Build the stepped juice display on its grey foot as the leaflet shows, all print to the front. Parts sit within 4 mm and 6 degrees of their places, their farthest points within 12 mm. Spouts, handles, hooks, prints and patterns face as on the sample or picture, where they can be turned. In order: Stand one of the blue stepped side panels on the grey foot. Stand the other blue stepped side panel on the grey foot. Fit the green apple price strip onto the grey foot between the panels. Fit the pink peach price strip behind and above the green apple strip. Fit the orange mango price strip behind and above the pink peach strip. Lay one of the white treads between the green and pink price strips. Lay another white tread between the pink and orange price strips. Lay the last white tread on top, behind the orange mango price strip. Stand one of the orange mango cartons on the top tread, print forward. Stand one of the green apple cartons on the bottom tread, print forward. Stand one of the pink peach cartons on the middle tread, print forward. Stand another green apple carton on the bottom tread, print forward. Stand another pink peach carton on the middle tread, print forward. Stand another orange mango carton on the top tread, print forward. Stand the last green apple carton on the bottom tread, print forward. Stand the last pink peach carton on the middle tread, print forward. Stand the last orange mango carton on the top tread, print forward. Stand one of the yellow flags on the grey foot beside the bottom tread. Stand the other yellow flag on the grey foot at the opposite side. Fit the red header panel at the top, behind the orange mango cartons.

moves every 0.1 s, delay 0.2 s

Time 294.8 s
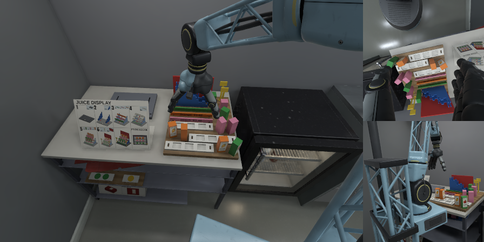C549 R510620371500600499406500535152t500408676i530590678m500590678r470590678e556508274 E520548

hold
R512500497t500503500i500497500m500497500r500497500
R532500493t500507500i500493500m500493500r500493500
R549499489t500510500i500490500m500490500r500490500
R557499487t500510499i500490499m500490499r500490499
R557499487t500509499i500490499m500490499r500490499
R557500488t500507500i500490500m500490500r500490500
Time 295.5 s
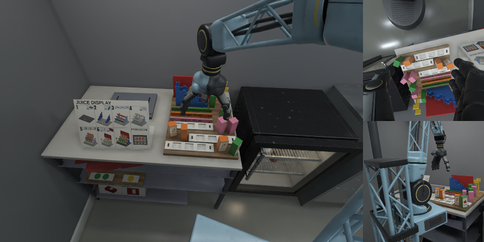C549 R524620368499600500406499534141t500416677i530581679m500581679r470581679e557506268 E520548

R558499487t500506500i500490500m500490500r500490500
R558500487t500507500i500489500m500489500r500489500
R557499487t500507499i500489500m500489500r500489500
R557500487t500508499i500489500m500489500r500489500
R558500488t500508500i500489500m500489500r500489500
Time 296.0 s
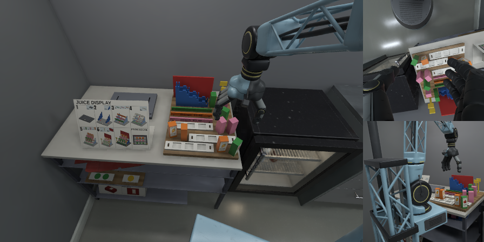C549 R553620361499600500406499534113t500427676i530564678m500564678r470564678e558504256 E520548

R558500488t500509500i500489500m500489500r500489500
R558499487t500510500i500489500m500489500r500489500
R557499487t500510500i500489500m500489500r500489500
R557500487t500510500i500488500m500488500r500488500
R557500488t500510500i500488500m500488500r500488500
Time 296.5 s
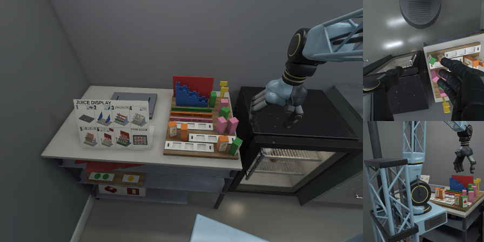C549 R583619355499600500406499534085t500439676i530548678m500548678r470548678e559503252 E520548

R558500488t500510500i500488500m500488500r500488500
R557499487t500511500i500488500m500488500r500488500
R554500488t500512500i500489500m500489500r500489500
R550500489t500512500i500489500m500489500r500489500
R536500493t500512500i500495500m500495500r500495500
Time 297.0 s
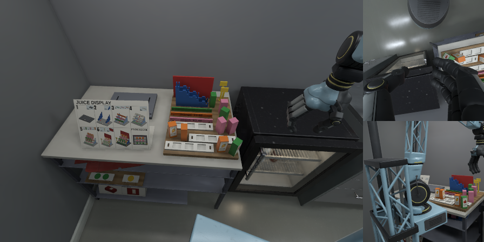C549 R612619348499600500406499534052t500454676i530530678m500530678r470530678e564504253 E520548

R517500497t500512500i500495500m500495500r500495500
R502500499t500512500i500496500m500496500r500496500
Rt500512500
Rt500503499
Rt500509496i500494498m500494498r500494498
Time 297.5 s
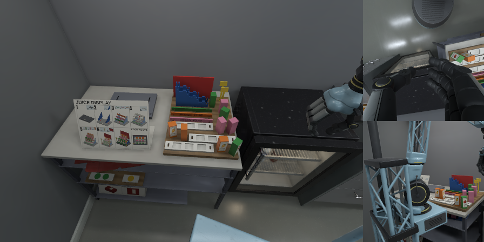C549 R624619346499600500406499535025t500471676i530520678m500520678r470520678e568505255 E520548

Rt500503500i500499500m500499500r500499500
Rt500502500i500499500m500499500r500499500 B500500503
Rt500506498i500498499m500498499r500498499 B500500508
Rt500500501i500502501m500502501r500502501 B500500515
Rt500500501i500501500m500501500r500501500 B500500520
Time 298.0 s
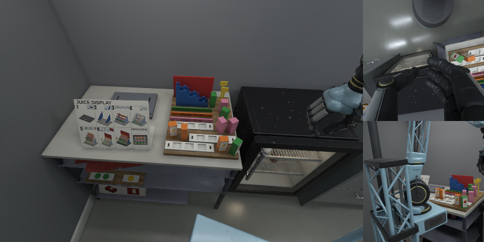C549 R624619346499600500406499535016t500478675i530517678m500517678r470517678e568505255 E520548

Rt500503500i500499500m500499500r500499500 B500500526
Rt500500501i500502500m500502500r500502500 B500500531
R499500501 B500500537
B500500542
B500500547
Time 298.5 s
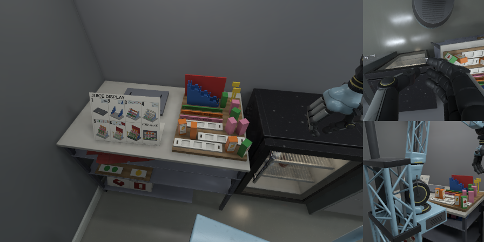C549 R624619346499600500406499535014t500480675i530518678m500518678r470518678e568505255 E520548

B500500552
B500500556
B500500561
B500500565
R499500500 B500500569
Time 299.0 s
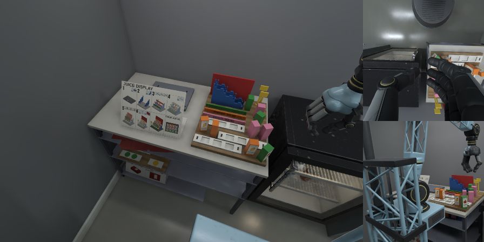C549 R624619346499600500406499535016t500479676i530519678m500519678r470519678e569505255 E520548

B500500572
B500500575
B500500577
B500500580
B500500582
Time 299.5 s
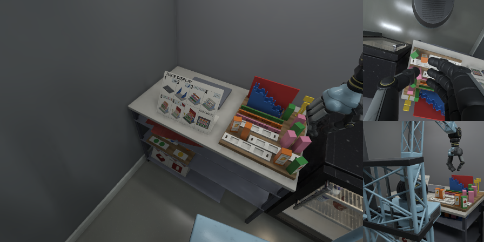C549 R623620346499600500406499535017t500479676i530519678m500519678r470519678e569505255 E520548

B500500584
B500500585
B500500586
B500500587
B500500587
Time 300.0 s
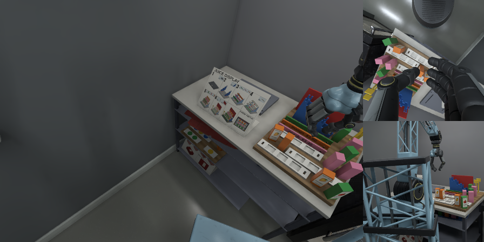C549 R623620346499600500406499535017t500479676i530519678m500519678r470519678e569505255 E520548

B500500587
B500500586
B500500585
B500500583
B500500581
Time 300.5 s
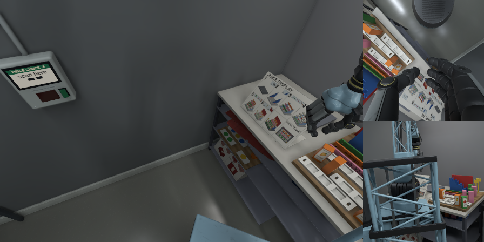C549 R623620346499600500406499535017t500479676i530519678m500519678r470519678e569505255 E520548

B500500579
B500500577
B500500574
B500500570
B500500566
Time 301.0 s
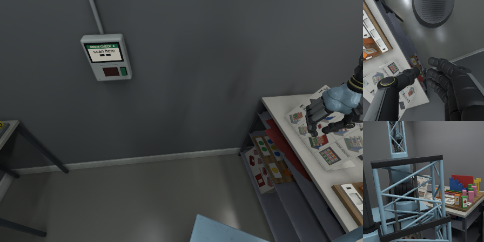C549 R623620346499600500406500535017t500479676i530519678m500519678r470519678e569505255 E520548

B500500563
B500500559
B500500554
B500500549
B500500545
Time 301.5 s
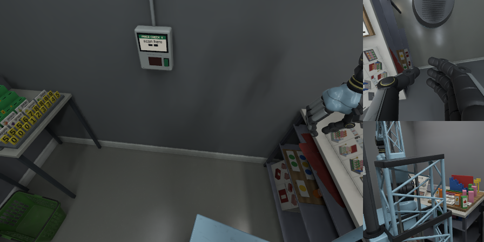C549 R623619346499600500406500535017t500479676i530519678m500519678r470519678e569505255 E520548

R501500500 B500500540
B500500534
B500500529
B500500523
R500499499 B500500517
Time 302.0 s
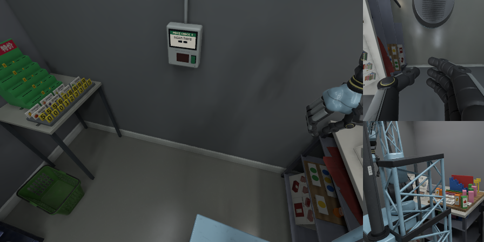C549 R624620346499600500406500535017t500479676i530519678m500519678r470519678e568505255 E520548

R501500499 B500500511
B500500506
B504500502
B514500500
B527500500
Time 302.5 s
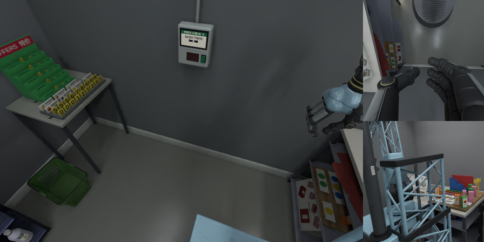C549 R624620346499600500406499535017t500479676i530519678m500519678r470519678e568505255 E520548

R501501502 B540500500
B551500500
B559500500
B565500500
B567500501
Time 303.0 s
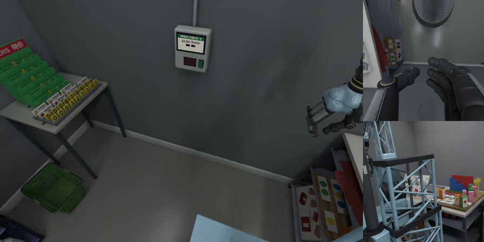C549 R624619346499600500406499535017t500479676i530519678m500519678r470519678e567505252 E520548

B568500501
B565500501
B559500500
B550500500
B540500500
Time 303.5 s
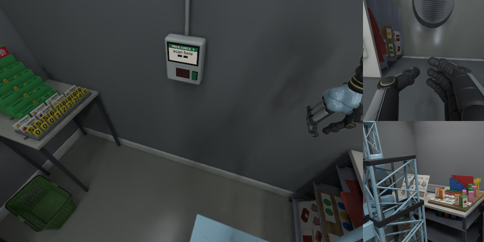C549 R624620346499600500406499535017t500479676i530519678m500519678r470519678e567505252 E520548

R500499499500500500500 B528500501
B514500500
B504500498
B501500493
B503500487
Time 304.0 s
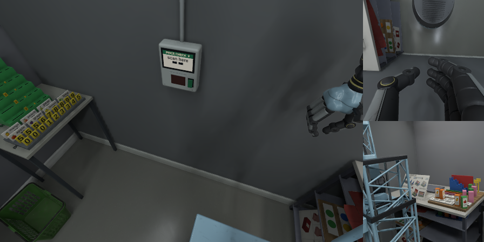C549 R624620346499600499406499534017t500479676i530519678m500519678r470519678e568505255 E520548

B506500479
B508500473
B510500467
B511500461
R501500500 B513499454
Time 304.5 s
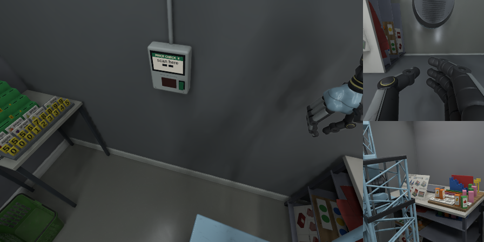C549 R624619346499600500406499535017t500479676i530519678m500519678r470519678e568505255 E520548

R501500499 B514499449
B516499444
B518499440
B519499435
R501500500 B520499431
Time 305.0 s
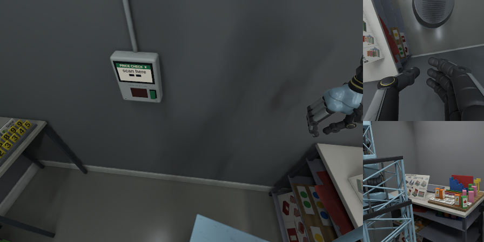C549 R624619346499600500406499535017t500479676i530519678m500519678r470519678e567505255 E520548

B521499426
B523498423
B523498420
B524498419
B524498418
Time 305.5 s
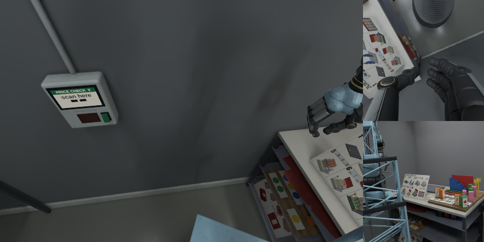C549 R624619345499600500406499535017t500479676i530519678m500519678r470519678e567505254 E520548

B525498416
R501500500 B525498415
R501500499 B525498415
B524498415
B524498416
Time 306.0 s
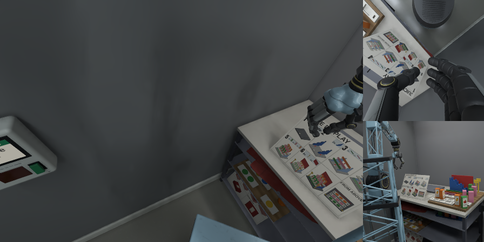C549 R624619345499600500406499535017t500479676i530519678m500519678r470519678e567505254 E520548

B524498417
B524498419
B523498421
B522498424
B521498428
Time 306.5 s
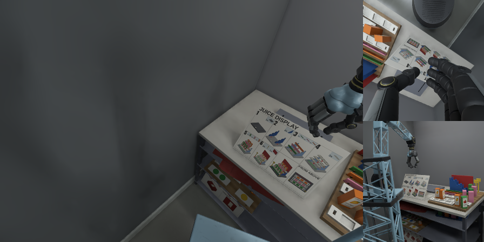C549 R624619345499600500406499535017t500479676i530519678m500519678r470519678e567505254 E520548

B520498432
B519498436
R499500500 B517498441
B516498446
B514499451
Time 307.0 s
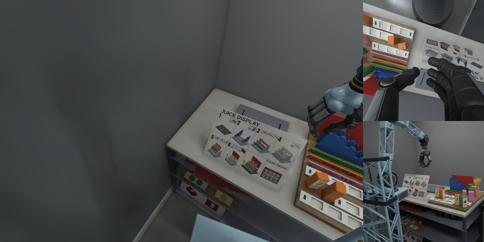C549 R624619345499600500406499535017t500479676i530519678m500519678r470519678e567505255 E520548

B513499456
B511499462
B509499467
B507499474
R499499500 B505499480
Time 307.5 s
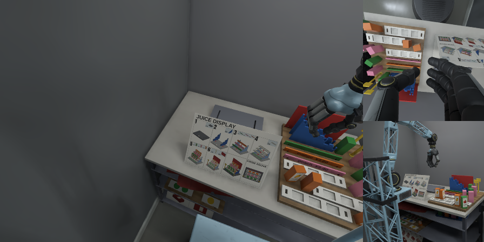C549 R624620345499600500406499535017t500479676i530519678m500519678r470519678e568505255 E520548

B504499487
R499500501 B502499493
hold
hold
hold
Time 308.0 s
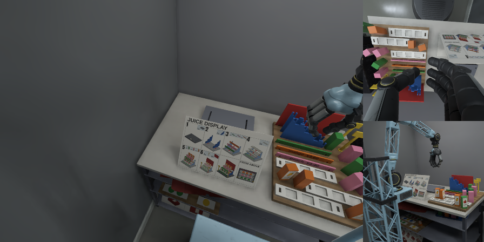C549 R624619346499600500406499535017t500479676i530519678m500519678r470519678e568505255 E520548

hold
B500500500
E486498
E459493
E424486
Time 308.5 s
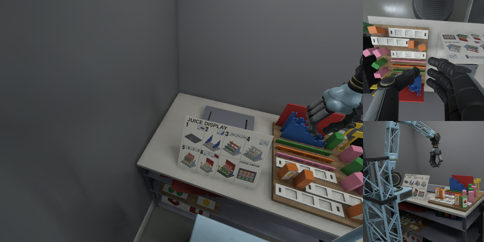C549 R624619346499600500406499534017t500479676i530519678m500519678r470519678e568505255 E520548

E392481
E373477
E372477
E389480
E422486
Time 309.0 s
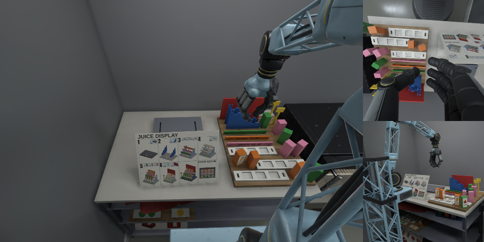C544 R561621388499600499400499491017t500479676i530519678m500519678r470519678e549506282 E494543

hold
hold
hold
hold
hold
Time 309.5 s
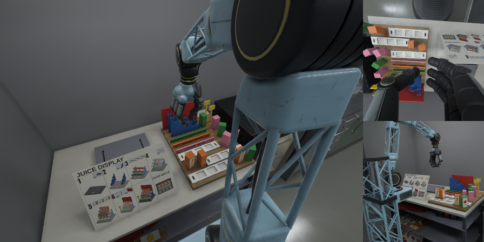C541 R504623399500600499409499458017t500479676i530519678m500519678r470519678e528508296 E475540

hold
R500500502500499500500t500499500
R500499510501493499500t500498500i500501500m500501500r500501500
R500500522502486497500
R501507535505481494500i500501500m500501500r500501500
R501515544509479491500
R502519549514479488500
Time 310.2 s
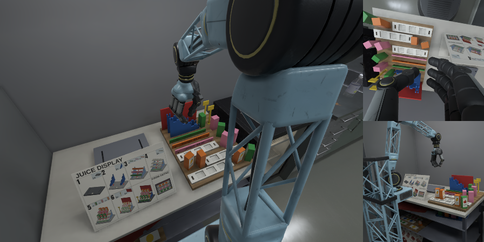C541 R503623405502600501415503447019t500478676i530520678m500520678r470520678e527508299 E475540

R502520550518481488500
R501521548520481489500
R500522544521480490500
R499524539522478493500
R497524535521476496500
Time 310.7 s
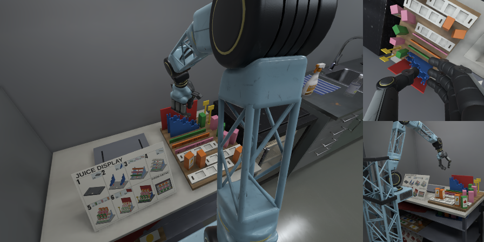C541 R505633430516594530442533426020t500477676i530520678m500520678r470520678e525512312 E475540

R498525531518475498500
R498525528515474499500
R498522521511477500500
R499517514507482501500
R500513510503486501500
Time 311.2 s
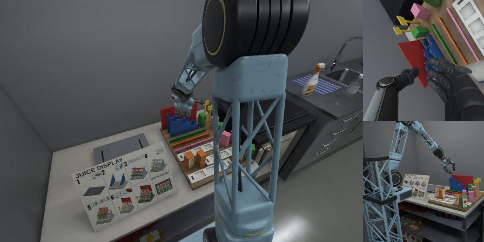C541 R503645448502580561477559423020t500477676i530520678m500520678r470520678e522514319 E475540

R501510509502488501500
R502508508501490500500
R501508505500492500500
R500506504499494500500
R501506504498494500500
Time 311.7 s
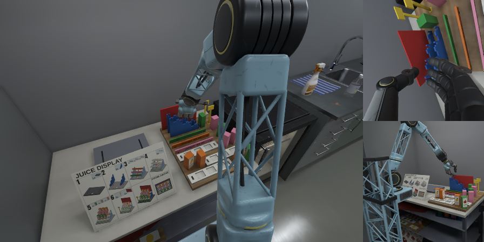C541 R503651453488577563494563422020t500477676i530520678m500520678r470520678e528517327 E475540

R501506504498494499500
R500505504498494499500
R500506504497494499500
R501506504496494499500
R502506504495494498500
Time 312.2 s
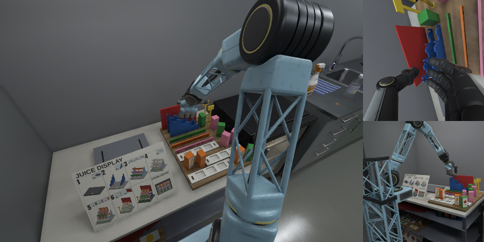C541 R503654455483579559503560420020t500477676i530520678m500520678r470520678e544521333 E475540

R501505504494494497500
R502506505491494494500
R503509507487493492500
R503515512485490490500
R504522518486487489500
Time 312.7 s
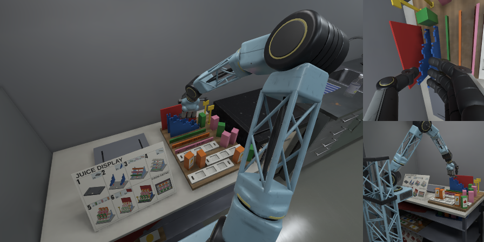C541 R504657457483587547516549414020t500477676i530520678m500520678r470520678e562530341 E475540

R503526520491487492500
R502526517497490497500
R501517510501494500500
R500507503
R499501500501499500500
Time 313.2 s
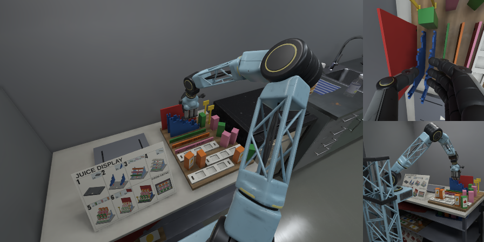C541 R505668464487595529538532413020t500477676i530520678m500520678r470520678e571548358 E475540

hold
R501500500
hold
R500508500
R499521499
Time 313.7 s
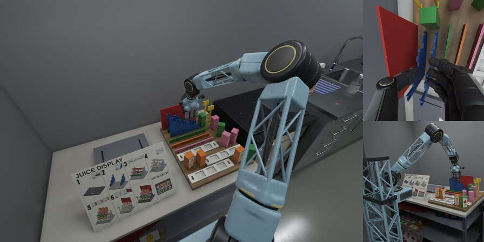C541 R505669465486594530539533414020t500477676i530520678m500520678r470520678e572549359 E475540

R499532499
R499535499
R500536498499500500500
R500536497t500501500
R500525498497501498500t500504500i500496500m500496500r500496500
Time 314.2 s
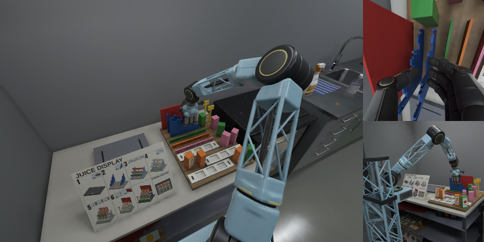C541 R505682465486594530539533414020t500477676i530520678m500520678r470520678e571553364 E475540

R502510497494501497500t500505500
R501500498495500497500t500505500i500496500m500496500r500496500
R501499498t500505500i500495500m500495500r500495500
Rt500505500
Rt500505500i500495500m500495500r500495500
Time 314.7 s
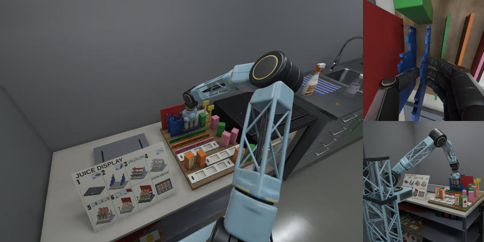C541 R506690463489597523540526412011t500482676i530516678m500516678r470516678e569559369 E475540

Rt500501500i500495500m500495500r500495500
Rt500502499i500499500m500499500r500499500
Rt500507497i500498499m500498499r500498499
R501496498495500498500t500515493i500496497m500495497r500495497
R503491495490500496500t500521490i500491496m500491496r500491496
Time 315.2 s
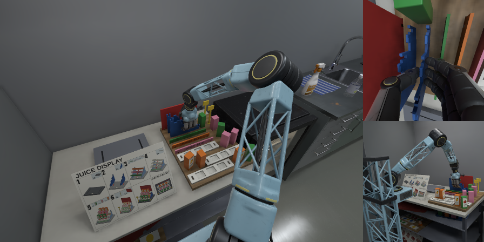C541 R505690463489597523540526412006t500484677i530512679m500513679r470513679e569558369 E475540

R502484496488500495500t500521489i500490495m500489495r500489495
R500478499489500495500t500520491i500489496m500488495r500488495
R493470496492502496500t500518491
R485465488495506498500
R473467480498511499500i500488495
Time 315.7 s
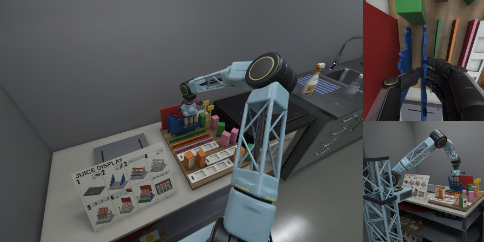C541 R506683462496600508541509409001t500488675i530513678m500513678r470513678e567560371 E475540

R461476476499515499500e475479491
R451488477499517499500e469485497
R448496477498518500500e465490500
R448499478498518500500
R447501478498518500500
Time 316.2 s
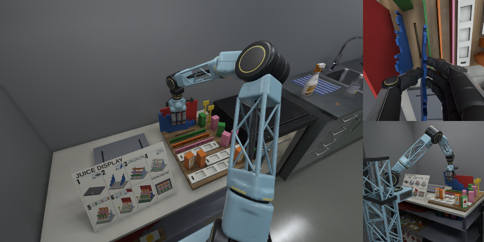C541 R491672452499600505522505403001t500488675i530513678m500513678r470513678e557551367 E475540

R447502478498518500500
R447503478498518501500
R448502478499518501500
R448502478499518501500
R448502479499518500500
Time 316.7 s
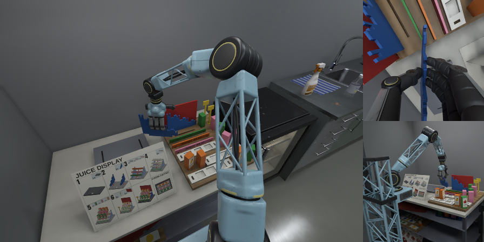C541 R462673440500600502486502401001t500488675i530513678m500513678r470513678e537548368 E475540

R447502479498518501500
R447502479498519501500e466505501
R448502478499519501500
R448503478499518501500t500517493
R448504478499518501500
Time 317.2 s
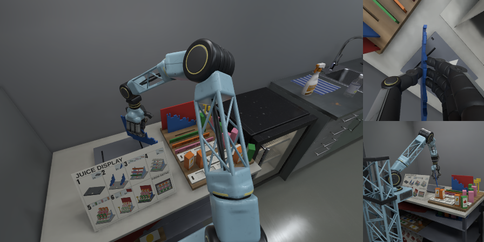C541 R435674429500600499455499411001t500488675i530513678m500513678r470513678e518549368 E475540

R448504478499518501500
R449504478499518502500
R448504478499518502500
R449505479500518502500
R448508478500518502500
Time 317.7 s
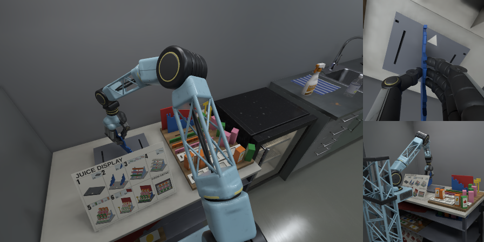C541 R408676418498600497428496430001t500488675i530513678m500513678r470513678e499552367 E475540

R449509479500518502500
R457511482499515501500t500517492m500487494r500487494
R469513487499511501500
R483511493500506501500
hold
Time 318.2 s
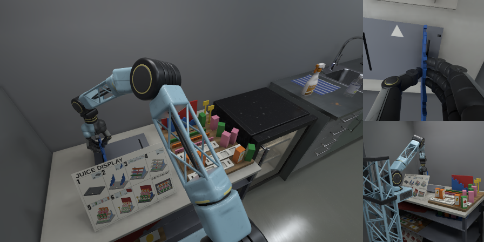C541 R384681408496600496411495454001t500488675i530513678m500513678r470513678e480559363 E475540

R499500499
hold
hold
hold
hold
hold
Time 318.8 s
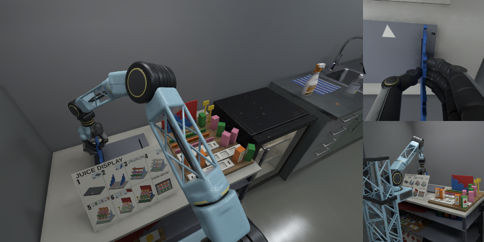C541 R381683407495600497410494458001t500488675i530513678m500513678r470513678e476561362 E475540

hold
R501501499
R502503498
R503505498
R502505499
R501506499e502503504
R500506500
R500506500
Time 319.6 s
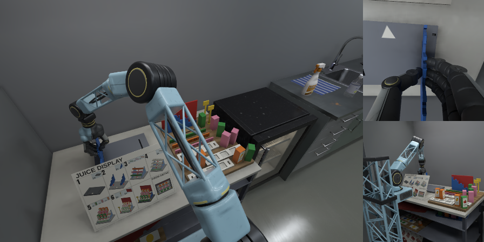C541 R381685406495600497410494458001t500488675i530513678m500513678r470513678e476561363 E475540

R500506500
R500508499
R501509500
R501510500t500516493i500487494
R500511500
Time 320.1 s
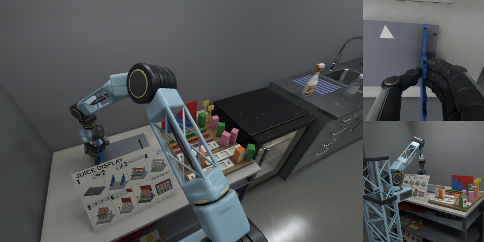C541 R381688406495600497410494458001t500488675i530513678m500513678r470513678e476563364 E475540

R500512500
R500511500
R501510500
hold
hold
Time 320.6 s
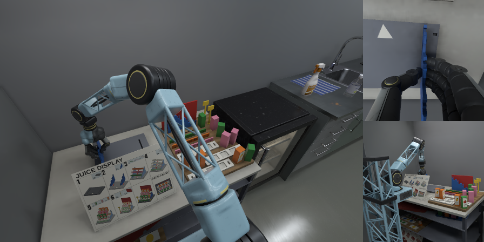C541 R381690406495600497410494458001t500488675i530512678m500513678r470512678e475564365 E475540

hold
R500505499t500508497i500494498m500493498r500493498
R500502499t500501500i500499500m500499500r500499500
Rt500499500i500501500m500501500r500501500
hold
Rt500499499i500501499m500501499r500501499
Rt500499500
Rt500495500i500505500m500505500r500505500
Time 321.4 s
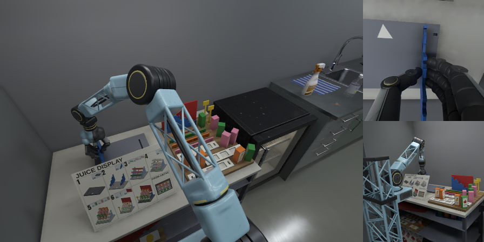C541 R381690406495600497410494458005t500486675i530514678m500514678r470514678e475564364 E475540

Rt500493500
R500497500t500494501
R501483500
R501467500t500497501i500502500m500502500r500502500
R501453500t500495500i500504500m500504500r500504500
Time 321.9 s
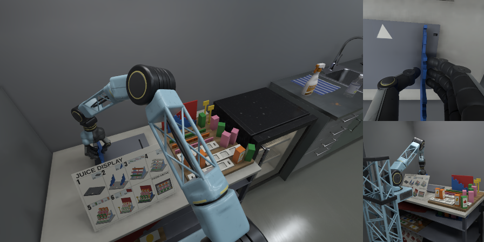C541 R381691406495600497410494458015t500480675i530519678m500519678r470518678e475564364 E475540

R501446501500499500500t500496500r500504500
R507446505501497499500
R516451509501494498500
R530467518502489496500
R541485525503484494500
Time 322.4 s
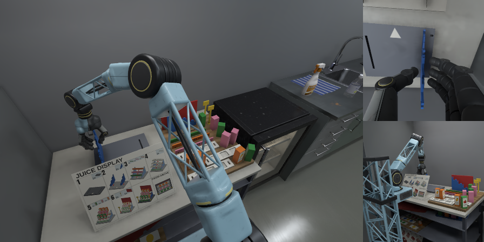C541 R382668407495600498411495456024t500475676i530523678m500523678r470523678e480554359 E475540

R548497528504482494500
R548498528504482494500
R549498528505482494500e526493504
R548499528505482494500
R549499528505482495500
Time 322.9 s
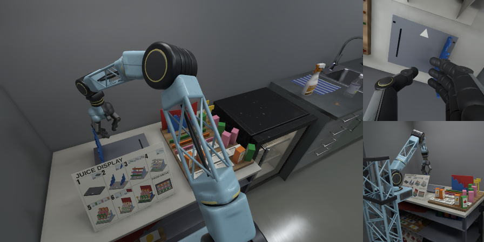C541 R403659419503600503425504434024t500475676i530523678m500523678r470523678e492547359 E475540

R549497527506482495500
R549498527506482496500
R549499527507482496500
R550499528507482497500
R549498527507482497500
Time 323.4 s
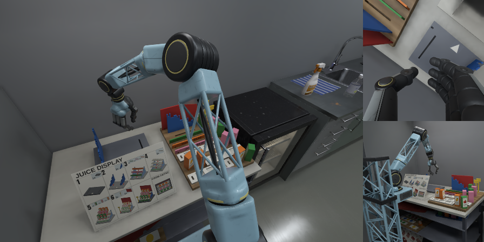C541 R427658433508599515451517414024t500475676i530523678m500523678r470523678e506542359 E475540

R549498527507482498500
R549499527507482498500e535491496
R550498528507482499500
R550499528507482499500
R549499527507482500500
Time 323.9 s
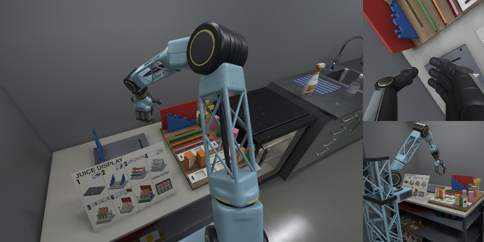C541 R453658447505596529482529406024t500475676i530523678m500523678r470523678e522536356 E475540

R547499526507483500500
R546499526507484501500
R544501524507484501500
R542503523506485501500
R541507522506485502500
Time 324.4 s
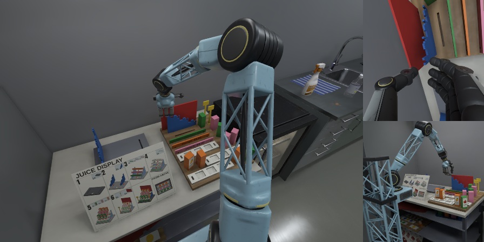C541 R477657461495591540511541409024t500475676i530523678m500523678r470523678e541535354 E475540

R539517522505486502500
R537525520505487502500
R525528514504491502500
R513526507502495501500
R503515502
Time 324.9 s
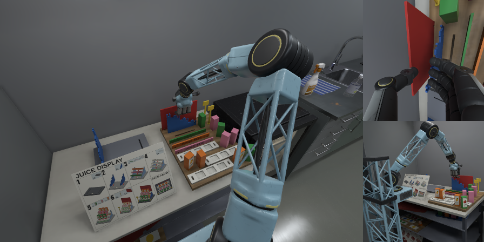C541 R497663473481587546532550419024t500475676i530523678m500523678r470523678e562543357 E475540

R500506500
hold
hold
R499513500
R500527500
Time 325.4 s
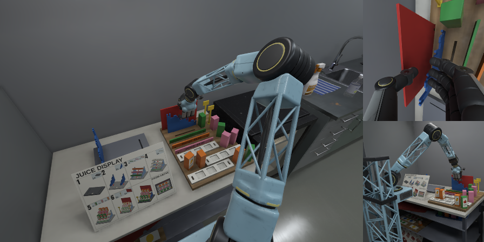C541 R500670475478586547535552422024t500475676i530523678m500523678r470523678e567547360 E475540

R500537500
R500537500
R500536499
R500532499498500499500t500501500i500499500m500499500r500499500
R502519499495500497500t500505500i500496500m500495500r500495500e504516511
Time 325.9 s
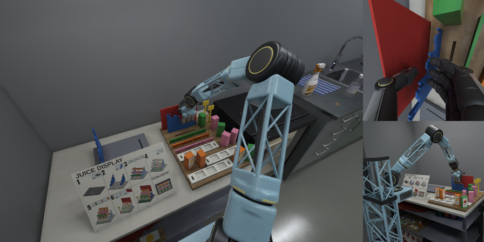C541 R500683475478586547535551422024t500475676i530523678m500523678r470523678e563551365 E475540

R502506498493500496500e512515507
Rt500505500i500496500m500495500r500495500e510508503
R500498498498500499500t500505500i500496500m500495500r500495500
R500500499t500505500i500496500m500495500r500495500
Rt500505500i500496500m500495500r500495500
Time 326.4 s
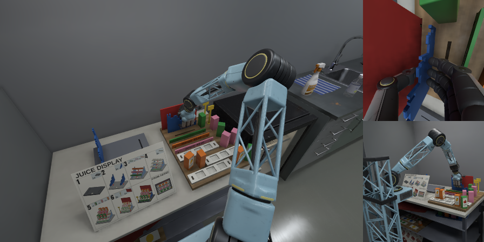C541 R501691474481590540537544418015t500479676i530519678m500518678r470518678e564557370 E475540

Rt500505500i500496500m500495500r500495500
Rt500499500i500496500m500501500r500500499
Ri500495500m500501499r500501499
Rt500504499i500499500m500497499r500498499
Rt500509497i500499499m500495499r500495499
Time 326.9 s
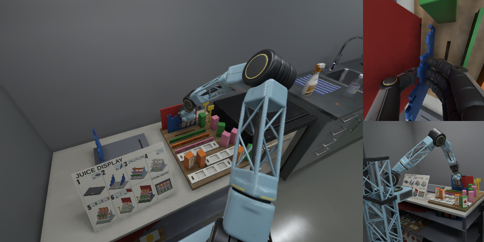C541 R501691474481590540537544418009t500482677i530514678m500514678r470514678e564558370 E475540

Rt500513495i500497498m500493498r500493498
Rt500513495i500495498m500493498r500493498
hold
hold
R501495498494501497500t500517492i500492496m500490496r500490496
R503491494488501494500t500521490i500489496m500488495r500488496
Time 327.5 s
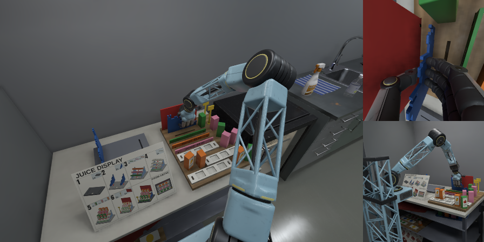C541 R501691473482590540537544418005t500484676i530513678m500513678r470513678e564558370 E475540

R504486492486500494500m500487495r500488495
R502484489487501495500r500487495
R495479486491505497500t500517492i500489495m500486494r500486494
R484476483494512498500
R468477478495521498500
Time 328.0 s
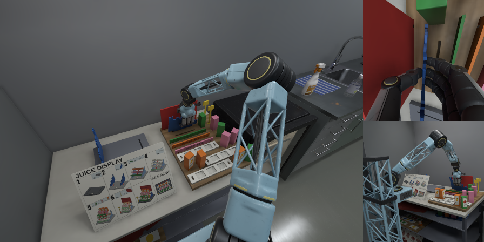C541 R502687470489597524539526412001t500488674i530513678m500513678r470513678e566560371 E475540

R455482475494528498500
R448487473494532499500
R448489473494533500500
R449490473494533500500
R448492474494533501500
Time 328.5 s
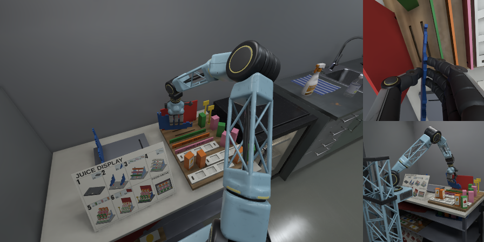C541 R486678459499599515503516401001t500488674i530513678m500513678r470513678e548550368 E475540

R448493474494533502500
R449495474494533503500t500515493i500488495m500485493e468501500
R450497474495533504500
R450501474495532504500
R450507474495532505500
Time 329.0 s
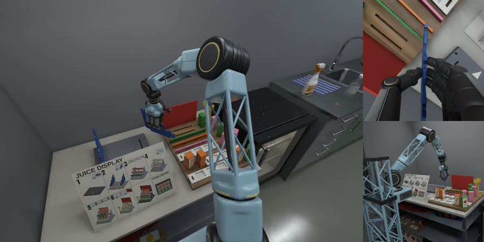C541 R460674445503600504447505415001t500488674i530513678m500513678r470513678e526547367 E475540

R454514476496530505500
R466523483498522504500
R480525489499513502500
R492518496500506501500
R498506499500502501500
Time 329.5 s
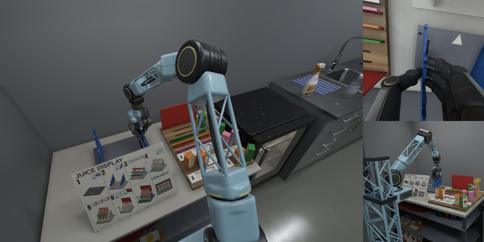C541 R436679433496600497412495453001t500488674i530513678m500513678r470513678e511549367 E475540

hold
R501499500t500514494r500486493
hold
hold
hold
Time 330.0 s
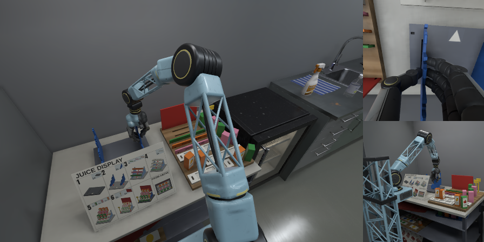C541 R434684432495600497410494458001t500488674i530513678m500513678r470513678e509551368 E475540

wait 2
R500500500
R501502500501499499500
R502504500
R501505499
R501506499
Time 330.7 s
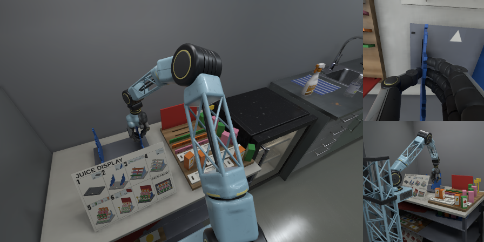C541 R434685432496600498410495457001t500488674i530513678m500513678r470512678e509551369 E475540

R500506499
R500506500t500513495m500484493r500486494
R500505500
R501507500
R500509500
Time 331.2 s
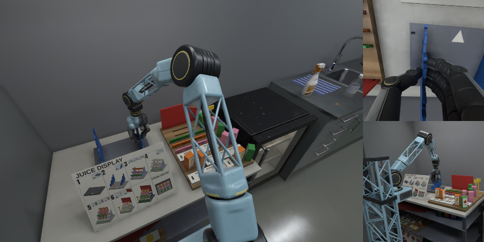C541 R434687432496600498410495457001t500488674i530513678m500513678r470512678e508552369 E475540

R500510500
R500512500
R501513500
R501513500
R500512500
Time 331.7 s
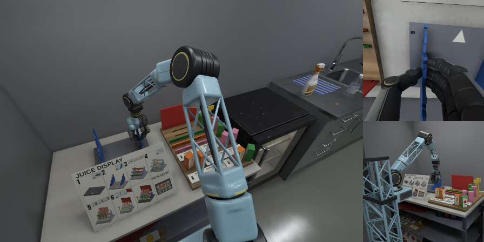C541 R434689432496600498410495457001t500488674i530513678m500512678r470512678e507553370 E475540

R500511500
Rt500512496m500484492r500485493
Rt500518492i500490496m500488495r500489496
hold
Rt500514494i500492497m500491497r500491497
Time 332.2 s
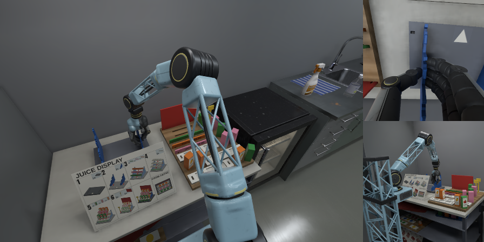C541 R434691432496600498410495457001t500488674i530513678m500512678r470512678e507554371 E475540

R500505500t500505498i500496499m500496499r500496499
R500503500t500499501i500499500m500499500r500499500
R500502500t500499500i500500499m500500499r500500499
Rt500499500i500501499m500500499r500500499
Rt500499500i500501500m500501500r500501500
Rt500497500i500502500m500502500r500502500
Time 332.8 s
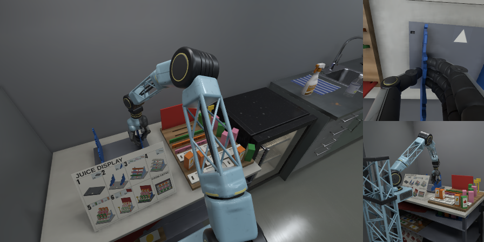C541 R434691432496600498410495457004t500486674i530514678m500514679r470513678e507554371 E475540

Rt500496500i500504500m500504500r500504500
Rt500496500i500503500
R500497500m500503500r500503500
R501482500t500497501
R501465500t500499501i500499500m500499500r500500501
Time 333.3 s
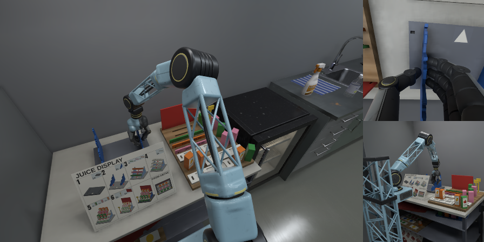C541 R434692432496600498410495457011t500483674i530518678m500517678r470517678e507554371 E475540

R501450499r500498500
R502444500500501499500t500499501m500499500r500499500
R510449503499506499500t500500501
R522461507499513500500
R538486512499522501500
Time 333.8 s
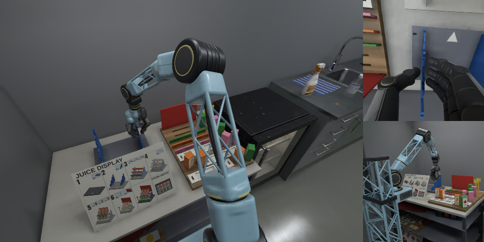C541 R435674432496600498410496457014t500480675i530517678m500517678r470517678e510546364 E475540

R548507515500529501500
R554519517500533500500
R555521517500533500500
R555520517500533501500e517500502
R554520516500533501500e516501503
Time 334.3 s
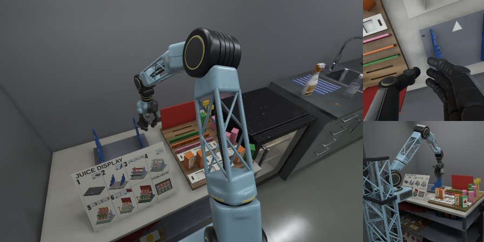C541 R454668437495600499400495496014t500480676i530517678m500517678r470517678e518539359 E475540

R554520516500533500500
R554520516500533500500
R554521517501533500500
R554523516501532500500
R551525515501531500500
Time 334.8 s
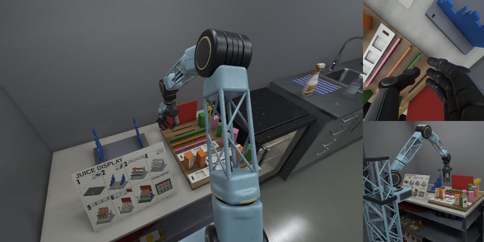C541 R481678446495600502415494552014t500480676i530517678m500517678r470517678e525540360 E475540

R548526514500529500500
R538526512500523500500
R526524508501516499500
R512514504501508499500
hold
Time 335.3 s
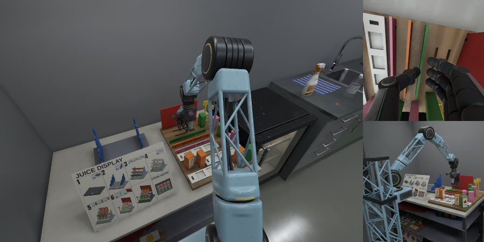C541 R506691454496600504453494588013t500480676i530517678m500517678r470517678e528545366 E475540

hold
hold
hold
hold
R500511500
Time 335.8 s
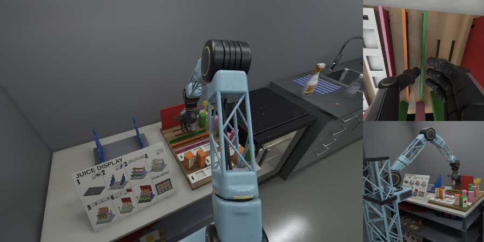C541 R510694455497600505459494591013t500480676i530517678m500517678r470517678e528547367 E475540

R500521500499500500500t500502500m500498500r500498500
R500524500t500506500i500496501m500495500r500494500
R500518500m500495500
R500509499t500506500i500495500m500495500r500494500
Rt500501500i500494500m500495500r500499500
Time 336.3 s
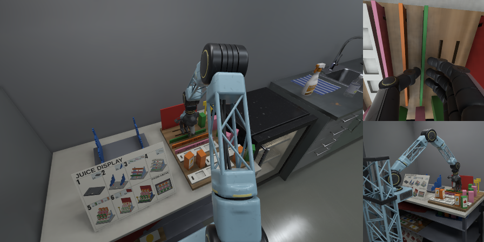C541 R510701454497600504459495591010t500482676i530517678m500516678r470515678e528550370 E475540

Ri500494500m500499500
R500502500t500506498i500498499m500498499r500496499
Rt500515494i500495497m500494497r500492497
Rt500522489i500491495m500490495r500488495
R500499500t500523489i500489495m500489495r500487495
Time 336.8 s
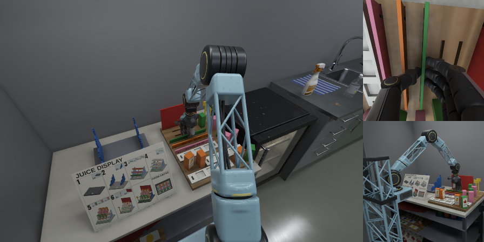C541 R510703455497600504459495591004t500484677i530512679m500512678r470512679e528552371 E475540

R500488500m500488495
R499474500
R497459498500497500500
R493451496500493500500
R486448491499486500500
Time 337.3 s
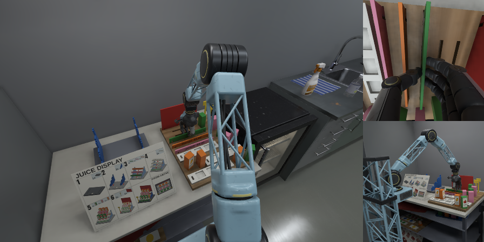C541 R510698454497600504459495591001t500487676i530512678m500512678r470511678e528549369 E475540

R479451487499480500500
R472458483499473500500
R469466481499470499500
R467474481499468499500
R467479481499468500500
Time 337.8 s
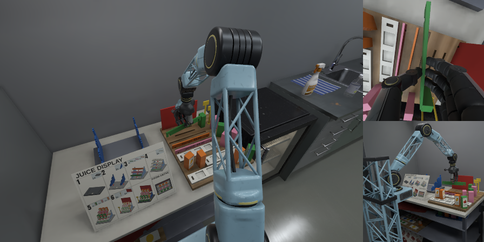C541 R501674450496600504435495576001t500487676i530512678m500512678r470511678e529537357 E475540

R468483481499468500500
R468485481499468500500
R467488480499468499500e501497496
R467490481500469499500
R468491481500469500500
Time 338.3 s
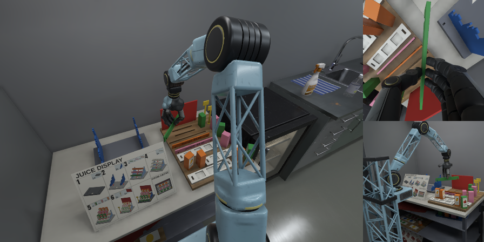C541 R484663440496600501404496528001t500487676i530512678m500512678r470511678e529532351 E475540

R467492481500468500500
R467494481500468500500
R467495480499468500500
R467496480499469500500
R467497481500469500500
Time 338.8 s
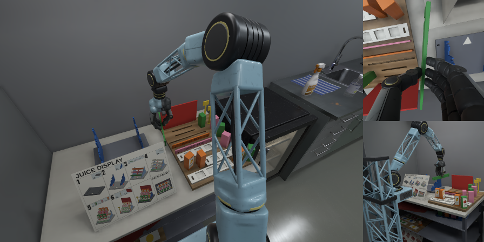C541 R468659430497600499404497472001t500487676i530512678m500512678r470511678e528531349 E475540

R467498480500469500500
R468499480500468500500
R468501481500468500500
R467502481500469500500
R467503480501469500500
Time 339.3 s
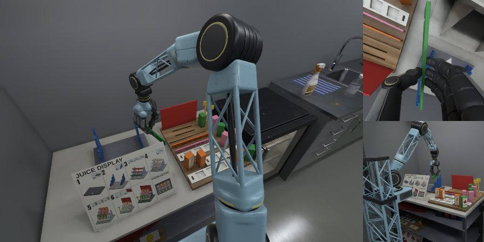C541 R451657420498600498434497425001t500487676i530512678m500512678r470511678e525532351 E475540

R467505480501468500500
R468509480500468500500
R468512480500469500500
R467518480500469500500e488517517
R468524481501469501500e486520520
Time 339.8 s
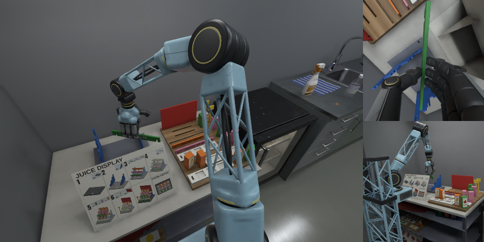C541 R434660410500600498485498401001t500487676i530512678m500512678r470511678e520536355 E475540

R471535483501472501500e484524522
R476543485501476501500
R484544490500484500500
R492538496500492500500
R498523499
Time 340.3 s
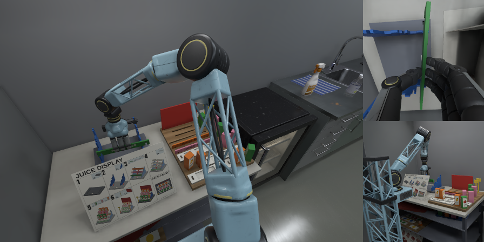C541 R419674400500600499535499406001t500487676i530512678m500512678r470511678e512547365 E475540

R500508499
hold
hold
R500500500
hold
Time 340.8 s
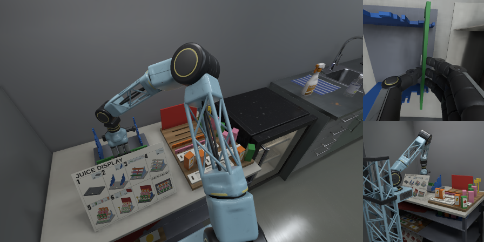C541 R417685399500600499542499409001t500487676i530512678m500512678r470511678e509552369 E475540

Rt500521490i500488495m500489496r500487494
hold
R500500500500499500500
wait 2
R500503501498500500500
R499506501497499500500
R500509502
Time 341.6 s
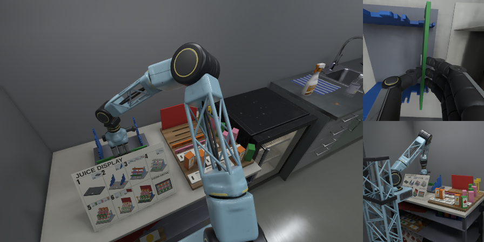C541 R417685399500600499543499410001t500487676i530512678m500512678r470511678e509552369 E475540

R500508500
R501508499
R501508498502500501500
R503506494504500502500
R505503491506500503500
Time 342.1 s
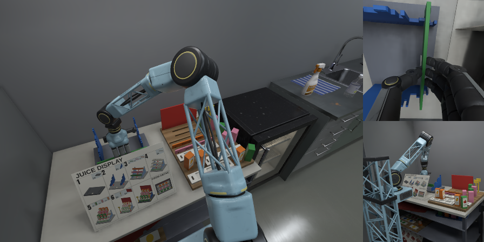C541 R417689400500600496543497410001t500487676i530512678m500512678r470511678e508556372 E475540

R504505492505500502500
R502508496503500502500
R501510499
R501507499
R501503498
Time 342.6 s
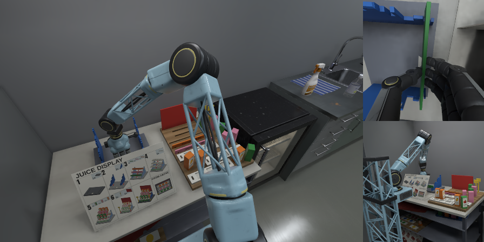C541 R418692397497600503543504410001t500487676i530512678m500512678r470511678e508552369 E475540

R502502497
R502502496
R502502496
R500502500496500498500
R499502502492500496500
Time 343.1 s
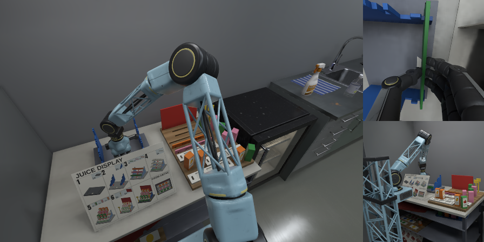C541 R418694396496600504543505410001t500487676i530512678m500512678r470511678e507552369 E475540

R498503504490500495500
R499503503492500496500
hold
hold
R500500500500500500500
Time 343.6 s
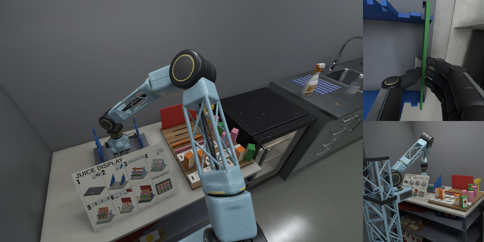C541 R418696396502600493543492410001t500487676i530512678m500512678r470511678e507559374 E475540

hold
hold
R500503500
R500506501499500499500
R500508501
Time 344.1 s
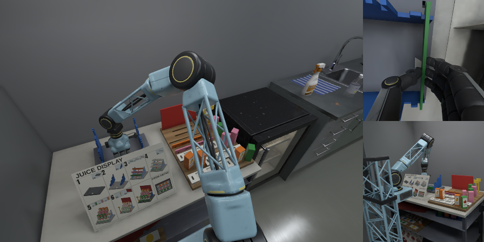C541 R418696396502600492543491410001t500487676i530512678m500512678r470511678e507560375 E475540

R501507501
R501504500
R501502500
hold
hold
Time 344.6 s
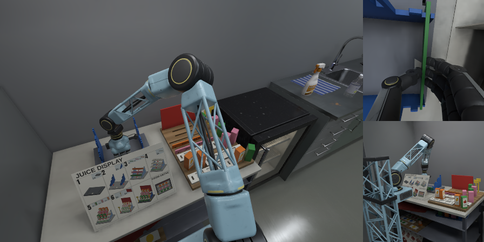C541 R418699396503600491543490410001t500487676i530512678m500512678r470511678e506562376 E475540

Rt500511496i500494498m500494498r500493498
R500500500t500499500i500499500m500499500r500499500
Ri500501500m500501500r500501500
hold
Rt500500499i500501499m500501499r500501499
Rt500499500i500501500m500501500
Rt500495500i500505500m500505500r500505500
Rt500493500i500506500m500506500r500506500
R501497500i500504500m500504500
R501483500t500498500m500502500
R502466501500501500500t500501500i500499500m500499500r500499500
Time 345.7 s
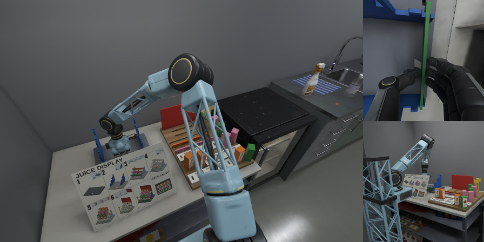C541 R418699396503600491543490410015t500480676i530518678m500518678r470518678e506562376 E475540

R506452505500506500500t500502500
R511449510500513500500
R519456519500521500500
R526466524500527500500
R530479528500531500500
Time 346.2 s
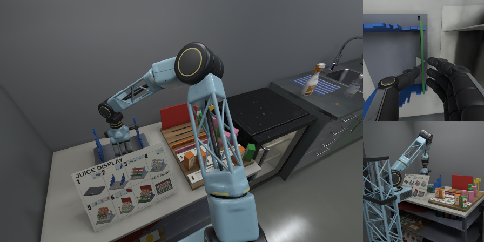C541 R422679399502600491532491406014t500480676i530518678m500518678r470518678e511552370 E475540

R531488529500532500500e519489492
R531496529500532500500e516493495
R531500528500532500500e513494496
R531504527500532500500e510495496
R531506527501532499500e508496497
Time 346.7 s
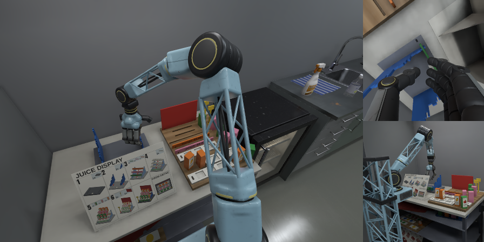C541 R437671413497600491478491403014t500480676i530518678m500518678r470517678e521544364 E475540

R532507525501532499500e507496496
R532507522501532500500
R534507520500532500500
R534507518500532499500
R535507516500532499500
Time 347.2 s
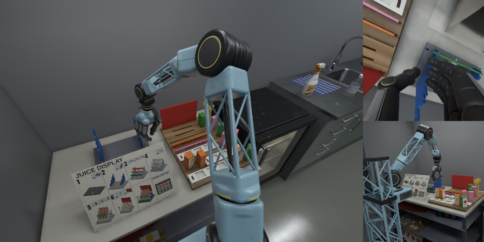C541 R453675426493600494428491431014t500480676i530518678m500518678r470517678e526542362 E475540

R535507513501532499500
R537507511501532500500
R538507508500532500500
R539507506500532499500
R539506503500532499500
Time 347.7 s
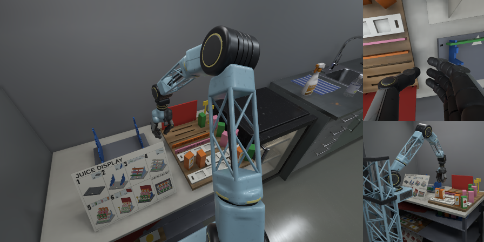C541 R471679433492600498402492481014t500480676i530518678m500518678r470517678e528539359 E475540

R539507500500532499500
R541507499500532499500
R541508499500532500500
R541508498500532500500
R541509498500531499500
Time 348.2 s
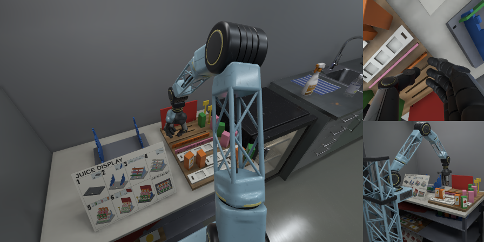C541 R491682434494600502408493538014t500480676i530518678m500518678r470517678e530535355 E475540

R540510498500531499500
R539513498500531500500
R538515498499530500500
R530517498499523499500
R520517499500515499500
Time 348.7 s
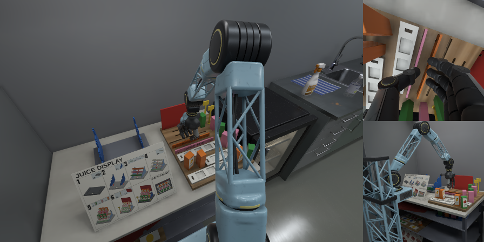C541 R512688433496600505442494581014t500480676i530518678m500518678r470517678e531533353 E475540

R510511499500507499500
R504504500500503500500
hold
hold
R499510499
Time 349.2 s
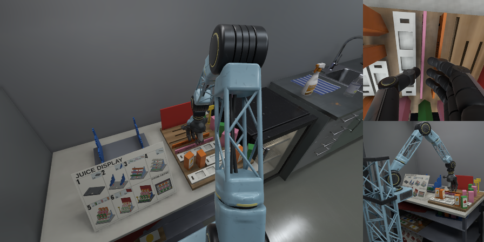C541 R520693433497600505460494591014t500480676i530518678m500518678r470517678e531535355 E475540

R499520499500499499500t500502500i500498500m500498500r500498500
R499524500t500505500i500495500m500495500r500495500
R499518501500499500500t500505500i500495500m500495500r500495500
R500510500t500505500i500495500m500495500r500495500
Rt500505500i500495500m500495500r500495500
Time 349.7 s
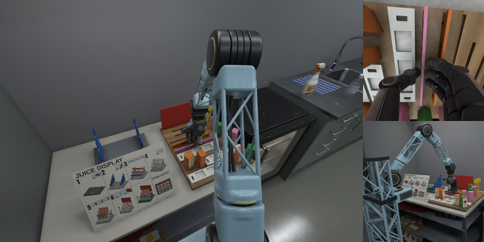C541 R519701433498600504459495591008t500483676i530515678m500515678r470515678e530539359 E475540

Rt500501500i500499500m500499500r500499500
Rt500508496i500496498m500496498r500496498
Rt500517492i500492496m500492496r500492496
Rt500522489i500489495m500489495r500489495
R500498500
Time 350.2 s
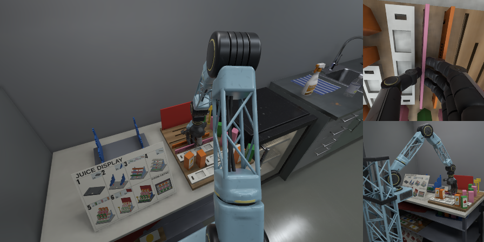C541 R519702433497600505458495591003t500485676i530512678m500512678r470512678e531540361 E475540

R500487500i500489496
R498474499i500489495m500489495r500489495
R489464498
R478462496
R464467494
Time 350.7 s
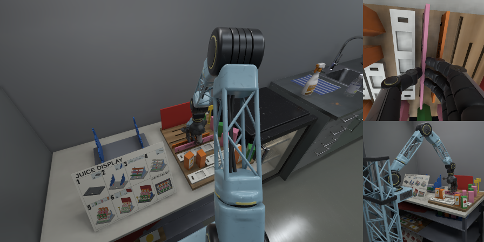C541 R519695433497600505458495591001t500486675i530512678m500511678r470511678e531537358 E475540

R454473492500500500500
R448479491
R446483491
R446486491501500501500
R446488491
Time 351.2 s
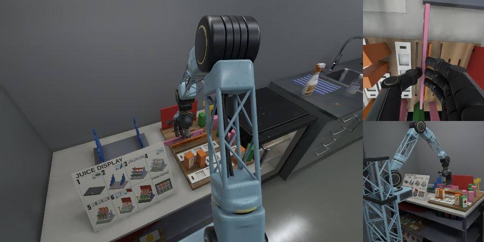C541 R498681429498600505458494591001t500486675i530511678m500511678r470511678e522530347 E475540

R446489491
R445491491
R445492491501499500500
R445492490
R445492490501500501500
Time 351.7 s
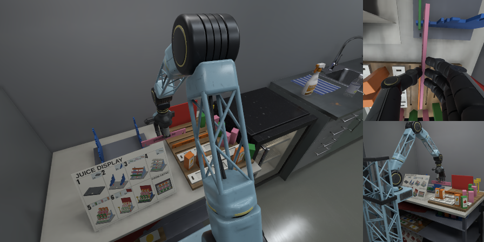C541 R470675425497600506458493591001t500486675i530511678m500511678r470511678e509528343 E475540

R446493490
R446493491501500501500
R445492491
R445492491501499501500
R445494491
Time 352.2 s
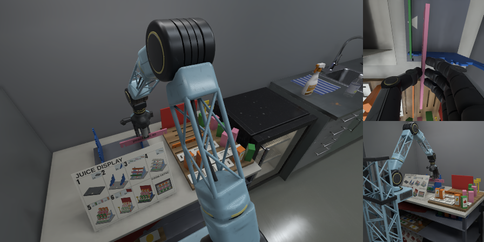C541 R442671420497600508458492590001t500486675i530511678m500511678r470511678e497530340 E475540

R445497490
R447501491501500501500
R459508493
R474513495
R489510498
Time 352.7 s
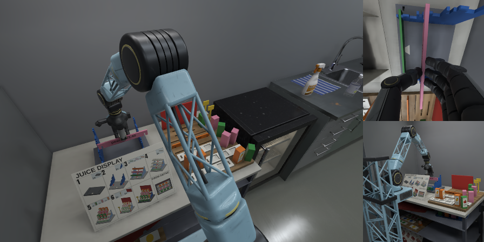C541 R414670416496600509457490590001t500486675i530511678m500511678r470511678e483535339 E475540

hold
hold
R501500500
hold
hold
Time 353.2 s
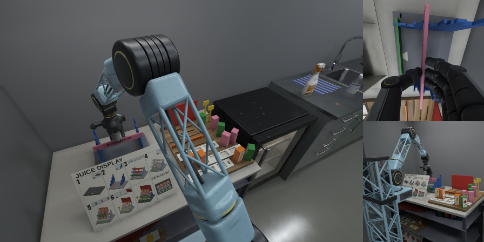C541 R410673415495599509457490590001t500486675i530511678m500511678r470511678e478538340 E475540

hold
hold
R500504499502500501500
R501508499503500501500
R501509498503500501500
R500508499
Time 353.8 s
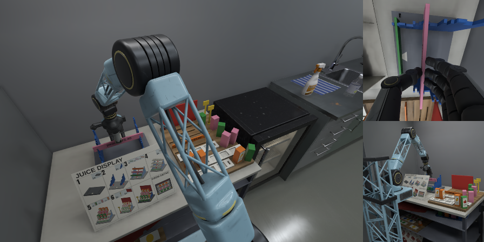C541 R410674415495599511458488590001t500486675i530511678m500511678r470511678e479538340 E475540

R500508499
R501508498502500501500
R503506494504500502500
R505504490506500503500
R504505492505500502500
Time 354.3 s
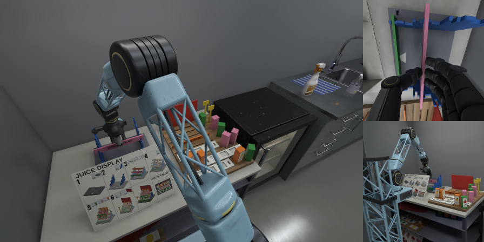C541 R410679414493599514458485589001t500486675i530511678m500511678r470511678e477538339 E475540

R502508496503500501500
R500509499
R501508499
R501504499
R502502497
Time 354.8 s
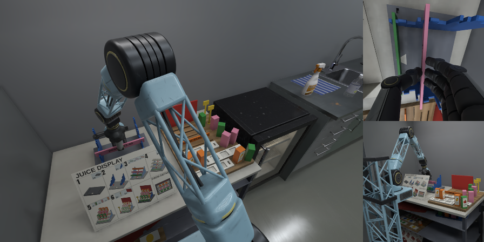C541 R411683411491598520458478588001t500486675i530512678m500511678r470511678e477536336 E475540

R502502496
R502502496
R501502500496500498500
R499502503492500496500
R499503504490500496500e503513522
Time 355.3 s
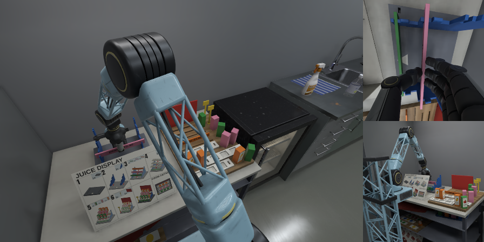C541 R412683410491598520458478588001t500487675i530512678m500512678r470511678e476536335 E475540

R498503503492499497500e502512519
R499501502496500498500
hold
hold
hold
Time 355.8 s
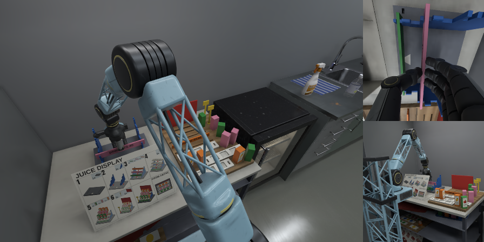C541 R411685411497600508457492590001t500487675i530512678m500512678r470511678e477541343 E475540

R501503500
R501507500501499501500
R501509500
R501507500
hold
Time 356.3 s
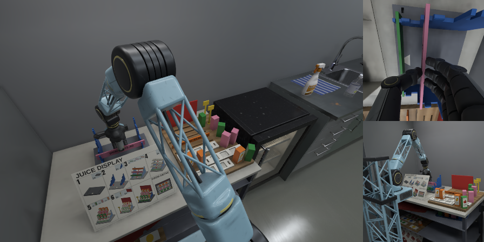C541 R411687411496600508457491590001t500487675i530512678m500512678r470511678e476542343 E475540

R500501500
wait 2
Rt500510496i500494498m500494498r500494498
R500500500t500499500i500499500m500499500r500499500
Ri500501500m500501500r500501500
hold
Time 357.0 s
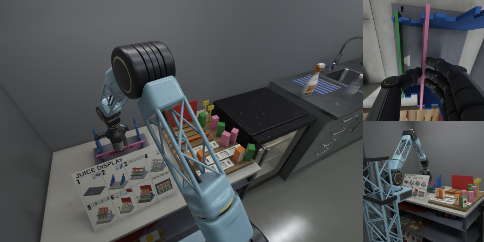C541 R411688411496600509457490590002t500486675i530512678m500512678r470511678e476542343 E475540

Rt500500499i500501500m500501500r500501500
Rt500499500i500501500m500501500r500501500
Rt500495500i500505500m500505500r500505500
Rt500494500i500505500m500506500r500506500
R501497501m500504500
R503483501t500498500m500502500
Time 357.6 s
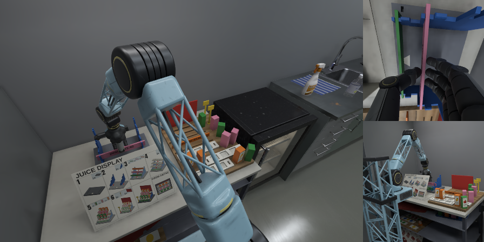C541 R411688411496600509457490590010t500482675i530516678m500516678r470515678e476542343 E475540

R508470503t500501500i500499500m500499500r500499500
R524468507t500502500
R541477513499501500500t500500501i500499500
R552489517t500501500i500499500
R555496518
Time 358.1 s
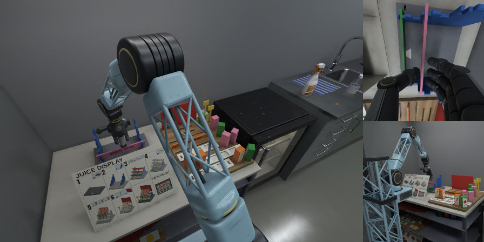C541 R418677413496600509457490590014t500480675i530518678m500518678r470518678e481537341 E475540

R555502517499500499500
R555503517
R555504517499500499500
R555503517i500501500
R555503518499501499500
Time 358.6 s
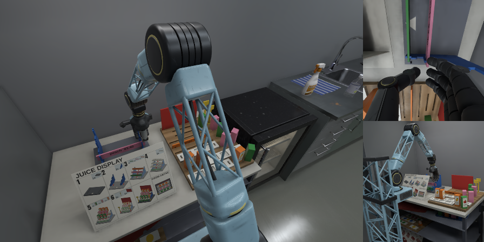C541 R446676422496600508457491590014t500480676i530517678m500517678r470517678e496532343 E475540

R555504518
R555505518
R555505518499500500500
R555506518
R555508518
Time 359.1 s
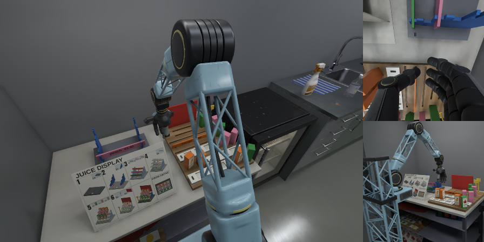C541 R474678431496600506458493590014t500480676i530518678m500517678r470517678e509531347 E475540

R554510517500501499500
R553512516499501499500
R551518516
R548523515
R536527512
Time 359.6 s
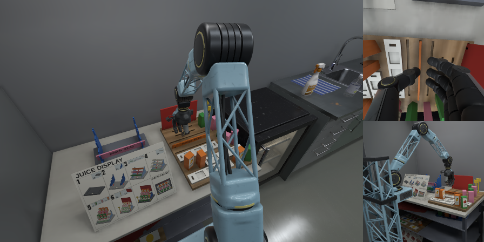C541 R501683439497600505459495591014t500480676i530518678m500517678r470517678e522534353 E475540

R521526507e512515517
R508517502e505510510
R503506500e501503503
Re499500500
hold
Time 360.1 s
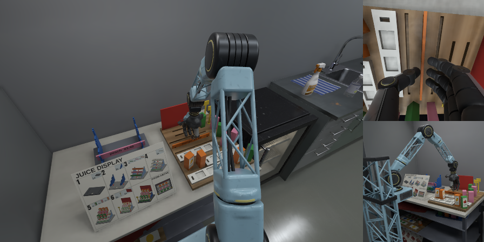C541 R514694443497600504459495591014t500480676i530518678m500517678r470517678e530541361 E475540

R500502500
R500510500
R500519500500500499500t500501500i500498500m500499500r500498500
R500522501t500504500i500495500m500495500r500495500
R500519500i500495500
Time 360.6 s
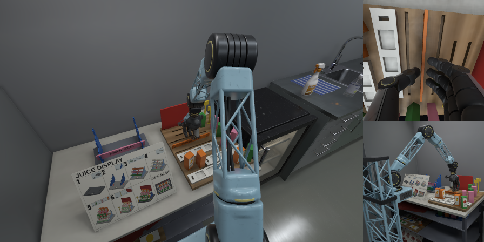C541 R515697444497600505459495591013t500480676i530518678m500517678r470517678e530542362 E475540

R500510499500501500500t500504500i500495500m500495500r500495500
Rt500504500i500495500m500495500r500495500
R500500500t500499500i500495500m500495500r500499500
Rt500504499i500498499m500498499r500498499
Rt500512495i500495497m500495497r500494497
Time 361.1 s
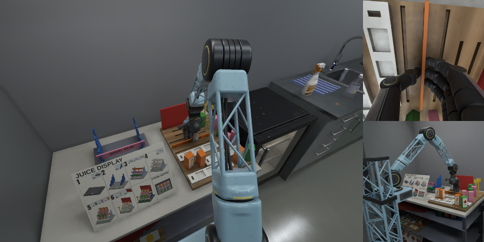C541 R515703444498600504459495591004t500484676i530512679m500512678r470512679e528546366 E475540

Rt500520491i500492496m500492496r500490496
R500498500t500521489i500490495m500490495r500489495
R500486500i500489495m500489495
R498472500t500520490
R492458499i500489496m500489496
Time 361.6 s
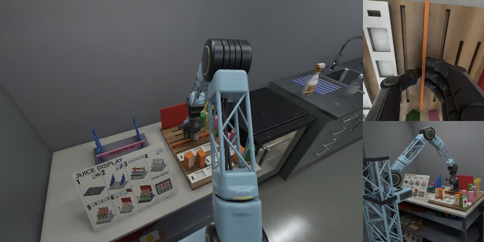C541 R515703444498600504459495591002t500486675i530511678m500511678r470511678e528546366 E475540

R484453497
R471454496
R460460495500499500500
R451468494
R447474493
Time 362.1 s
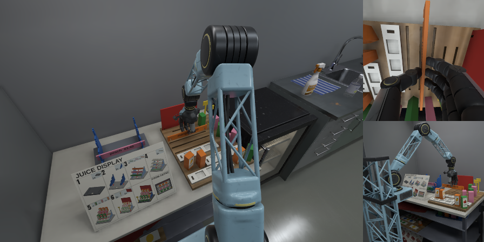C541 R506682443498600505459495591001t500486675i530511678m500511678r470511678e526536356 E475540

R445478493500500501500
R444482493501500501500
R443485493
R442487493
R442489493
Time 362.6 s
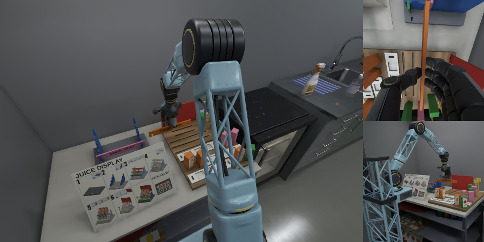C541 R479670439497600506459494591001t500486675i530511678m500511678r470511678e515531348 E475540

R442490493501499501500
R442491492
R442491492501500501500
R442492492501500501500
R441492492
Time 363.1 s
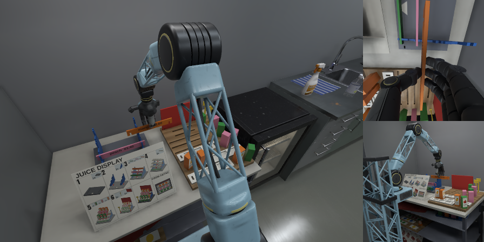C541 R449664436497600507458493590001t500486675i530511678m500511678r470511678e502533346 E475540

R441491492
R442492493501500501500e475512501
R442495493e474514502
R445499493e473516503
R456507494
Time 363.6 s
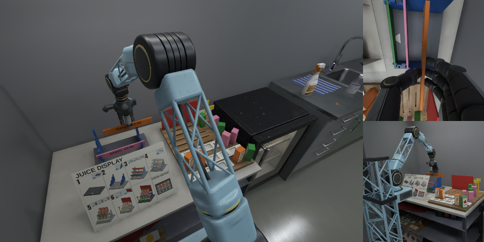C541 R419660432496600508458491590001t500486675i530511678m500511678r470511678e488537346 E475540

R470513496501500501500
R486510498
R496504500
hold
hold
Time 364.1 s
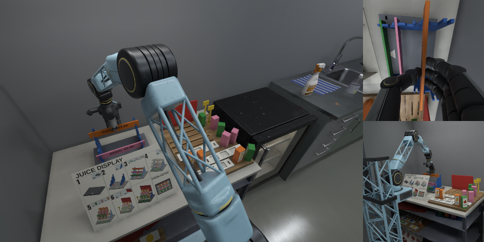C541 R402664430495600509458490590001t500486675i530511678m500511678r470511678e477545347 E475540

hold
hold
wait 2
R501504499502499500500
R501508499504499501500
R500510499504500501500
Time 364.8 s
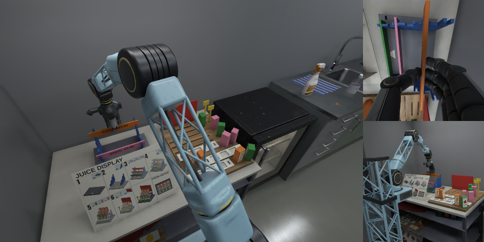C541 R403664430495599509458490590001t500486675i530511678m500511678r470511678e477544347 E475540

R501508499502500501500
R501508499501500501500
R501508498502500501500
R503506494504500502500
R504504491506500503500
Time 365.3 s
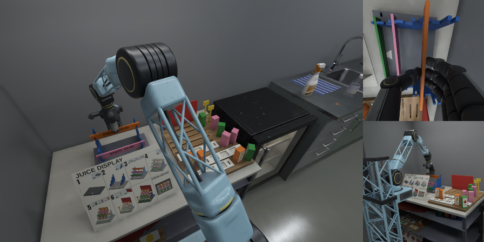C541 R403669429493599513458485589001t500486675i530511678m500511678r470511678e477544346 E475540

R504505492505500502500
R502508496503500501500
R500510499
R501508499
R502504497
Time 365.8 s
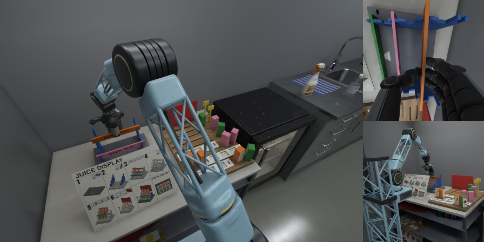C541 R404672427491597521458477588001t500486675i530511678m500511678r470511678e477540342 E475540

R502502497
R502501496
R502502496t500519491i500488495m500488495
R500502500496500498500
R499502502491500496500
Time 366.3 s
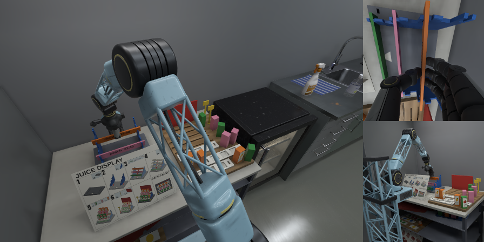C541 R405674425490597521459477588001t500486675i530511678m500511678r470511678e477540342 E475540

R498503504490500496500
R499502503493500497500
R499500501496500498500
hold
hold
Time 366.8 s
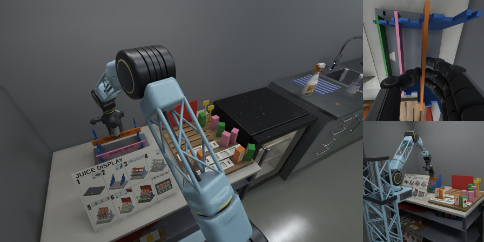C541 R405675426496600509458490590001t500486675i530511678m500511678r470511678e476545348 E475540

R500504501501500501500
R501507501502500501500
R501509501
R500508500
R500505500
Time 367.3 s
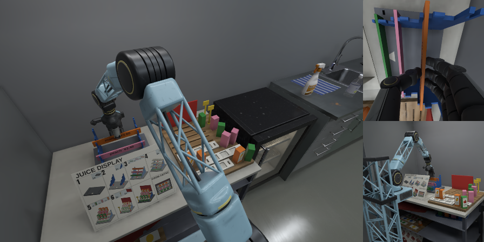C541 R405677426495599509458490590001t500486675i530511678m500511678r470511678e476546348 E475540

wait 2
Rt500514494i500491496m500491496r500492497
R500500500t500505498i500497499m500497499r500497499
Rt500499500i500501500m500501500r500501500
hold
Ri500501500m500501500r500501500
Rt500499500
Rt500497500i500503500m500503500r500503500
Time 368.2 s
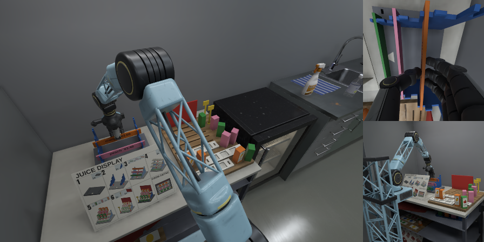C541 R405678426495599510458489590005t500484675i530513678m500513678r470513678e475547349 E475540

Rt500494500i500507500m500507500r500506500
R501497500t500494500i500506500m500506500
R504483500t500497500
R509470500r500502500
R527471500499500500500t500496501i500504500m500504500r500505500
R544482500497500499500t500493501i500508500m500508500r500508500
R556495500496500498500t500490500i500510500m500510500r500510500
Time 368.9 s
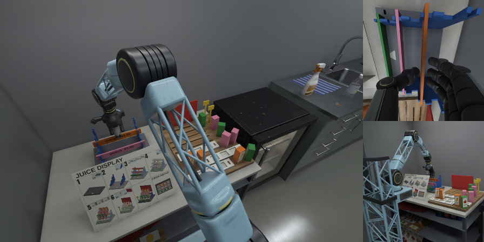C541 R406672426495599510458489590017t500478675i530519678m500519678r470519678e478544347 E475540

R558502500496500498500t500491500i500509500m500509500r500509500
R557507499496500498500
R557508500496500498500
R558509500496500498500t500498500
R557509500496500498500
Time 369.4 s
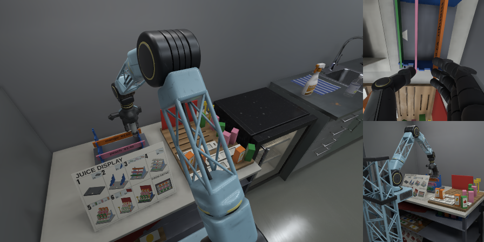C541 R432669426497600505457495590039t500468676i530530678m500530678r470530678e492535345 E475540

R557509500496500498500
R557509499496500498500
R557510499496500498500
R557510500497500497500
R557510500497501497500
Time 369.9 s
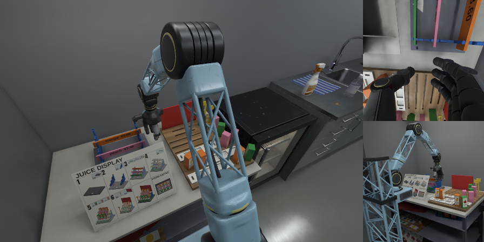C541 R461674425500600498457502590041t500466676i530531678m500531678r470531678e504532346 E475540

R557511499496501498500e524500507
R556512499496500498500e525502509
R556514500496500498500
R555516500497500498500
R555518500497500498500
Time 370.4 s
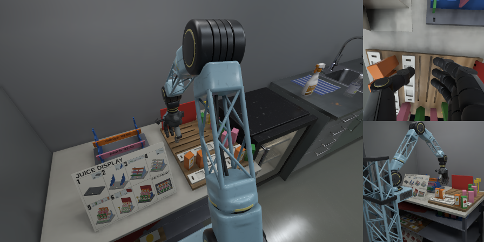C541 R490680424503600492458508590041t500466676i530531678m500531678r470531678e516532349 E475540

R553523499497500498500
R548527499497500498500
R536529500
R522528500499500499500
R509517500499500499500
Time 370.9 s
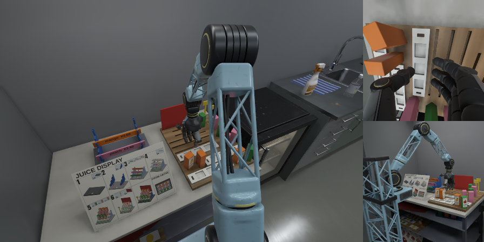C541 R518690424506599487458515590041t500466676i530531678m500531678r470531678e526536356 E475540

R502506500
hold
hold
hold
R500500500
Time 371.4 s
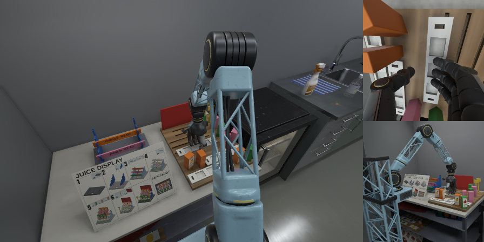C541 R523697424507599485458516589041t500466676i530531678m500531678r470531678e528540361 E475540

hold
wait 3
R497500516
R494500531
R492501537
R493500531
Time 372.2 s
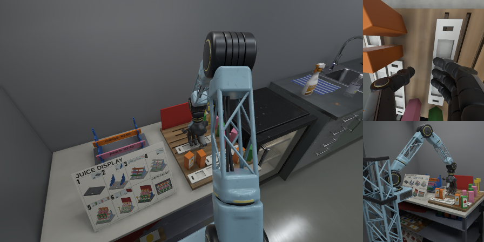C541 R523697426507599485458516589042t500466676i530531678m500531678r470531678e528541362 E475540

R496499518
hold
hold
hold
hold
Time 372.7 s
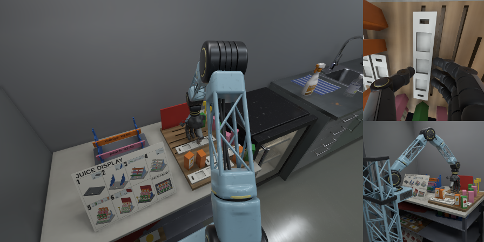C541 R520698438507599485458517589042t500466676i530531678m500531678r470531678e527547367 E475540

hold
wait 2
R500506500500500501500
R500512500
R500516499
R499514499
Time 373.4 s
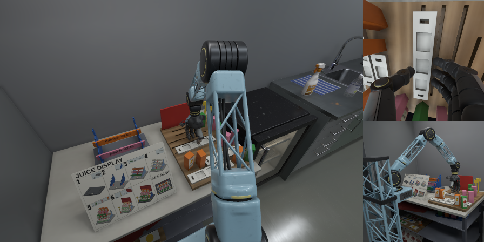C541 R521698438506599485458516589042t500466676i530531678m500531678r470531678e527547368 E475540

R499509499
hold
hold
hold
R501500501t500502500i500498500m500498500r500498500
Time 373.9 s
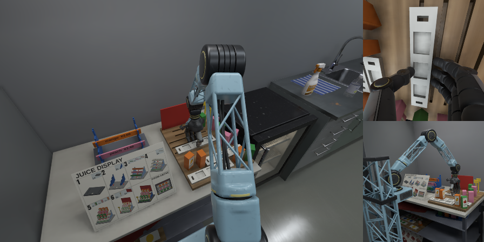C541 R520704438506599485458516589042t500466676i530531678m500531678r470531678e527550370 E475540

Rt500505500i500494500m500495500r500495500
Rm500495500r500495500
Rt500505500i500494500m500495500r500495500
Rt500504499i500498499m500498499r500498499
Rt500513496i500494498m500494498r500495498
Rt500521492i500490496m500491497r500491497
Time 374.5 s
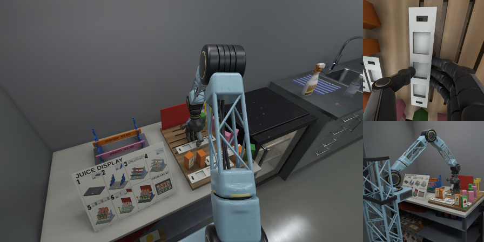C541 R521704438506599485458516589036t500468676i530527679m500528678r470528678e527550370 E475540

Rt500524491i500488496m500489497r500489497
R500497500t500524491
R499481500
R498462500500498500500
R494447500500495500500
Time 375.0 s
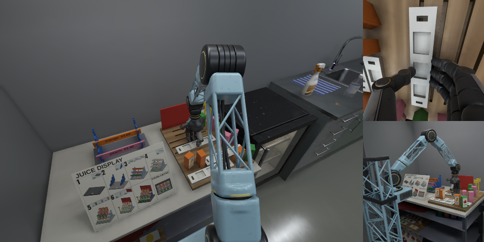C541 R521703438506599485458516589034t500469676i530527678m500527678r470527678e527550370 E475540

R490444500500493500500
R484444500500489500500
R479446500500484500500
R471450500499478500500
R464457501499474500500
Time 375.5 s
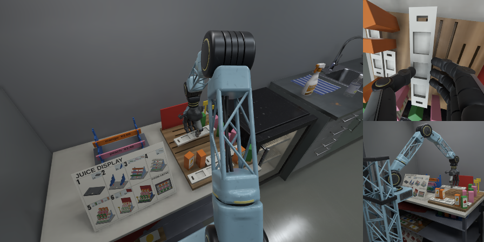C541 R517679438507599486449515585034t500469676i530527678m500527678r470527678e526538358 E475540

R459466500499470499500
R457474500500468500500
R457482500500468500500
R457488500500468500500
R457491499500468500500
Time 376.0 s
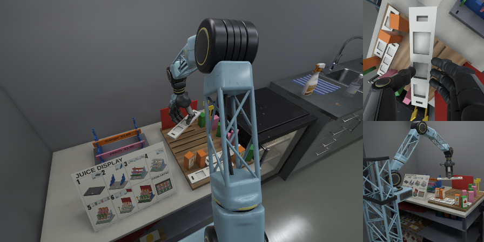C541 R499659439513599491416515552034t500469676i530527678m500527678r470527678e522532350 E475540

R458493498500468500500
R459494496500468500500
R460495494500468500500
R461495491500468500500e497499498
R462494488500468501500
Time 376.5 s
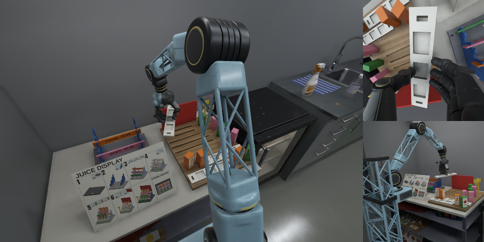C541 R477654438515599499401515498034t500469676i530527678m500527678r470527678e517532349 E475540

R463494486500468501500
R464493484500468500500
R464494481500468500500
R466494478500468500500
R467494476500468501500
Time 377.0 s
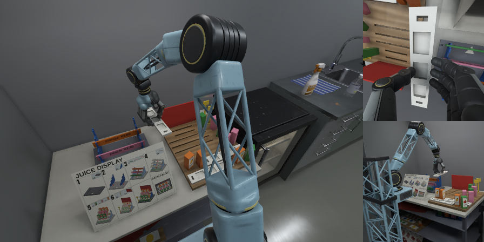C541 R458651432513599508419515444034t500469676i530527678m500527678r470527678e515530347 E475540

R468494474500468501500
R469495473500468500500
R470497471500468500500
R469502470500468500500
R470508471500468500500
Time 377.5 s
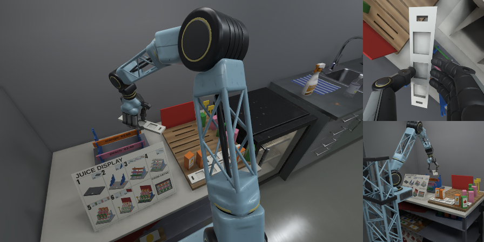C541 R441648420506599514462515409034t500469676i530527678m500527678r470527678e514528343 E475540

R469518472499468501500
R471529472499470501500
R475540476500474501500
R480548480500479500500e490520524
R485553486500485500500
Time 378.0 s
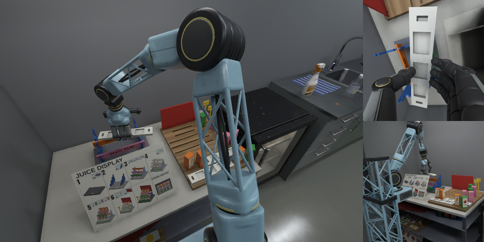C541 R425655406498599515517515403034t500469676i530527678m500527678r470527678e513529345 E475540

R491555492500490501500
R496551495500494501500
R498543497
R500525500
R500509500
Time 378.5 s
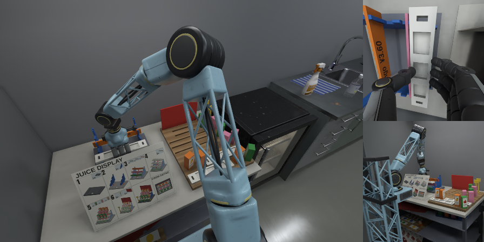C541 R418681399494599514542515410034t500469676i530527678m500527678r470527678e506540357 E475540

R501499500500500500500
hold
hold
hold
hold
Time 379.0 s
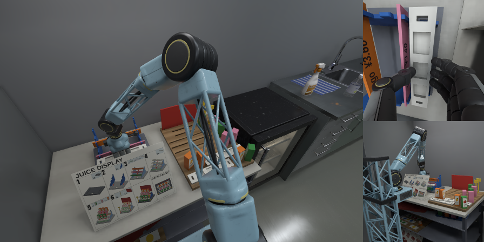C541 R418688399494599513542515411034t500469676i530527678m500527678r470527678e504543359 E475540

hold
R500501500501500500500
R501503499502500501500
R501505498t500525490i500489497
R501505499
R500506500
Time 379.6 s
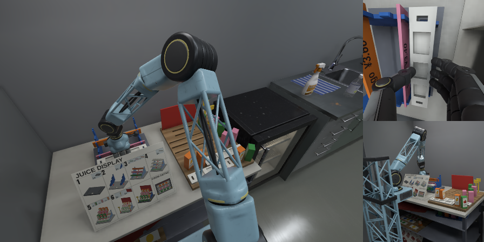C541 R418688398493599515542517411034t500469676i530527678m500527678r470527678e503542358 E475540

R500506500
R500506500
R500505500
R500505500
R500504500
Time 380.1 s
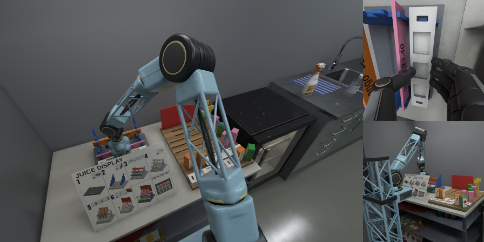C541 R418692398493599515542517411034t500469676i530527678m500527678r470527678e502543359 E475540

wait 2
Rt500518494i500492498m500492498r500493498
R501500500t500505499i500498500m500498500r500498500
Rt500499500i500501500m500501500r500501500
hold
Rt500499500i500501500m500501500r500501500
Rt500499500i500501500m500502500r500502500
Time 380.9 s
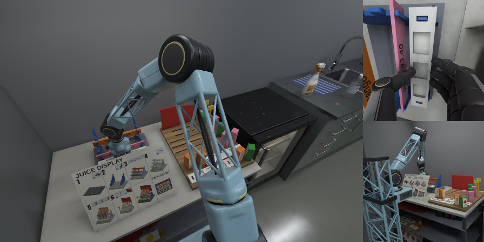C541 R418692398493599515542517411036t500468676i530527678m500528678r470528678e501544359 E475540

R500497501t500498500i500502500m500502500r500502500
R500483501t500497500i500502500m500502500r500502500
R501465501500501500500t500498500i500502500m500502500
R505449501500503500500t500500499i500502500r500501500
R510444503500507500500t500501500r500501500
R519446509500513500500t500501500m500501500r500501500
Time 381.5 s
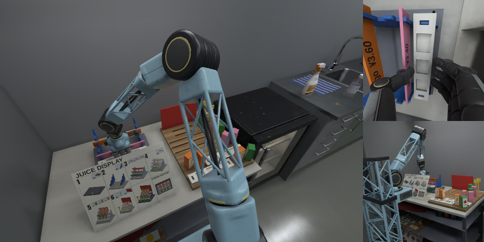C541 R418683399493599515541517410042t500465676i530530678m500530678r470530678e504541357 E475540

R529453513499519500500
R539465517499526500500
R545477520499531500500
R547490522500533499500
R548500523500533499500
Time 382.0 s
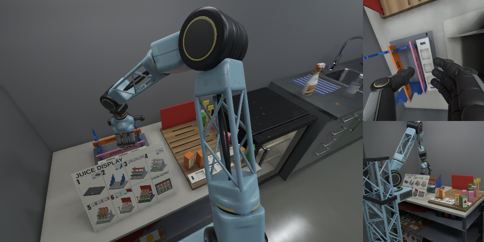C541 R432660405497599517510517402042t500466676i530531678m500531678r470531678e515528344 E475540

R549507523500534499500
R549512522499534500500
R549514521500533500500
R549515519500533499500
R549515516500533499500
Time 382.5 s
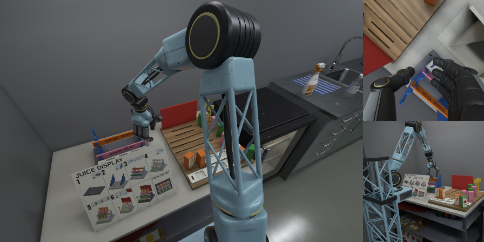C541 R457662416507599514453516413042t500466676i530531678m500531678r470531678e518525340 E475540

R549515514500533500500
R550516511500533500500
R550515508500533500500
R550515505500533500500
R551515503500533500500
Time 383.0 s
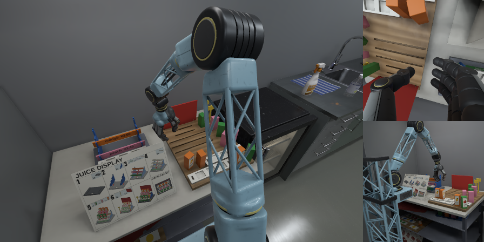C541 R482670423514599507413516454042t500466676i530531678m500531678r470531678e521527343 E475540

R552515500500533499500
R552515498500533499500e513503506
R552515494500533500500
R554515492500533500500
R553516491500533500500
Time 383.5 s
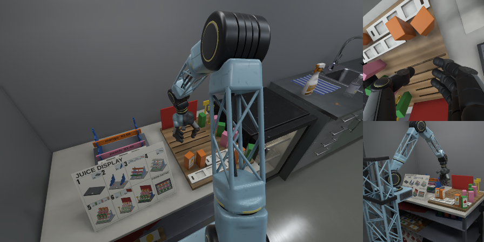C541 R509677423516599498402516511042t500466676i530531678m500531678r470531678e526528346 E475540

R552516491500533500500
R553517490500533500500
R554518489500533500500
R552521489500533500500
R549523490500531500500
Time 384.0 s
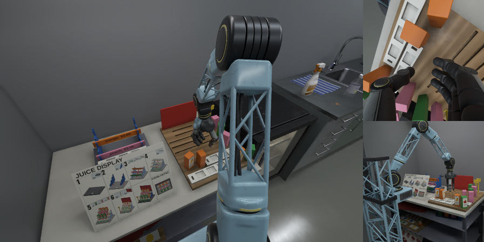C541 R535686418511599489425516564042t500466676i530531678m500532678r470531678e534530349 E475540

R539523493500524500500
R526521495500516500500
R512513498500508499500
hold
R500499500
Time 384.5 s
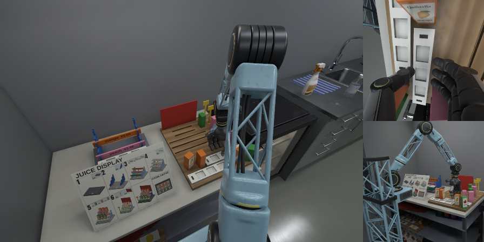C541 R555697414505599485459516590042t500466676i530531678m500531678r470531678e542535354 E475540

hold
hold
hold
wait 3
R499506500
R499513500
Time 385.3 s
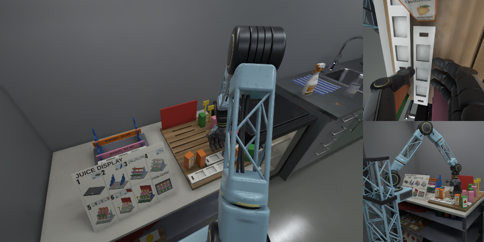C541 R555697414506599485459516590042t500466676i530531678m500531678r470531678e542536355 E475540

R499516499
R499514499
R499508499
hold
R500500500
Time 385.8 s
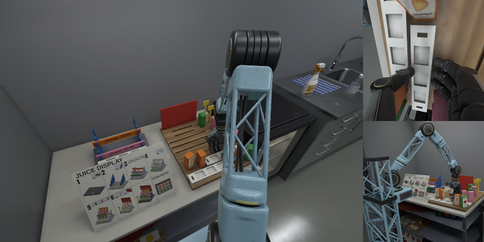C541 R555703414506599485459516590042t500466676i530531678m500532678r470531678e542539359 E475540

hold
hold
R500501500
R500502500
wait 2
R501500500t500502500i500498500m500498500r500499500
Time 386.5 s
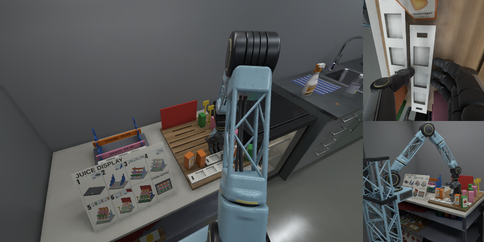C541 R555704414506599485459516590042t500466676i530531678m500531678r470531678e542540359 E475540

R501499501t500505500i500495500m500495500r500495500
Rt500505500
Rt500506500i500501500m500495500r500495500
Rt500502500i500499500m500499500r500499500
Rt500509497i500495499m500496499r500496499
Rt500518493i500490497m500492497r500492497
Rt500524491i500488496m500488496r500488496
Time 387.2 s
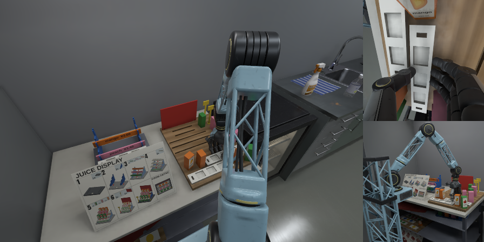C541 R555703414506599485459516590036t500469677i530529678m500528678r470528678e542540359 E475540

R500497500
R500482500i500489497r500489497
R500464499
R500448499
R498443500500498500500
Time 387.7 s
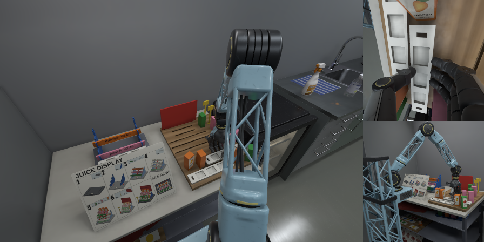C541 R555699414506599485459516590034t500469676i530527677m500527678r470527677e542538357 E475540

R491443501500494501500
R481448500500488500500
R467463500499479500500
R455481501499471500500
R449492501499467500500
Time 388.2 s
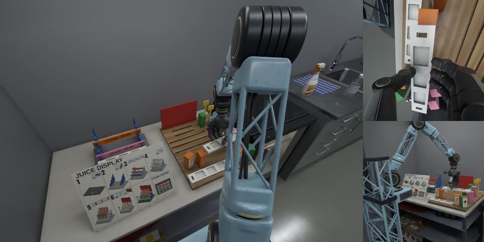C541 R550672414508599487449515585034t500469676i530527677m500527678r470527677e539525340 E475540

R448493501500467500500
R448493500500467500500
R448494500500467500500
R449494500500467500500
R449493500500467500500
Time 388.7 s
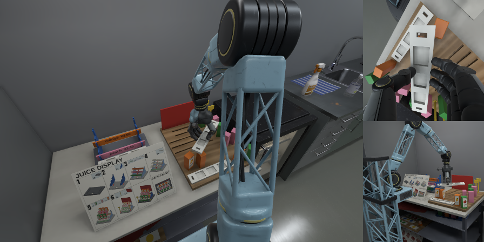C541 R525667414514599493411516542034t500469676i530527677m500527678r470527677e532521335 E475540

R449493500500467500500
R449493501500467501500
R449493500500467501500
R449493500500467500500
R449493501500467500500
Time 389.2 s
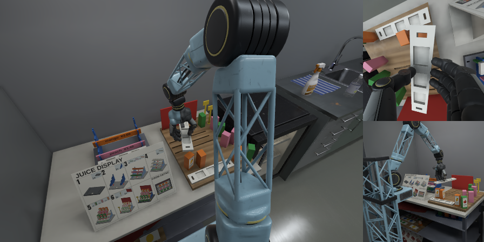C541 R499664415515599502402515485034t500469676i530527677m500527678r470527677e526521333 E475540

R449493501500467501500
R450493500500467501500e496504507
R450494500500467500500e496505509
R450493501500467500500
R450493501500467501500
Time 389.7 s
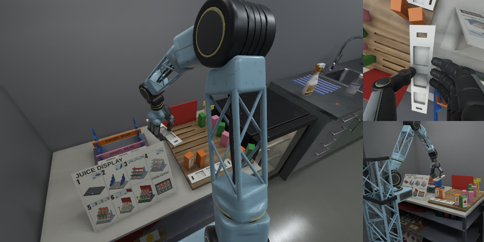C541 R472660415512599509428515433034t500469676i530527677m500527678r470527677e521522335 E475540

R449493501500467501500
R450494500501467501500
R449495500501467501500
R450496500500467501500
R450502501500467501500
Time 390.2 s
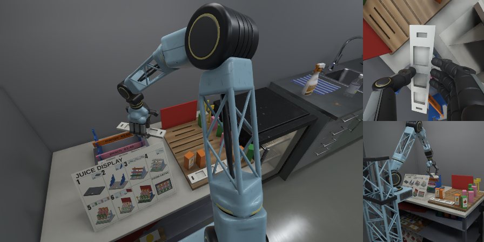C541 R449657416505599514472515405034t500469676i530527677m500527678r470527677e518526341 E475540

R451510502500468500500
R455524501500471501500
R462537501500475501500
R476542501501484501500
R488538500501492501500
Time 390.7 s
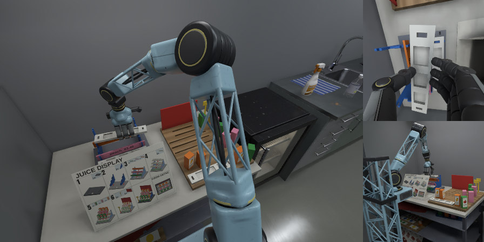C541 R422663416496599514532514406034t500469676i530527677m500527678r470527677e513536354 E475540

R497523499
hold
R501500500
R501499500500500500500
hold
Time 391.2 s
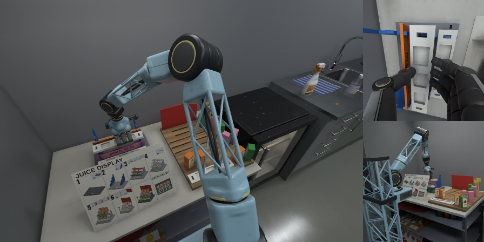C541 R417675416493599514542515411034t500469676i530527677m500527678r470527677e508544362 E475540

hold
Rt500524491i500490498
hold
R500500500
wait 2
R500501500
R501503500
R501505500501500501500
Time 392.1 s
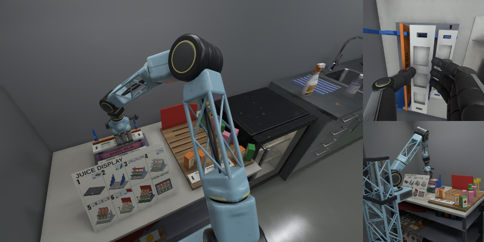C541 R417675417493599514542515411034t500469676i530527678m500527678r470527677e508544362 E475540

R501506500
R501505499501500501500
R501506499501500501500
R501506500
R500506500
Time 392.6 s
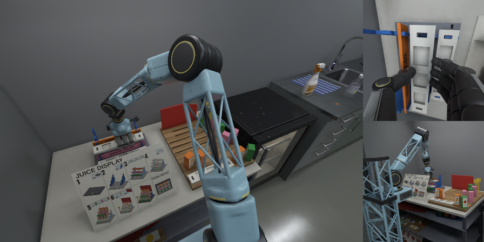C541 R417678417492599515542517411034t500469676i530527678m500527678r470527677e508545362 E475540

R500506500
R500505500
R500505500
R500505500
hold
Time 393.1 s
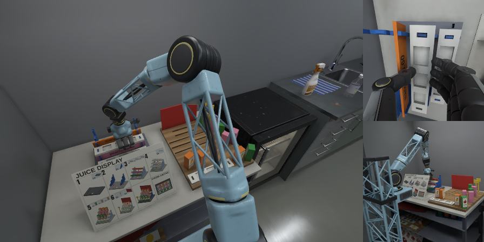C541 R417681417492598515542517411034t500469676i530527678m500527678r470527677e507545363 E475540

hold
Rm500490498r500490498
Rt500512497i500495499m500495499r500495499
Rt500499500i500499500m500499500r500499500
R501500501i500501500m500501500r500501500
Rt500499500
Rt500499500i500502500m500502500r500502500
R500501500t500498500i500502500m500502500r500502500
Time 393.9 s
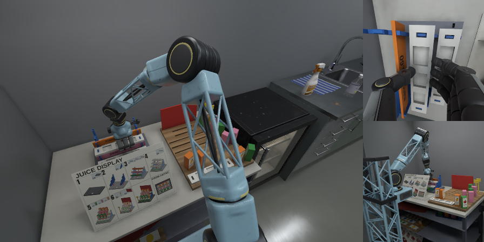C541 R417682417492598516542518411036t500468676i530527678m500527678r470527678e506546363 E475540

R501499500500501500500t500497500i500502500m500502500r500502500
R506489501500504500500
R514480502500509500500
R529480504500519500500i500501500m500501500r500501500
R543488506499528499500t500501500
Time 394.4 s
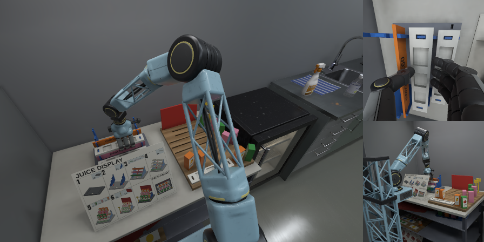C541 R419679417492598516539518409041t500466676i530530678m500530678r470530678e507545362 E475540

R550494507499532499500i500501500
R551496508499533500500r500501500
R551496508500534500500
R551496508500534499500
R551495507499533499500
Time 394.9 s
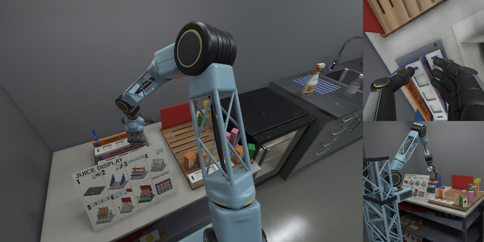C541 R441674420501599517490517402041t500466676i530531678m500531678r470531678e512535353 E475540

R551495506499533500500
R551496504500533500500
R549496502500533499500
R549496500499533499500
R549496498499534500500
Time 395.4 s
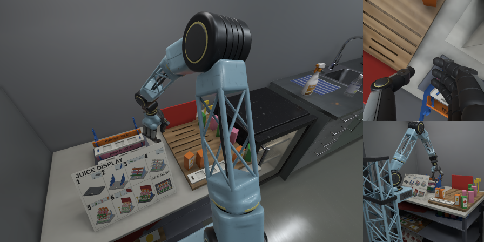C541 R467672423510599513436516425041t500466676i530531678m500531678r470532678e516529346 E475540

R549496494500534500500
R548495491500533499500
R548495489499533499500
R548496487499533500500
R548496484500533500500
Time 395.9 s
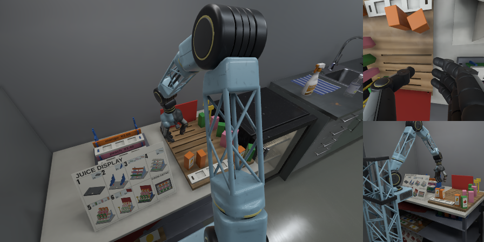C541 R493670420515599504405516474041t500466676i530531678m500531678r470532678e521525340 E475540

R547496481500533500500
R546495479500533500500
R546496478499533500500
R546495476499533500500
R546496476499534500500
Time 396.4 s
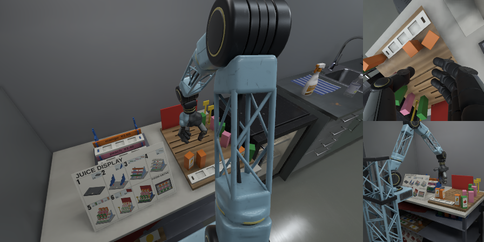C541 R517668411514599495406515532041t500466676i530531678m500531678r470532678e526520333 E475540

R546498475500534500500
R545504476500533499500
R540520479499529499500e514502505
R534538482499524500500e514510520
R524551489500516500500
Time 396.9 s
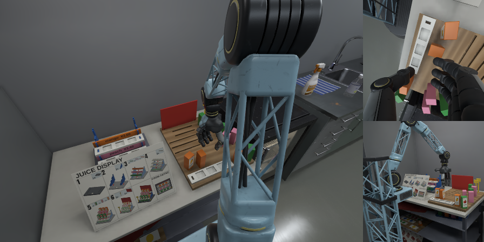C541 R539668398509599488440515579041t500466676i530531678m500531678r470532678e532517326 E475540

R514555493500510500500
R506551496
R503544498500502500500
R501525499
hold
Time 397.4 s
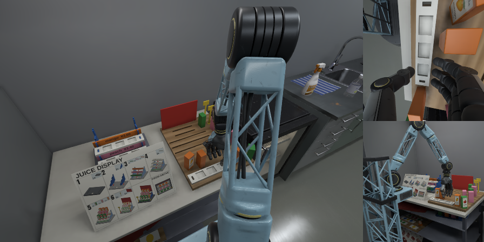C541 R549693393506599485459516590041t500466676i530531678m500531678r470532678e537525341 E475540

hold
hold
hold
hold
R500500500
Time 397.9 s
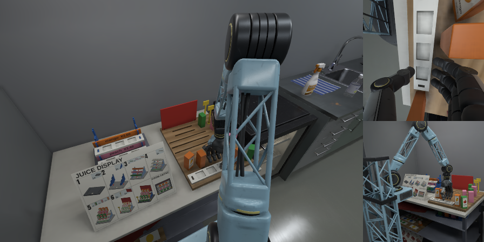C541 R549697393506599485460516590041t500466676i530531678m500531678r470532678e537528346 E475540

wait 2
R500506500
R499513500
R499516500
R499514500500500499500
R500508499
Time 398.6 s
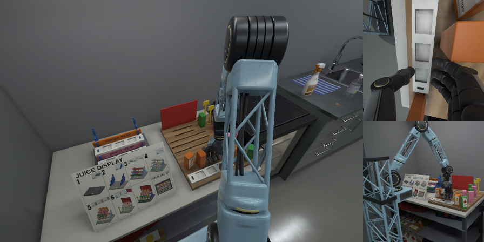C541 R548701393506599485460516590041t500466676i530531678m500531678r470532678e537530348 E475540

hold
R500500500
hold
hold
Rt500500499
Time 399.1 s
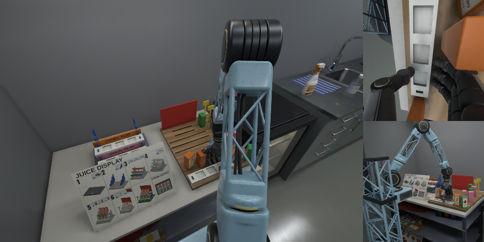C541 R548704393507599485460516590041t500466676i530531678m500531678r470532678e536532351 E475540

Rt500504499i500497500m500497500r500497500
R501500500t500505500i500495500m500495500r500495500
hold
Rt500504500i500495500m500495500r500495500
Rt500505498i500498499m500498499r500499499
Rt500513495i500495498m500494498r500495498
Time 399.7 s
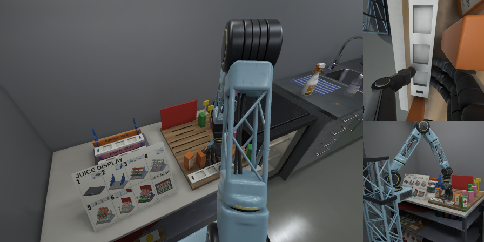C541 R549703393507599485460516590036t500468676i530528678m500528678r470528678e537532351 E475540

Rt500521492i500491497m500491497r500491497
Rt500523492i500489497m500489497r500489497
hold
R500490500
R499472501
R498454501500499500500
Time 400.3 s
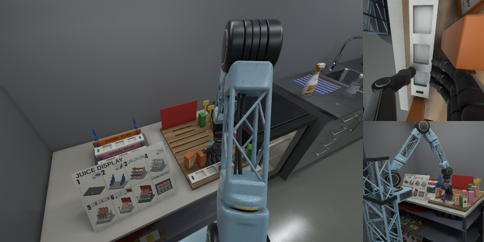C541 R549703393507599485460516590035t500469676i530527678m500527678r470527677e537532351 E475540

R496445501500497500500
R493444503500495500500
R489444506500493500500
R483447509499490500500
R475451512499485500500
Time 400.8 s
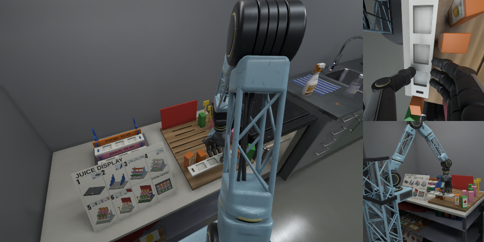C541 R547682394507599486456515589035t500469676i530527678m500527678r470527677e535521334 E475540

R466462517499480500500
R457476521499474500500
R451490524499470500500
R448497525499469500500
R448499525500469500500
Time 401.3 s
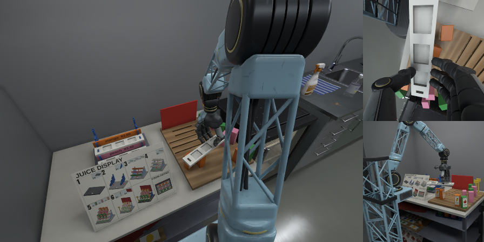C541 R533660401511599489432516572035t500469676i530527678m500527678r470527677e531515322 E475540

R448499525500469501500
R448500524500469501500
R448500523500468501500
R447499521501468500500
R446499519501468500500
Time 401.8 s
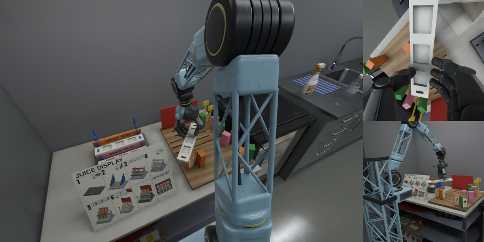C541 R507659414515599495404516525035t500469676i530527678m500527678r470527677e524519330 E475540

R446499516501468501500
R446499514500468501500
R447499512500469500500
R445499510500469500500e491511516
R445499507501468501500
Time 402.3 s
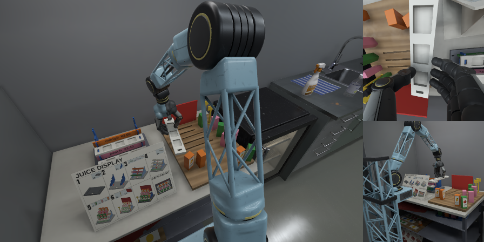C541 R480659424515599504406516469035t500469676i530527678m500527678r470527677e518524339 E475540

R446499505501468501500
R445499502500468501500
R443499500500468500500
R444500498500469500500
R444499496501469501500
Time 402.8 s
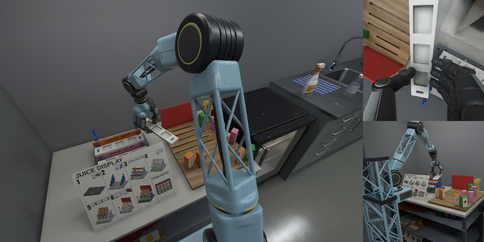C541 R451658427510599512438515423035t500469676i530527678m500527678r470527677e512530347 E475540

R443499495500469501500
R444499495500469501500
R444499496500469501500
R444499495500468501500
R445500495501469500500
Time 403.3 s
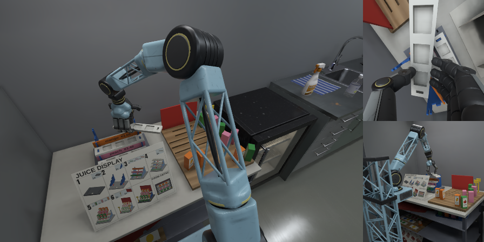C541 R422658426502599515488515402035t500469676i530527678m500527678r470527677e504538354 E475540

R446502496501471500500
R457508496500477501500
R477517498500487501500
R494518500
R500510500501499501500
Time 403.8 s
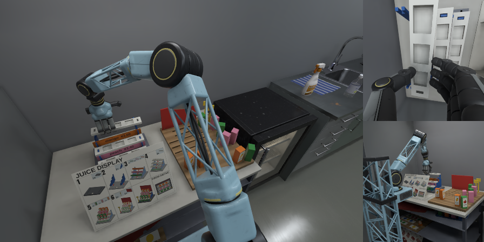C541 R395659424494599513539515409035t500469676i530527678m500527678r470527677e494550362 E475540

hold
hold
R500500500
hold
hold
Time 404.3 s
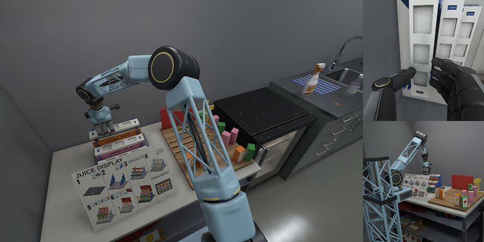C541 R393664424493599514543516411035t500469676i530527678m500527678r470527677e493552364 E475540

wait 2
R501501500
R501503500
R501505500
R500506501
R500506501
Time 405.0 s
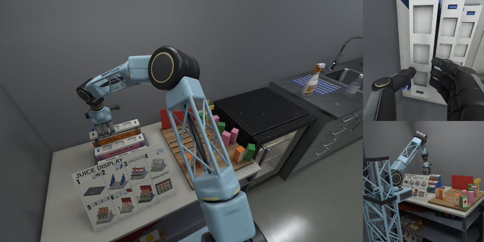C541 R393665424493599514542516411035t500469676i530527678m500527678r470527677e493552364 E475540

R501506500500501500500
R501506500
R500505500
R500505500
R500506499
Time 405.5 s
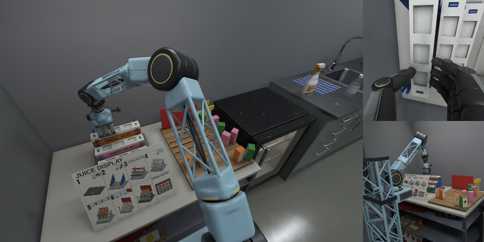C541 R393668424493599514542516410035t500469676i530527678m500527678r470527677e492553365 E475540

R500506499
R500506500
R500505500
hold
hold
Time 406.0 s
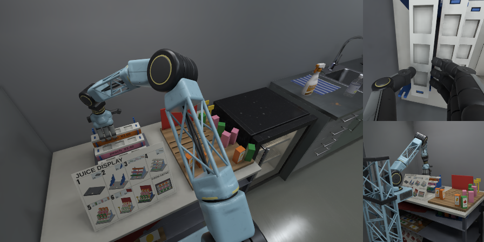C541 R393671424493599514542516410035t500469676i530527678m500527678r470527677e492554366 E475540

Rt500517495i500493498m500492498r500493499
Rt500505499i500498500m500498500r500498500
R500500500t500499500i500501500m500501500r500501500
hold
Rt500499500i500501500m500501500r500501500
Rt500498500i500501500m500501500r500501500
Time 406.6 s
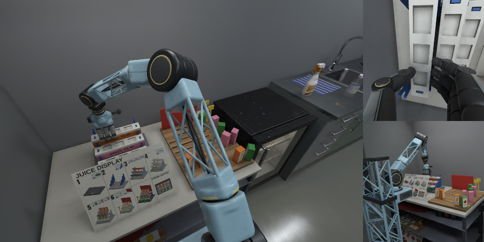C541 R393671424493599514542516410037t500468676i530528678m500528678r470528678e492554366 E475540

R502499500t500498500i500501500m500502500r500501500
R508490499500503500500t500498500i500501500m500501500r500501500
R518482498499508500500t500498500
R535484496499516500500t500499500i500502500m500501500r500501500
R549493496499523500500r500501500
R557499495498526500500r500502500
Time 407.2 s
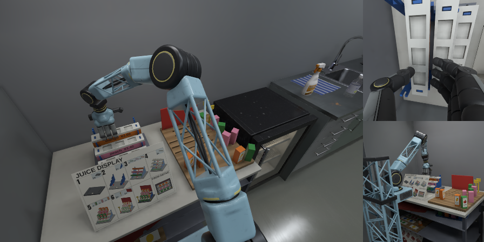C541 R398667423494599514535515408040t500466676i530530678m500530678r470530678e494551364 E475540

R558499494498526500500m500501500
R558500495498526499500
R557500495498527499500
R557501494498527499500
R558501495498526500500
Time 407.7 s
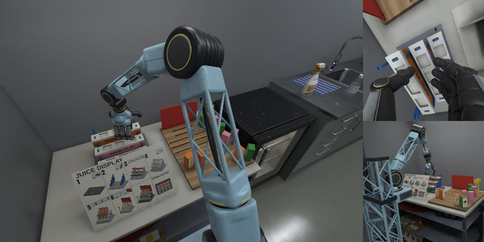C541 R427666420500599513490513401042t500466676i530531678m500531678r470532678e506538354 E475540

R558501494498526500500
R558500495498527500500
R557500495498527500500
R557500495498526500500
R558501495498526501500
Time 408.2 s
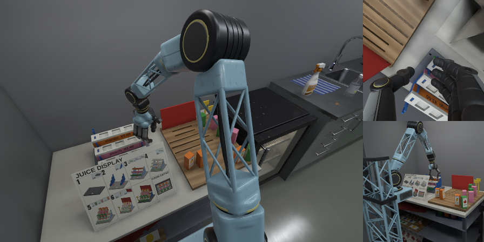C541 R456667417505599509446510417042t500466676i530531678m500531678r470532678e515528344 E475540

R558501495499526501500
R558501494499526501500
R558501494498527500500
R558501495499527501500
R557501495499526501500
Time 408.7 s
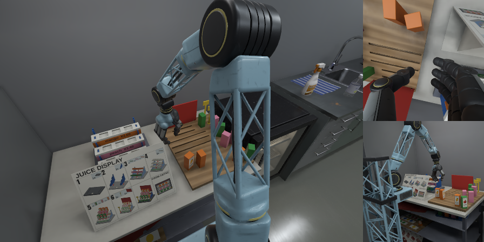C541 R486667414506600504414507450042t500466676i530531678m500531678r470532678e524522336 E475540

R558501494499526501500
R558501495499526501500
R558502495499526501500
R558502495500526501500
R558502494500527501500
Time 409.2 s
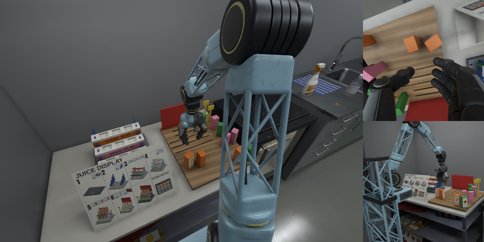C541 R515668411504600500400504495042t500466676i530531678m500531678r470532678e533519330 E475540

R558502494500527501500e518499495
R558503494500526501500
R558503494500526501500
R557504494501526500500
R557505495501526500500
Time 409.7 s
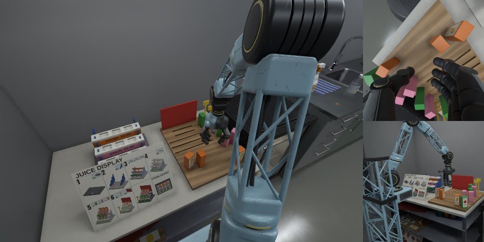C541 R545669408501600499409502541042t500466676i530531678m500531678r470532678e541518327 E475540

R558506495501526501500
R556508495501525501500
R545510495501521500500
R532511496500515500500
R517508498500508499500
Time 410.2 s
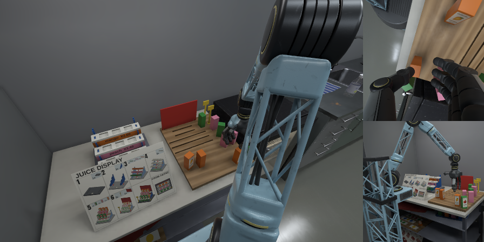C541 R574672406499600500437500578042t500466676i530531678m500531678r470532678e550520328 E475540

hold
hold
hold
hold
hold
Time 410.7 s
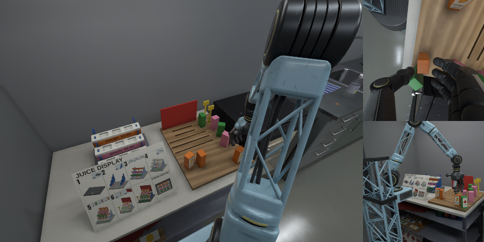C541 R580675405500600500445500584042t500466676i530531678m500531678r470532678e553521330 E475540

hold
R500509500
R500519500t500502500i500498500m500498500r500499500
R500523500500501501500t500505500i500495500m500495500r500495500
R500520500t500508500i500492500m500491500r500492500
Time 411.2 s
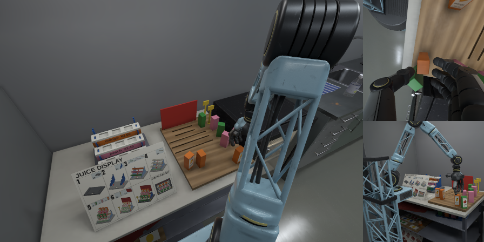C541 R580677405500600500445500584042t500466676i530531678m500531678r470532678e553521331 E475540

R500512499i500495500m500495500r500490500
R500505500t500499500i500495500m500499500r500495500
Rt500501500i500499500m500499500r500499500
Rt500504499i500499500m500497499
Rt500509498i500498499m500495499r500498499
Rt500510497i500497499m500494499r500497499
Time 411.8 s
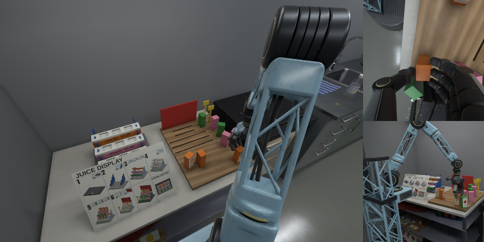C541 R580684405499600500446499584033t500470676i530524678m500527678r470523678e555525336 E475540

R499498500
R494487503i500496499r500497499
R486476507m500493498
R471474514500501500500
R459480520500501501500
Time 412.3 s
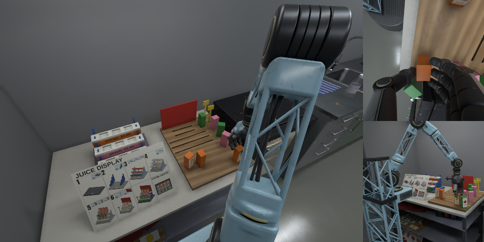C541 R578681406499600500446499584031t500472675i530524678m500527679r470523678e554524335 E475540

R451485525500501502500
R450486525
R450486525500501501500
R450487525501502501500
R450487525501502502500
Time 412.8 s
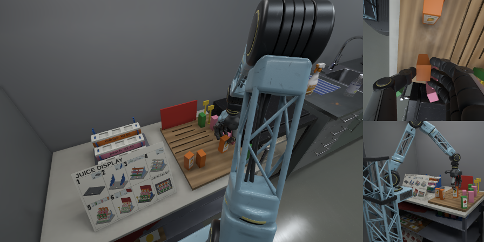C541 R557671417498600500447499585031t500472675i530523678m500526678r470523678e545522334 E475540

R450487524
R450487523501501502500
R449487522501501502500
R449486520501501502500
R448486518501501502500
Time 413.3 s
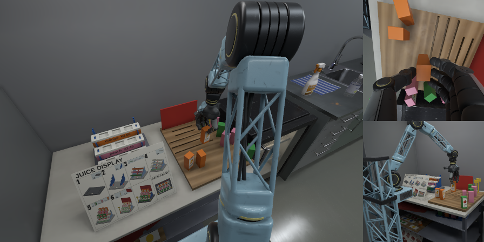C541 R531665429496600501450497586031t500472675i530523678m500526678r470523678e536523337 E475540

R447487516
R446486514501501501500
R446486511501502502500
R446486509
R446486507500501502500
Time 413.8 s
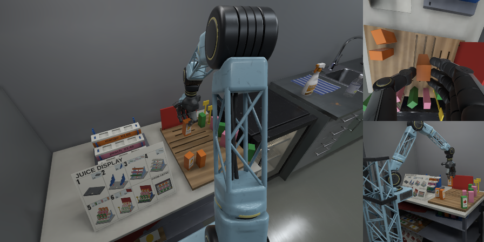C541 R504659438494600502451495587031t500472675i530523678m500526678r470522677e526525341 E475540

R445486505500501502500
R444487503501502502500
R444486500
R444486498501501501500
R445486497501501502500
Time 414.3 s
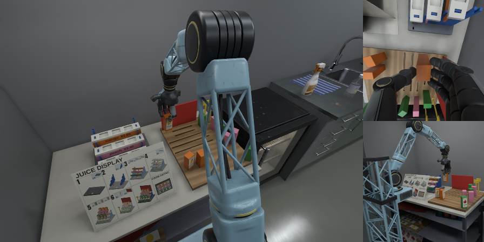C541 R476652441491600503454493589031t500472675i530523678m500526678r470522677e516527342 E475540

R445487496501501502500
R445487496501501502500
R444487496
R445487495501502501500
R445490496501502502500
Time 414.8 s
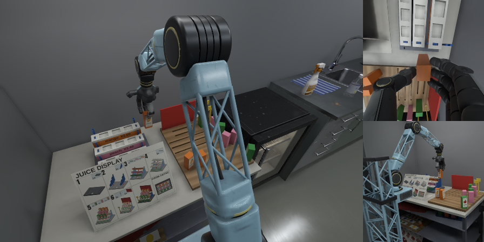C541 R447645439489599504456491589031t500472675i530523678m500526678r470522677e505529342 E475540

R447495496
R459504497
R473510498500501501500
R488509499
R496503500
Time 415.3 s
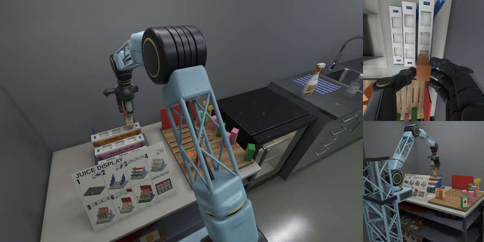C541 R423644437488599505458491590031t500472675i530523678m500526678r470522677e494534344 E475540

hold
hold
R501504499502500501500
R502508499503501501500
R504507498
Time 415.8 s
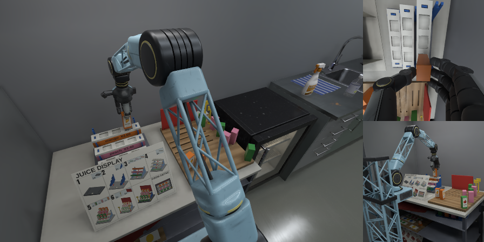C541 R420645437487599505459490590031t500472675i530523678m500526678r470522677e492535345 E475540

R503504499
R499503501499500497500
R494503503497500493500
R489505504495499491500
R490505505495499491500
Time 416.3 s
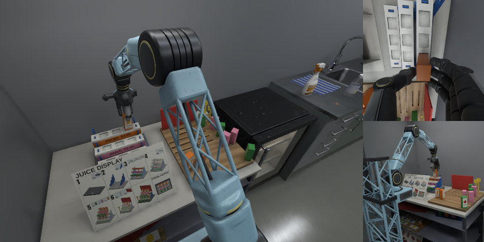C541 R420649437489599507459489591031t500472675i530523678m500526678r470522677e491535345 E475540

R495503503497500494500
hold
hold
hold
Rt500506499i500497499m500494498r500499500
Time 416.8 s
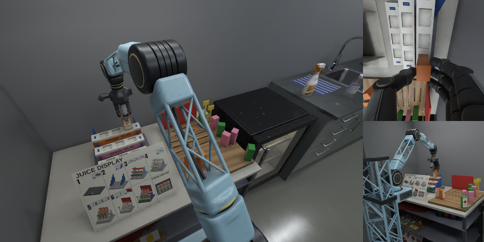C541 R418650439499600501458499591030t500472675i530523678m500526678r470522677e483543350 E475540

R500500500t500502500i500499500m500498500
Rt500499500i500501500m500501500r500501500
R500500500
Rt500499500i500501500m500501500r500501500
Ri500501500m500501500r500502500
Rt500497500i500504500m500503500r500504500
hold
R501497500
R504483501i500503500r500503500
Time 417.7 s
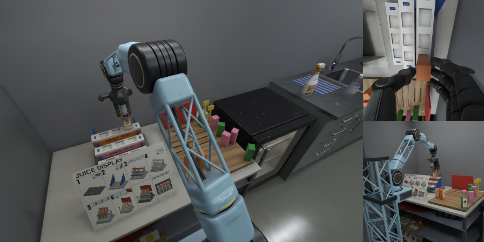C541 R418650439499600501458499591037t500469676i530527678m500529679r470526678e483543349 E475540

R510470504r500503500
R527471511t500496500i500506500m500504499r500506500
R545484517501499501500t500494500i500507500m500506499r500507500
R556498522m500505500r500506500
R557504522501499501500
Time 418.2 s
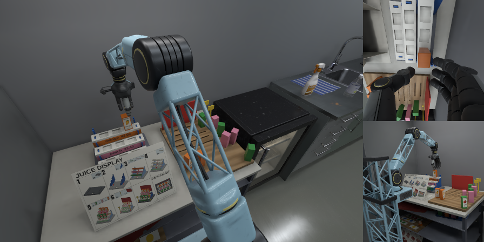C541 R425641441499600502458498591043t500466676i530532678m500532678r470531678e487540348 E475540

R555509521501499500500
R555511521502499500500
R556511521502499501500
R556510522
R556511522502500501500
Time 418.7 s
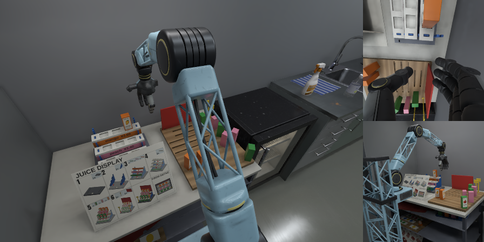C541 R451643451498600504456496590051t500462676i530536678m500536678r470536678e500536350 E475540

R556511521
R556511521502499501500
R556512521
R555513521502499500500
R555512521502499500500
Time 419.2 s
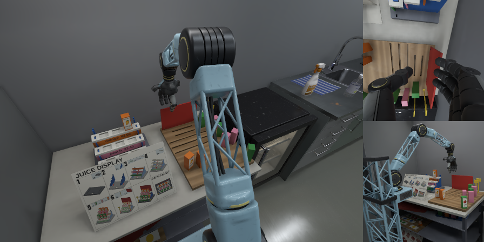C541 R482650463495600507455492589051t500462676i530536678m500536678r470536678e512536354 E475540

R555514520502499501500e528509514
R555516521e529511515
R554518521502500501500
R552520520
R551524520502499500500
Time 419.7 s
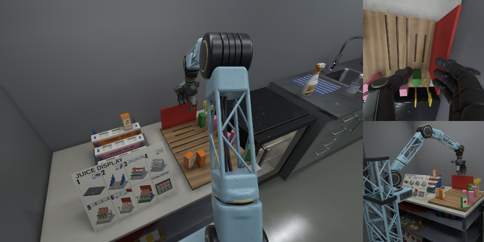C541 R510657474494599509454489588051t500462676i530536678m500536678r470536678e526541361 E475540

R548528519502499501500
R536530513
R522528508
R509518504
R502507501501500499500
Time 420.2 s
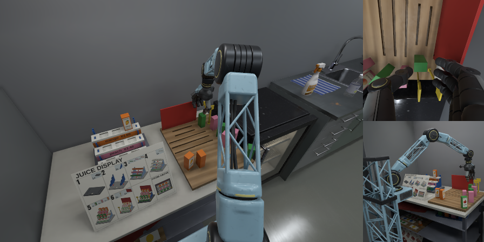C541 R533671482492599511454486588051t500462676i530536678m500536678r470536678e538550370 E475540

hold
R499499499
hold
hold
hold
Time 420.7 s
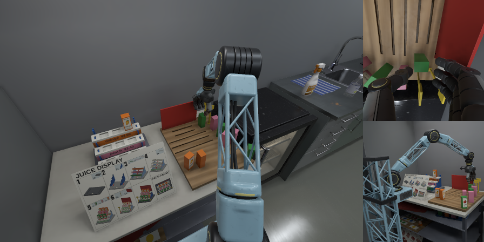C541 R534674483493599512453486587051t500462676i530536678m500536678r470536678e539552372 E475540

hold
R500511500
R500523500t500502500i500498500m500498500r500499500
R500529500t500505500i500495500m500494500r500495500
R501524501t500509500i500491500m500491500r500492500
R501514499t500505500i500495500m500495500r500491500
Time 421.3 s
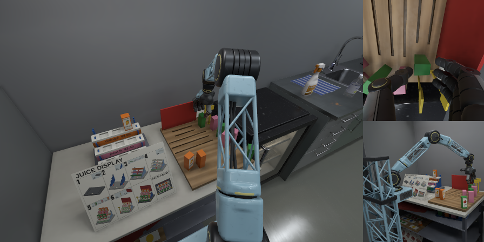C541 R534680483493599512453486587049t500462676i530536678m500535678r470536678e539554373 E475540

Rt500499500i500495500m500500499r500496500
R500502500t500501500i500499500m500498499r500500501
Rt500504499i500498499m500496499r500501500
Rt500508498i500498499m500494499r500498499
Rt500510498i500497499m500493499r500497499
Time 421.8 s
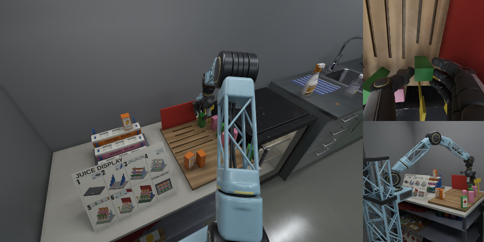C541 R535685483493599512453486587043t500466676i530528678m500532678r470528678e540557375 E475540

R498498499
R493490490500504500500
R486480479499508501500i500498500m500491499r500498500
R478475466499513501500m500490498
R473479458499517501500m500489498
R469483455498519501500
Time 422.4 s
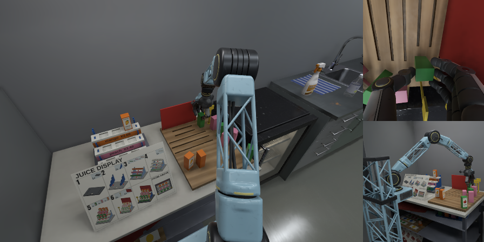C541 R532682479493599512458486590041t500469676i530525677m500534679r470526677e537553371 E475540

R469485454498519501500
R470486454498519501500
R469488453498519501500
R468489455498519501500
R466489457498519501500
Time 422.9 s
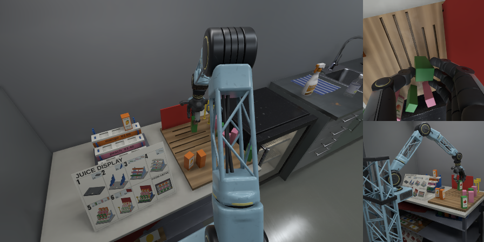C541 R519674459495599512486487598040t500469676i530524677m500533679r470525677e525536355 E475540

R464489460498519501500
R462489463498519501500
R460489466499519502500
R458489469499519502500
R456489471499519502500
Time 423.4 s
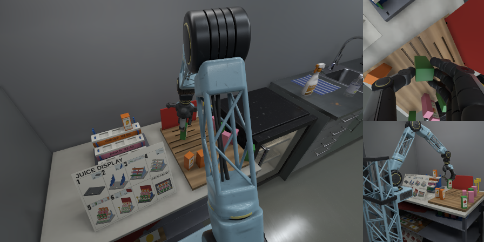C541 R500668436497599511524490597040t500469676i530524677m500533679r470525677e513525339 E475540

R454489474499519501500
R451489477499519502500
R449489479499519502500
R448490482499519502500
R447491483500519502500
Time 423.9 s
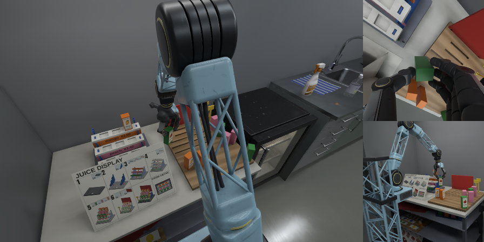C541 R477662421498599511555492583040t500469676i530524677m500533679r470525677e502521326 E475540

R447494483500519502500
R447497482500519502500
R448504484500519501500
R451512485501517501500
R465521489501513501500
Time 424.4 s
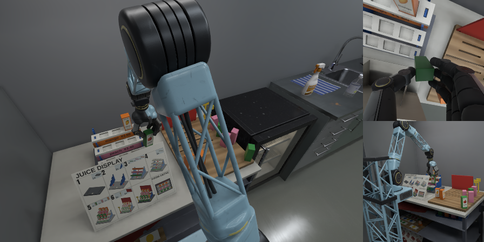C541 R450659412499599511580494560040t500469676i530524677m500533679r470525677e490522319 E475540

R480524493500507501500
R493516498500503501500
R498506500
hold
hold
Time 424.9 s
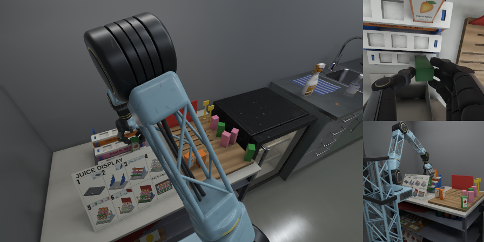C541 R434667408501599512590494543040t500469676i530524677m500533679r470524677e477527319 E475540

R500504500499500499500
R499508499497500497500
R501508499
R502505499499500498500
R500502500498500496500
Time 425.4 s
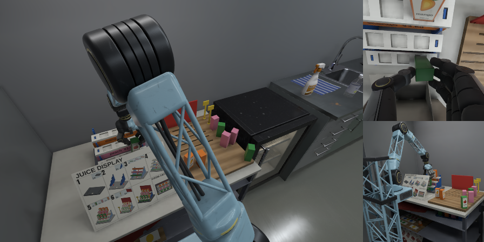C541 R434669407502599510590494543040t500469676i530524677m500533679r470524677e476528320 E475540

R494503503497499493500
R490506505496499490500
R491506504496500490500
R495503502497500494500
R498502501
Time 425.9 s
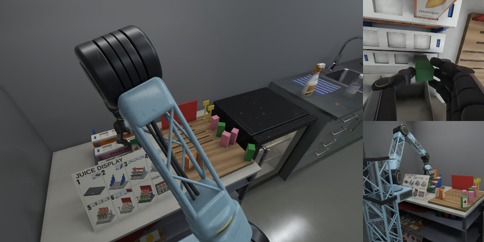C541 R433672408512599506589487544040t500469676i530524677m500533679r470524677e470533323 E475540

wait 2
Rt500506499i500499500m500491498r500499500
R500500500t500502500m500497500
Rt500499500i500501500m500501500r500501500
hold
Rt500499500i500502500r500502500
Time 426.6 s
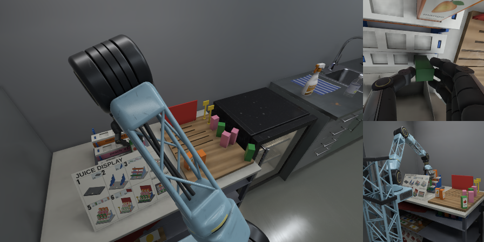C541 R431672409517599503588484545041t500469676i530523677m500534679r470524677e466537324 E475540

Rt500499500i500502500m500501500r500502500
Rt500496500i500504500m500503500r500504500
Rt500494499i500508500m500504499r500508500
R501497500t500495500i500508501
R503483500t500498500m500500499r500506501
R508469501t500498501i500504501r500504501
R524468505500500501500t500498500i500503500m500498500
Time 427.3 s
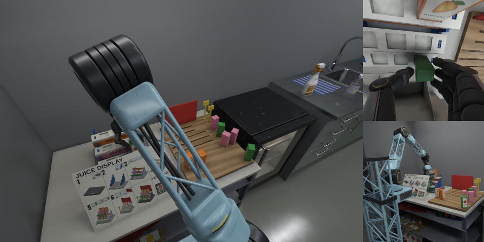C541 R431672409517599503588484545052t500464675i530531677m500539678r470532677e466536324 E475540

R542477508t500499500m500498500r500502500
R554489511499500502500
R557497511499500502500i500501500
R558503511499500502500
R557504512
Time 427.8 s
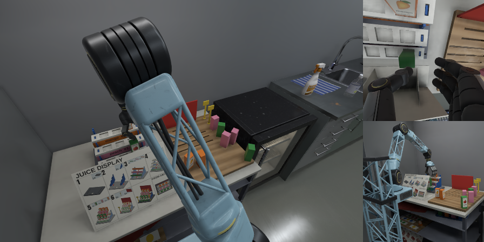C541 R446660411515599503588485545051t500462676i530536678m500537678r470536678e477528322 E475540

R557503512500500502500
R557503512
R557504514499500502500
R556503517
R555504520499500501500
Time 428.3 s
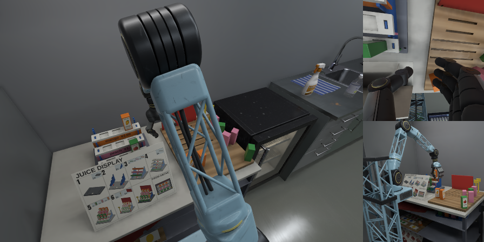C541 R475662417511599502589489545051t500462676i530536678m500537678r470536678e490524325 E475540

R553504523500500502500
R552504526500500502500
R551504529500500502500
R549504531
R547504534500500502500
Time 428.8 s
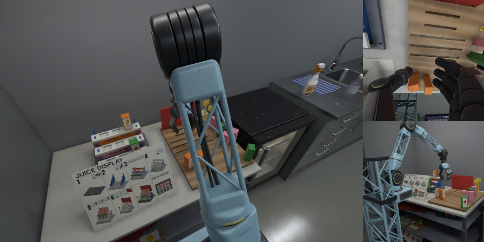C541 R503664428507600501589493545051t500462676i530536678m500537678r470536678e501525334 E475540

R545503536
R544504539500500502500
R541504540
R541505541500500502500
R540505541
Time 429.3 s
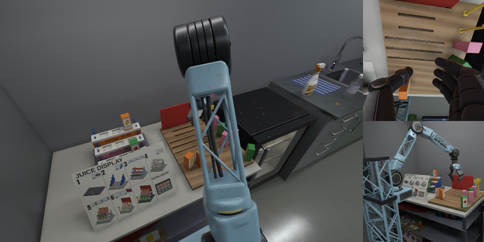C541 R526666445504600500589496546051t500462676i530536678m500537678r470536678e510533349 E475540

R541507542500500502500
R540509542
R538512539501500502500
R530515531
R520516520501499501500
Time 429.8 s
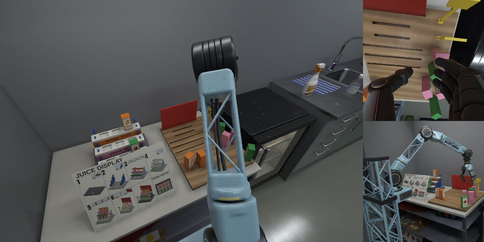C541 R547669466501600499589500546051t500462676i530536678m500537678r470536678e522547367 E475540

R509511510
hold
hold
hold
hold
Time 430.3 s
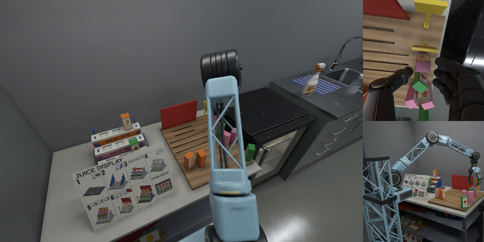C541 R557675476499600499589501546051t500462676i530536678m500537678r470536678e528557375 E475540

R500500500
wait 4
R500509500
R500519501t500502500i500499500m500498500r500498500
R499524501t500505500i500495500m500495500r500495500
R499520500499499500500t500509500i500492500m500492500r500491500
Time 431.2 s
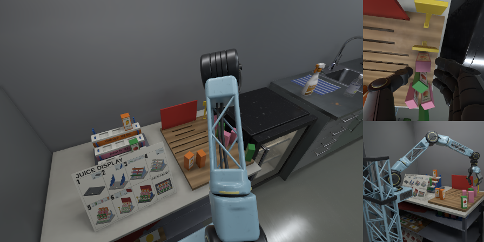C541 R556676476499600500589501546051t500462676i530536678m500537678r470536678e528557376 E475540

R500511500t500505500i500495500m500495500r500495500
R501504500t500499500i500495500m500500501r500495500
Rt500501500i500499500m500499500r500499500
Rt500504499m500498499r500498499
Rt500508498i500498499m500495498r500498499
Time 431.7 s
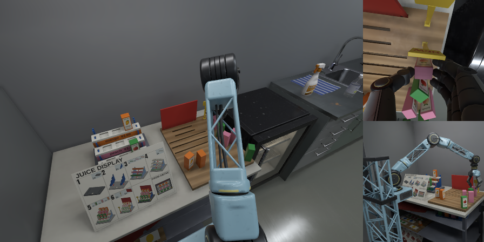C541 R556684476499600499588501547042t500466676i530529678m500532678r470529678e529561378 E475540

Rt500510498i500497499m500494499r500497499
R499497500
R497482497500498500500m500493499r500498500
R493466494500494500500i500498500m500490498r500498500
R483455486501487500500r500498500
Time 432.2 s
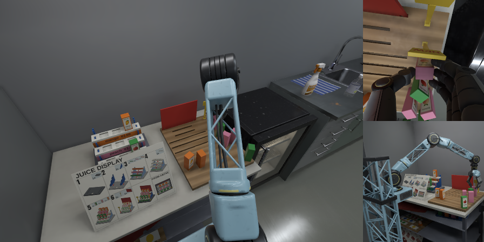C541 R556684476499600499588501547040t500470675i530526677m500534679r470525677e528561378 E475540

R474456477500480499500i500498500r500498500
R465463470499474498500
R461471467499470498500
R459480465499468499500
R459486464499467499500
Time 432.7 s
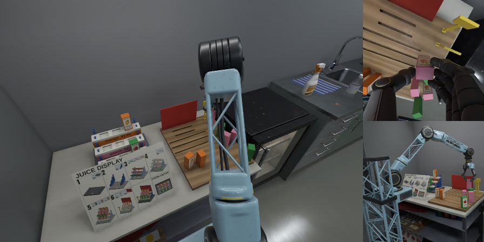C541 R544664466501600500569499573040t500470675i530524677m500534679r470523677e525546366 E475540

R458490464500467499500t500507498m500488497r500499500
R458493465500467499500
R457494466500468499500
R458495468500468499500
R456494470500468499500
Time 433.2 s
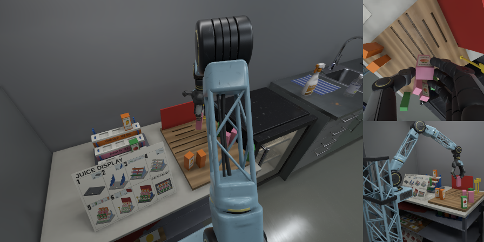C541 R523658448503600502517498599040t500470675i530524677m500534679r470522677e520531349 E475540

R455495472500467499500
R454495475501467499500
R454495478501468499500
R453494480501468500500
R451495483501468500500
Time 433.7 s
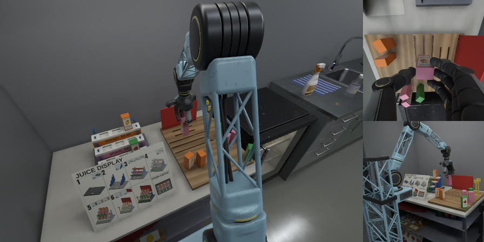C541 R500656434503600506460496591040t500470675i530524677m500534679r470522677e518523336 E475540

R451496485501468500500
R449495488501468500500
R448494491501468500500
R447495493501467501500
R447496494501467501500
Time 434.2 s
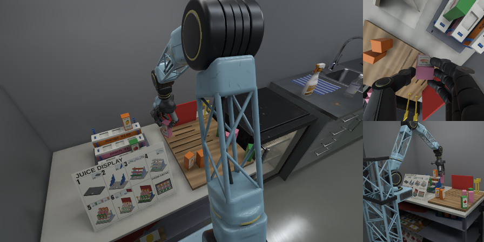C541 R475654426500600509416495554040t500470675i530524677m500534679r470522677e515521332 E475540

R447496495501468501500
R447497495501468501500e496509514
R447499495501468502500
R449501496501468502500
R451503496501470502500
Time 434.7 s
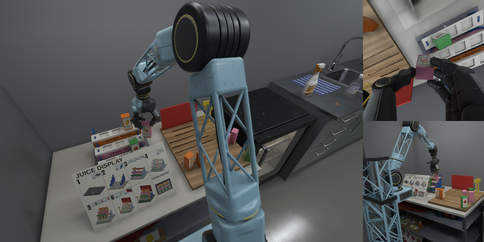C541 R447652423494599509400494499040t500470675i530524677m500534679r470522677e511524336 E475540

R461509496501477501500
R474512498500484501500
R487508499500492501500
hold
hold
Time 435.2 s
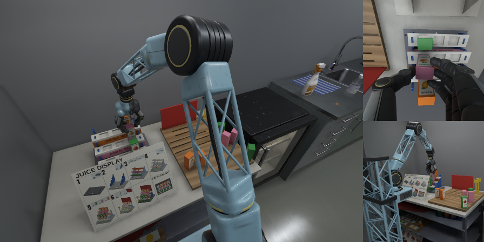C541 R428656422489599505409492458040t500470675i530524677m500534679r470522677e507530345 E475540

hold
R502504502501500503500
R504508503501500504500
R506507502
R504504500
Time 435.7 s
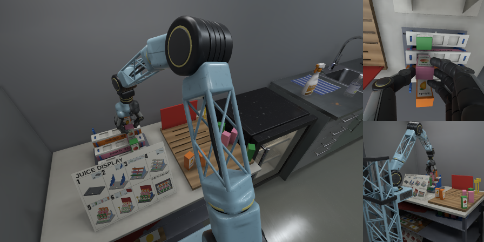C541 R428657422486599506410490458040t500470675i530524677m500534679r470522677e507531346 E475540

R498503500498499497500
R494503502497499493500
R490505505496500491500
R490505504496500491500
R495503503497500494500
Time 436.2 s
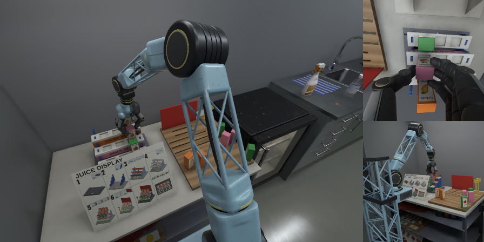C541 R427660423491600503410493457040t500470675i530524677m500534679r470522677e506533348 E475540

hold
R500501500
hold
Rt500505499m500491498
Rt500502500m500497500
R500500500t500499500m500501500
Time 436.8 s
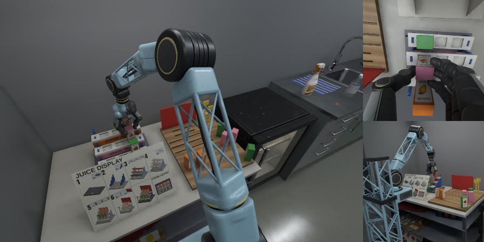C541 R425661424498600500410498457041t500470676i530524677m500534679r470522677e500538352 E475540

Ri500501500r500501500
Rt500499500i500502500m500501500r500502500
hold
Rt500497500i500504500m500503500r500504500
Rt500494500i500508501m500505500r500508501
Rt500493500i500508501r500510501
R501497500t500497500m500501500
R501483500i500503500m500498499r500505500
R504468499t500502500i500499500r500499500
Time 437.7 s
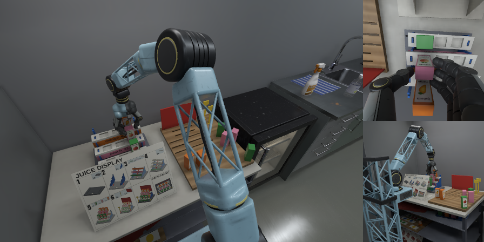C541 R425661424498600500410498457052t500464676i530531678m500539679r470530678e500538352 E475540

R521467498500502500500t500504500m500494500r500498500
R540478497500505500500
R554493496499507500500m500495500
R558502495499507500500t500502500i500499500m500500499r500499500
R559507495500506499500t500501500m500498500r500500501
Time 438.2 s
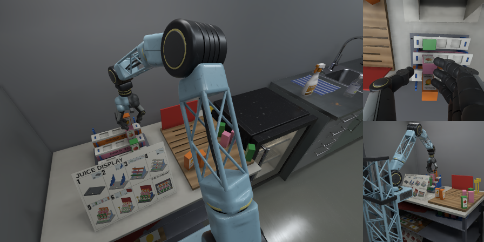C541 R431650424498600500409498459047t500465676i530532678m500535678r470532678e506531346 E475540

R559507495500507499500m500499500r500501500
R559507495500507499500r500501500
R559507495499507499500
R559507495499507500500
R559507495500507500500r500499500
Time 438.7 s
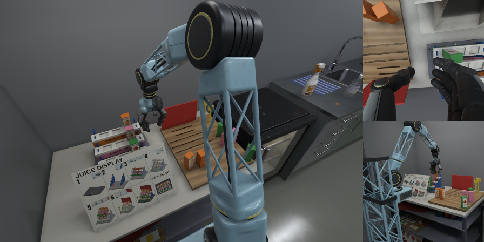C541 R463652421498600501404498472042t500467676i530531678m500532678r470532678e519523337 E475540

R559507495500507499500
R558507495499506499500
R558507495499506499500
R560507495500507499500
R559507495500507499500
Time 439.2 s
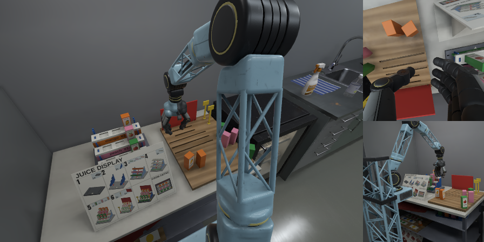C541 R493656418498600500401498483042t500467676i530531678m500532678r470531678e529519330 E475540

R558507495500507500500
R559508495500507500500
R559507495500507499500
R558507495499507499500
R558508496499507499500
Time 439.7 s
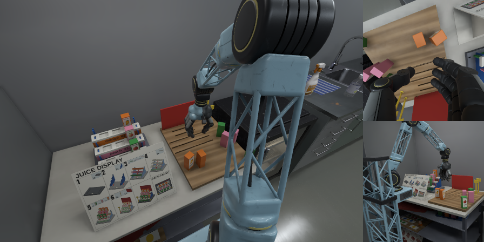C541 R523660415498600501400498496042t500467676i530531678m500532678r470531678e538517326 E475540

R559508495500506499500
R559508495500506499500
R558508495500507499500
R558510495500507499500
R558511495500507500500
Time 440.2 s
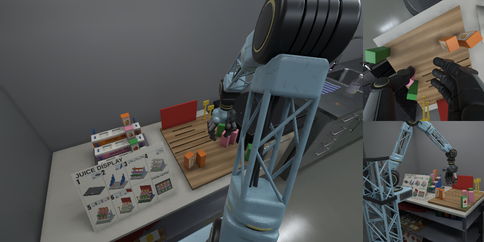C541 R553664413499600500400499507042t500467676i530531678m500532678r470531678e547518326 E475540

R558511495500507500500
R557512495500507499500
R555514495500506499500
R545515496500505499500
R533515497500504499500
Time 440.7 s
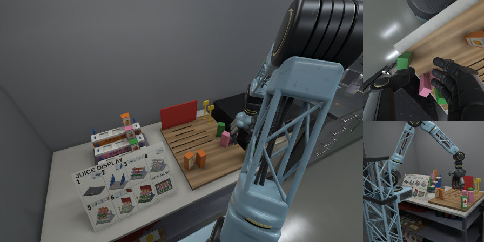C541 R582669410499600500402499520042t500467676i530531678m500532678r470531678e558522329 E475540

R517510499
hold
hold
hold
hold
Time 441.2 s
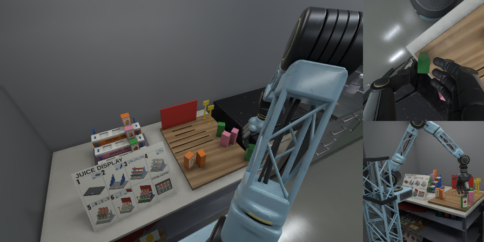C541 R597675409499600500403499525042t500467676i530531678m500532678r470531678e565525332 E475540

hold
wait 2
R500509500
R499518500500501500500t500502500i500499500m500499500r500498500
R499523500t500505500i500495500m500495500r500495500
R500520500500501500500t500508500i500492500m500492500r500491500
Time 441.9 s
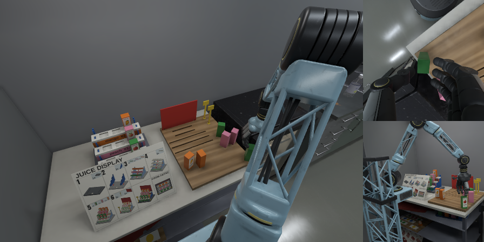C541 R597676409500600500403500525042t500467676i530531678m500532678r470531678e565526333 E475540

R500511499t500505500i500491500m500490500r500495500
R500505499t500499500i500496500m500501500r500495500
Rt500501500i500501500m500499500r500499500
Rt500506498i500500499m500498499r500498499
Rt500509498i500499500m500495499r500498499
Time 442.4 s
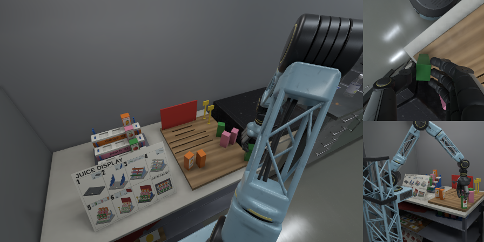C541 R597683409500600500404500526033t500471676i530524678m500527678r470524678e567529337 E475540

R500500500t500510497i500496499r500497499
R498497500m500495499r500496499
R491485502500501500500m500494499
R481471504500503500500t500507498i500497499r500497499
R466464506501505500500i500496499r500496499
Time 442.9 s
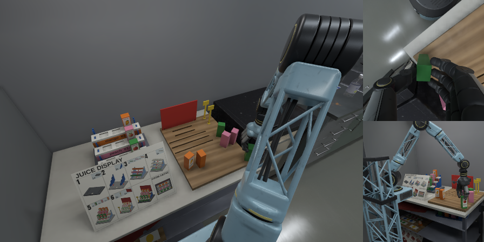C541 R597684409499600500404500526031t500473675i530524678m500527678r470523678e567529337 E475540

R455466508501506501500t500508498m500494498
R447473509501507501500
R445478510500507501500
R444482510500507501500
R444483511501507501500
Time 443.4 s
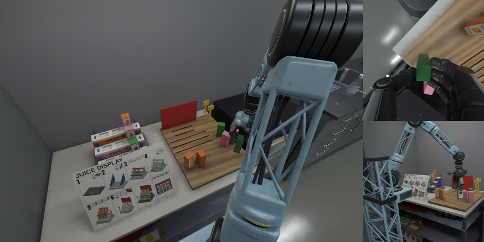C541 R576668413499600501407499536031t500472676i530524678m500527678r470523678e555521329 E475540

R443486510501508501500
R442486510501508501500
R442488510501508501500
R442488509502507501500
R442488507502507501500
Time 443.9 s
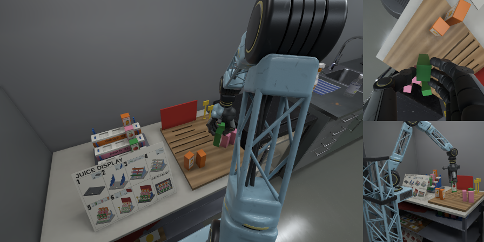C541 R547660418499600503412497548031t500472676i530524678m500527678r470523678e542518327 E475540

R442487505501508501500
R442488503501508501500
R442488500501508501500
R441488498501507501500
R441487497502507501500
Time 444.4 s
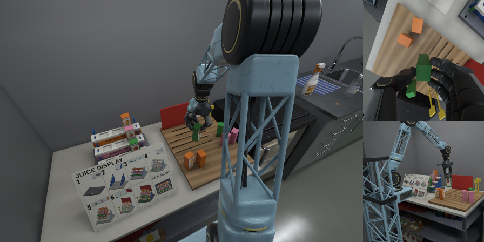C541 R517655421499600505420496560031t500472676i530524678m500527678r470523678e531517325 E475540

R442488495502508501500
R442488492501508501500
R442488490501508501500
R443488489501508500500
R443487487502508500500
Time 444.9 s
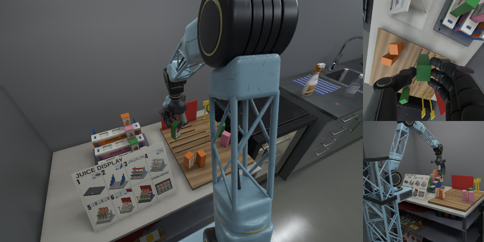C541 R487649419499600507429494570031t500472676i530524678m500527678r470523678e521516322 E475540

R443488485502507501500
R444488484501507501500
R444488483501507501500
R443488482501507500500
R444488481501508500500
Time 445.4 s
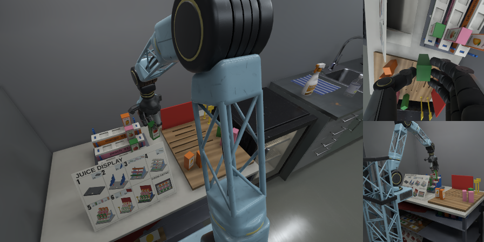C541 R458643412500600510440492579031t500472676i530524678m500527678r470523678e511516319 E475540

R444488482501508500500
R444489483501507501500
R444491483502507501500
R448497483502507500500
R462518487501505500500
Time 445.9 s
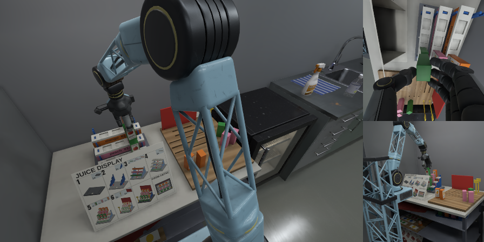C541 R429637403502599512451491587031t500472676i530524678m500527678r470523678e501518318 E475540

R478542493500503500500
R492557499
R498558500
R501549500
R502537500e492510514
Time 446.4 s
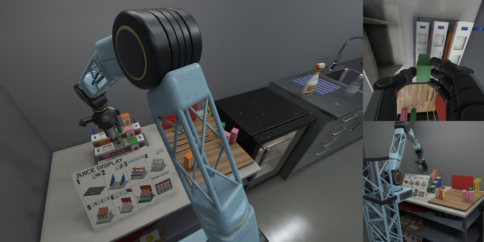C541 R415654398504599512457490590031t500472676i530524678m500527678r470523678e488524323 E475540

R502519500
R501506499
hold
hold
R501504500501500500500
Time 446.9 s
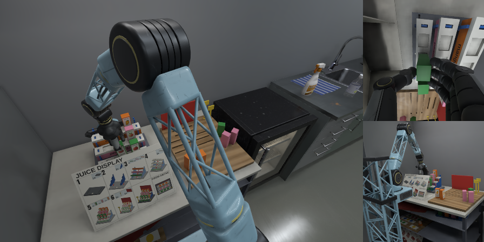C541 R415667398503599513457490590031t500472676i530524678m500527678r470523678e483529329 E475540

R502508499502500499500
R501508497
R499504496
R500502501496500501500
R502503507492500502500
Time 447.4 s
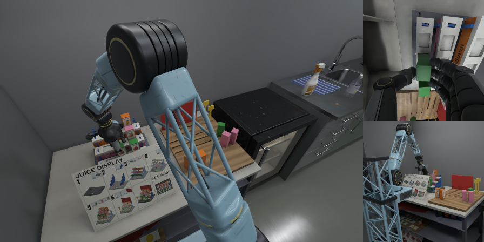C541 R416670397504599514457489589031t500472676i530524678m500527678r470523678e482529328 E475540

R503505512490501502500
R503505511490500502500
R501502506493500501500
hold
R500500500
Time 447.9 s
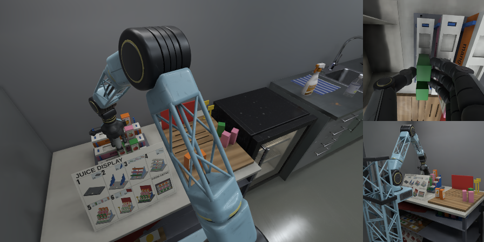C541 R416672401501600501457500590031t500472676i530524678m500527678r470523678e484533337 E475540

hold
Rt500506498i500498499m500495498r500498499
Rt500502500i500499500m500498500r500499500
Rt500499500i500501500m500501500r500501500
hold
Rt500499500i500501500m500501500r500501500
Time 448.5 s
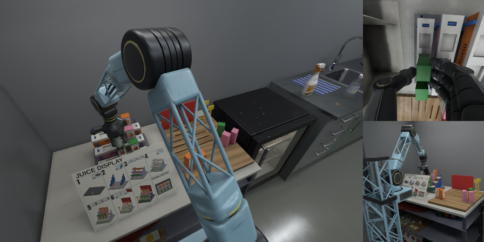C541 R416672401501600500457501590032t500471676i530524678m500527678r470523678e485534338 E475540

Ri500501500m500501500r500501500
Rt500497500i500504500m500503500r500504500
Ri500504500r500504500
Rr500504500
R500497500i500502500m500499500r500504500
R501483500m500499500r500502500
R501466500t500499500i500502500m500501500r500503500
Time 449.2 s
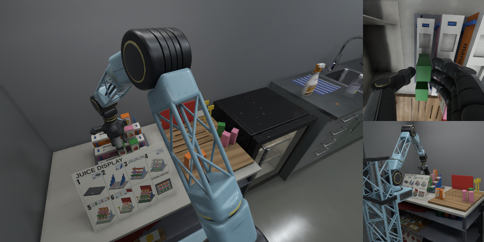C541 R416672401501600500457501590039t500468676i530528678m500531678r470528678e485534338 E475540

R505453501500502500500t500498500i500502500
R512451503500506500500
R529466508500513500500t500499500
R545484511500520500500
R554500514499524500500
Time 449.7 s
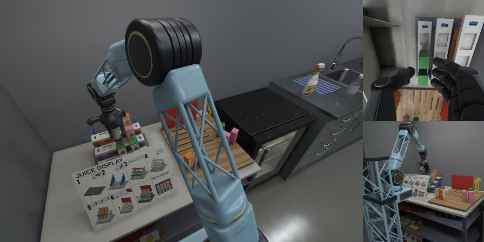C541 R419655401501600500460500592041t500467676i530531678m500531678r470531678e490528332 E475540

R556505514499525500500
R555507514500525500500
R556506514500525500500
R556506514500525499500
R556507514500525499500
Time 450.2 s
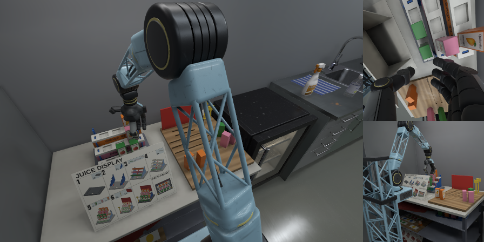C541 R444653408500600499500501600042t500466676i530531678m500532678r470531678e500522327 E475540

R555506514500525500500
R555506514500525500500
R556506514500525500500
R555507514500525499500
R556506514500525499500
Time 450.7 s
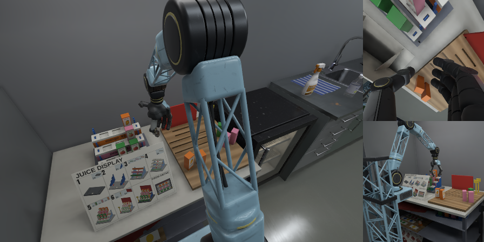C541 R472656415500600499543501590042t500466676i530531678m500532678r470531678e507520327 E475540

R555507514500525499500
R555506514501525500500
R555506514501525500500
R556506514501525500500
R556507514500525499500
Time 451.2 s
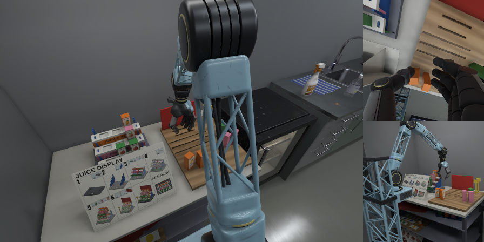C541 R501659422500600499578501562042t500466676i530531678m500532678r470531678e513521331 E475540

R555507514500525499500e513507515
R555507514500525499500
R555507514501525500500
R555508514501525500500
R555509513500525499500
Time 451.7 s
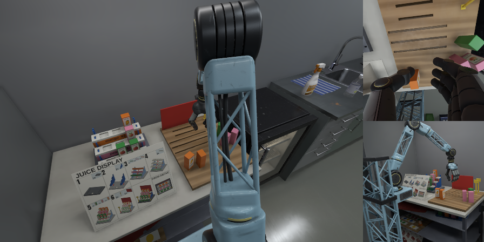C541 R529663429500600499598501522042t500466676i530531678m500532678r470531678e519524338 E475540

R556509513500525499500
R554509514501524500500
R555510514501524500500
R555512514500525499500
R552514513500524499500
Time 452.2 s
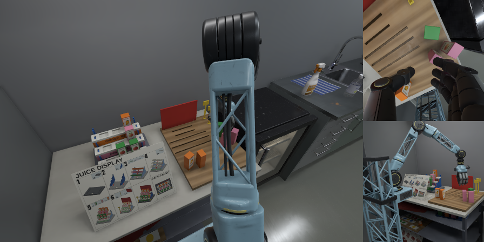C541 R557667436499600499598501478042t500466676i530531678m500532678r470531678e525530348 E475540

R542514511501519499500
R531514507501513499500
R514509504501507499500
R504504501
hold
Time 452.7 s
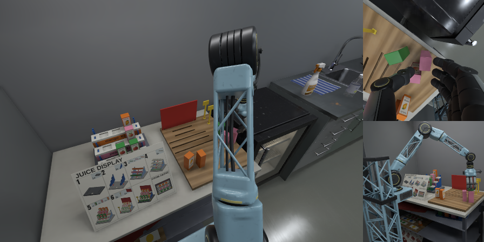C541 R581674442499600499583500444042t500466676i530531678m500532678r470531678e532540360 E475540

R500499499500500500500
hold
hold
hold
hold
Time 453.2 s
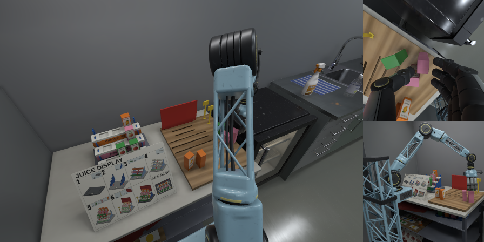C541 R582675442500600500582500442042t500466676i530531678m500532678r470531678e532540360 E475540

hold
R500510500
R500519500t500502500i500499500m500498500r500499500
R500524500t500506500i500495500m500494500r500495500
R500519500t500509500i500492500m500491500r500492500
R499511499t500506500i500495500m500495500r500494500
R499504500t500499500i500495500m500500499r500495500
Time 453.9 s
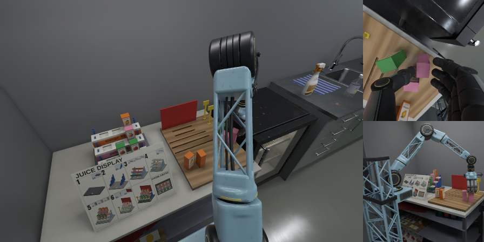C541 R582681442500600500582500442038t500468676i530530678m500530678r470530678e533543363 E475540

Rt500501499i500499500m500499499r500499500
Rt500505499m500496500
Rt500509497i500499499m500495499r500498499
Rt500511497i500497499m500494499r500496499
R500498500
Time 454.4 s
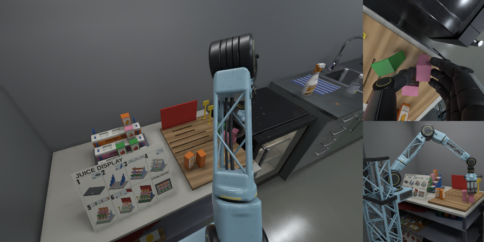C541 R582684442500600500582500442032t500471676i530524678m500527678r470525678e533544364 E475540

R500483500m500494499
R500465500r500496499
R499448500m500493498
R498441499
R491441498500496500500
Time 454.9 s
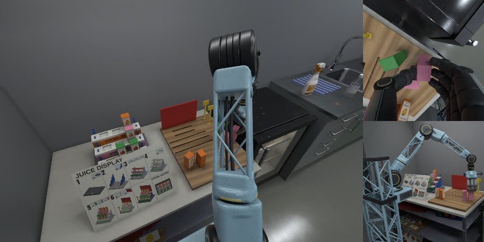C541 R582675442500600500582500442031t500473676i530523677m500527678r470525678e532541362 E475540

R480446497499491500500
R464461494499485500500
R451477492498479500500
R443487490498476500500
R441489491498475499500
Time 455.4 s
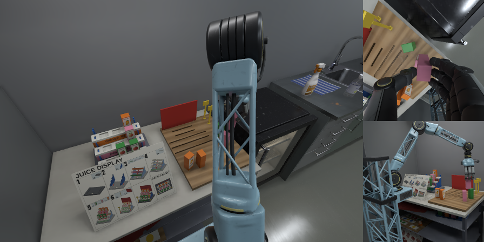C541 R572650441500600500590500455030t500473676i530523677m500527678r470525678e528530348 E475540

R442490490499475499500
R442490491499475499500
R442490490499475500500
R442491490498475500500
R442491490499475499500
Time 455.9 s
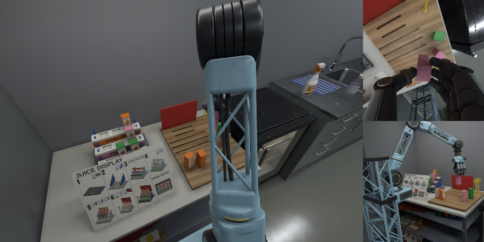C541 R542645436503600498600497498030t500473676i530523677m500527678r470525678e520523337 E475540

R442490490499475499500
R441489490499475499500e493494487
R442490490499475499500
R443490490499475499500
R442490490499475500500
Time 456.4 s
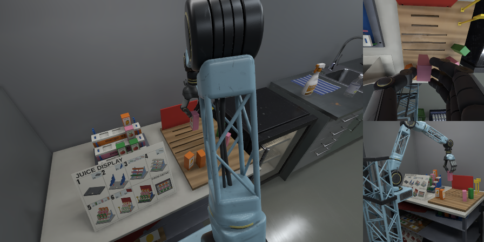C541 R512640431506600499591496542030t500473676i530523677m500527678r470525678e514520329 E475540

R442490490500475500500
R443490490500475499500
R443490490500475499500
R442490490500475499500
R442491490500475500500t500508498m500492498r500495498
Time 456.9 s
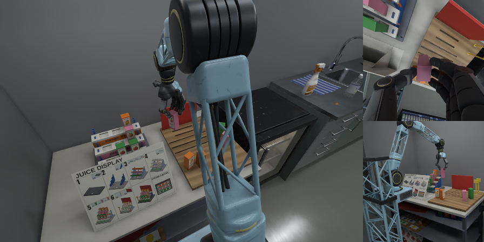C541 R483635426508600501563494578030t500473676i530523677m500527678r470525678e509518324 E475540

R442490490501475499500
R442490489501475499500
R442490490501475499500
R443490490501475500500
R443490490501475500500
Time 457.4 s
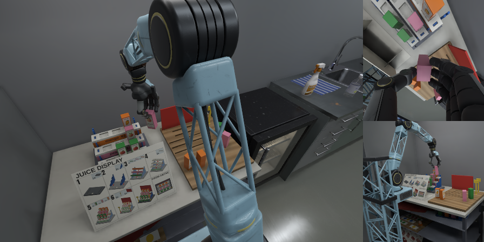C541 R453631421508599506523493597031t500473676i530522677m500527678r470524678e502519323 E475540

R443490490501475500500
R442491489501475500500
R443494490501476500500
R446500490501477500500
R459520493501482500500
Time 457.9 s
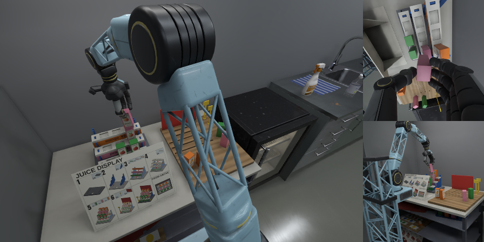C541 R423626416505599510478491597031t500473676i530522677m500527678r470524678e493523325 E475540

R475542496501488500500
R490556499
R498557500
R501548499
R502537499
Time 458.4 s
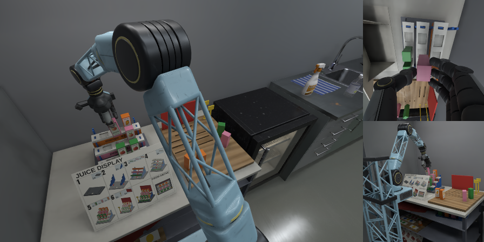C541 R408643413504599512456491589031t500473676i530522677m500527678r470524678e484529330 E475540

R501519500
R501507500
hold
hold
hold
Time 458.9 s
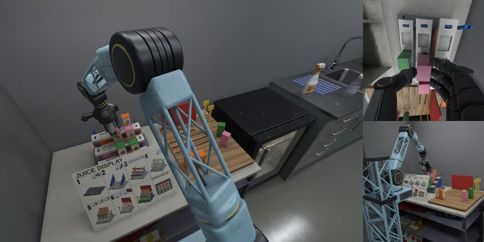C541 R408656413503599513457490590031t500473676i530522677m500527678r470524678e480533334 E475540

R501503498501499501500
R502507497502498502500
R501507496502498502500
R500504497500499501500
R500503501496500501500
R502503507492500502500
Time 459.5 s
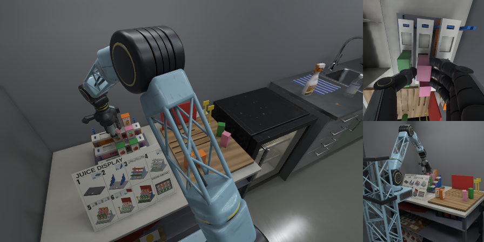C541 R408659413501599515455487589031t500473676i530522677m500527678r470524678e481532333 E475540

R504504511490501502500
R503504511490501502500
R501503506494500501500
hold
hold
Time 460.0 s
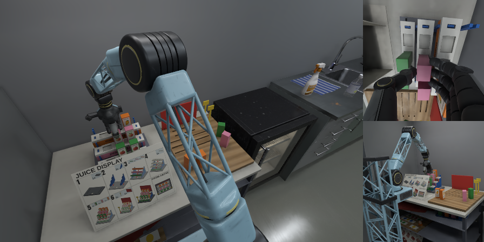C541 R409661415498600502456497590030t500473676i530522677m500527678r470524678e483537341 E475540

R500501500
R500501500499500500500t500506498m500494498r500497499
Rt500502500i500499500m500498500r500499500
R500500500t500499500i500501500m500501500r500501500
hold
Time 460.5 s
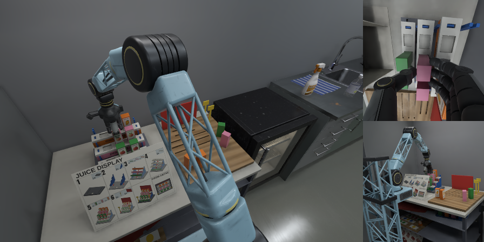C541 R409661416498600500456499590030t500473676i530522677m500527678r470524678e483538343 E475540

Rt500499500i500502500m500501500r500501500
Rm500501500r500501500
Rt500497500i500504500m500503500r500503500
Rt500496500i500505500m500504500r500504500
Ri500503500m500502500
R500497500t500499500i500503500m500499500
R501482500
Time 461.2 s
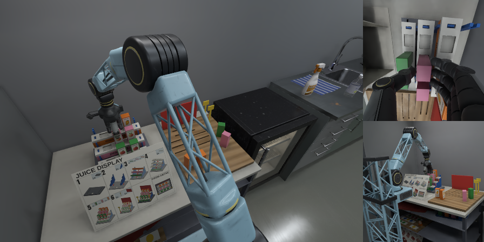C541 R409661416498600499456500590038t500469676i530527677m500531678r470528678e483538343 E475540

R504467499t500499499i500503500m500500499r500502500
R520463496500498500500t500499500m500501500
R538472492500496500500
R553484490500495499500t500499500
R558492488500495499500
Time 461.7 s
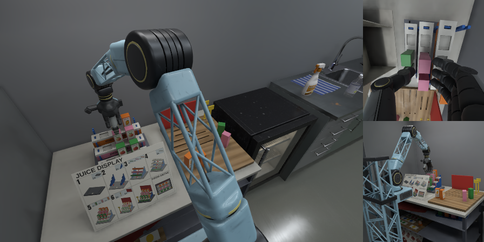C541 R412651415498600500455499589040t500467676i530530678m500531678r470531678e487533339 E475540

R559497487499495499500
R559497488499495499500
R559497488499494499500
R559497487500494499500
R559498487500494499500
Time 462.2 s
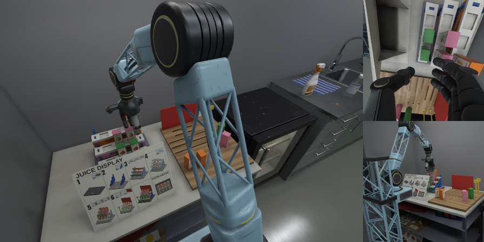C541 R440646409498600500447499585042t500466676i530531678m500532678r470531678e503521328 E475540

R560498488499495499500
R559501488499495499500
R559504488499495499500
R558508488500494499500
R557513488500494499500
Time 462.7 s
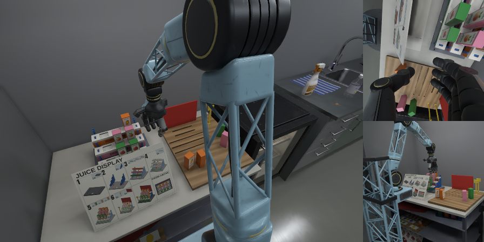C541 R470645402499600500439499579042t500466676i530531678m500532678r470531678e517514316 E475540

R554522489499495499500
R550530490499496499500
R541541492500497499500
R531547493500497499500
R519547496
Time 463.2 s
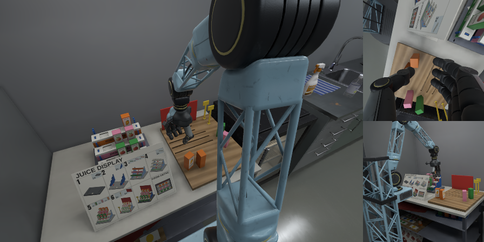C541 R499654397499600499431500573042t500466676i530531678m500532678r470531678e525512311 E475540

R510542498e503511529
R504525499
R501509500
R499499500501499500500
hold
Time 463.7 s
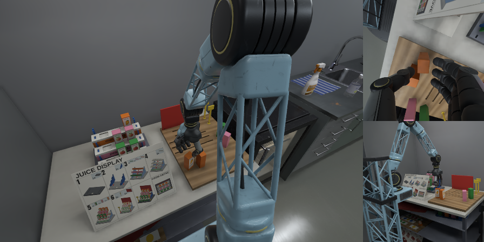C541 R508675394500600499430501571042t500466676i530531678m500532678r470531678e526516323 E475540

R500500500
hold
hold
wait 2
R500509500
R500518500t500502500i500499501m500498500r500499500
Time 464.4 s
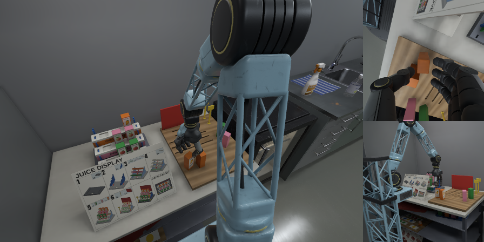C541 R508675394500600499429500570042t500466676i530531678m500532678r470531678e526516323 E475540

R500523500t500505500i500496501m500494500r500495500
R500520500t500509500i500492500m500491500r500492500
R500512499t500505500i500494500m500494500r500495500
Rt500499500i500494500m500499500r500495500
Rt500501500i500499500m500498499r500499500
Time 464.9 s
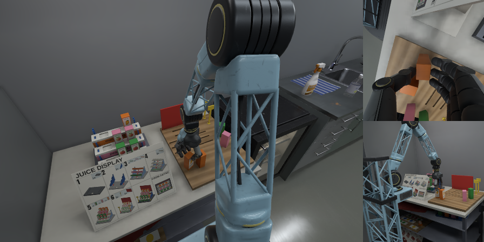C541 R508683394500600499429501570032t500471676i530526678m500527679r470526678e526519330 E475540

Rt500505499i500499499m500496499
Rt500509498i500498499m500495499r500498499
Rt500511497i500497499m500494499r500497499
R499498501
R495482502500501500500i500496499m500493498
R490464504r500497499
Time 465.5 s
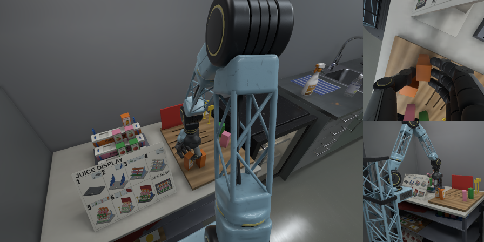C541 R508684394500600499429500570031t500472676i530524678m500527678r470523678e525519330 E475540

R480452506501502500500
R470452508501503500500
R461455512501504500500
R457459513501504500500
R455463515501504500500
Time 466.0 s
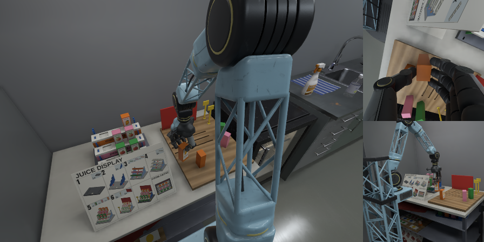C541 R499665397500600501431499573030t500473676i530524678m500527678r470523678e524514319 E475540

R453467515501504501500
R451469516502504501500
R449471515502504500500
R448472516502505500500
R448474516502505500500
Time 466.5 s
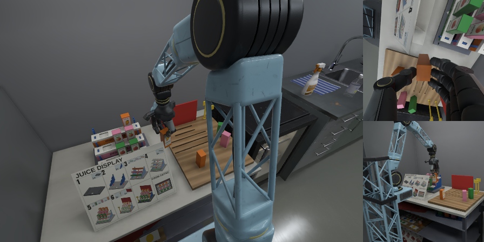C541 R477648404500600503437498577030t500473676i530524678m500527678r470523677e518514316 E475540

R449474516502505501500
R448476516502505501500
R448476517503505500500
R448476516503504500500
R447475516502504500500
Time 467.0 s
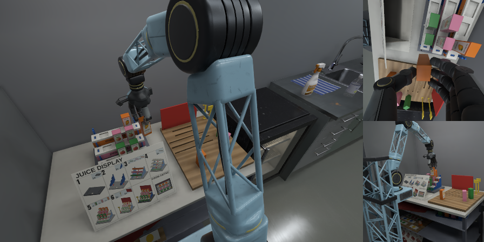C541 R448634413501600506444495583030t500473676i530524678m500527678r470523677e509517321 E475540

R448476516502505501500
R447477517502505500500
R447476516503504500500
R447476516503504500500
R449483515503504500500
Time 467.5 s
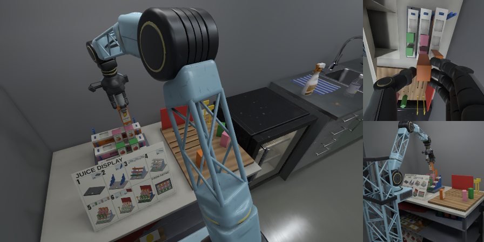C541 R421622422502600509451493587030t500473676i530524678m500527678r470523677e496524330 E475540

R461509512502504500500
R476537508
R491555504
R498557501
R500550499
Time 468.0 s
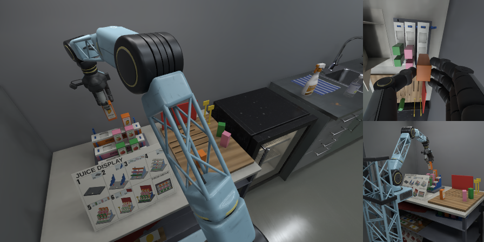C541 R402626428504599512456491590030t500473676i530524678m500527678r470523677e481536339 E475540

R501538499
R502520500
hold
hold
R500499499
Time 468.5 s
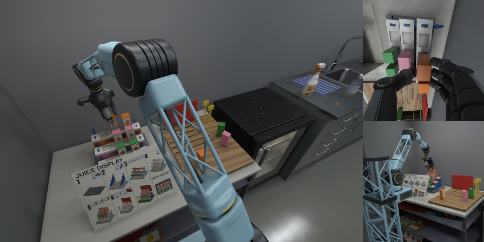C541 R401645428503599512456490589030t500473676i530524678m500527678r470523677e477540342 E475540

hold
hold
R501504499502500501500
R501508498503499501500
R500507496
R499504496
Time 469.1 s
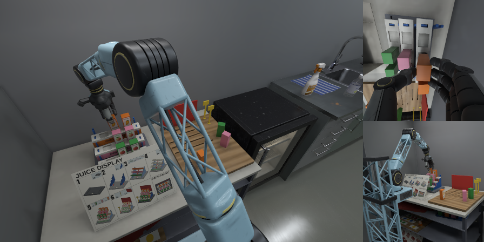C541 R402647428502599514456489589030t500473676i530524678m500527678r470523677e478540342 E475540

R501503501496501500500
R502503507492501501500
R503504512490500502500
R503506511490500502500
R502503506
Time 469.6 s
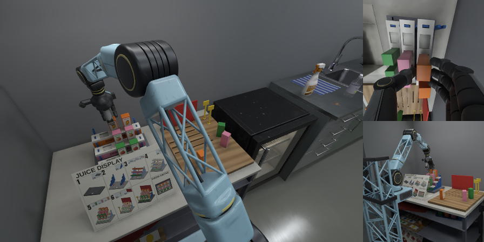C541 R401649429501600508456493590030t500473676i530524678m500527678r470523677e478541344 E475540

hold
R500500500499500500500
R500500500
R500500501500500500500
Rt500506498i500497499m500494499r500498500
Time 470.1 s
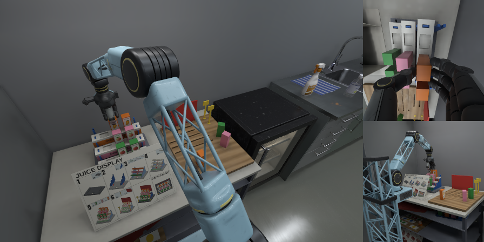C541 R402650431500600500457500590030t500473676i530524678m500527678r470523677e478546350 E475540

Rt500502500i500499500m500498500r500499500
Rt500499500i500501500m500501500r500501500
hold
Rt500499500i500501500m500501500r500501500
Ri500501500m500501500r500502500
Rt500497500i500504500m500503500r500504500
Ri500504500r500504500
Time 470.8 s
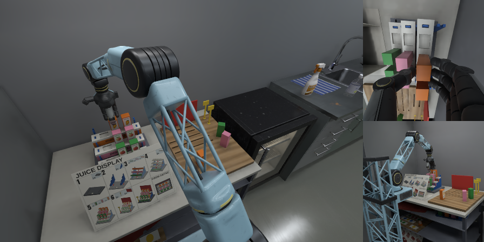C541 R402650431500600501457500590034t500471676i530525678m500528679r470524678e478546350 E475540

hold
R501497500i500502500r500502500
R503483500m500499500
R508470501500501500500t500499500i500502500m500500499r500502500
R524467504500503500500t500498500i500502500m500501500r500503501
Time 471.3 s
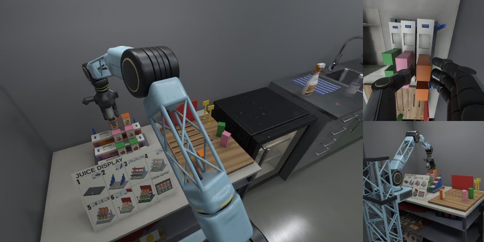C541 R402650431500600501457500590039t500468676i530529678m500531679r470528678e478546350 E475540

R541475507500505500500i500502500m500501500r500502500
R554487510499506500500m500501500
R556495510499507500500
R556501510500507500500
R556504510500507500500e528487497
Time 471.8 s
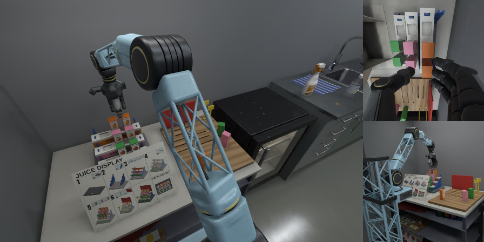C541 R417638433500600501462499592041t500466676i530531678m500531678r470531678e487538346 E475540

R557506509500507500500e527489499
R556508510499506500500
R555510510499506499500
R555510509500507499500
R555511510500507500500
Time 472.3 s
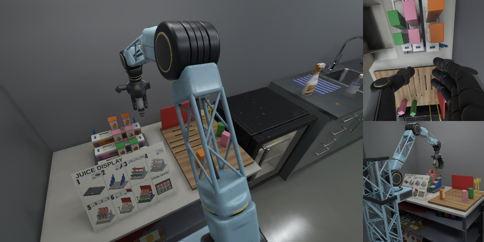C541 R445640438499600500473499596042t500466676i530532678m500532678r470531678e501531344 E475540

R555512509500506500500
R556513510500506500500
R555513509500507500500
R554512509500507500500
R554513509500507499500
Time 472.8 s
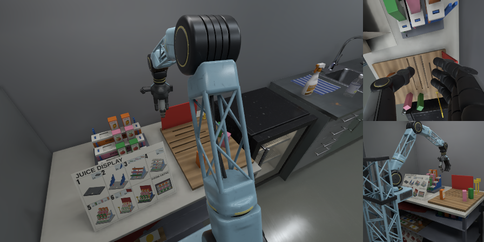C541 R474646443500600500484500599042t500466676i530532678m500532678r470531678e512529344 E475540

R554514510500506499500
R554514510500506500500
R555514509500506500500
R555514509500507500500
R554515509500507500500
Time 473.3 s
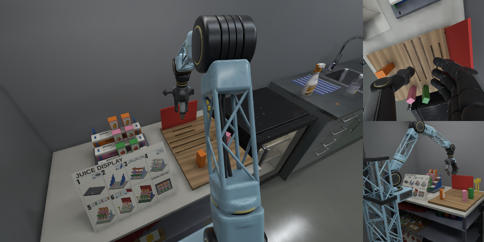C541 R501653448500600500496500600042t500466676i530532678m500532678r470531678e521530347 E475540

R554515510500507500500
R555516509500506500500
R554515509500506500500
R554517509500507500500
R554517510500507499500
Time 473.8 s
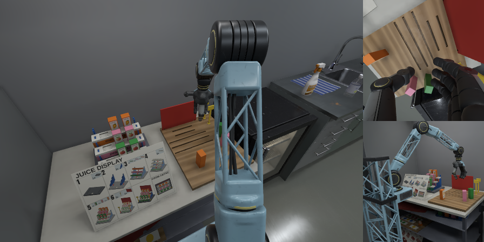C541 R529661452499600500508500600042t500466676i530532678m500532678r470531678e530533352 E475540

R553519509500506499500e524514514
R550519509500506500500
R541520507501505500500
R528518505501503500500
R513511502
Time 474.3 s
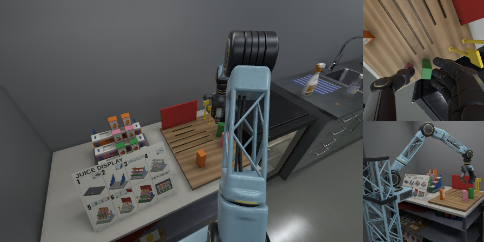C541 R556670457499600499520501598042t500466676i530532678m500532678r470531678e542540360 E475540

hold
hold
hold
hold
hold
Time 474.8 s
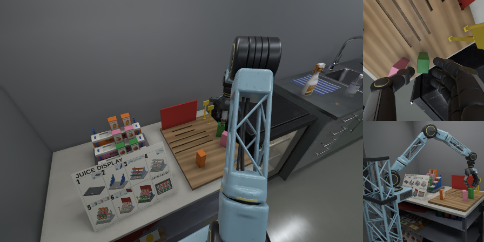C541 R564675458499600500522500598042t500466676i530532678m500532678r470531678e546543362 E475540

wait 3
R500510500
R500519500499501499500t500503500i500498500m500498500r500499500
R499524500t500506500i500494500m500495500r500495500
R499519500t500509500i500491500m500491500r500492500
R500511499t500506500i500495500m500495500r500495500
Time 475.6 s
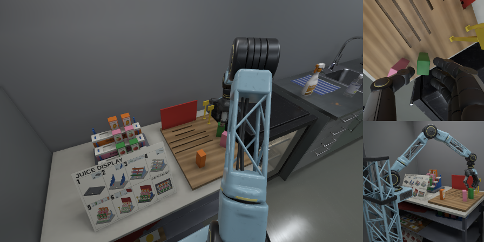C541 R564679458499600499523501597041t500466676i530531678m500531678r470531678e546545364 E475540

Rt500499500i500494500m500499500r500495500
Rt500502499i500499499r500499500
Rt500506498i500498499m500497499
Rt500510497i500498499m500495499r500498499
Rt500511497i500496499m500494499r500497499
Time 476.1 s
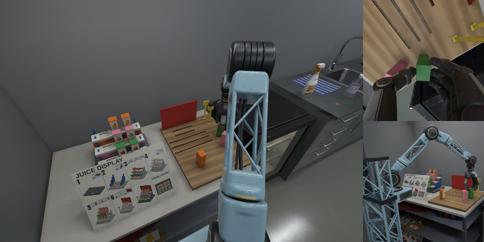C541 R564684458500600499523501597033t500470676i530523678m500527678r470524678e546547366 E475540

R499498500r500496499
R496482498500497500500m500494498
R491464496500494500500m500493498
R481452491500487501500
R470453487499480501500
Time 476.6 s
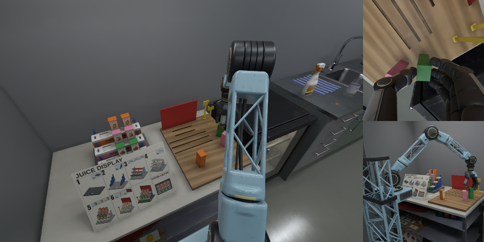C541 R563683458500600499523501597031t500473676i530523678m500527679r470524678e545546365 E475540

R461459484499474501500
R456464482499471500500
R453471480499469500500
R451476480498467501500
R450480479498467501500
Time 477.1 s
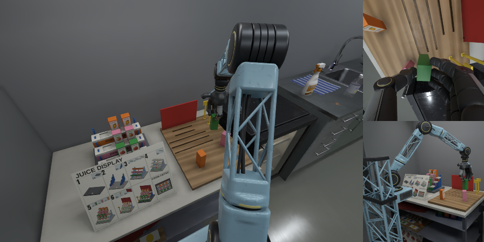C541 R548660452499600499485501599031t500473676i530523678m500527678r470524678e541533352 E475540

R450482480498467500500
R450485479498467500500
R450487480498467500500
R450488479498467500500
R450489479498467500500
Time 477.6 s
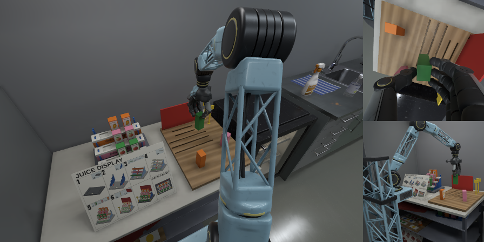C541 R522650441501600497433503574031t500473676i530523678m500527678r470524678e536526342 E475540

R450491479498467500500
R451492480498468500500
R450492480499468499500
R450493479499467499500
R450494478499467499500e492499497
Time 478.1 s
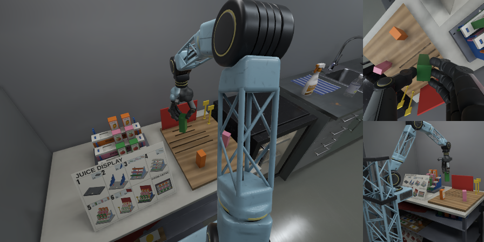C541 R497645431503600495403504524031t500473676i530523678m500527678r470524678e530523337 E475540

R451494479499467499500
R451494479499467500500
R450494479499467500500
R451495479499468499500
R450495479500468499500
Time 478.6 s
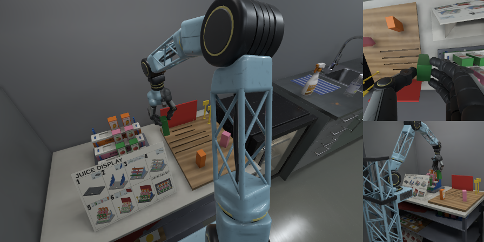C541 R471641420508600497406506465031t500473676i530523678m500527678r470524678e525522335 E475540

R450495479500467499500
R450494479500467499500
R451494479500467499500
R451495479500468500500
R451494478501467500500
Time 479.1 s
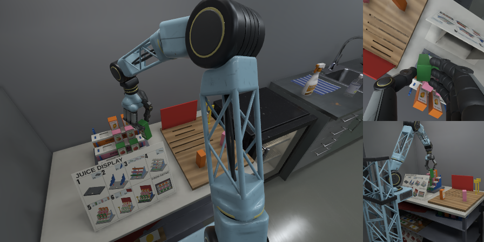C541 R446639409510599502441508419031t500473676i530523678m500527678r470524678e518523336 E475540

R451494479501467500500
R451494479501467500500
R451496479501468500500
R452498479501468500500
R454505479501469500500e483513515
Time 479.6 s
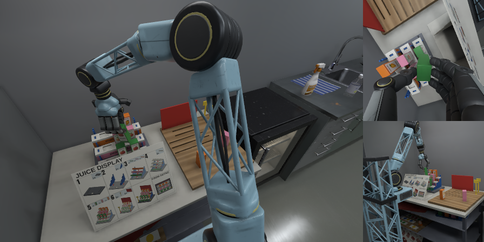C541 R423636400508599508491509401031t500473676i530523678m500527678r470524678e510526339 E475540

R465524485501476500500
R478544491501485500500
R490556496500493501500
R497556498500498501500
R502548500
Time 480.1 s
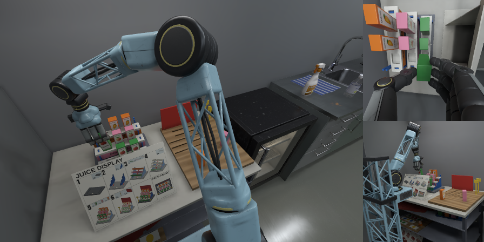C541 R401645390504599513541510410031t500473676i530523678m500527678r470524678e500533347 E475540

R501537500
R501521500
hold
hold
Rt500508498r500495498
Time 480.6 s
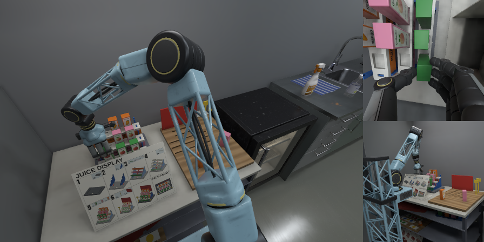C541 R400667390503599513543510410031t500473676i530523678m500527678r470524678e495540353 E475540

R500500500
R500504501499499499500
R499507502499498498500
R498508500
R498505497499500500500
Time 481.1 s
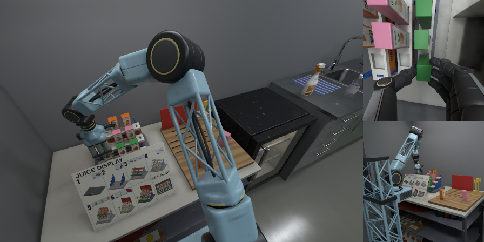C541 R400667390503599512543510410031t500473676i530523678m500527678r470524677e495541354 E475540

R501502501496500501500
R502503508492500501500
R503505512490501502500
R502506510490501502500
R502503506493500501500
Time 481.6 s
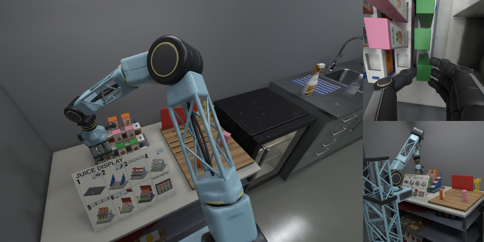C541 R400670391503600507544505411031t500473676i530523678m500527678r470524677e495545358 E475540

hold
hold
hold
R500501500t500506498i500498499m500494498r500497499
Rt500502500i500499500m500498500r500499500
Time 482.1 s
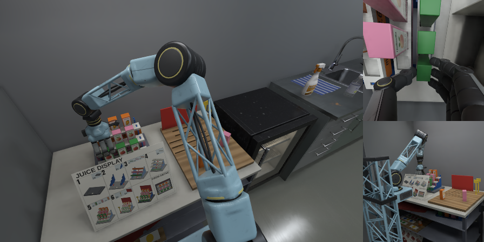C541 R400671394501600497544496410030t500473676i530523678m500527678r470524677e498550364 E475540

R500500500t500499500i500501500m500501500r500501500
hold
Rt500499500i500501500m500501500r500501500
Rt500499500i500501500m500501500r500501500
Rt500497500i500503500m500503500r500503500
Rt500496500i500504500m500503500r500504500
R500498500t500497500i500504500
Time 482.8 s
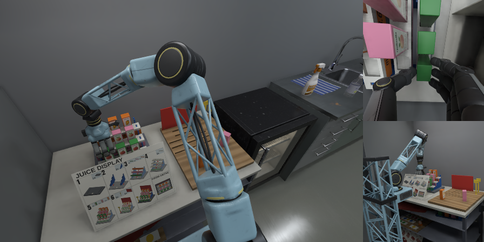C541 R400671394502600497544496410034t500471676i530524678m500529678r470525678e498549364 E475540

R501483500t500499500
R504467501500501500500t500499500i500503500r500501500
R517458504500503500500t500498500i500503500r500502500
R530459507500506500500
R543468511500508500500e536476484
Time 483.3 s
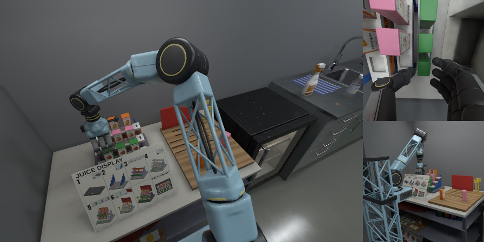C541 R401663394501600497543497410041t500468676i530530678m500532679r470529678e499547362 E475540

R550477513500510500500e538478485
R554488514500510500500
R555494514500511500500
R556498513500511499500
R556500514500511499500
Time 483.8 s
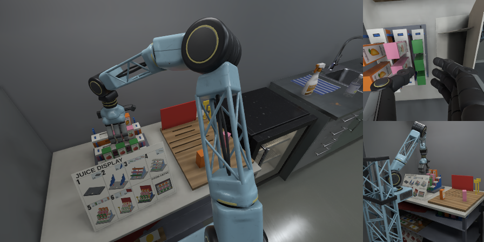C541 R425650400500600498529498404042t500466676i530531678m500532679r470531678e516534353 E475540

R556501515500510500500
R556501515500511500500
R556500514500511499500
R556501514500511499500
R556501514500510500500
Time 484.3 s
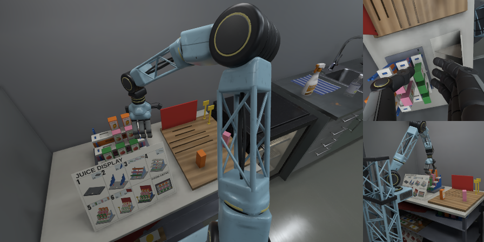C541 R453650407500600498509498400042t500466676i530531678m500532679r470531678e531527344 E475540

R557501514500510500500
R556500514500511500500
R555501514500511499500
R556502514500511499500
R556502514500511499500
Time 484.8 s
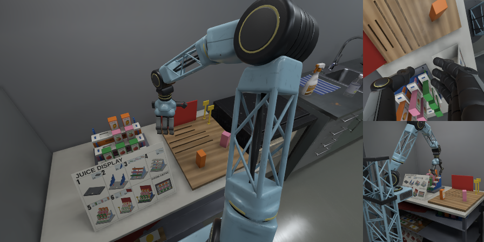C541 R482651414499600498490498400042t500466676i530531678m500532679r470531678e543523337 E475540

R556502514500511499500
R555503515501511500500
R555504514501510500500
R556505514500510499500e520504499
R555506514500511499500
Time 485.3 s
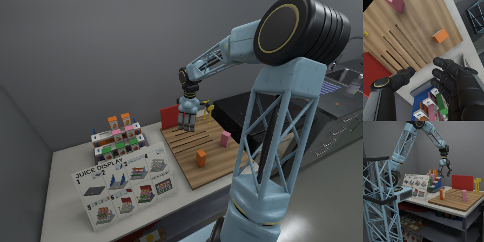C541 R510652421499600499471499404042t500466676i530531678m500532679r470531678e551522332 E475540

R555508514500511499500
R555509513501511500500
R554511514501510500500
R554515514500510499500
R552518513500510499500
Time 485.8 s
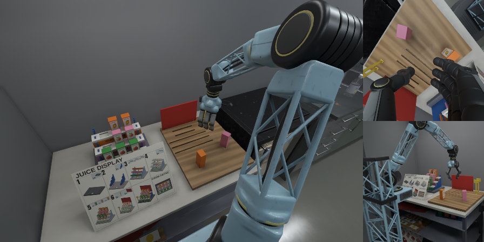C541 R539656428499600499454499411042t500466676i530531678m500532679r470531678e561525333 E475540

R549524512501510499500
R545530511501509499500
R532534509501506499500
R518532505500504500500
R507519501
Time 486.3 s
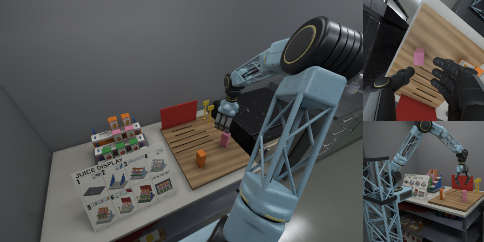C541 R564668435499600499440499420042t500466676i530531678m500532679r470531678e571532339 E475540

R501507500501500499500
hold
hold
hold
hold
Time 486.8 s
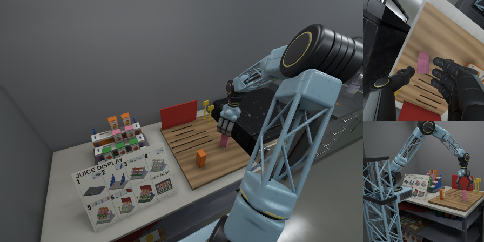C541 R567675435500600500438500421042t500466676i530531678m500532679r470531678e575536343 E475540

hold
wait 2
R500509500
R500519500t500502500i500498500m500497500r500499501
R500524500t500506500i500495500m500494500r500496501
R500520500t500509500i500491500r500492500
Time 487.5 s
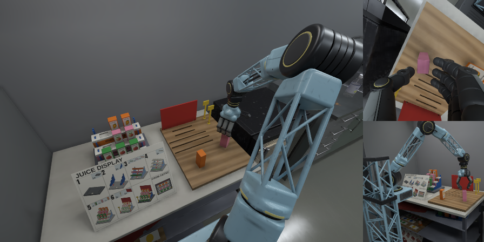C541 R567676435500600500438500421042t500466676i530531678m500532679r470531678e575536344 E475540

R500511499t500506500i500495500m500494500r500494500
Rt500499500i500495500m500499500r500494500
Rt500502499i500499499m500498499r500499499
Rt500506498i500498499m500496499r500499499
Rt500511497i500497499m500495499r500498499
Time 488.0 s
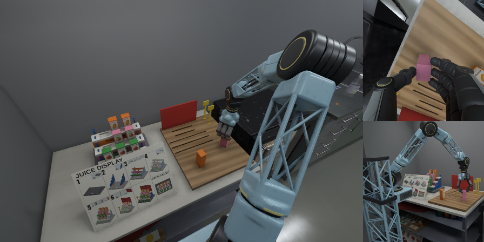C541 R566683435500600500438500421033t500470676i530524678m500527679r470524679e576539347 E475540

Rm500495499r500497499
R499498500
R496482499499501501500m500494498r500496499
R491464499500503501500i500496499
R480451497500507500500
R469451494500510500500
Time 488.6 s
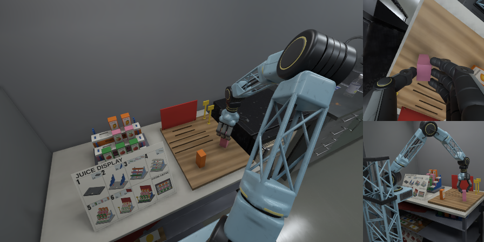C541 R566682435499600499438499422031t500473676i530524678m500527678r470524678e575539346 E475540

R460457493499513501500
R455462492500515502500
R450467492500517502500
R447471491500517501500
R446476491499517501500
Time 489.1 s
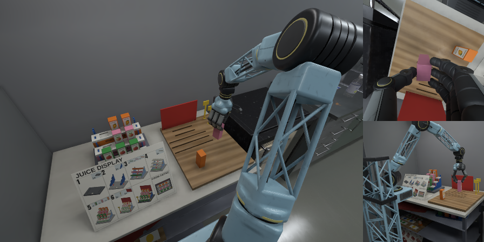C541 R550659432498600500424499435031t500473676i530524678m500527678r470524678e563527336 E475540

R446478491499518502500
R446481491500519502500
R445482490500519502500
R444483490500518502500
R443485490500518502500e480494493
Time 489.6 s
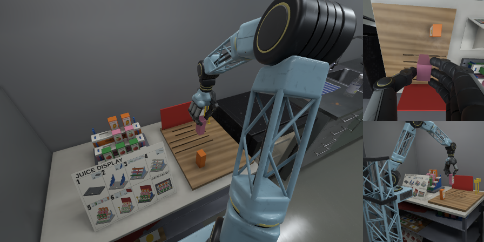C541 R523647428496600500408497462031t500473676i530524678m500527678r470524678e548520330 E475540

R443486490501519501500e480495494
R443487489501519501500
R442489490501519502500
R443489490501519502500
R443489490501519502500
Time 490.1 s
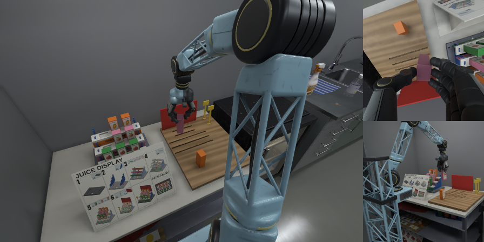C541 R494640423496600503400496495031t500473676i530524678m500527678r470524678e537517326 E475540

R442489489501519501500
R442491489501519501500
R442491490501519501500
R442490490501519502500
R442489490502519501500
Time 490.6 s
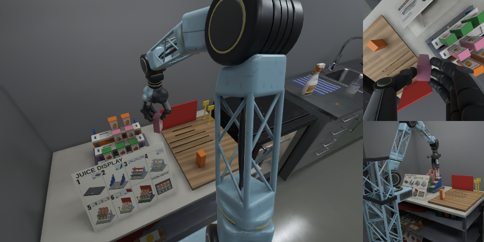C541 R464635418496600506404494528031t500473676i530524678m500527678r470524678e525517326 E475540

R443490490502520501500
R442490489501520501500
R443490490501519501500
R442490490502519501500
R442490490502519501500
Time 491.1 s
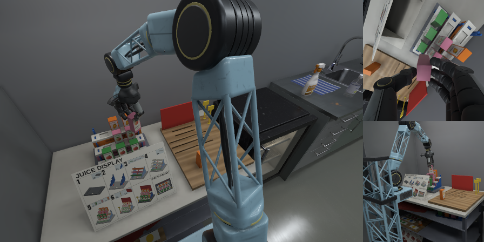C541 R435630413497600509420492559031t500473676i530524678m500527678r470524678e511520328 E475540

R442491489502519500500
R443494490502519500500
R445501490502518500500e463519509
R458520493501513501500
R474541496501508501500
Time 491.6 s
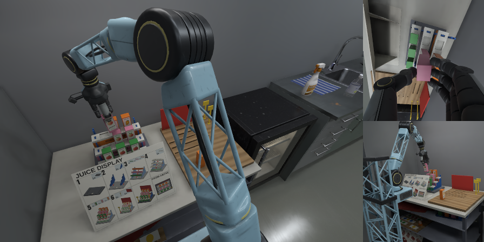C541 R405626408501599512444491583031t500473676i530524678m500527678r470524678e492526331 E475540

R490555499501504500500
R497556499
R501549499500500501500
R502537500
R502519500
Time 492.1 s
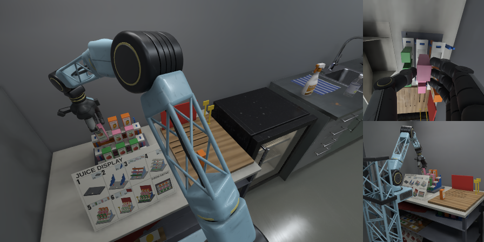C541 R392646406504599513457490590031t500473676i530524678m500527678r470524678e480535337 E475540

R501506500
hold
hold
hold
R501504498501499500500
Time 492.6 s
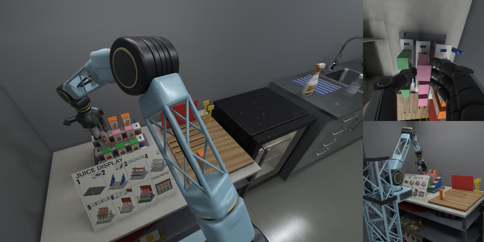C541 R393656406503599513457490590031t500473676i530523678m500527678r470524678e478538339 E475540

R501507497
R500507496
R499504496
R501503501496500501500
R502503507492500501500
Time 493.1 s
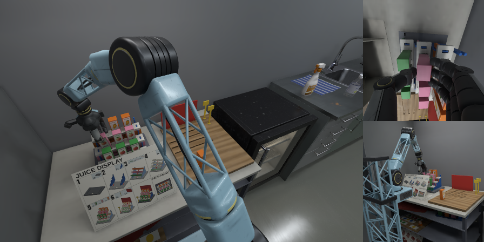C541 R393659405503599513456489589031t500473676i530523678m500527678r470524678e478538339 E475540

R504504512490501502500
R503504511490501502500
R502502506494500501500
hold
hold
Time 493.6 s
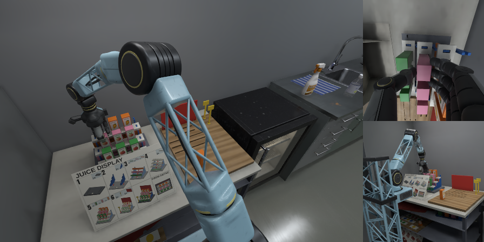C541 R394661408500600500457500590031t500473676i530523678m500527678r470524678e479542346 E475540

hold
Rt500506498i500497499m500495499r500498499
Rt500502500i500499500m500498500r500499500
Rt500499500i500501500m500501500r500501500
R500500500
Rt500499500i500501500m500501500r500501500
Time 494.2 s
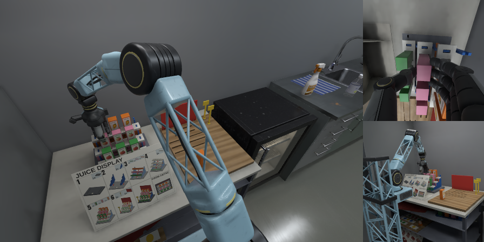C541 R394661408500600500456500590033t500472676i530524678m500528678r470525678e480543348 E475540

Rt500499500i500501500m500501500r500501500
Rt500497500i500504500m500503500r500504500
Rt500497500i500504500
R500496500
R501481500i500502500m500499500r500502500
R504465501499499500500t500498500i500503500m500500499r500502500
R514455503500496500500r500503500
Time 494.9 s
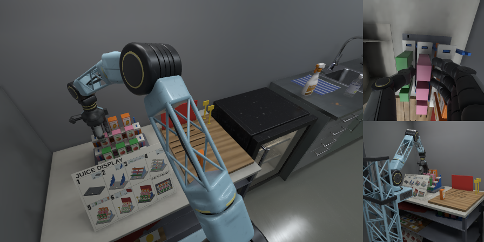C541 R394660408500600500456501590039t500468676i530528678m500531678r470529678e480543347 E475540

R526457507500492500500i500502500m500501500r500502500
R540473510500487500500e533483497
R550492514499483500500
R555506515499481500500
R555510514499481500500
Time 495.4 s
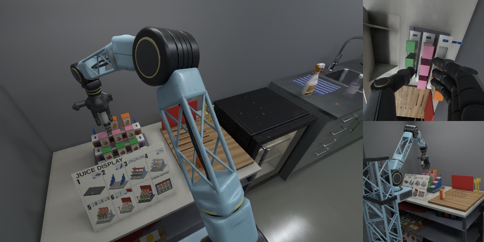C541 R406642411500600500444500583041t500467676i530531678m500532678r470531678e490535344 E475540

R555511513500482499500
R556513514500482499500
R556513512500482500500
R556512509500481500500
R556512506500481500500
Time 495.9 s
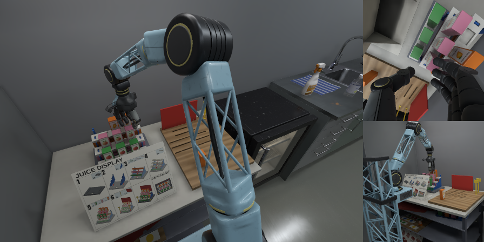C541 R434647418500600500420500560042t500467676i530531678m500532678r470531678e507530344 E475540

R556512503500481499500e532493497
R556513499500481499500
R556512496500481499500
R556512492499481500500
R555512488499481500500
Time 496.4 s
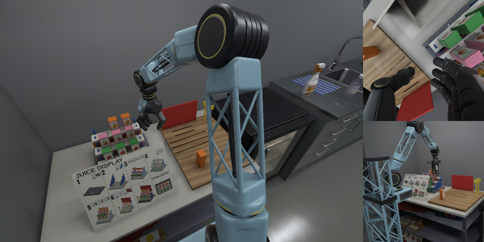C541 R463654420500600500405500530042t500467676i530531678m500532678r470531678e523526342 E475540

R555513485500481500500
R554512482500481499500
R552512479500481499500
R552513479500482499500
R552514478499482500500
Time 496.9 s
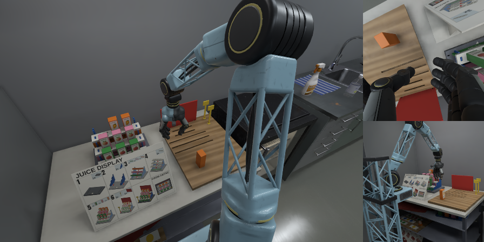C541 R490660412500600500400500496042t500467676i530531678m500532678r470531678e537521334 E475540

R551515478499482500500
R551518478499482500500e525498487
R547519480500484499500e523500491
R536520485500488499500
R522519490500492500500
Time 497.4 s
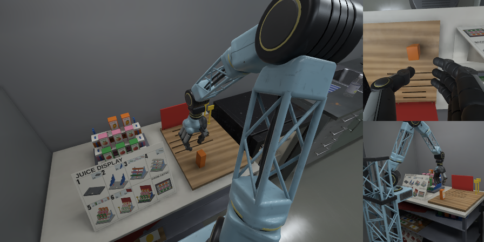C541 R517668401499600500407499464042t500467676i530531678m500532678r470531678e549518326 E475540

R510513495500496500500
hold
R500499500500500499500
hold
hold
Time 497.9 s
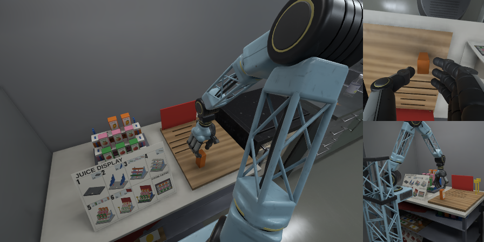C541 R525675397499600500411499455042t500467676i530531678m500532678r470531678e555519326 E475540

hold
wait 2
R500510500500499500500
R500519500t500502500i500499500m500498500r500498500
R500524500500499500500t500506500i500495500m500495500r500495500
R500520500500499500500i500492500m500492500r500491500
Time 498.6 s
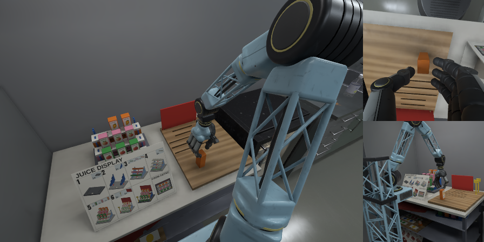C541 R525676398500600500411500455042t500467676i530531678m500532678r470531678e555520327 E475540

R500512500500499500500t500505500i500495500m500495500r500495500
Rt500499500i500495500m500499500r500495500
Rt500501500i500501500m500499500r500499500
Rt500505498i500499499m500497499r500498499
Rt500509498i500498499m500495499r500498499
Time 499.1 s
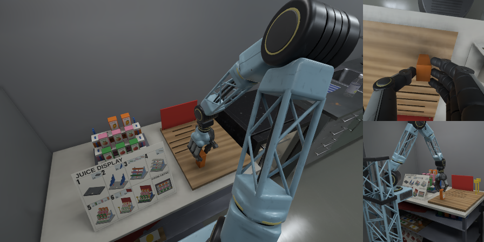C541 R525684398500600500412500453033t500470676i530524678m500527678r470524678e556523333 E475540

Rt500510497i500496499m500494499r500496499
R499497499
R494482500500502500500
R487465502500504500500m500494498
R476455504500508501500
R465454506500512501500
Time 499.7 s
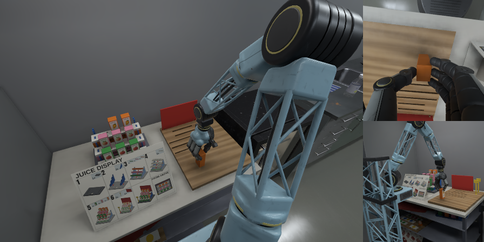C541 R523679397500600500411500455031t500472676i530524678m500527678r470524678e555522331 E475540

R457459508500514501500
R452462508500515501500
R450467508500517502500
R448470509501517502500
R447473509501517502500
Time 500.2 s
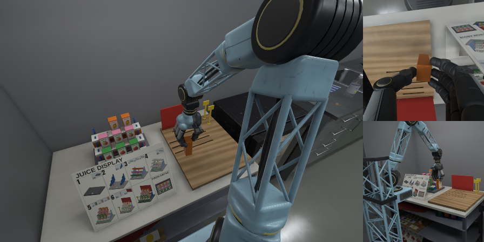C541 R504658401498600500403499476031t500472676i530523677m500527678r470524678e545516321 E475540

R446474508501518502500
R446475508501518502500
R445476509501518502500
R445478509501518501500
R445479509501518501500
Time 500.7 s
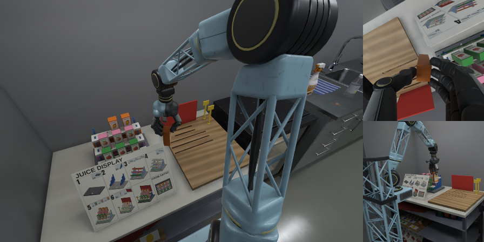C541 R476645406497600502400496507031t500472676i530523677m500527678r470524678e534515321 E475540

R444479509502518502500
R443479509502519502500e479508515
R444480508502519501500
R444481509502518501500
R443480508502518501500
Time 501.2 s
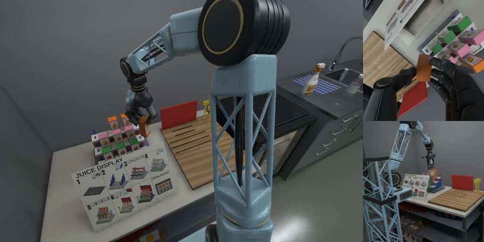C541 R448634411497600506408495540031t500472676i530523677m500527678r470524678e523518328 E475540

R443479509502518501500
R443480509502519501500
R444480509502519501500
R444480508502518501500
R444480508503518501500
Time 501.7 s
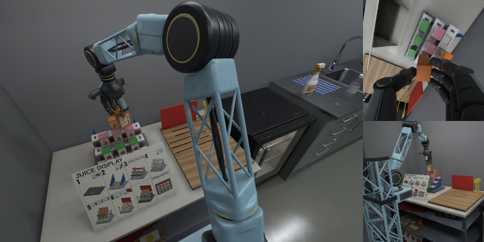C541 R419624415499600509426493567031t500472676i530523677m500527678r470524678e507525336 E475540

R444482509503518500500
R445487509502518500500
R457512507502514500500
R473538505502509500500e476522512
R488554502
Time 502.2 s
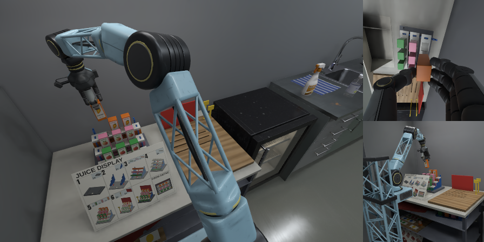C541 R391616420502599511451491587031t500473676i530523677m500527678r470524678e485537343 E475540

R497556501
R501550500500500501500
R502538499
R501521499
R501507499
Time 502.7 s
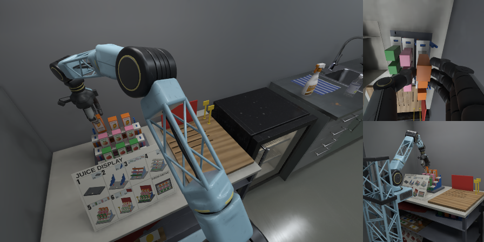C541 R386640421504599512456491589031t500473676i530523677m500527678r470524678e477546348 E475540

hold
R501498500
hold
hold
R501504499502499500500
R501508498503498500500
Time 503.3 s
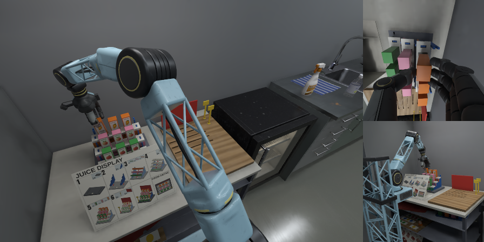C541 R386645421503599512456490589031t500473676i530523677m500527678r470524678e476546349 E475540

R500508496
R499504496
R500503501497501500500
R502503507493501501500
R503505512490500502500
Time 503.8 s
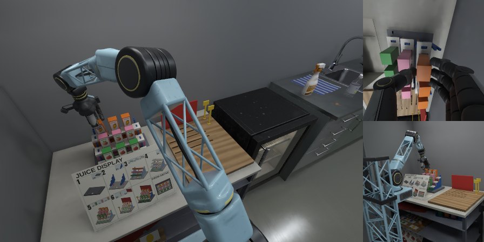C541 R386648420503599515455488588031t500473676i530523677m500527678r470524678e476546348 E475540

R503504511490500502500
R502502506493500501500
hold
hold
hold
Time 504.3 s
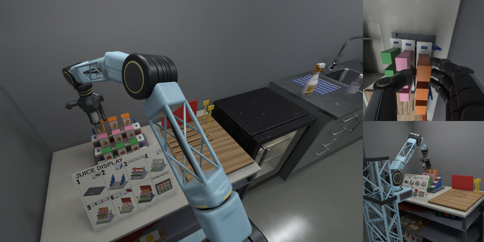C541 R386650423501600501456499590031t500473675i530523677m500527678r470524678e477553356 E475540

R500500500t500505499m500495499r500497499
R500499500t500502500i500499500m500498500r500499500
Rt500499500i500501500m500501500r500501500
hold
Rt500499500i500501500m500501500r500501500
Ri500502500m500501500r500501500
Rt500497500i500504500m500503500r500503500
Rr500504500
R500497500i500502500
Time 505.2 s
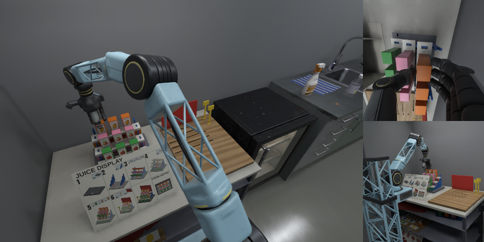C541 R386650423501600501455500590035t500471676i530525678m500529678r470525678e477553356 E475540

R501482500t500499500i500502500m500499500r500503500
R504468501500503500500t500502500i500499501m500497500r500497500
R521467508500512500500t500506500i500495501m500494500r500493500
R539479516500521500500t500509500i500491500m500491500r500490500e523483497
R552492522500528500500t500505500i500494500m500494500r500494500e529482499
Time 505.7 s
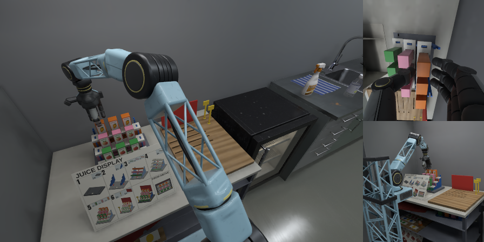C541 R387644423500600501457499590038t500468676i530529678m500530678r470529678e478551355 E475540

R556501522500530500500t500505500i500494500m500494500r500495500
R555506522500531500500t500501500i500499500m500499500r500499500
R555506523500531500500t500506498i500497499m500496499r500496499
R556506523500531500500t500501500i500498500m500498500r500499500
R556505523500531500500t500501500i500499500m500499500r500499500
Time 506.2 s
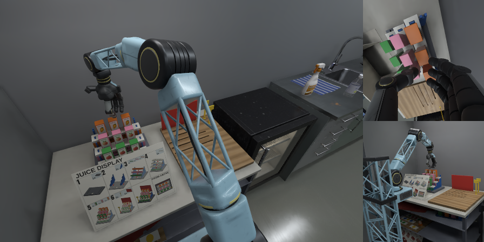C541 R411640433501600501502499600021t500476676i530520678m500521678r470519678e490542353 E475540

R556505523501531500500t500505499i500496499m500497499r500497499
R556506523501531499500t500500501i500499500m500499500r500500499
R556506522501531499500t500501500i500499500m500499500r500499500
R555506523500531499500i500501501r500502501e516499504
R555506523500531500500i500501500e517500506
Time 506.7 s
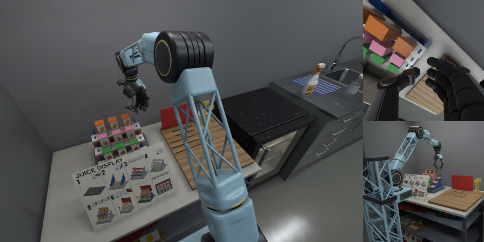C541 R440643445501600501554499584014t500480675i530517678m500518678r470517677e499538352 E475540

R556506523500531500500e515501506
R555506522501531499500e513502506
R555506523501531499500e512504508
R556506523500530499500
R556506523500530499500
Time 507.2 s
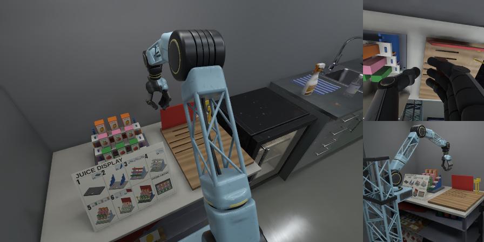C541 R468646456502600500591498542015t500480675i530518678m500518678r470518678e507538355 E475540

R555506523500531499500
R555506522501531499500
R556507523501531499500
R556507523501531499500
R556508523500531499500
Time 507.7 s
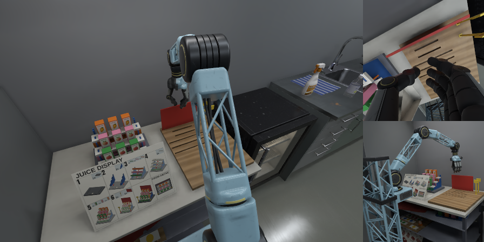C541 R496649468503600498599497488015t500480675i530518678m500518678r470518678e513542361 E475540

R555509523500530500500e518520520
R555509523500530500500e519522521
R555510522500531499500e519524522
R555511522500531499500
R552513521500529499500
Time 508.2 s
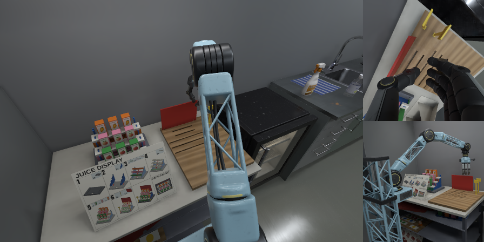C541 R525653480502600496578496438015t500480675i530518678m500518678r470518678e521552371 E475540

R543514518501523499500
R530515512501516499500
R514509506500508500500
R506504502500503500500
hold
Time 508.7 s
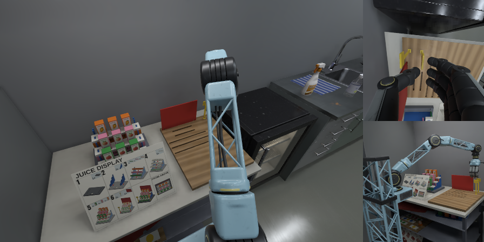C541 R548660489502600495543495410015t500480675i530518678m500518678r470518678e529565381 E475540

hold
hold
hold
R499510499
R499521499t500501500i500498500m500498500r500498500
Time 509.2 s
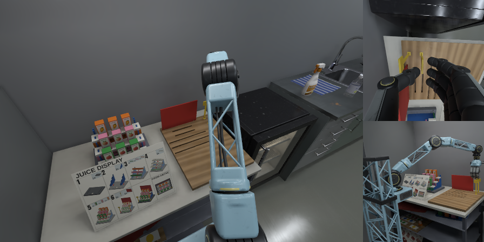C541 R550661490501600495541495409015t500480675i530518678m500518678r470518678e530566382 E475540

R499527500t500504500i500495500m500495500r500494500
R500523500
R500514499501500500500t500504501i500495500m500495500r500494500
Rt500504501i500495500m500495500r500494500
Rt500504500i500495500m500495500r500494500
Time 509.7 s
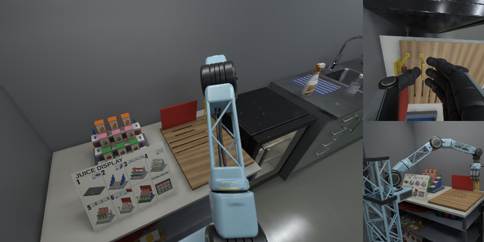C541 R549670489501600495541495409009t500482675i530514678m500515678r470514678e529569383 E475540

Rt500506500i500495500m500495500
Rt500503498i500500499m500499499r500499499
R500500500t500506497i500499499m500497498r500498498
R500498500t500509495i500497498m500496497r500496497
R499486500t500508496m500495498r500496498
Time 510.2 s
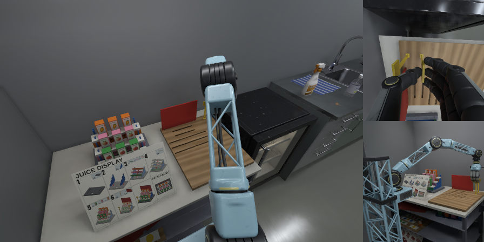C541 R549671489501600496541495409002t500485677i530509678m500511679r470508679e529569383 E475540

R497472497500498500500t500508497i500496498
R484464489500491500500m500494498
R471464480500484500500
R459468474500479499500
R455472471499476499500
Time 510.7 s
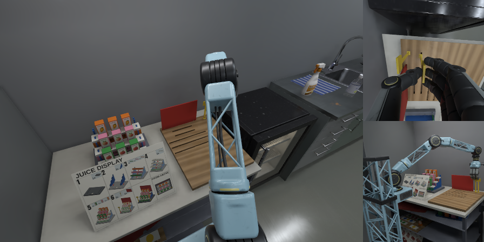C541 R547662488502600496545495411001t500487675i530509677m500511678r470508677e528564380 E475540

R453477470499475500500
R453479469499474500500e488469470
R453480468499474500500e490471470
R452481469499474500500e489474471
R452483469499474500500e489476472
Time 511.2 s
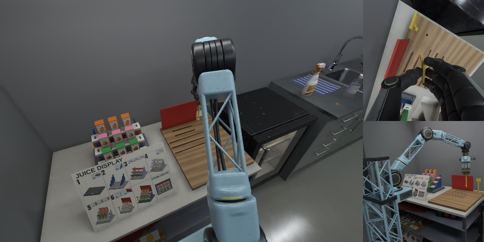C541 R525649473504600497577495437001t500487676i530509677m500511678r470508677e519545365 E475540

R452484468499474500500e490478473
R452484468499474500500e491480473
R452485468499474500500e492482474
R452486468499474499500e492484475
R452486468500474500500
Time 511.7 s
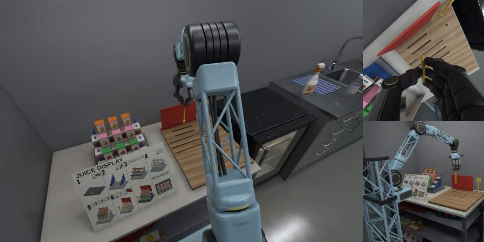C541 R500640457505600499598495479001t500487676i530509677m500511678r470508677e514533350 E475540

R452486468500474500500
R451486468499474500500
R451486468499473500500
R451487469500473500500
R452487468500474500500
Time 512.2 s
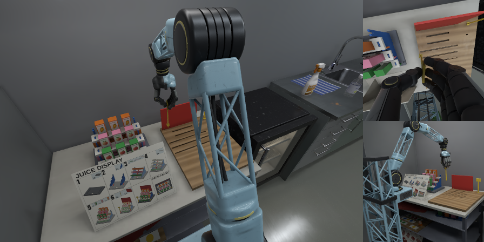C541 R476633441506600502597494525001t500487676i530509677m500511678r470508677e510525337 E475540

R452487468500474500500
R452487468499474500500
R452487468499474500500
R451487468500474500500e495497491
R452488468500474500500i500497499r500498500
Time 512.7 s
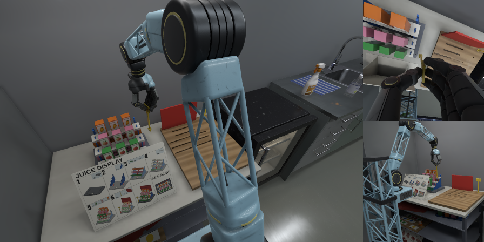C541 R451626425505600505574493567001t500487676i530509677m500511678r470508677e506521328 E475540

R452488468500473500500
R452487468500473500500
R451487468500474500500
R452488468500474501500
R452494468500473501500
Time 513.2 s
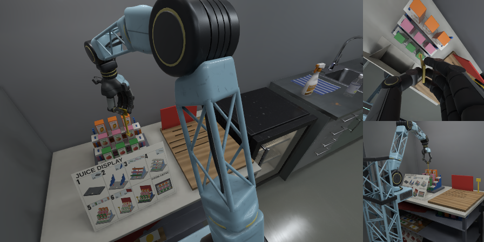C541 R426619409503600507535493593001t500487676i530509677m500511678r470508678e502520324 E475540

R452499468500473500500m500493497r500496498
R453510469500474500500
R455521471500476500500
R462534475500479501500e483512513
R468543479500483501500
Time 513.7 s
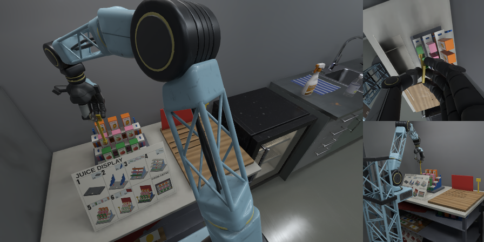C541 R401618392499600508489492599001t500487676i530509677m500511678r470508678e495522323 E475540

R477551485500487501500
R483554488500490500500
R489557492500494500500
R493558495500496501500
R496554497
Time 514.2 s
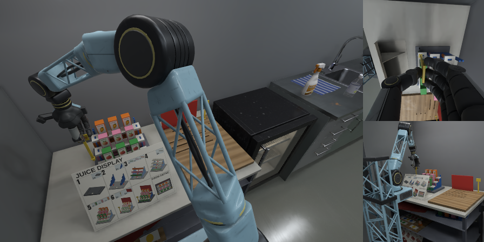C541 R386640382497600507461492592001t500487676i530509677m500511678r470508678e485529330 E475540

R499546499500499501500
R500528500
Re500504506
hold
hold
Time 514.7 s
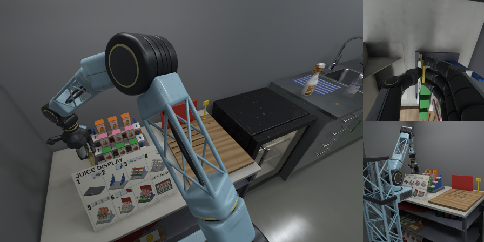C541 R384665380497600507457493590001t500487676i530509677m500511678r470508678e478536336 E475540

hold
R500500499
hold
hold
hold
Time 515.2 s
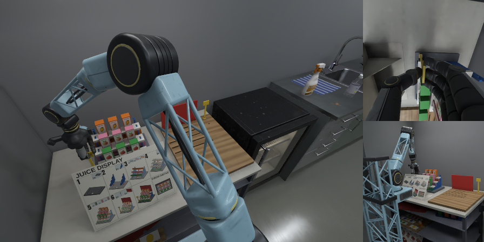C541 R383664381496600507457492590001t500487676i530509677m500511678r470508678e478536337 E475540

R501501500
R501503500501499500500r500498499
R501505500
R500505499
R500506499
R500506500
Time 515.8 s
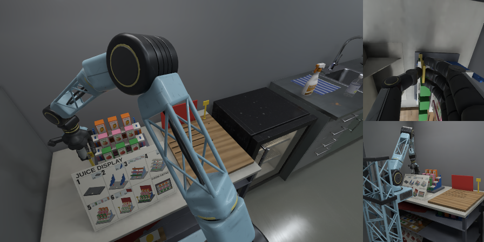C541 R384666381496600508456491590001t500487676i530509677m500511678r470508678e478536337 E475540

R501506500
R501506500
R500506500
R500506500
R500506500
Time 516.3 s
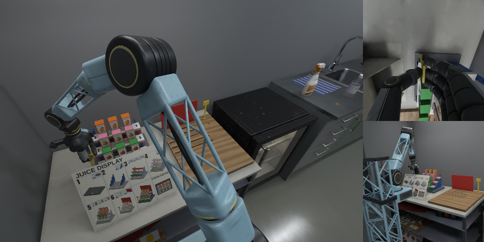C541 R384669380496600508457491590001t500487676i530509677m500511678r470508678e477537338 E475540

R500504500
R500502500
hold
hold
Rt500504499i500499500m500496499r500499500
R500500500t500501500i500499500m500499500r500499500
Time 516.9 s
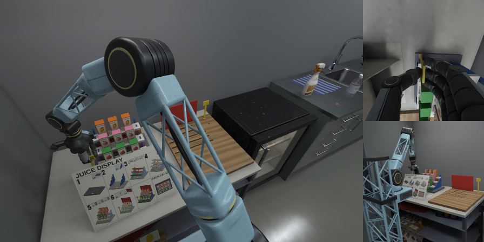C541 R384671380496600508457491590002t500486676i530510678m500511678r470509678e476538338 E475540

Rt500499500i500501500m500501500r500501500
hold
Rt500499500i500501500m500501500r500501500
Rt500498500i500502500m500501500r500502500
Rt500494500i500506500m500505500r500506500
Rt500494500i500507500r500509500
R501496501t500497500i500505500r500506500
R504482502500502500500
R509468504500505500500m500501500r500501500
R525466511499512500500i500501500r500501500
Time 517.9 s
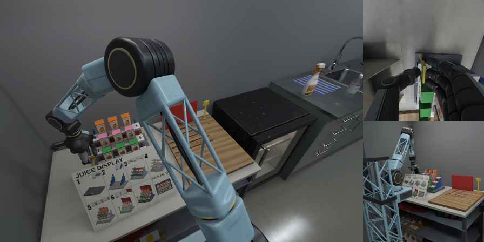C541 R384671380496600508457491590013t500480676i530517678m500517678r470517678e476538338 E475540

R541474520499519500500
R552486526499525500500
R554493526499526500500
R554497526499527499500e523489498
R554498526498527499500e521491499
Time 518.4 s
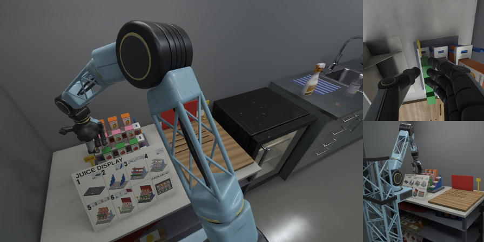C541 R398658387498600508480492598014t500480676i530518678m500518678r470518678e486529332 E475540

R556499526498527500500e520492498
R555499526499526500500e518493497
R554499527499526500500e517494499
R554499528499526500500e515496500
R554499528499527500500e514497502
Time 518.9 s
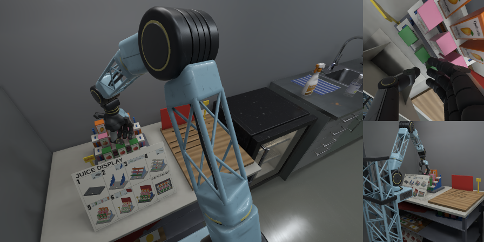C541 R426657401501600505527494596014t500480676i530518678m500518678r470518678e497524331 E475540

R553499529499527500500e513499504
R552499531500527500500e513500507
R552499532500527500500
R550499534499527500500
R549499535499527500500
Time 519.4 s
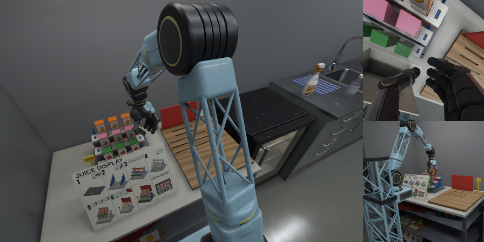C541 R454656415502600503569496573014t500480676i530518678m500518678r470518678e505523332 E475540

R548500537500527500500
R548499537500527500500
R547498539500527501500
R546500541500527501500
R544500542501527501500
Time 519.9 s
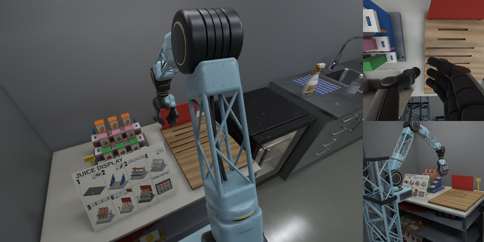C541 R479656433502600500595498532014t500480676i530518678m500518678r470518678e510526339 E475540

R542499542501526500500e509517526
R541498544501526500500
R541499546500527501500
R540500546501527501500
R538500546501526500500
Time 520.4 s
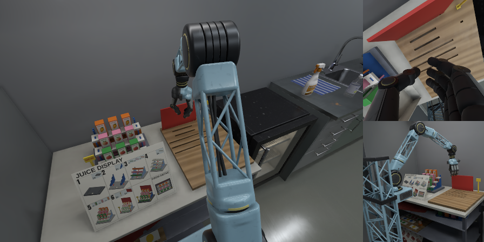C541 R501655455501600499599499485014t500480676i530518678m500518678r470518678e514534352 E475540

R538500546501526500500
R538501547501526501500
R539503547502526501500
R539503546502526500500
R537505545502526500500
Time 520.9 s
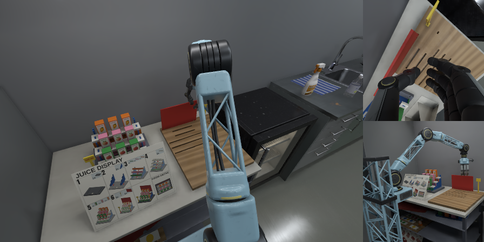C541 R521655478499600499581500441014t500480676i530518678m500518678r470518678e518550369 E475540

R536507544501525500500
R530511537501521501500
R522514527502515500500
R512510514502508500500
hold
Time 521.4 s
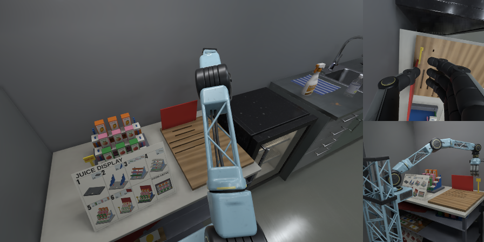C541 R540658501499600500548501412014t500480676i530518678m500518678r470518678e526574386 E475540

hold
hold
hold
R499511501
R499521501500499500500t500502500i500499500m500498500r500498500
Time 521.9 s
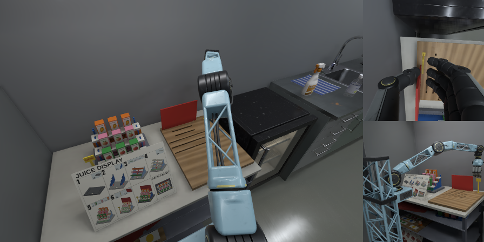C541 R543661504499600502542502409014t500480676i530518678m500518678r470518678e529580389 E475540

R499527500t500505500i500496500m500495500r500495500
R499523500500498500500t500505500m500495500
R499514499t500505500i500496500m500494500r500495500
Rt500505500i500496500m500494500r500495500
Rt500505500i500496500m500494500r500495500
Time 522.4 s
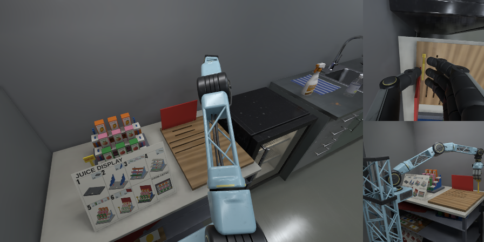C541 R542670505499600502543502410007t500484676i530515678m500514678r470514678e528582390 E475540

Rt500500499i500496500m500500499r500495500
Rt500499499i500496500
Rt500502499i500499500m500497499r500499500
Rt500507498m500495499r500499499
Rt500510497i500500499m500494498r500498498
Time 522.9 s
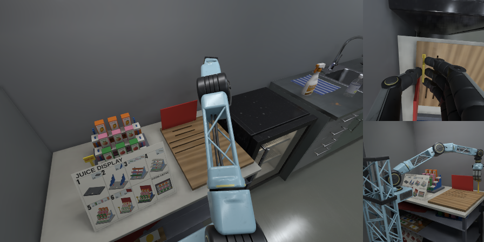C541 R542671504499600502544502410004t500485676i530510678m500512678r470508678e528582390 E475540

Rt500511496i500497499m500493498r500496498
Ri500496498
Rm500492497
hold
Ri500497499
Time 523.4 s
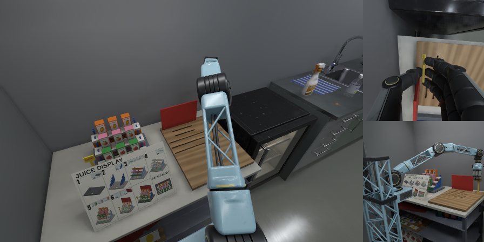C541 R542671504499600502544502410001t500487676i530510678m500511679r470508678e528582390 E475540

R500498500
R500486499
R498474496500497499500
R492472482500487499500
R485479468499477500500
R480486458499470500500
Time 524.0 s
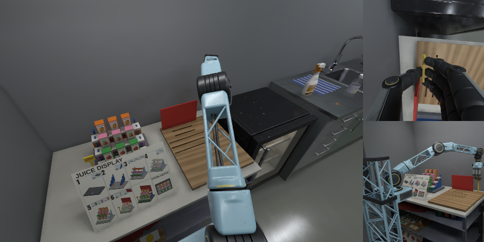C541 R542666504499600502545502411001t500487676i530510678m500511679r470507678e528580389 E475540

R480491456499468499500
R479496455498467499500
R479497455498467499500
R479497455499467499500
R478498455499467499500
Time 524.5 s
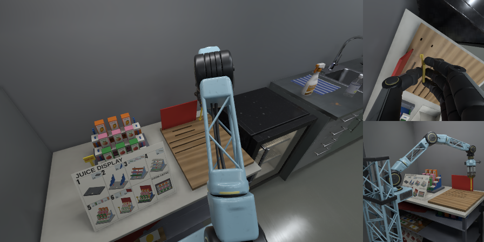C541 R533660484499600501582501443001t500487676i530510678m500511679r470507678e523555374 E475540

R477498456499467498500e493470470
R476499458499467498500e493474471
R474499460499467499500
R472499462499467499500m500491496r500497499
R471499464499467499500
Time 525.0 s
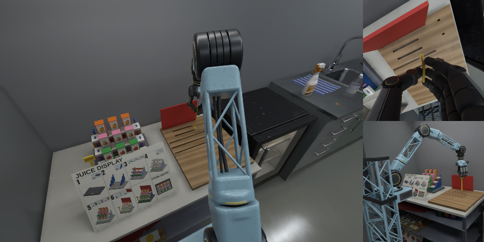C541 R521659462502600501600498499001t500487676i530510678m500511679r470507678e520538357 E475540

R468500465500467499500
R467499467500468499500
R465499470500468499500
R462499472500467499500
R461500473500467499500
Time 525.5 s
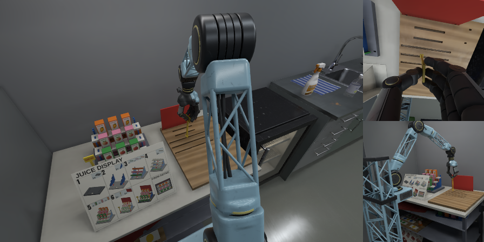C541 R506659443503600503584496555001t500487676i530510678m500511679r470508678e519528344 E475540

R459500474500467500500
R458499477500467500500
R457500478500467500500
R456500478501468500500
R455502478501468500500e498498496
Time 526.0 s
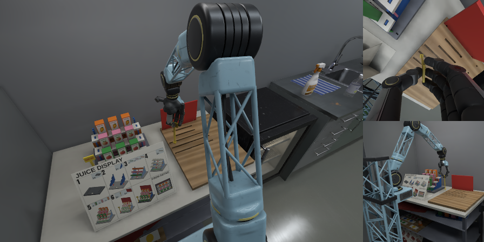C541 R486658430502600505539495592001t500487676i530510678m500511679r470508678e517523337 E475540

R455502478501467500500
R457506479500468500500
R459508480500470501500
R468511484500476501500
R479513489501484501500
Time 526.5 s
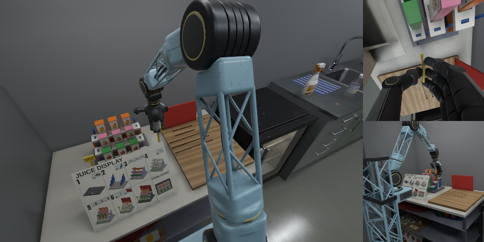C541 R463660419499600507482493598001t500487676i530510678m500511679r470508678e514523335 E475540

R490510495500492501500t500508497m500490496r500498499
hold
R500500500500500500500
hold
hold
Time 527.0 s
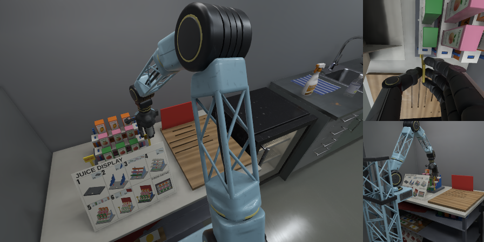C541 R453664414496600507457492590001t500487676i530510678m500511679r470508678e513524337 E475540

hold
hold
hold
hold
R502502500499501500500
R502504500497503500500
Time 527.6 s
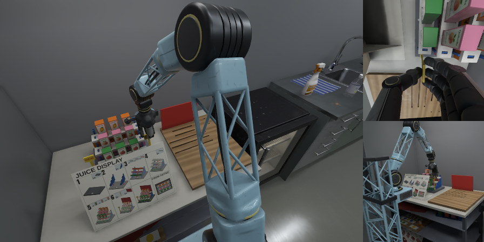C541 R453664414496600507457492590001t500487676i530510678m500511679r470508678e512524337 E475540

R502505501
R501505501
R500506500
R500506500
R500506500
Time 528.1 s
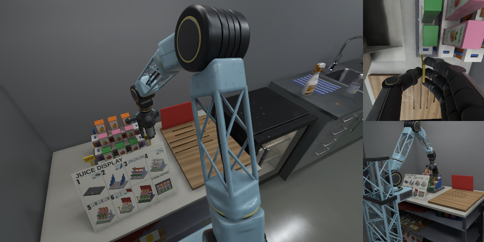C541 R453666414496600505460494591001t500487676i530510678m500511679r470508678e512525339 E475540

R500506500
R500506500
R500506500
R500505500
R500503499
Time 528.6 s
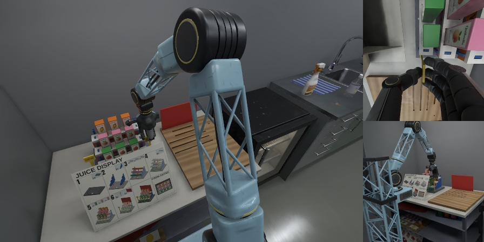C541 R453669414497600505460494591001t500487676i530510678m500511679r470508678e511527341 E475540

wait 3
Rt500504499i500498500m500495498r500499500
R500500500t500499500i500499500m500499500r500499500
Ri500501500m500501500r500501500
hold
Rt500499500i500502500m500501500r500502500
Ri500502500m500501500
Rt500495500i500505500m500505500r500506500
Rt500494500i500506500m500506499r500508500
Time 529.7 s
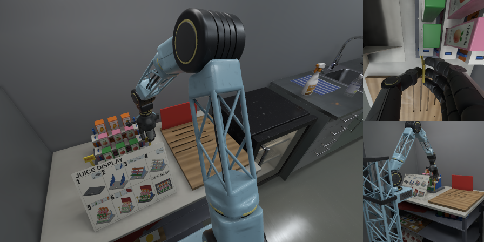C541 R453670414496600505460494591004t500485676i530512678m500513679r470509678e511527341 E475540

R501497500t500496499i500504500m500504499
R501484500
R502469503t500499500i500501500
R508464514t500498500i500502500m500501500r500502500
R516470529
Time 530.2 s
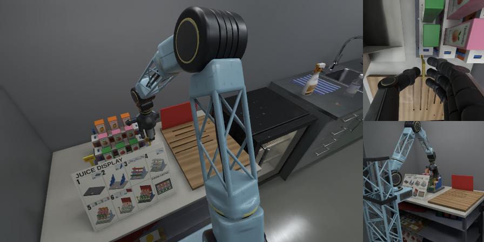C541 R453666414496600505460494591014t500480676i530517678m500518678r470517678e512526340 E475540

R523482542
R527491548
R528495549
R528496550500500499500e512517528
R528495550
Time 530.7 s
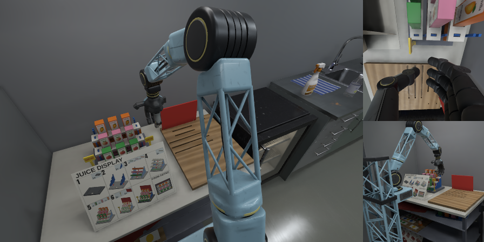C541 R463655432496600504460495591016t500479676i530519678m500519678r470519678e517526342 E475540

R528495550
R528496549
R528496549
R529498550500499500500
R528498550
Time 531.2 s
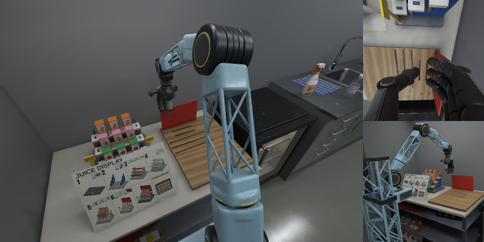C541 R478653457497600504459495591017t500479676i530519678m500519678r470519678e522536356 E475540

R528501550
R526504547
R521509538501500499500
R515512526
R507509513
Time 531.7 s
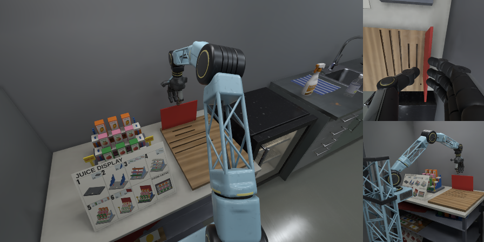C541 R492653482497600503459496591017t500479676i530519678m500519678r470519678e526552371 E475540

R503503504
hold
hold
R500515500
R500529500
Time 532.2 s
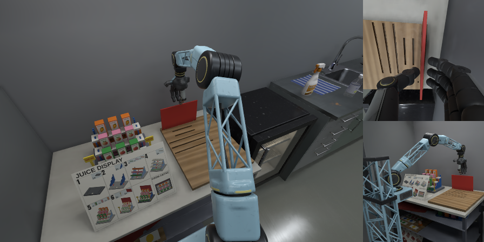C541 R495656487497600504459495591017t500479676i530519678m500519678r470519678e527558376 E475540

R500540500
R500539500t500501500i500498500m500498500r500498500
R500536499t500505500i500495500m500495500r500495500
R500530500e504511507
R500518500t500505500i500495500m500495500r500495500
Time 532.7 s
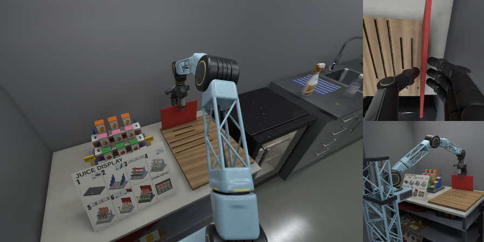C541 R495672487497600504459495591015t500479676i530518678m500518678r470518678e526562379 E475540

Rt500505500i500495500m500495500r500495500
Rt500505500i500495500m500495500r500495500
Rt500499500i500499500m500499500r500494500
Rt500507497i500496498m500496498r500496498
Rt500516492i500492496m500492496r500493496
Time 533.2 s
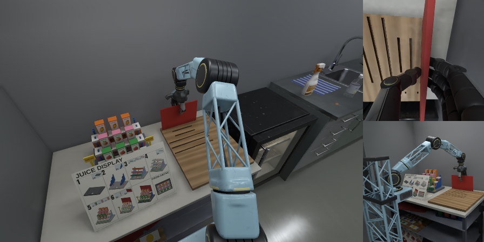C541 R495679487497600504459495591004t500484676i530512679m500512679r470512679e527565381 E475540

R500497500t500523489i500489495m500489495r500491495
R501485500m500490496
R500470499500499500500r500490496
R494457493500493500500
R487451486499486500500
R479452478499477500500
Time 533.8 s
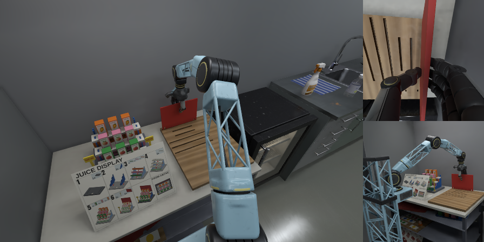C541 R495673487497600504458495591002t500486675i530511678m500511678r470511678e527563379 E475540

R474456473499471499500
R471463469499468499500
R470467468499467499500
R471472468499466499500
R471474469499466499500
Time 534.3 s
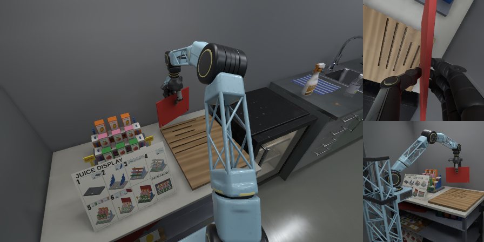C541 R486653477497600503430496571002t500486675i530511678m500511678r470511678e527550370 E475540

R469476470498466499500
R469476471499467499500e500490490
R469476473499467499500
R469476475499467499500
R466477477499466499500
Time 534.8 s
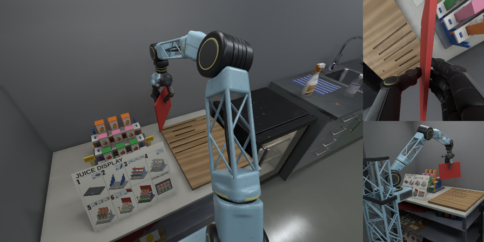C541 R469638460498600500401498513002t500486675i530511678m500511678r470511678e527542362 E475540

R465477480500466499500
R464477482500467499500
R463476485500467499500
R461477488500467499500
R461477490501467499500
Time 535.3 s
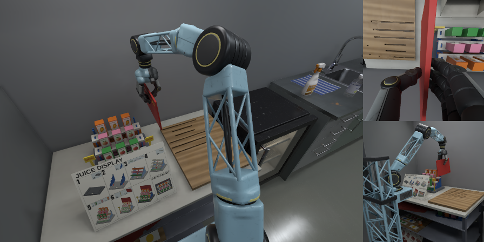C541 R452626449500600499411500455002t500486675i530511678m500511678r470511678e523539359 E475540

R460477492501467500500
R459477494501467500500
R458478497501467500500
R458480498501466500500t500520490r500489495
R457484498501466500500
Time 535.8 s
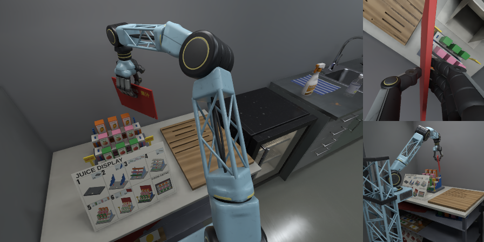C541 R432615444501600501452501412002t500486675i530511678m500511678r470511678e514543362 E475540

R457489499501467500500e468523511
R457498499501467500500e468525511
R459509499502467500500
R464526499502471500500
R471540499501478501500
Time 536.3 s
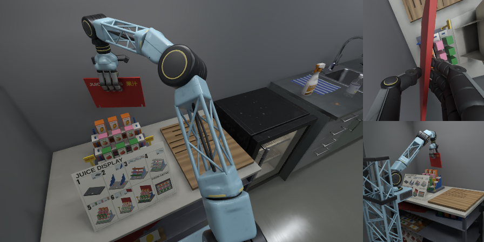C541 R410608444500600502510502400002t500486675i530511678m500511678r470511678e498554368 E475540

R483546500501487501500
R493541500501493501500
R499524499
hold
R501499500500501500500
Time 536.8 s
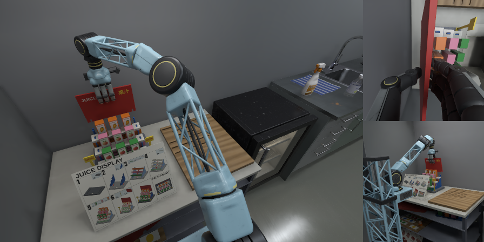C541 R397627444498600504543504410002t500486675i530511678m500511678r470511678e492563372 E475540

hold
hold
hold
hold
hold
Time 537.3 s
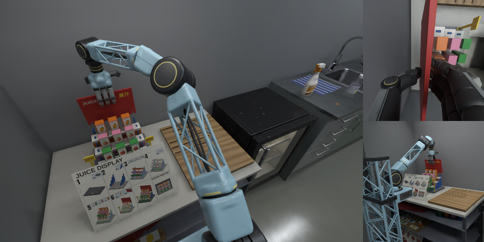C541 R397630443498600504543504410002t500486675i530511678m500511678r470511678e492563372 E475540

hold
R499506501499500500500
R498513502498500500500
R499517501
R501515498499500500500
R504508493
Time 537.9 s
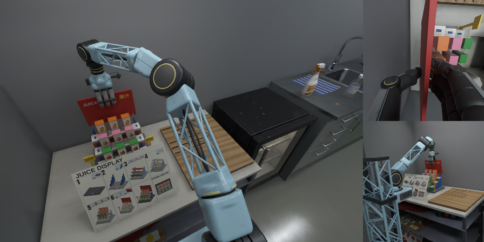C541 R397633444498600502543502410002t500486675i530511678m500511678r470511678e491565373 E475540

R504504491
R502501492e507497501
R499499494
R498499497
R498499497
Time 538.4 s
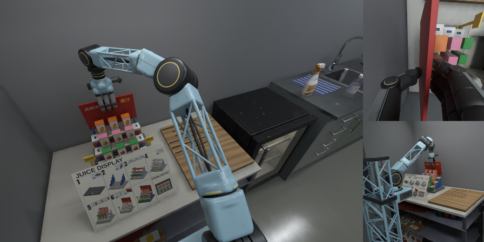C541 R398637441498600502543502410001t500486675i530511678m500511678r470511678e494564374 E475540

R498499496
R498499497
R501500496
R504501496501500501500
R505504496502500501500
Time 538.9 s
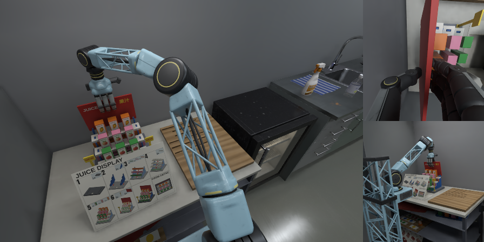C541 R397637440498600501543502410001t500486675i530511678m500511678r470511678e494564374 E475540

R504506497502500502500
hold
hold
hold
hold
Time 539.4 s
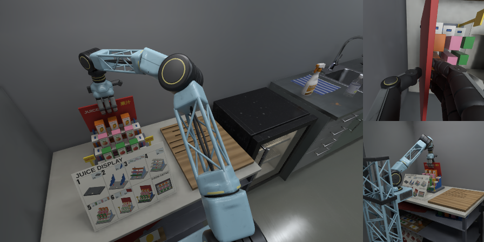C541 R398639438496600504543505410001t500486675i530511678m500511678r470511678e498561373 E475540

R502501497
R503501494499500499500
R505501492
R504501494
R501501500498500499500t500519491m500489495r500488495
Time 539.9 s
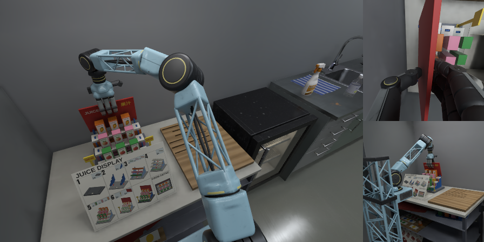C541 R399640437497600503543504410001t500486675i530511678m500511678r470511678e499561373 E475540

R497501507496500499500
R496502508
hold
hold
R496502507495500497500
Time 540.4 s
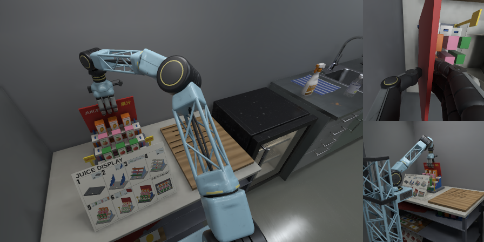C541 R399640438498600500543500410001t500486675i530511678m500511678r470512678e497563374 E475540

R493502513491500495500
R493503512491500496500
hold
R501504501
hold
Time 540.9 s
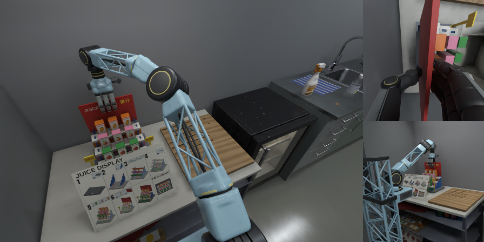C541 R397639441503599490543489410001t500486675i530511678m500511678r470511678e487572376 E475540

hold
R500502501
R500500500
R500499500
hold
hold
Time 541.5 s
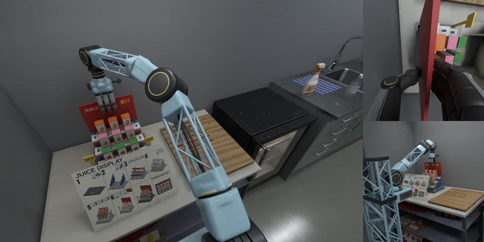C541 R397639441503599490543489410001t500486675i530511678m500511678r470511678e486573376 E475540

hold
hold
hold
R500501500
R499503500499500500500
R500499500500500500500
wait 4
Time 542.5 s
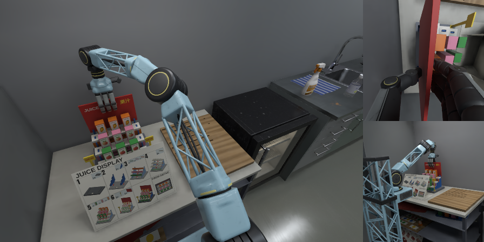C541 R397639441503599490543489410001t500486675i530511678m500511678r470511678e486573376 E475540

hold
R499499501498500499500
R499499501496500499500
R500500497
R503500495
R501498500500500500500r500487494
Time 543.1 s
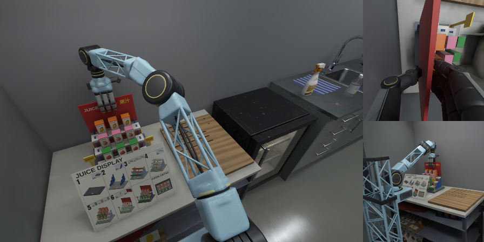C541 R397639441504599487542486411001t500486675i530511678m500511678r470511678e484576376 E475540

R497499506
hold
R500500499
hold
hold
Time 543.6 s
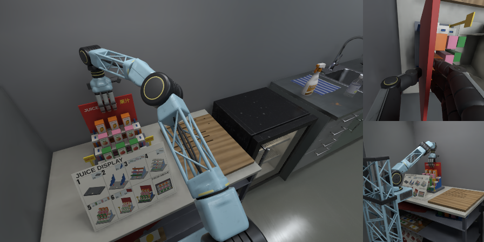C541 R397640442505599486542486411001t500486675i530511678m500511678r470511678e482577376 E475540

hold
hold
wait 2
R500500499
R500502499
R500504500
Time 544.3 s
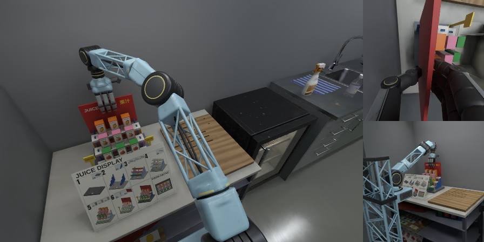C541 R397640441505599487542486411001t500486675i530511678m500511678r470511678e483577376 E475540

R500505500
R501505500
R501505500
R501504500
R500503500
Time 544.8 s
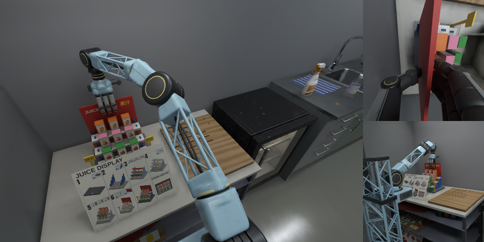C541 R397642441505599487542486411001t500486675i530511678m500511678r470511678e483577377 E475540

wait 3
Rt500510496i500494498m500494498r500493497
Rt500501500i500499500m500499500r500499500
Rt500499500i500501500m500501500r500501500
hold
R500499500t500500499i500501499m500501499r500501499
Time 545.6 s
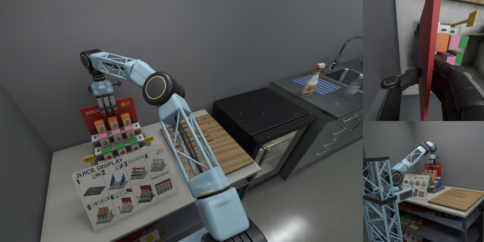C541 R397643441505599487542486411004t500485676i530512678m500512678r470512678e483577377 E475540

Rt500499499
Rt500496500i500504500m500504500r500504500
Rt500493500i500507500m500506500r500507500
Rm500506500r500506500
Rt500497500
R501491500
R501475500
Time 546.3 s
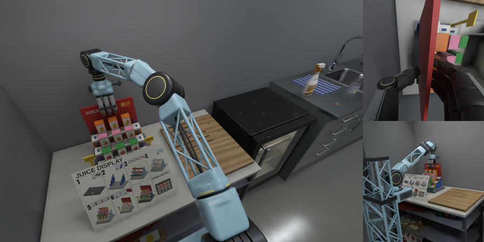C541 R397643441504599486542486411016t500478675i530519678m500518678r470519678e483577377 E475540

R501459499t500496500i500504500m500505500r500504500
R502449498t500493500i500508500m500508500r500508500
R509454495t500490500i500510500m500510500r500511500
R520467490t500488500i500511500m500511500r500511500
R531480485t500488500i500512500m500511500r500511500
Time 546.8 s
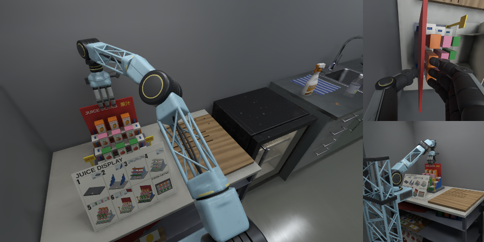C541 R397629441504599486543486411025t500475675i530523678m500524678r470523678e480574374 E475540

R539487482t500489500i500511500m500510500r500510500e552463497
R542490479i500507500m500507500e555463494
R545490478e555464489
R546490476e552465484
R547491476e549467481
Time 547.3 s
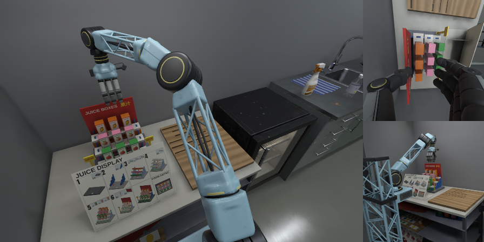C541 R412618433505599487543486411056t500459676i530539678m500539678r470539678e500557371 E475540

R548493476e547469478
R548496477e544471476
R541502479e536477479
R530509485e525486486
R517510491e514494493
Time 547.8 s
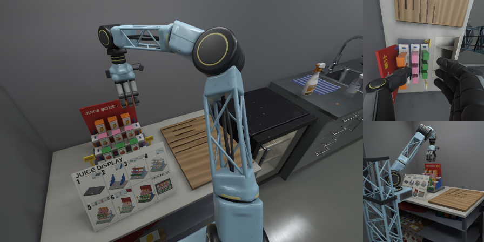C541 R436614421504599487542487410059t500458676i530540678m500540678r470540678e525540360 E475540

R507506497e506499499
hold
hold
hold
hold
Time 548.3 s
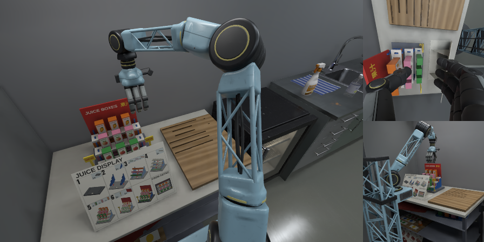C541 R444617417504599487542486411059t500458676i530540678m500540678r470540678e533536356 E475540

hold
hold
hold
hold
hold
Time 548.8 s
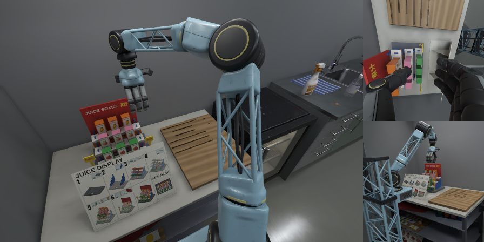C541 R444617417504599486542486411059t500458676i530540678m500540678r470540678e533536356 E475540

hold
hold
hold
hold
hold
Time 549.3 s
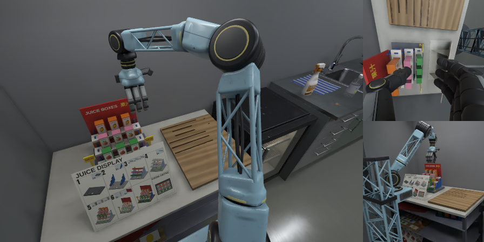C541 R444617417504599486542486411059t500458676i530540678m500540678r470540678e533536356 E475540

done
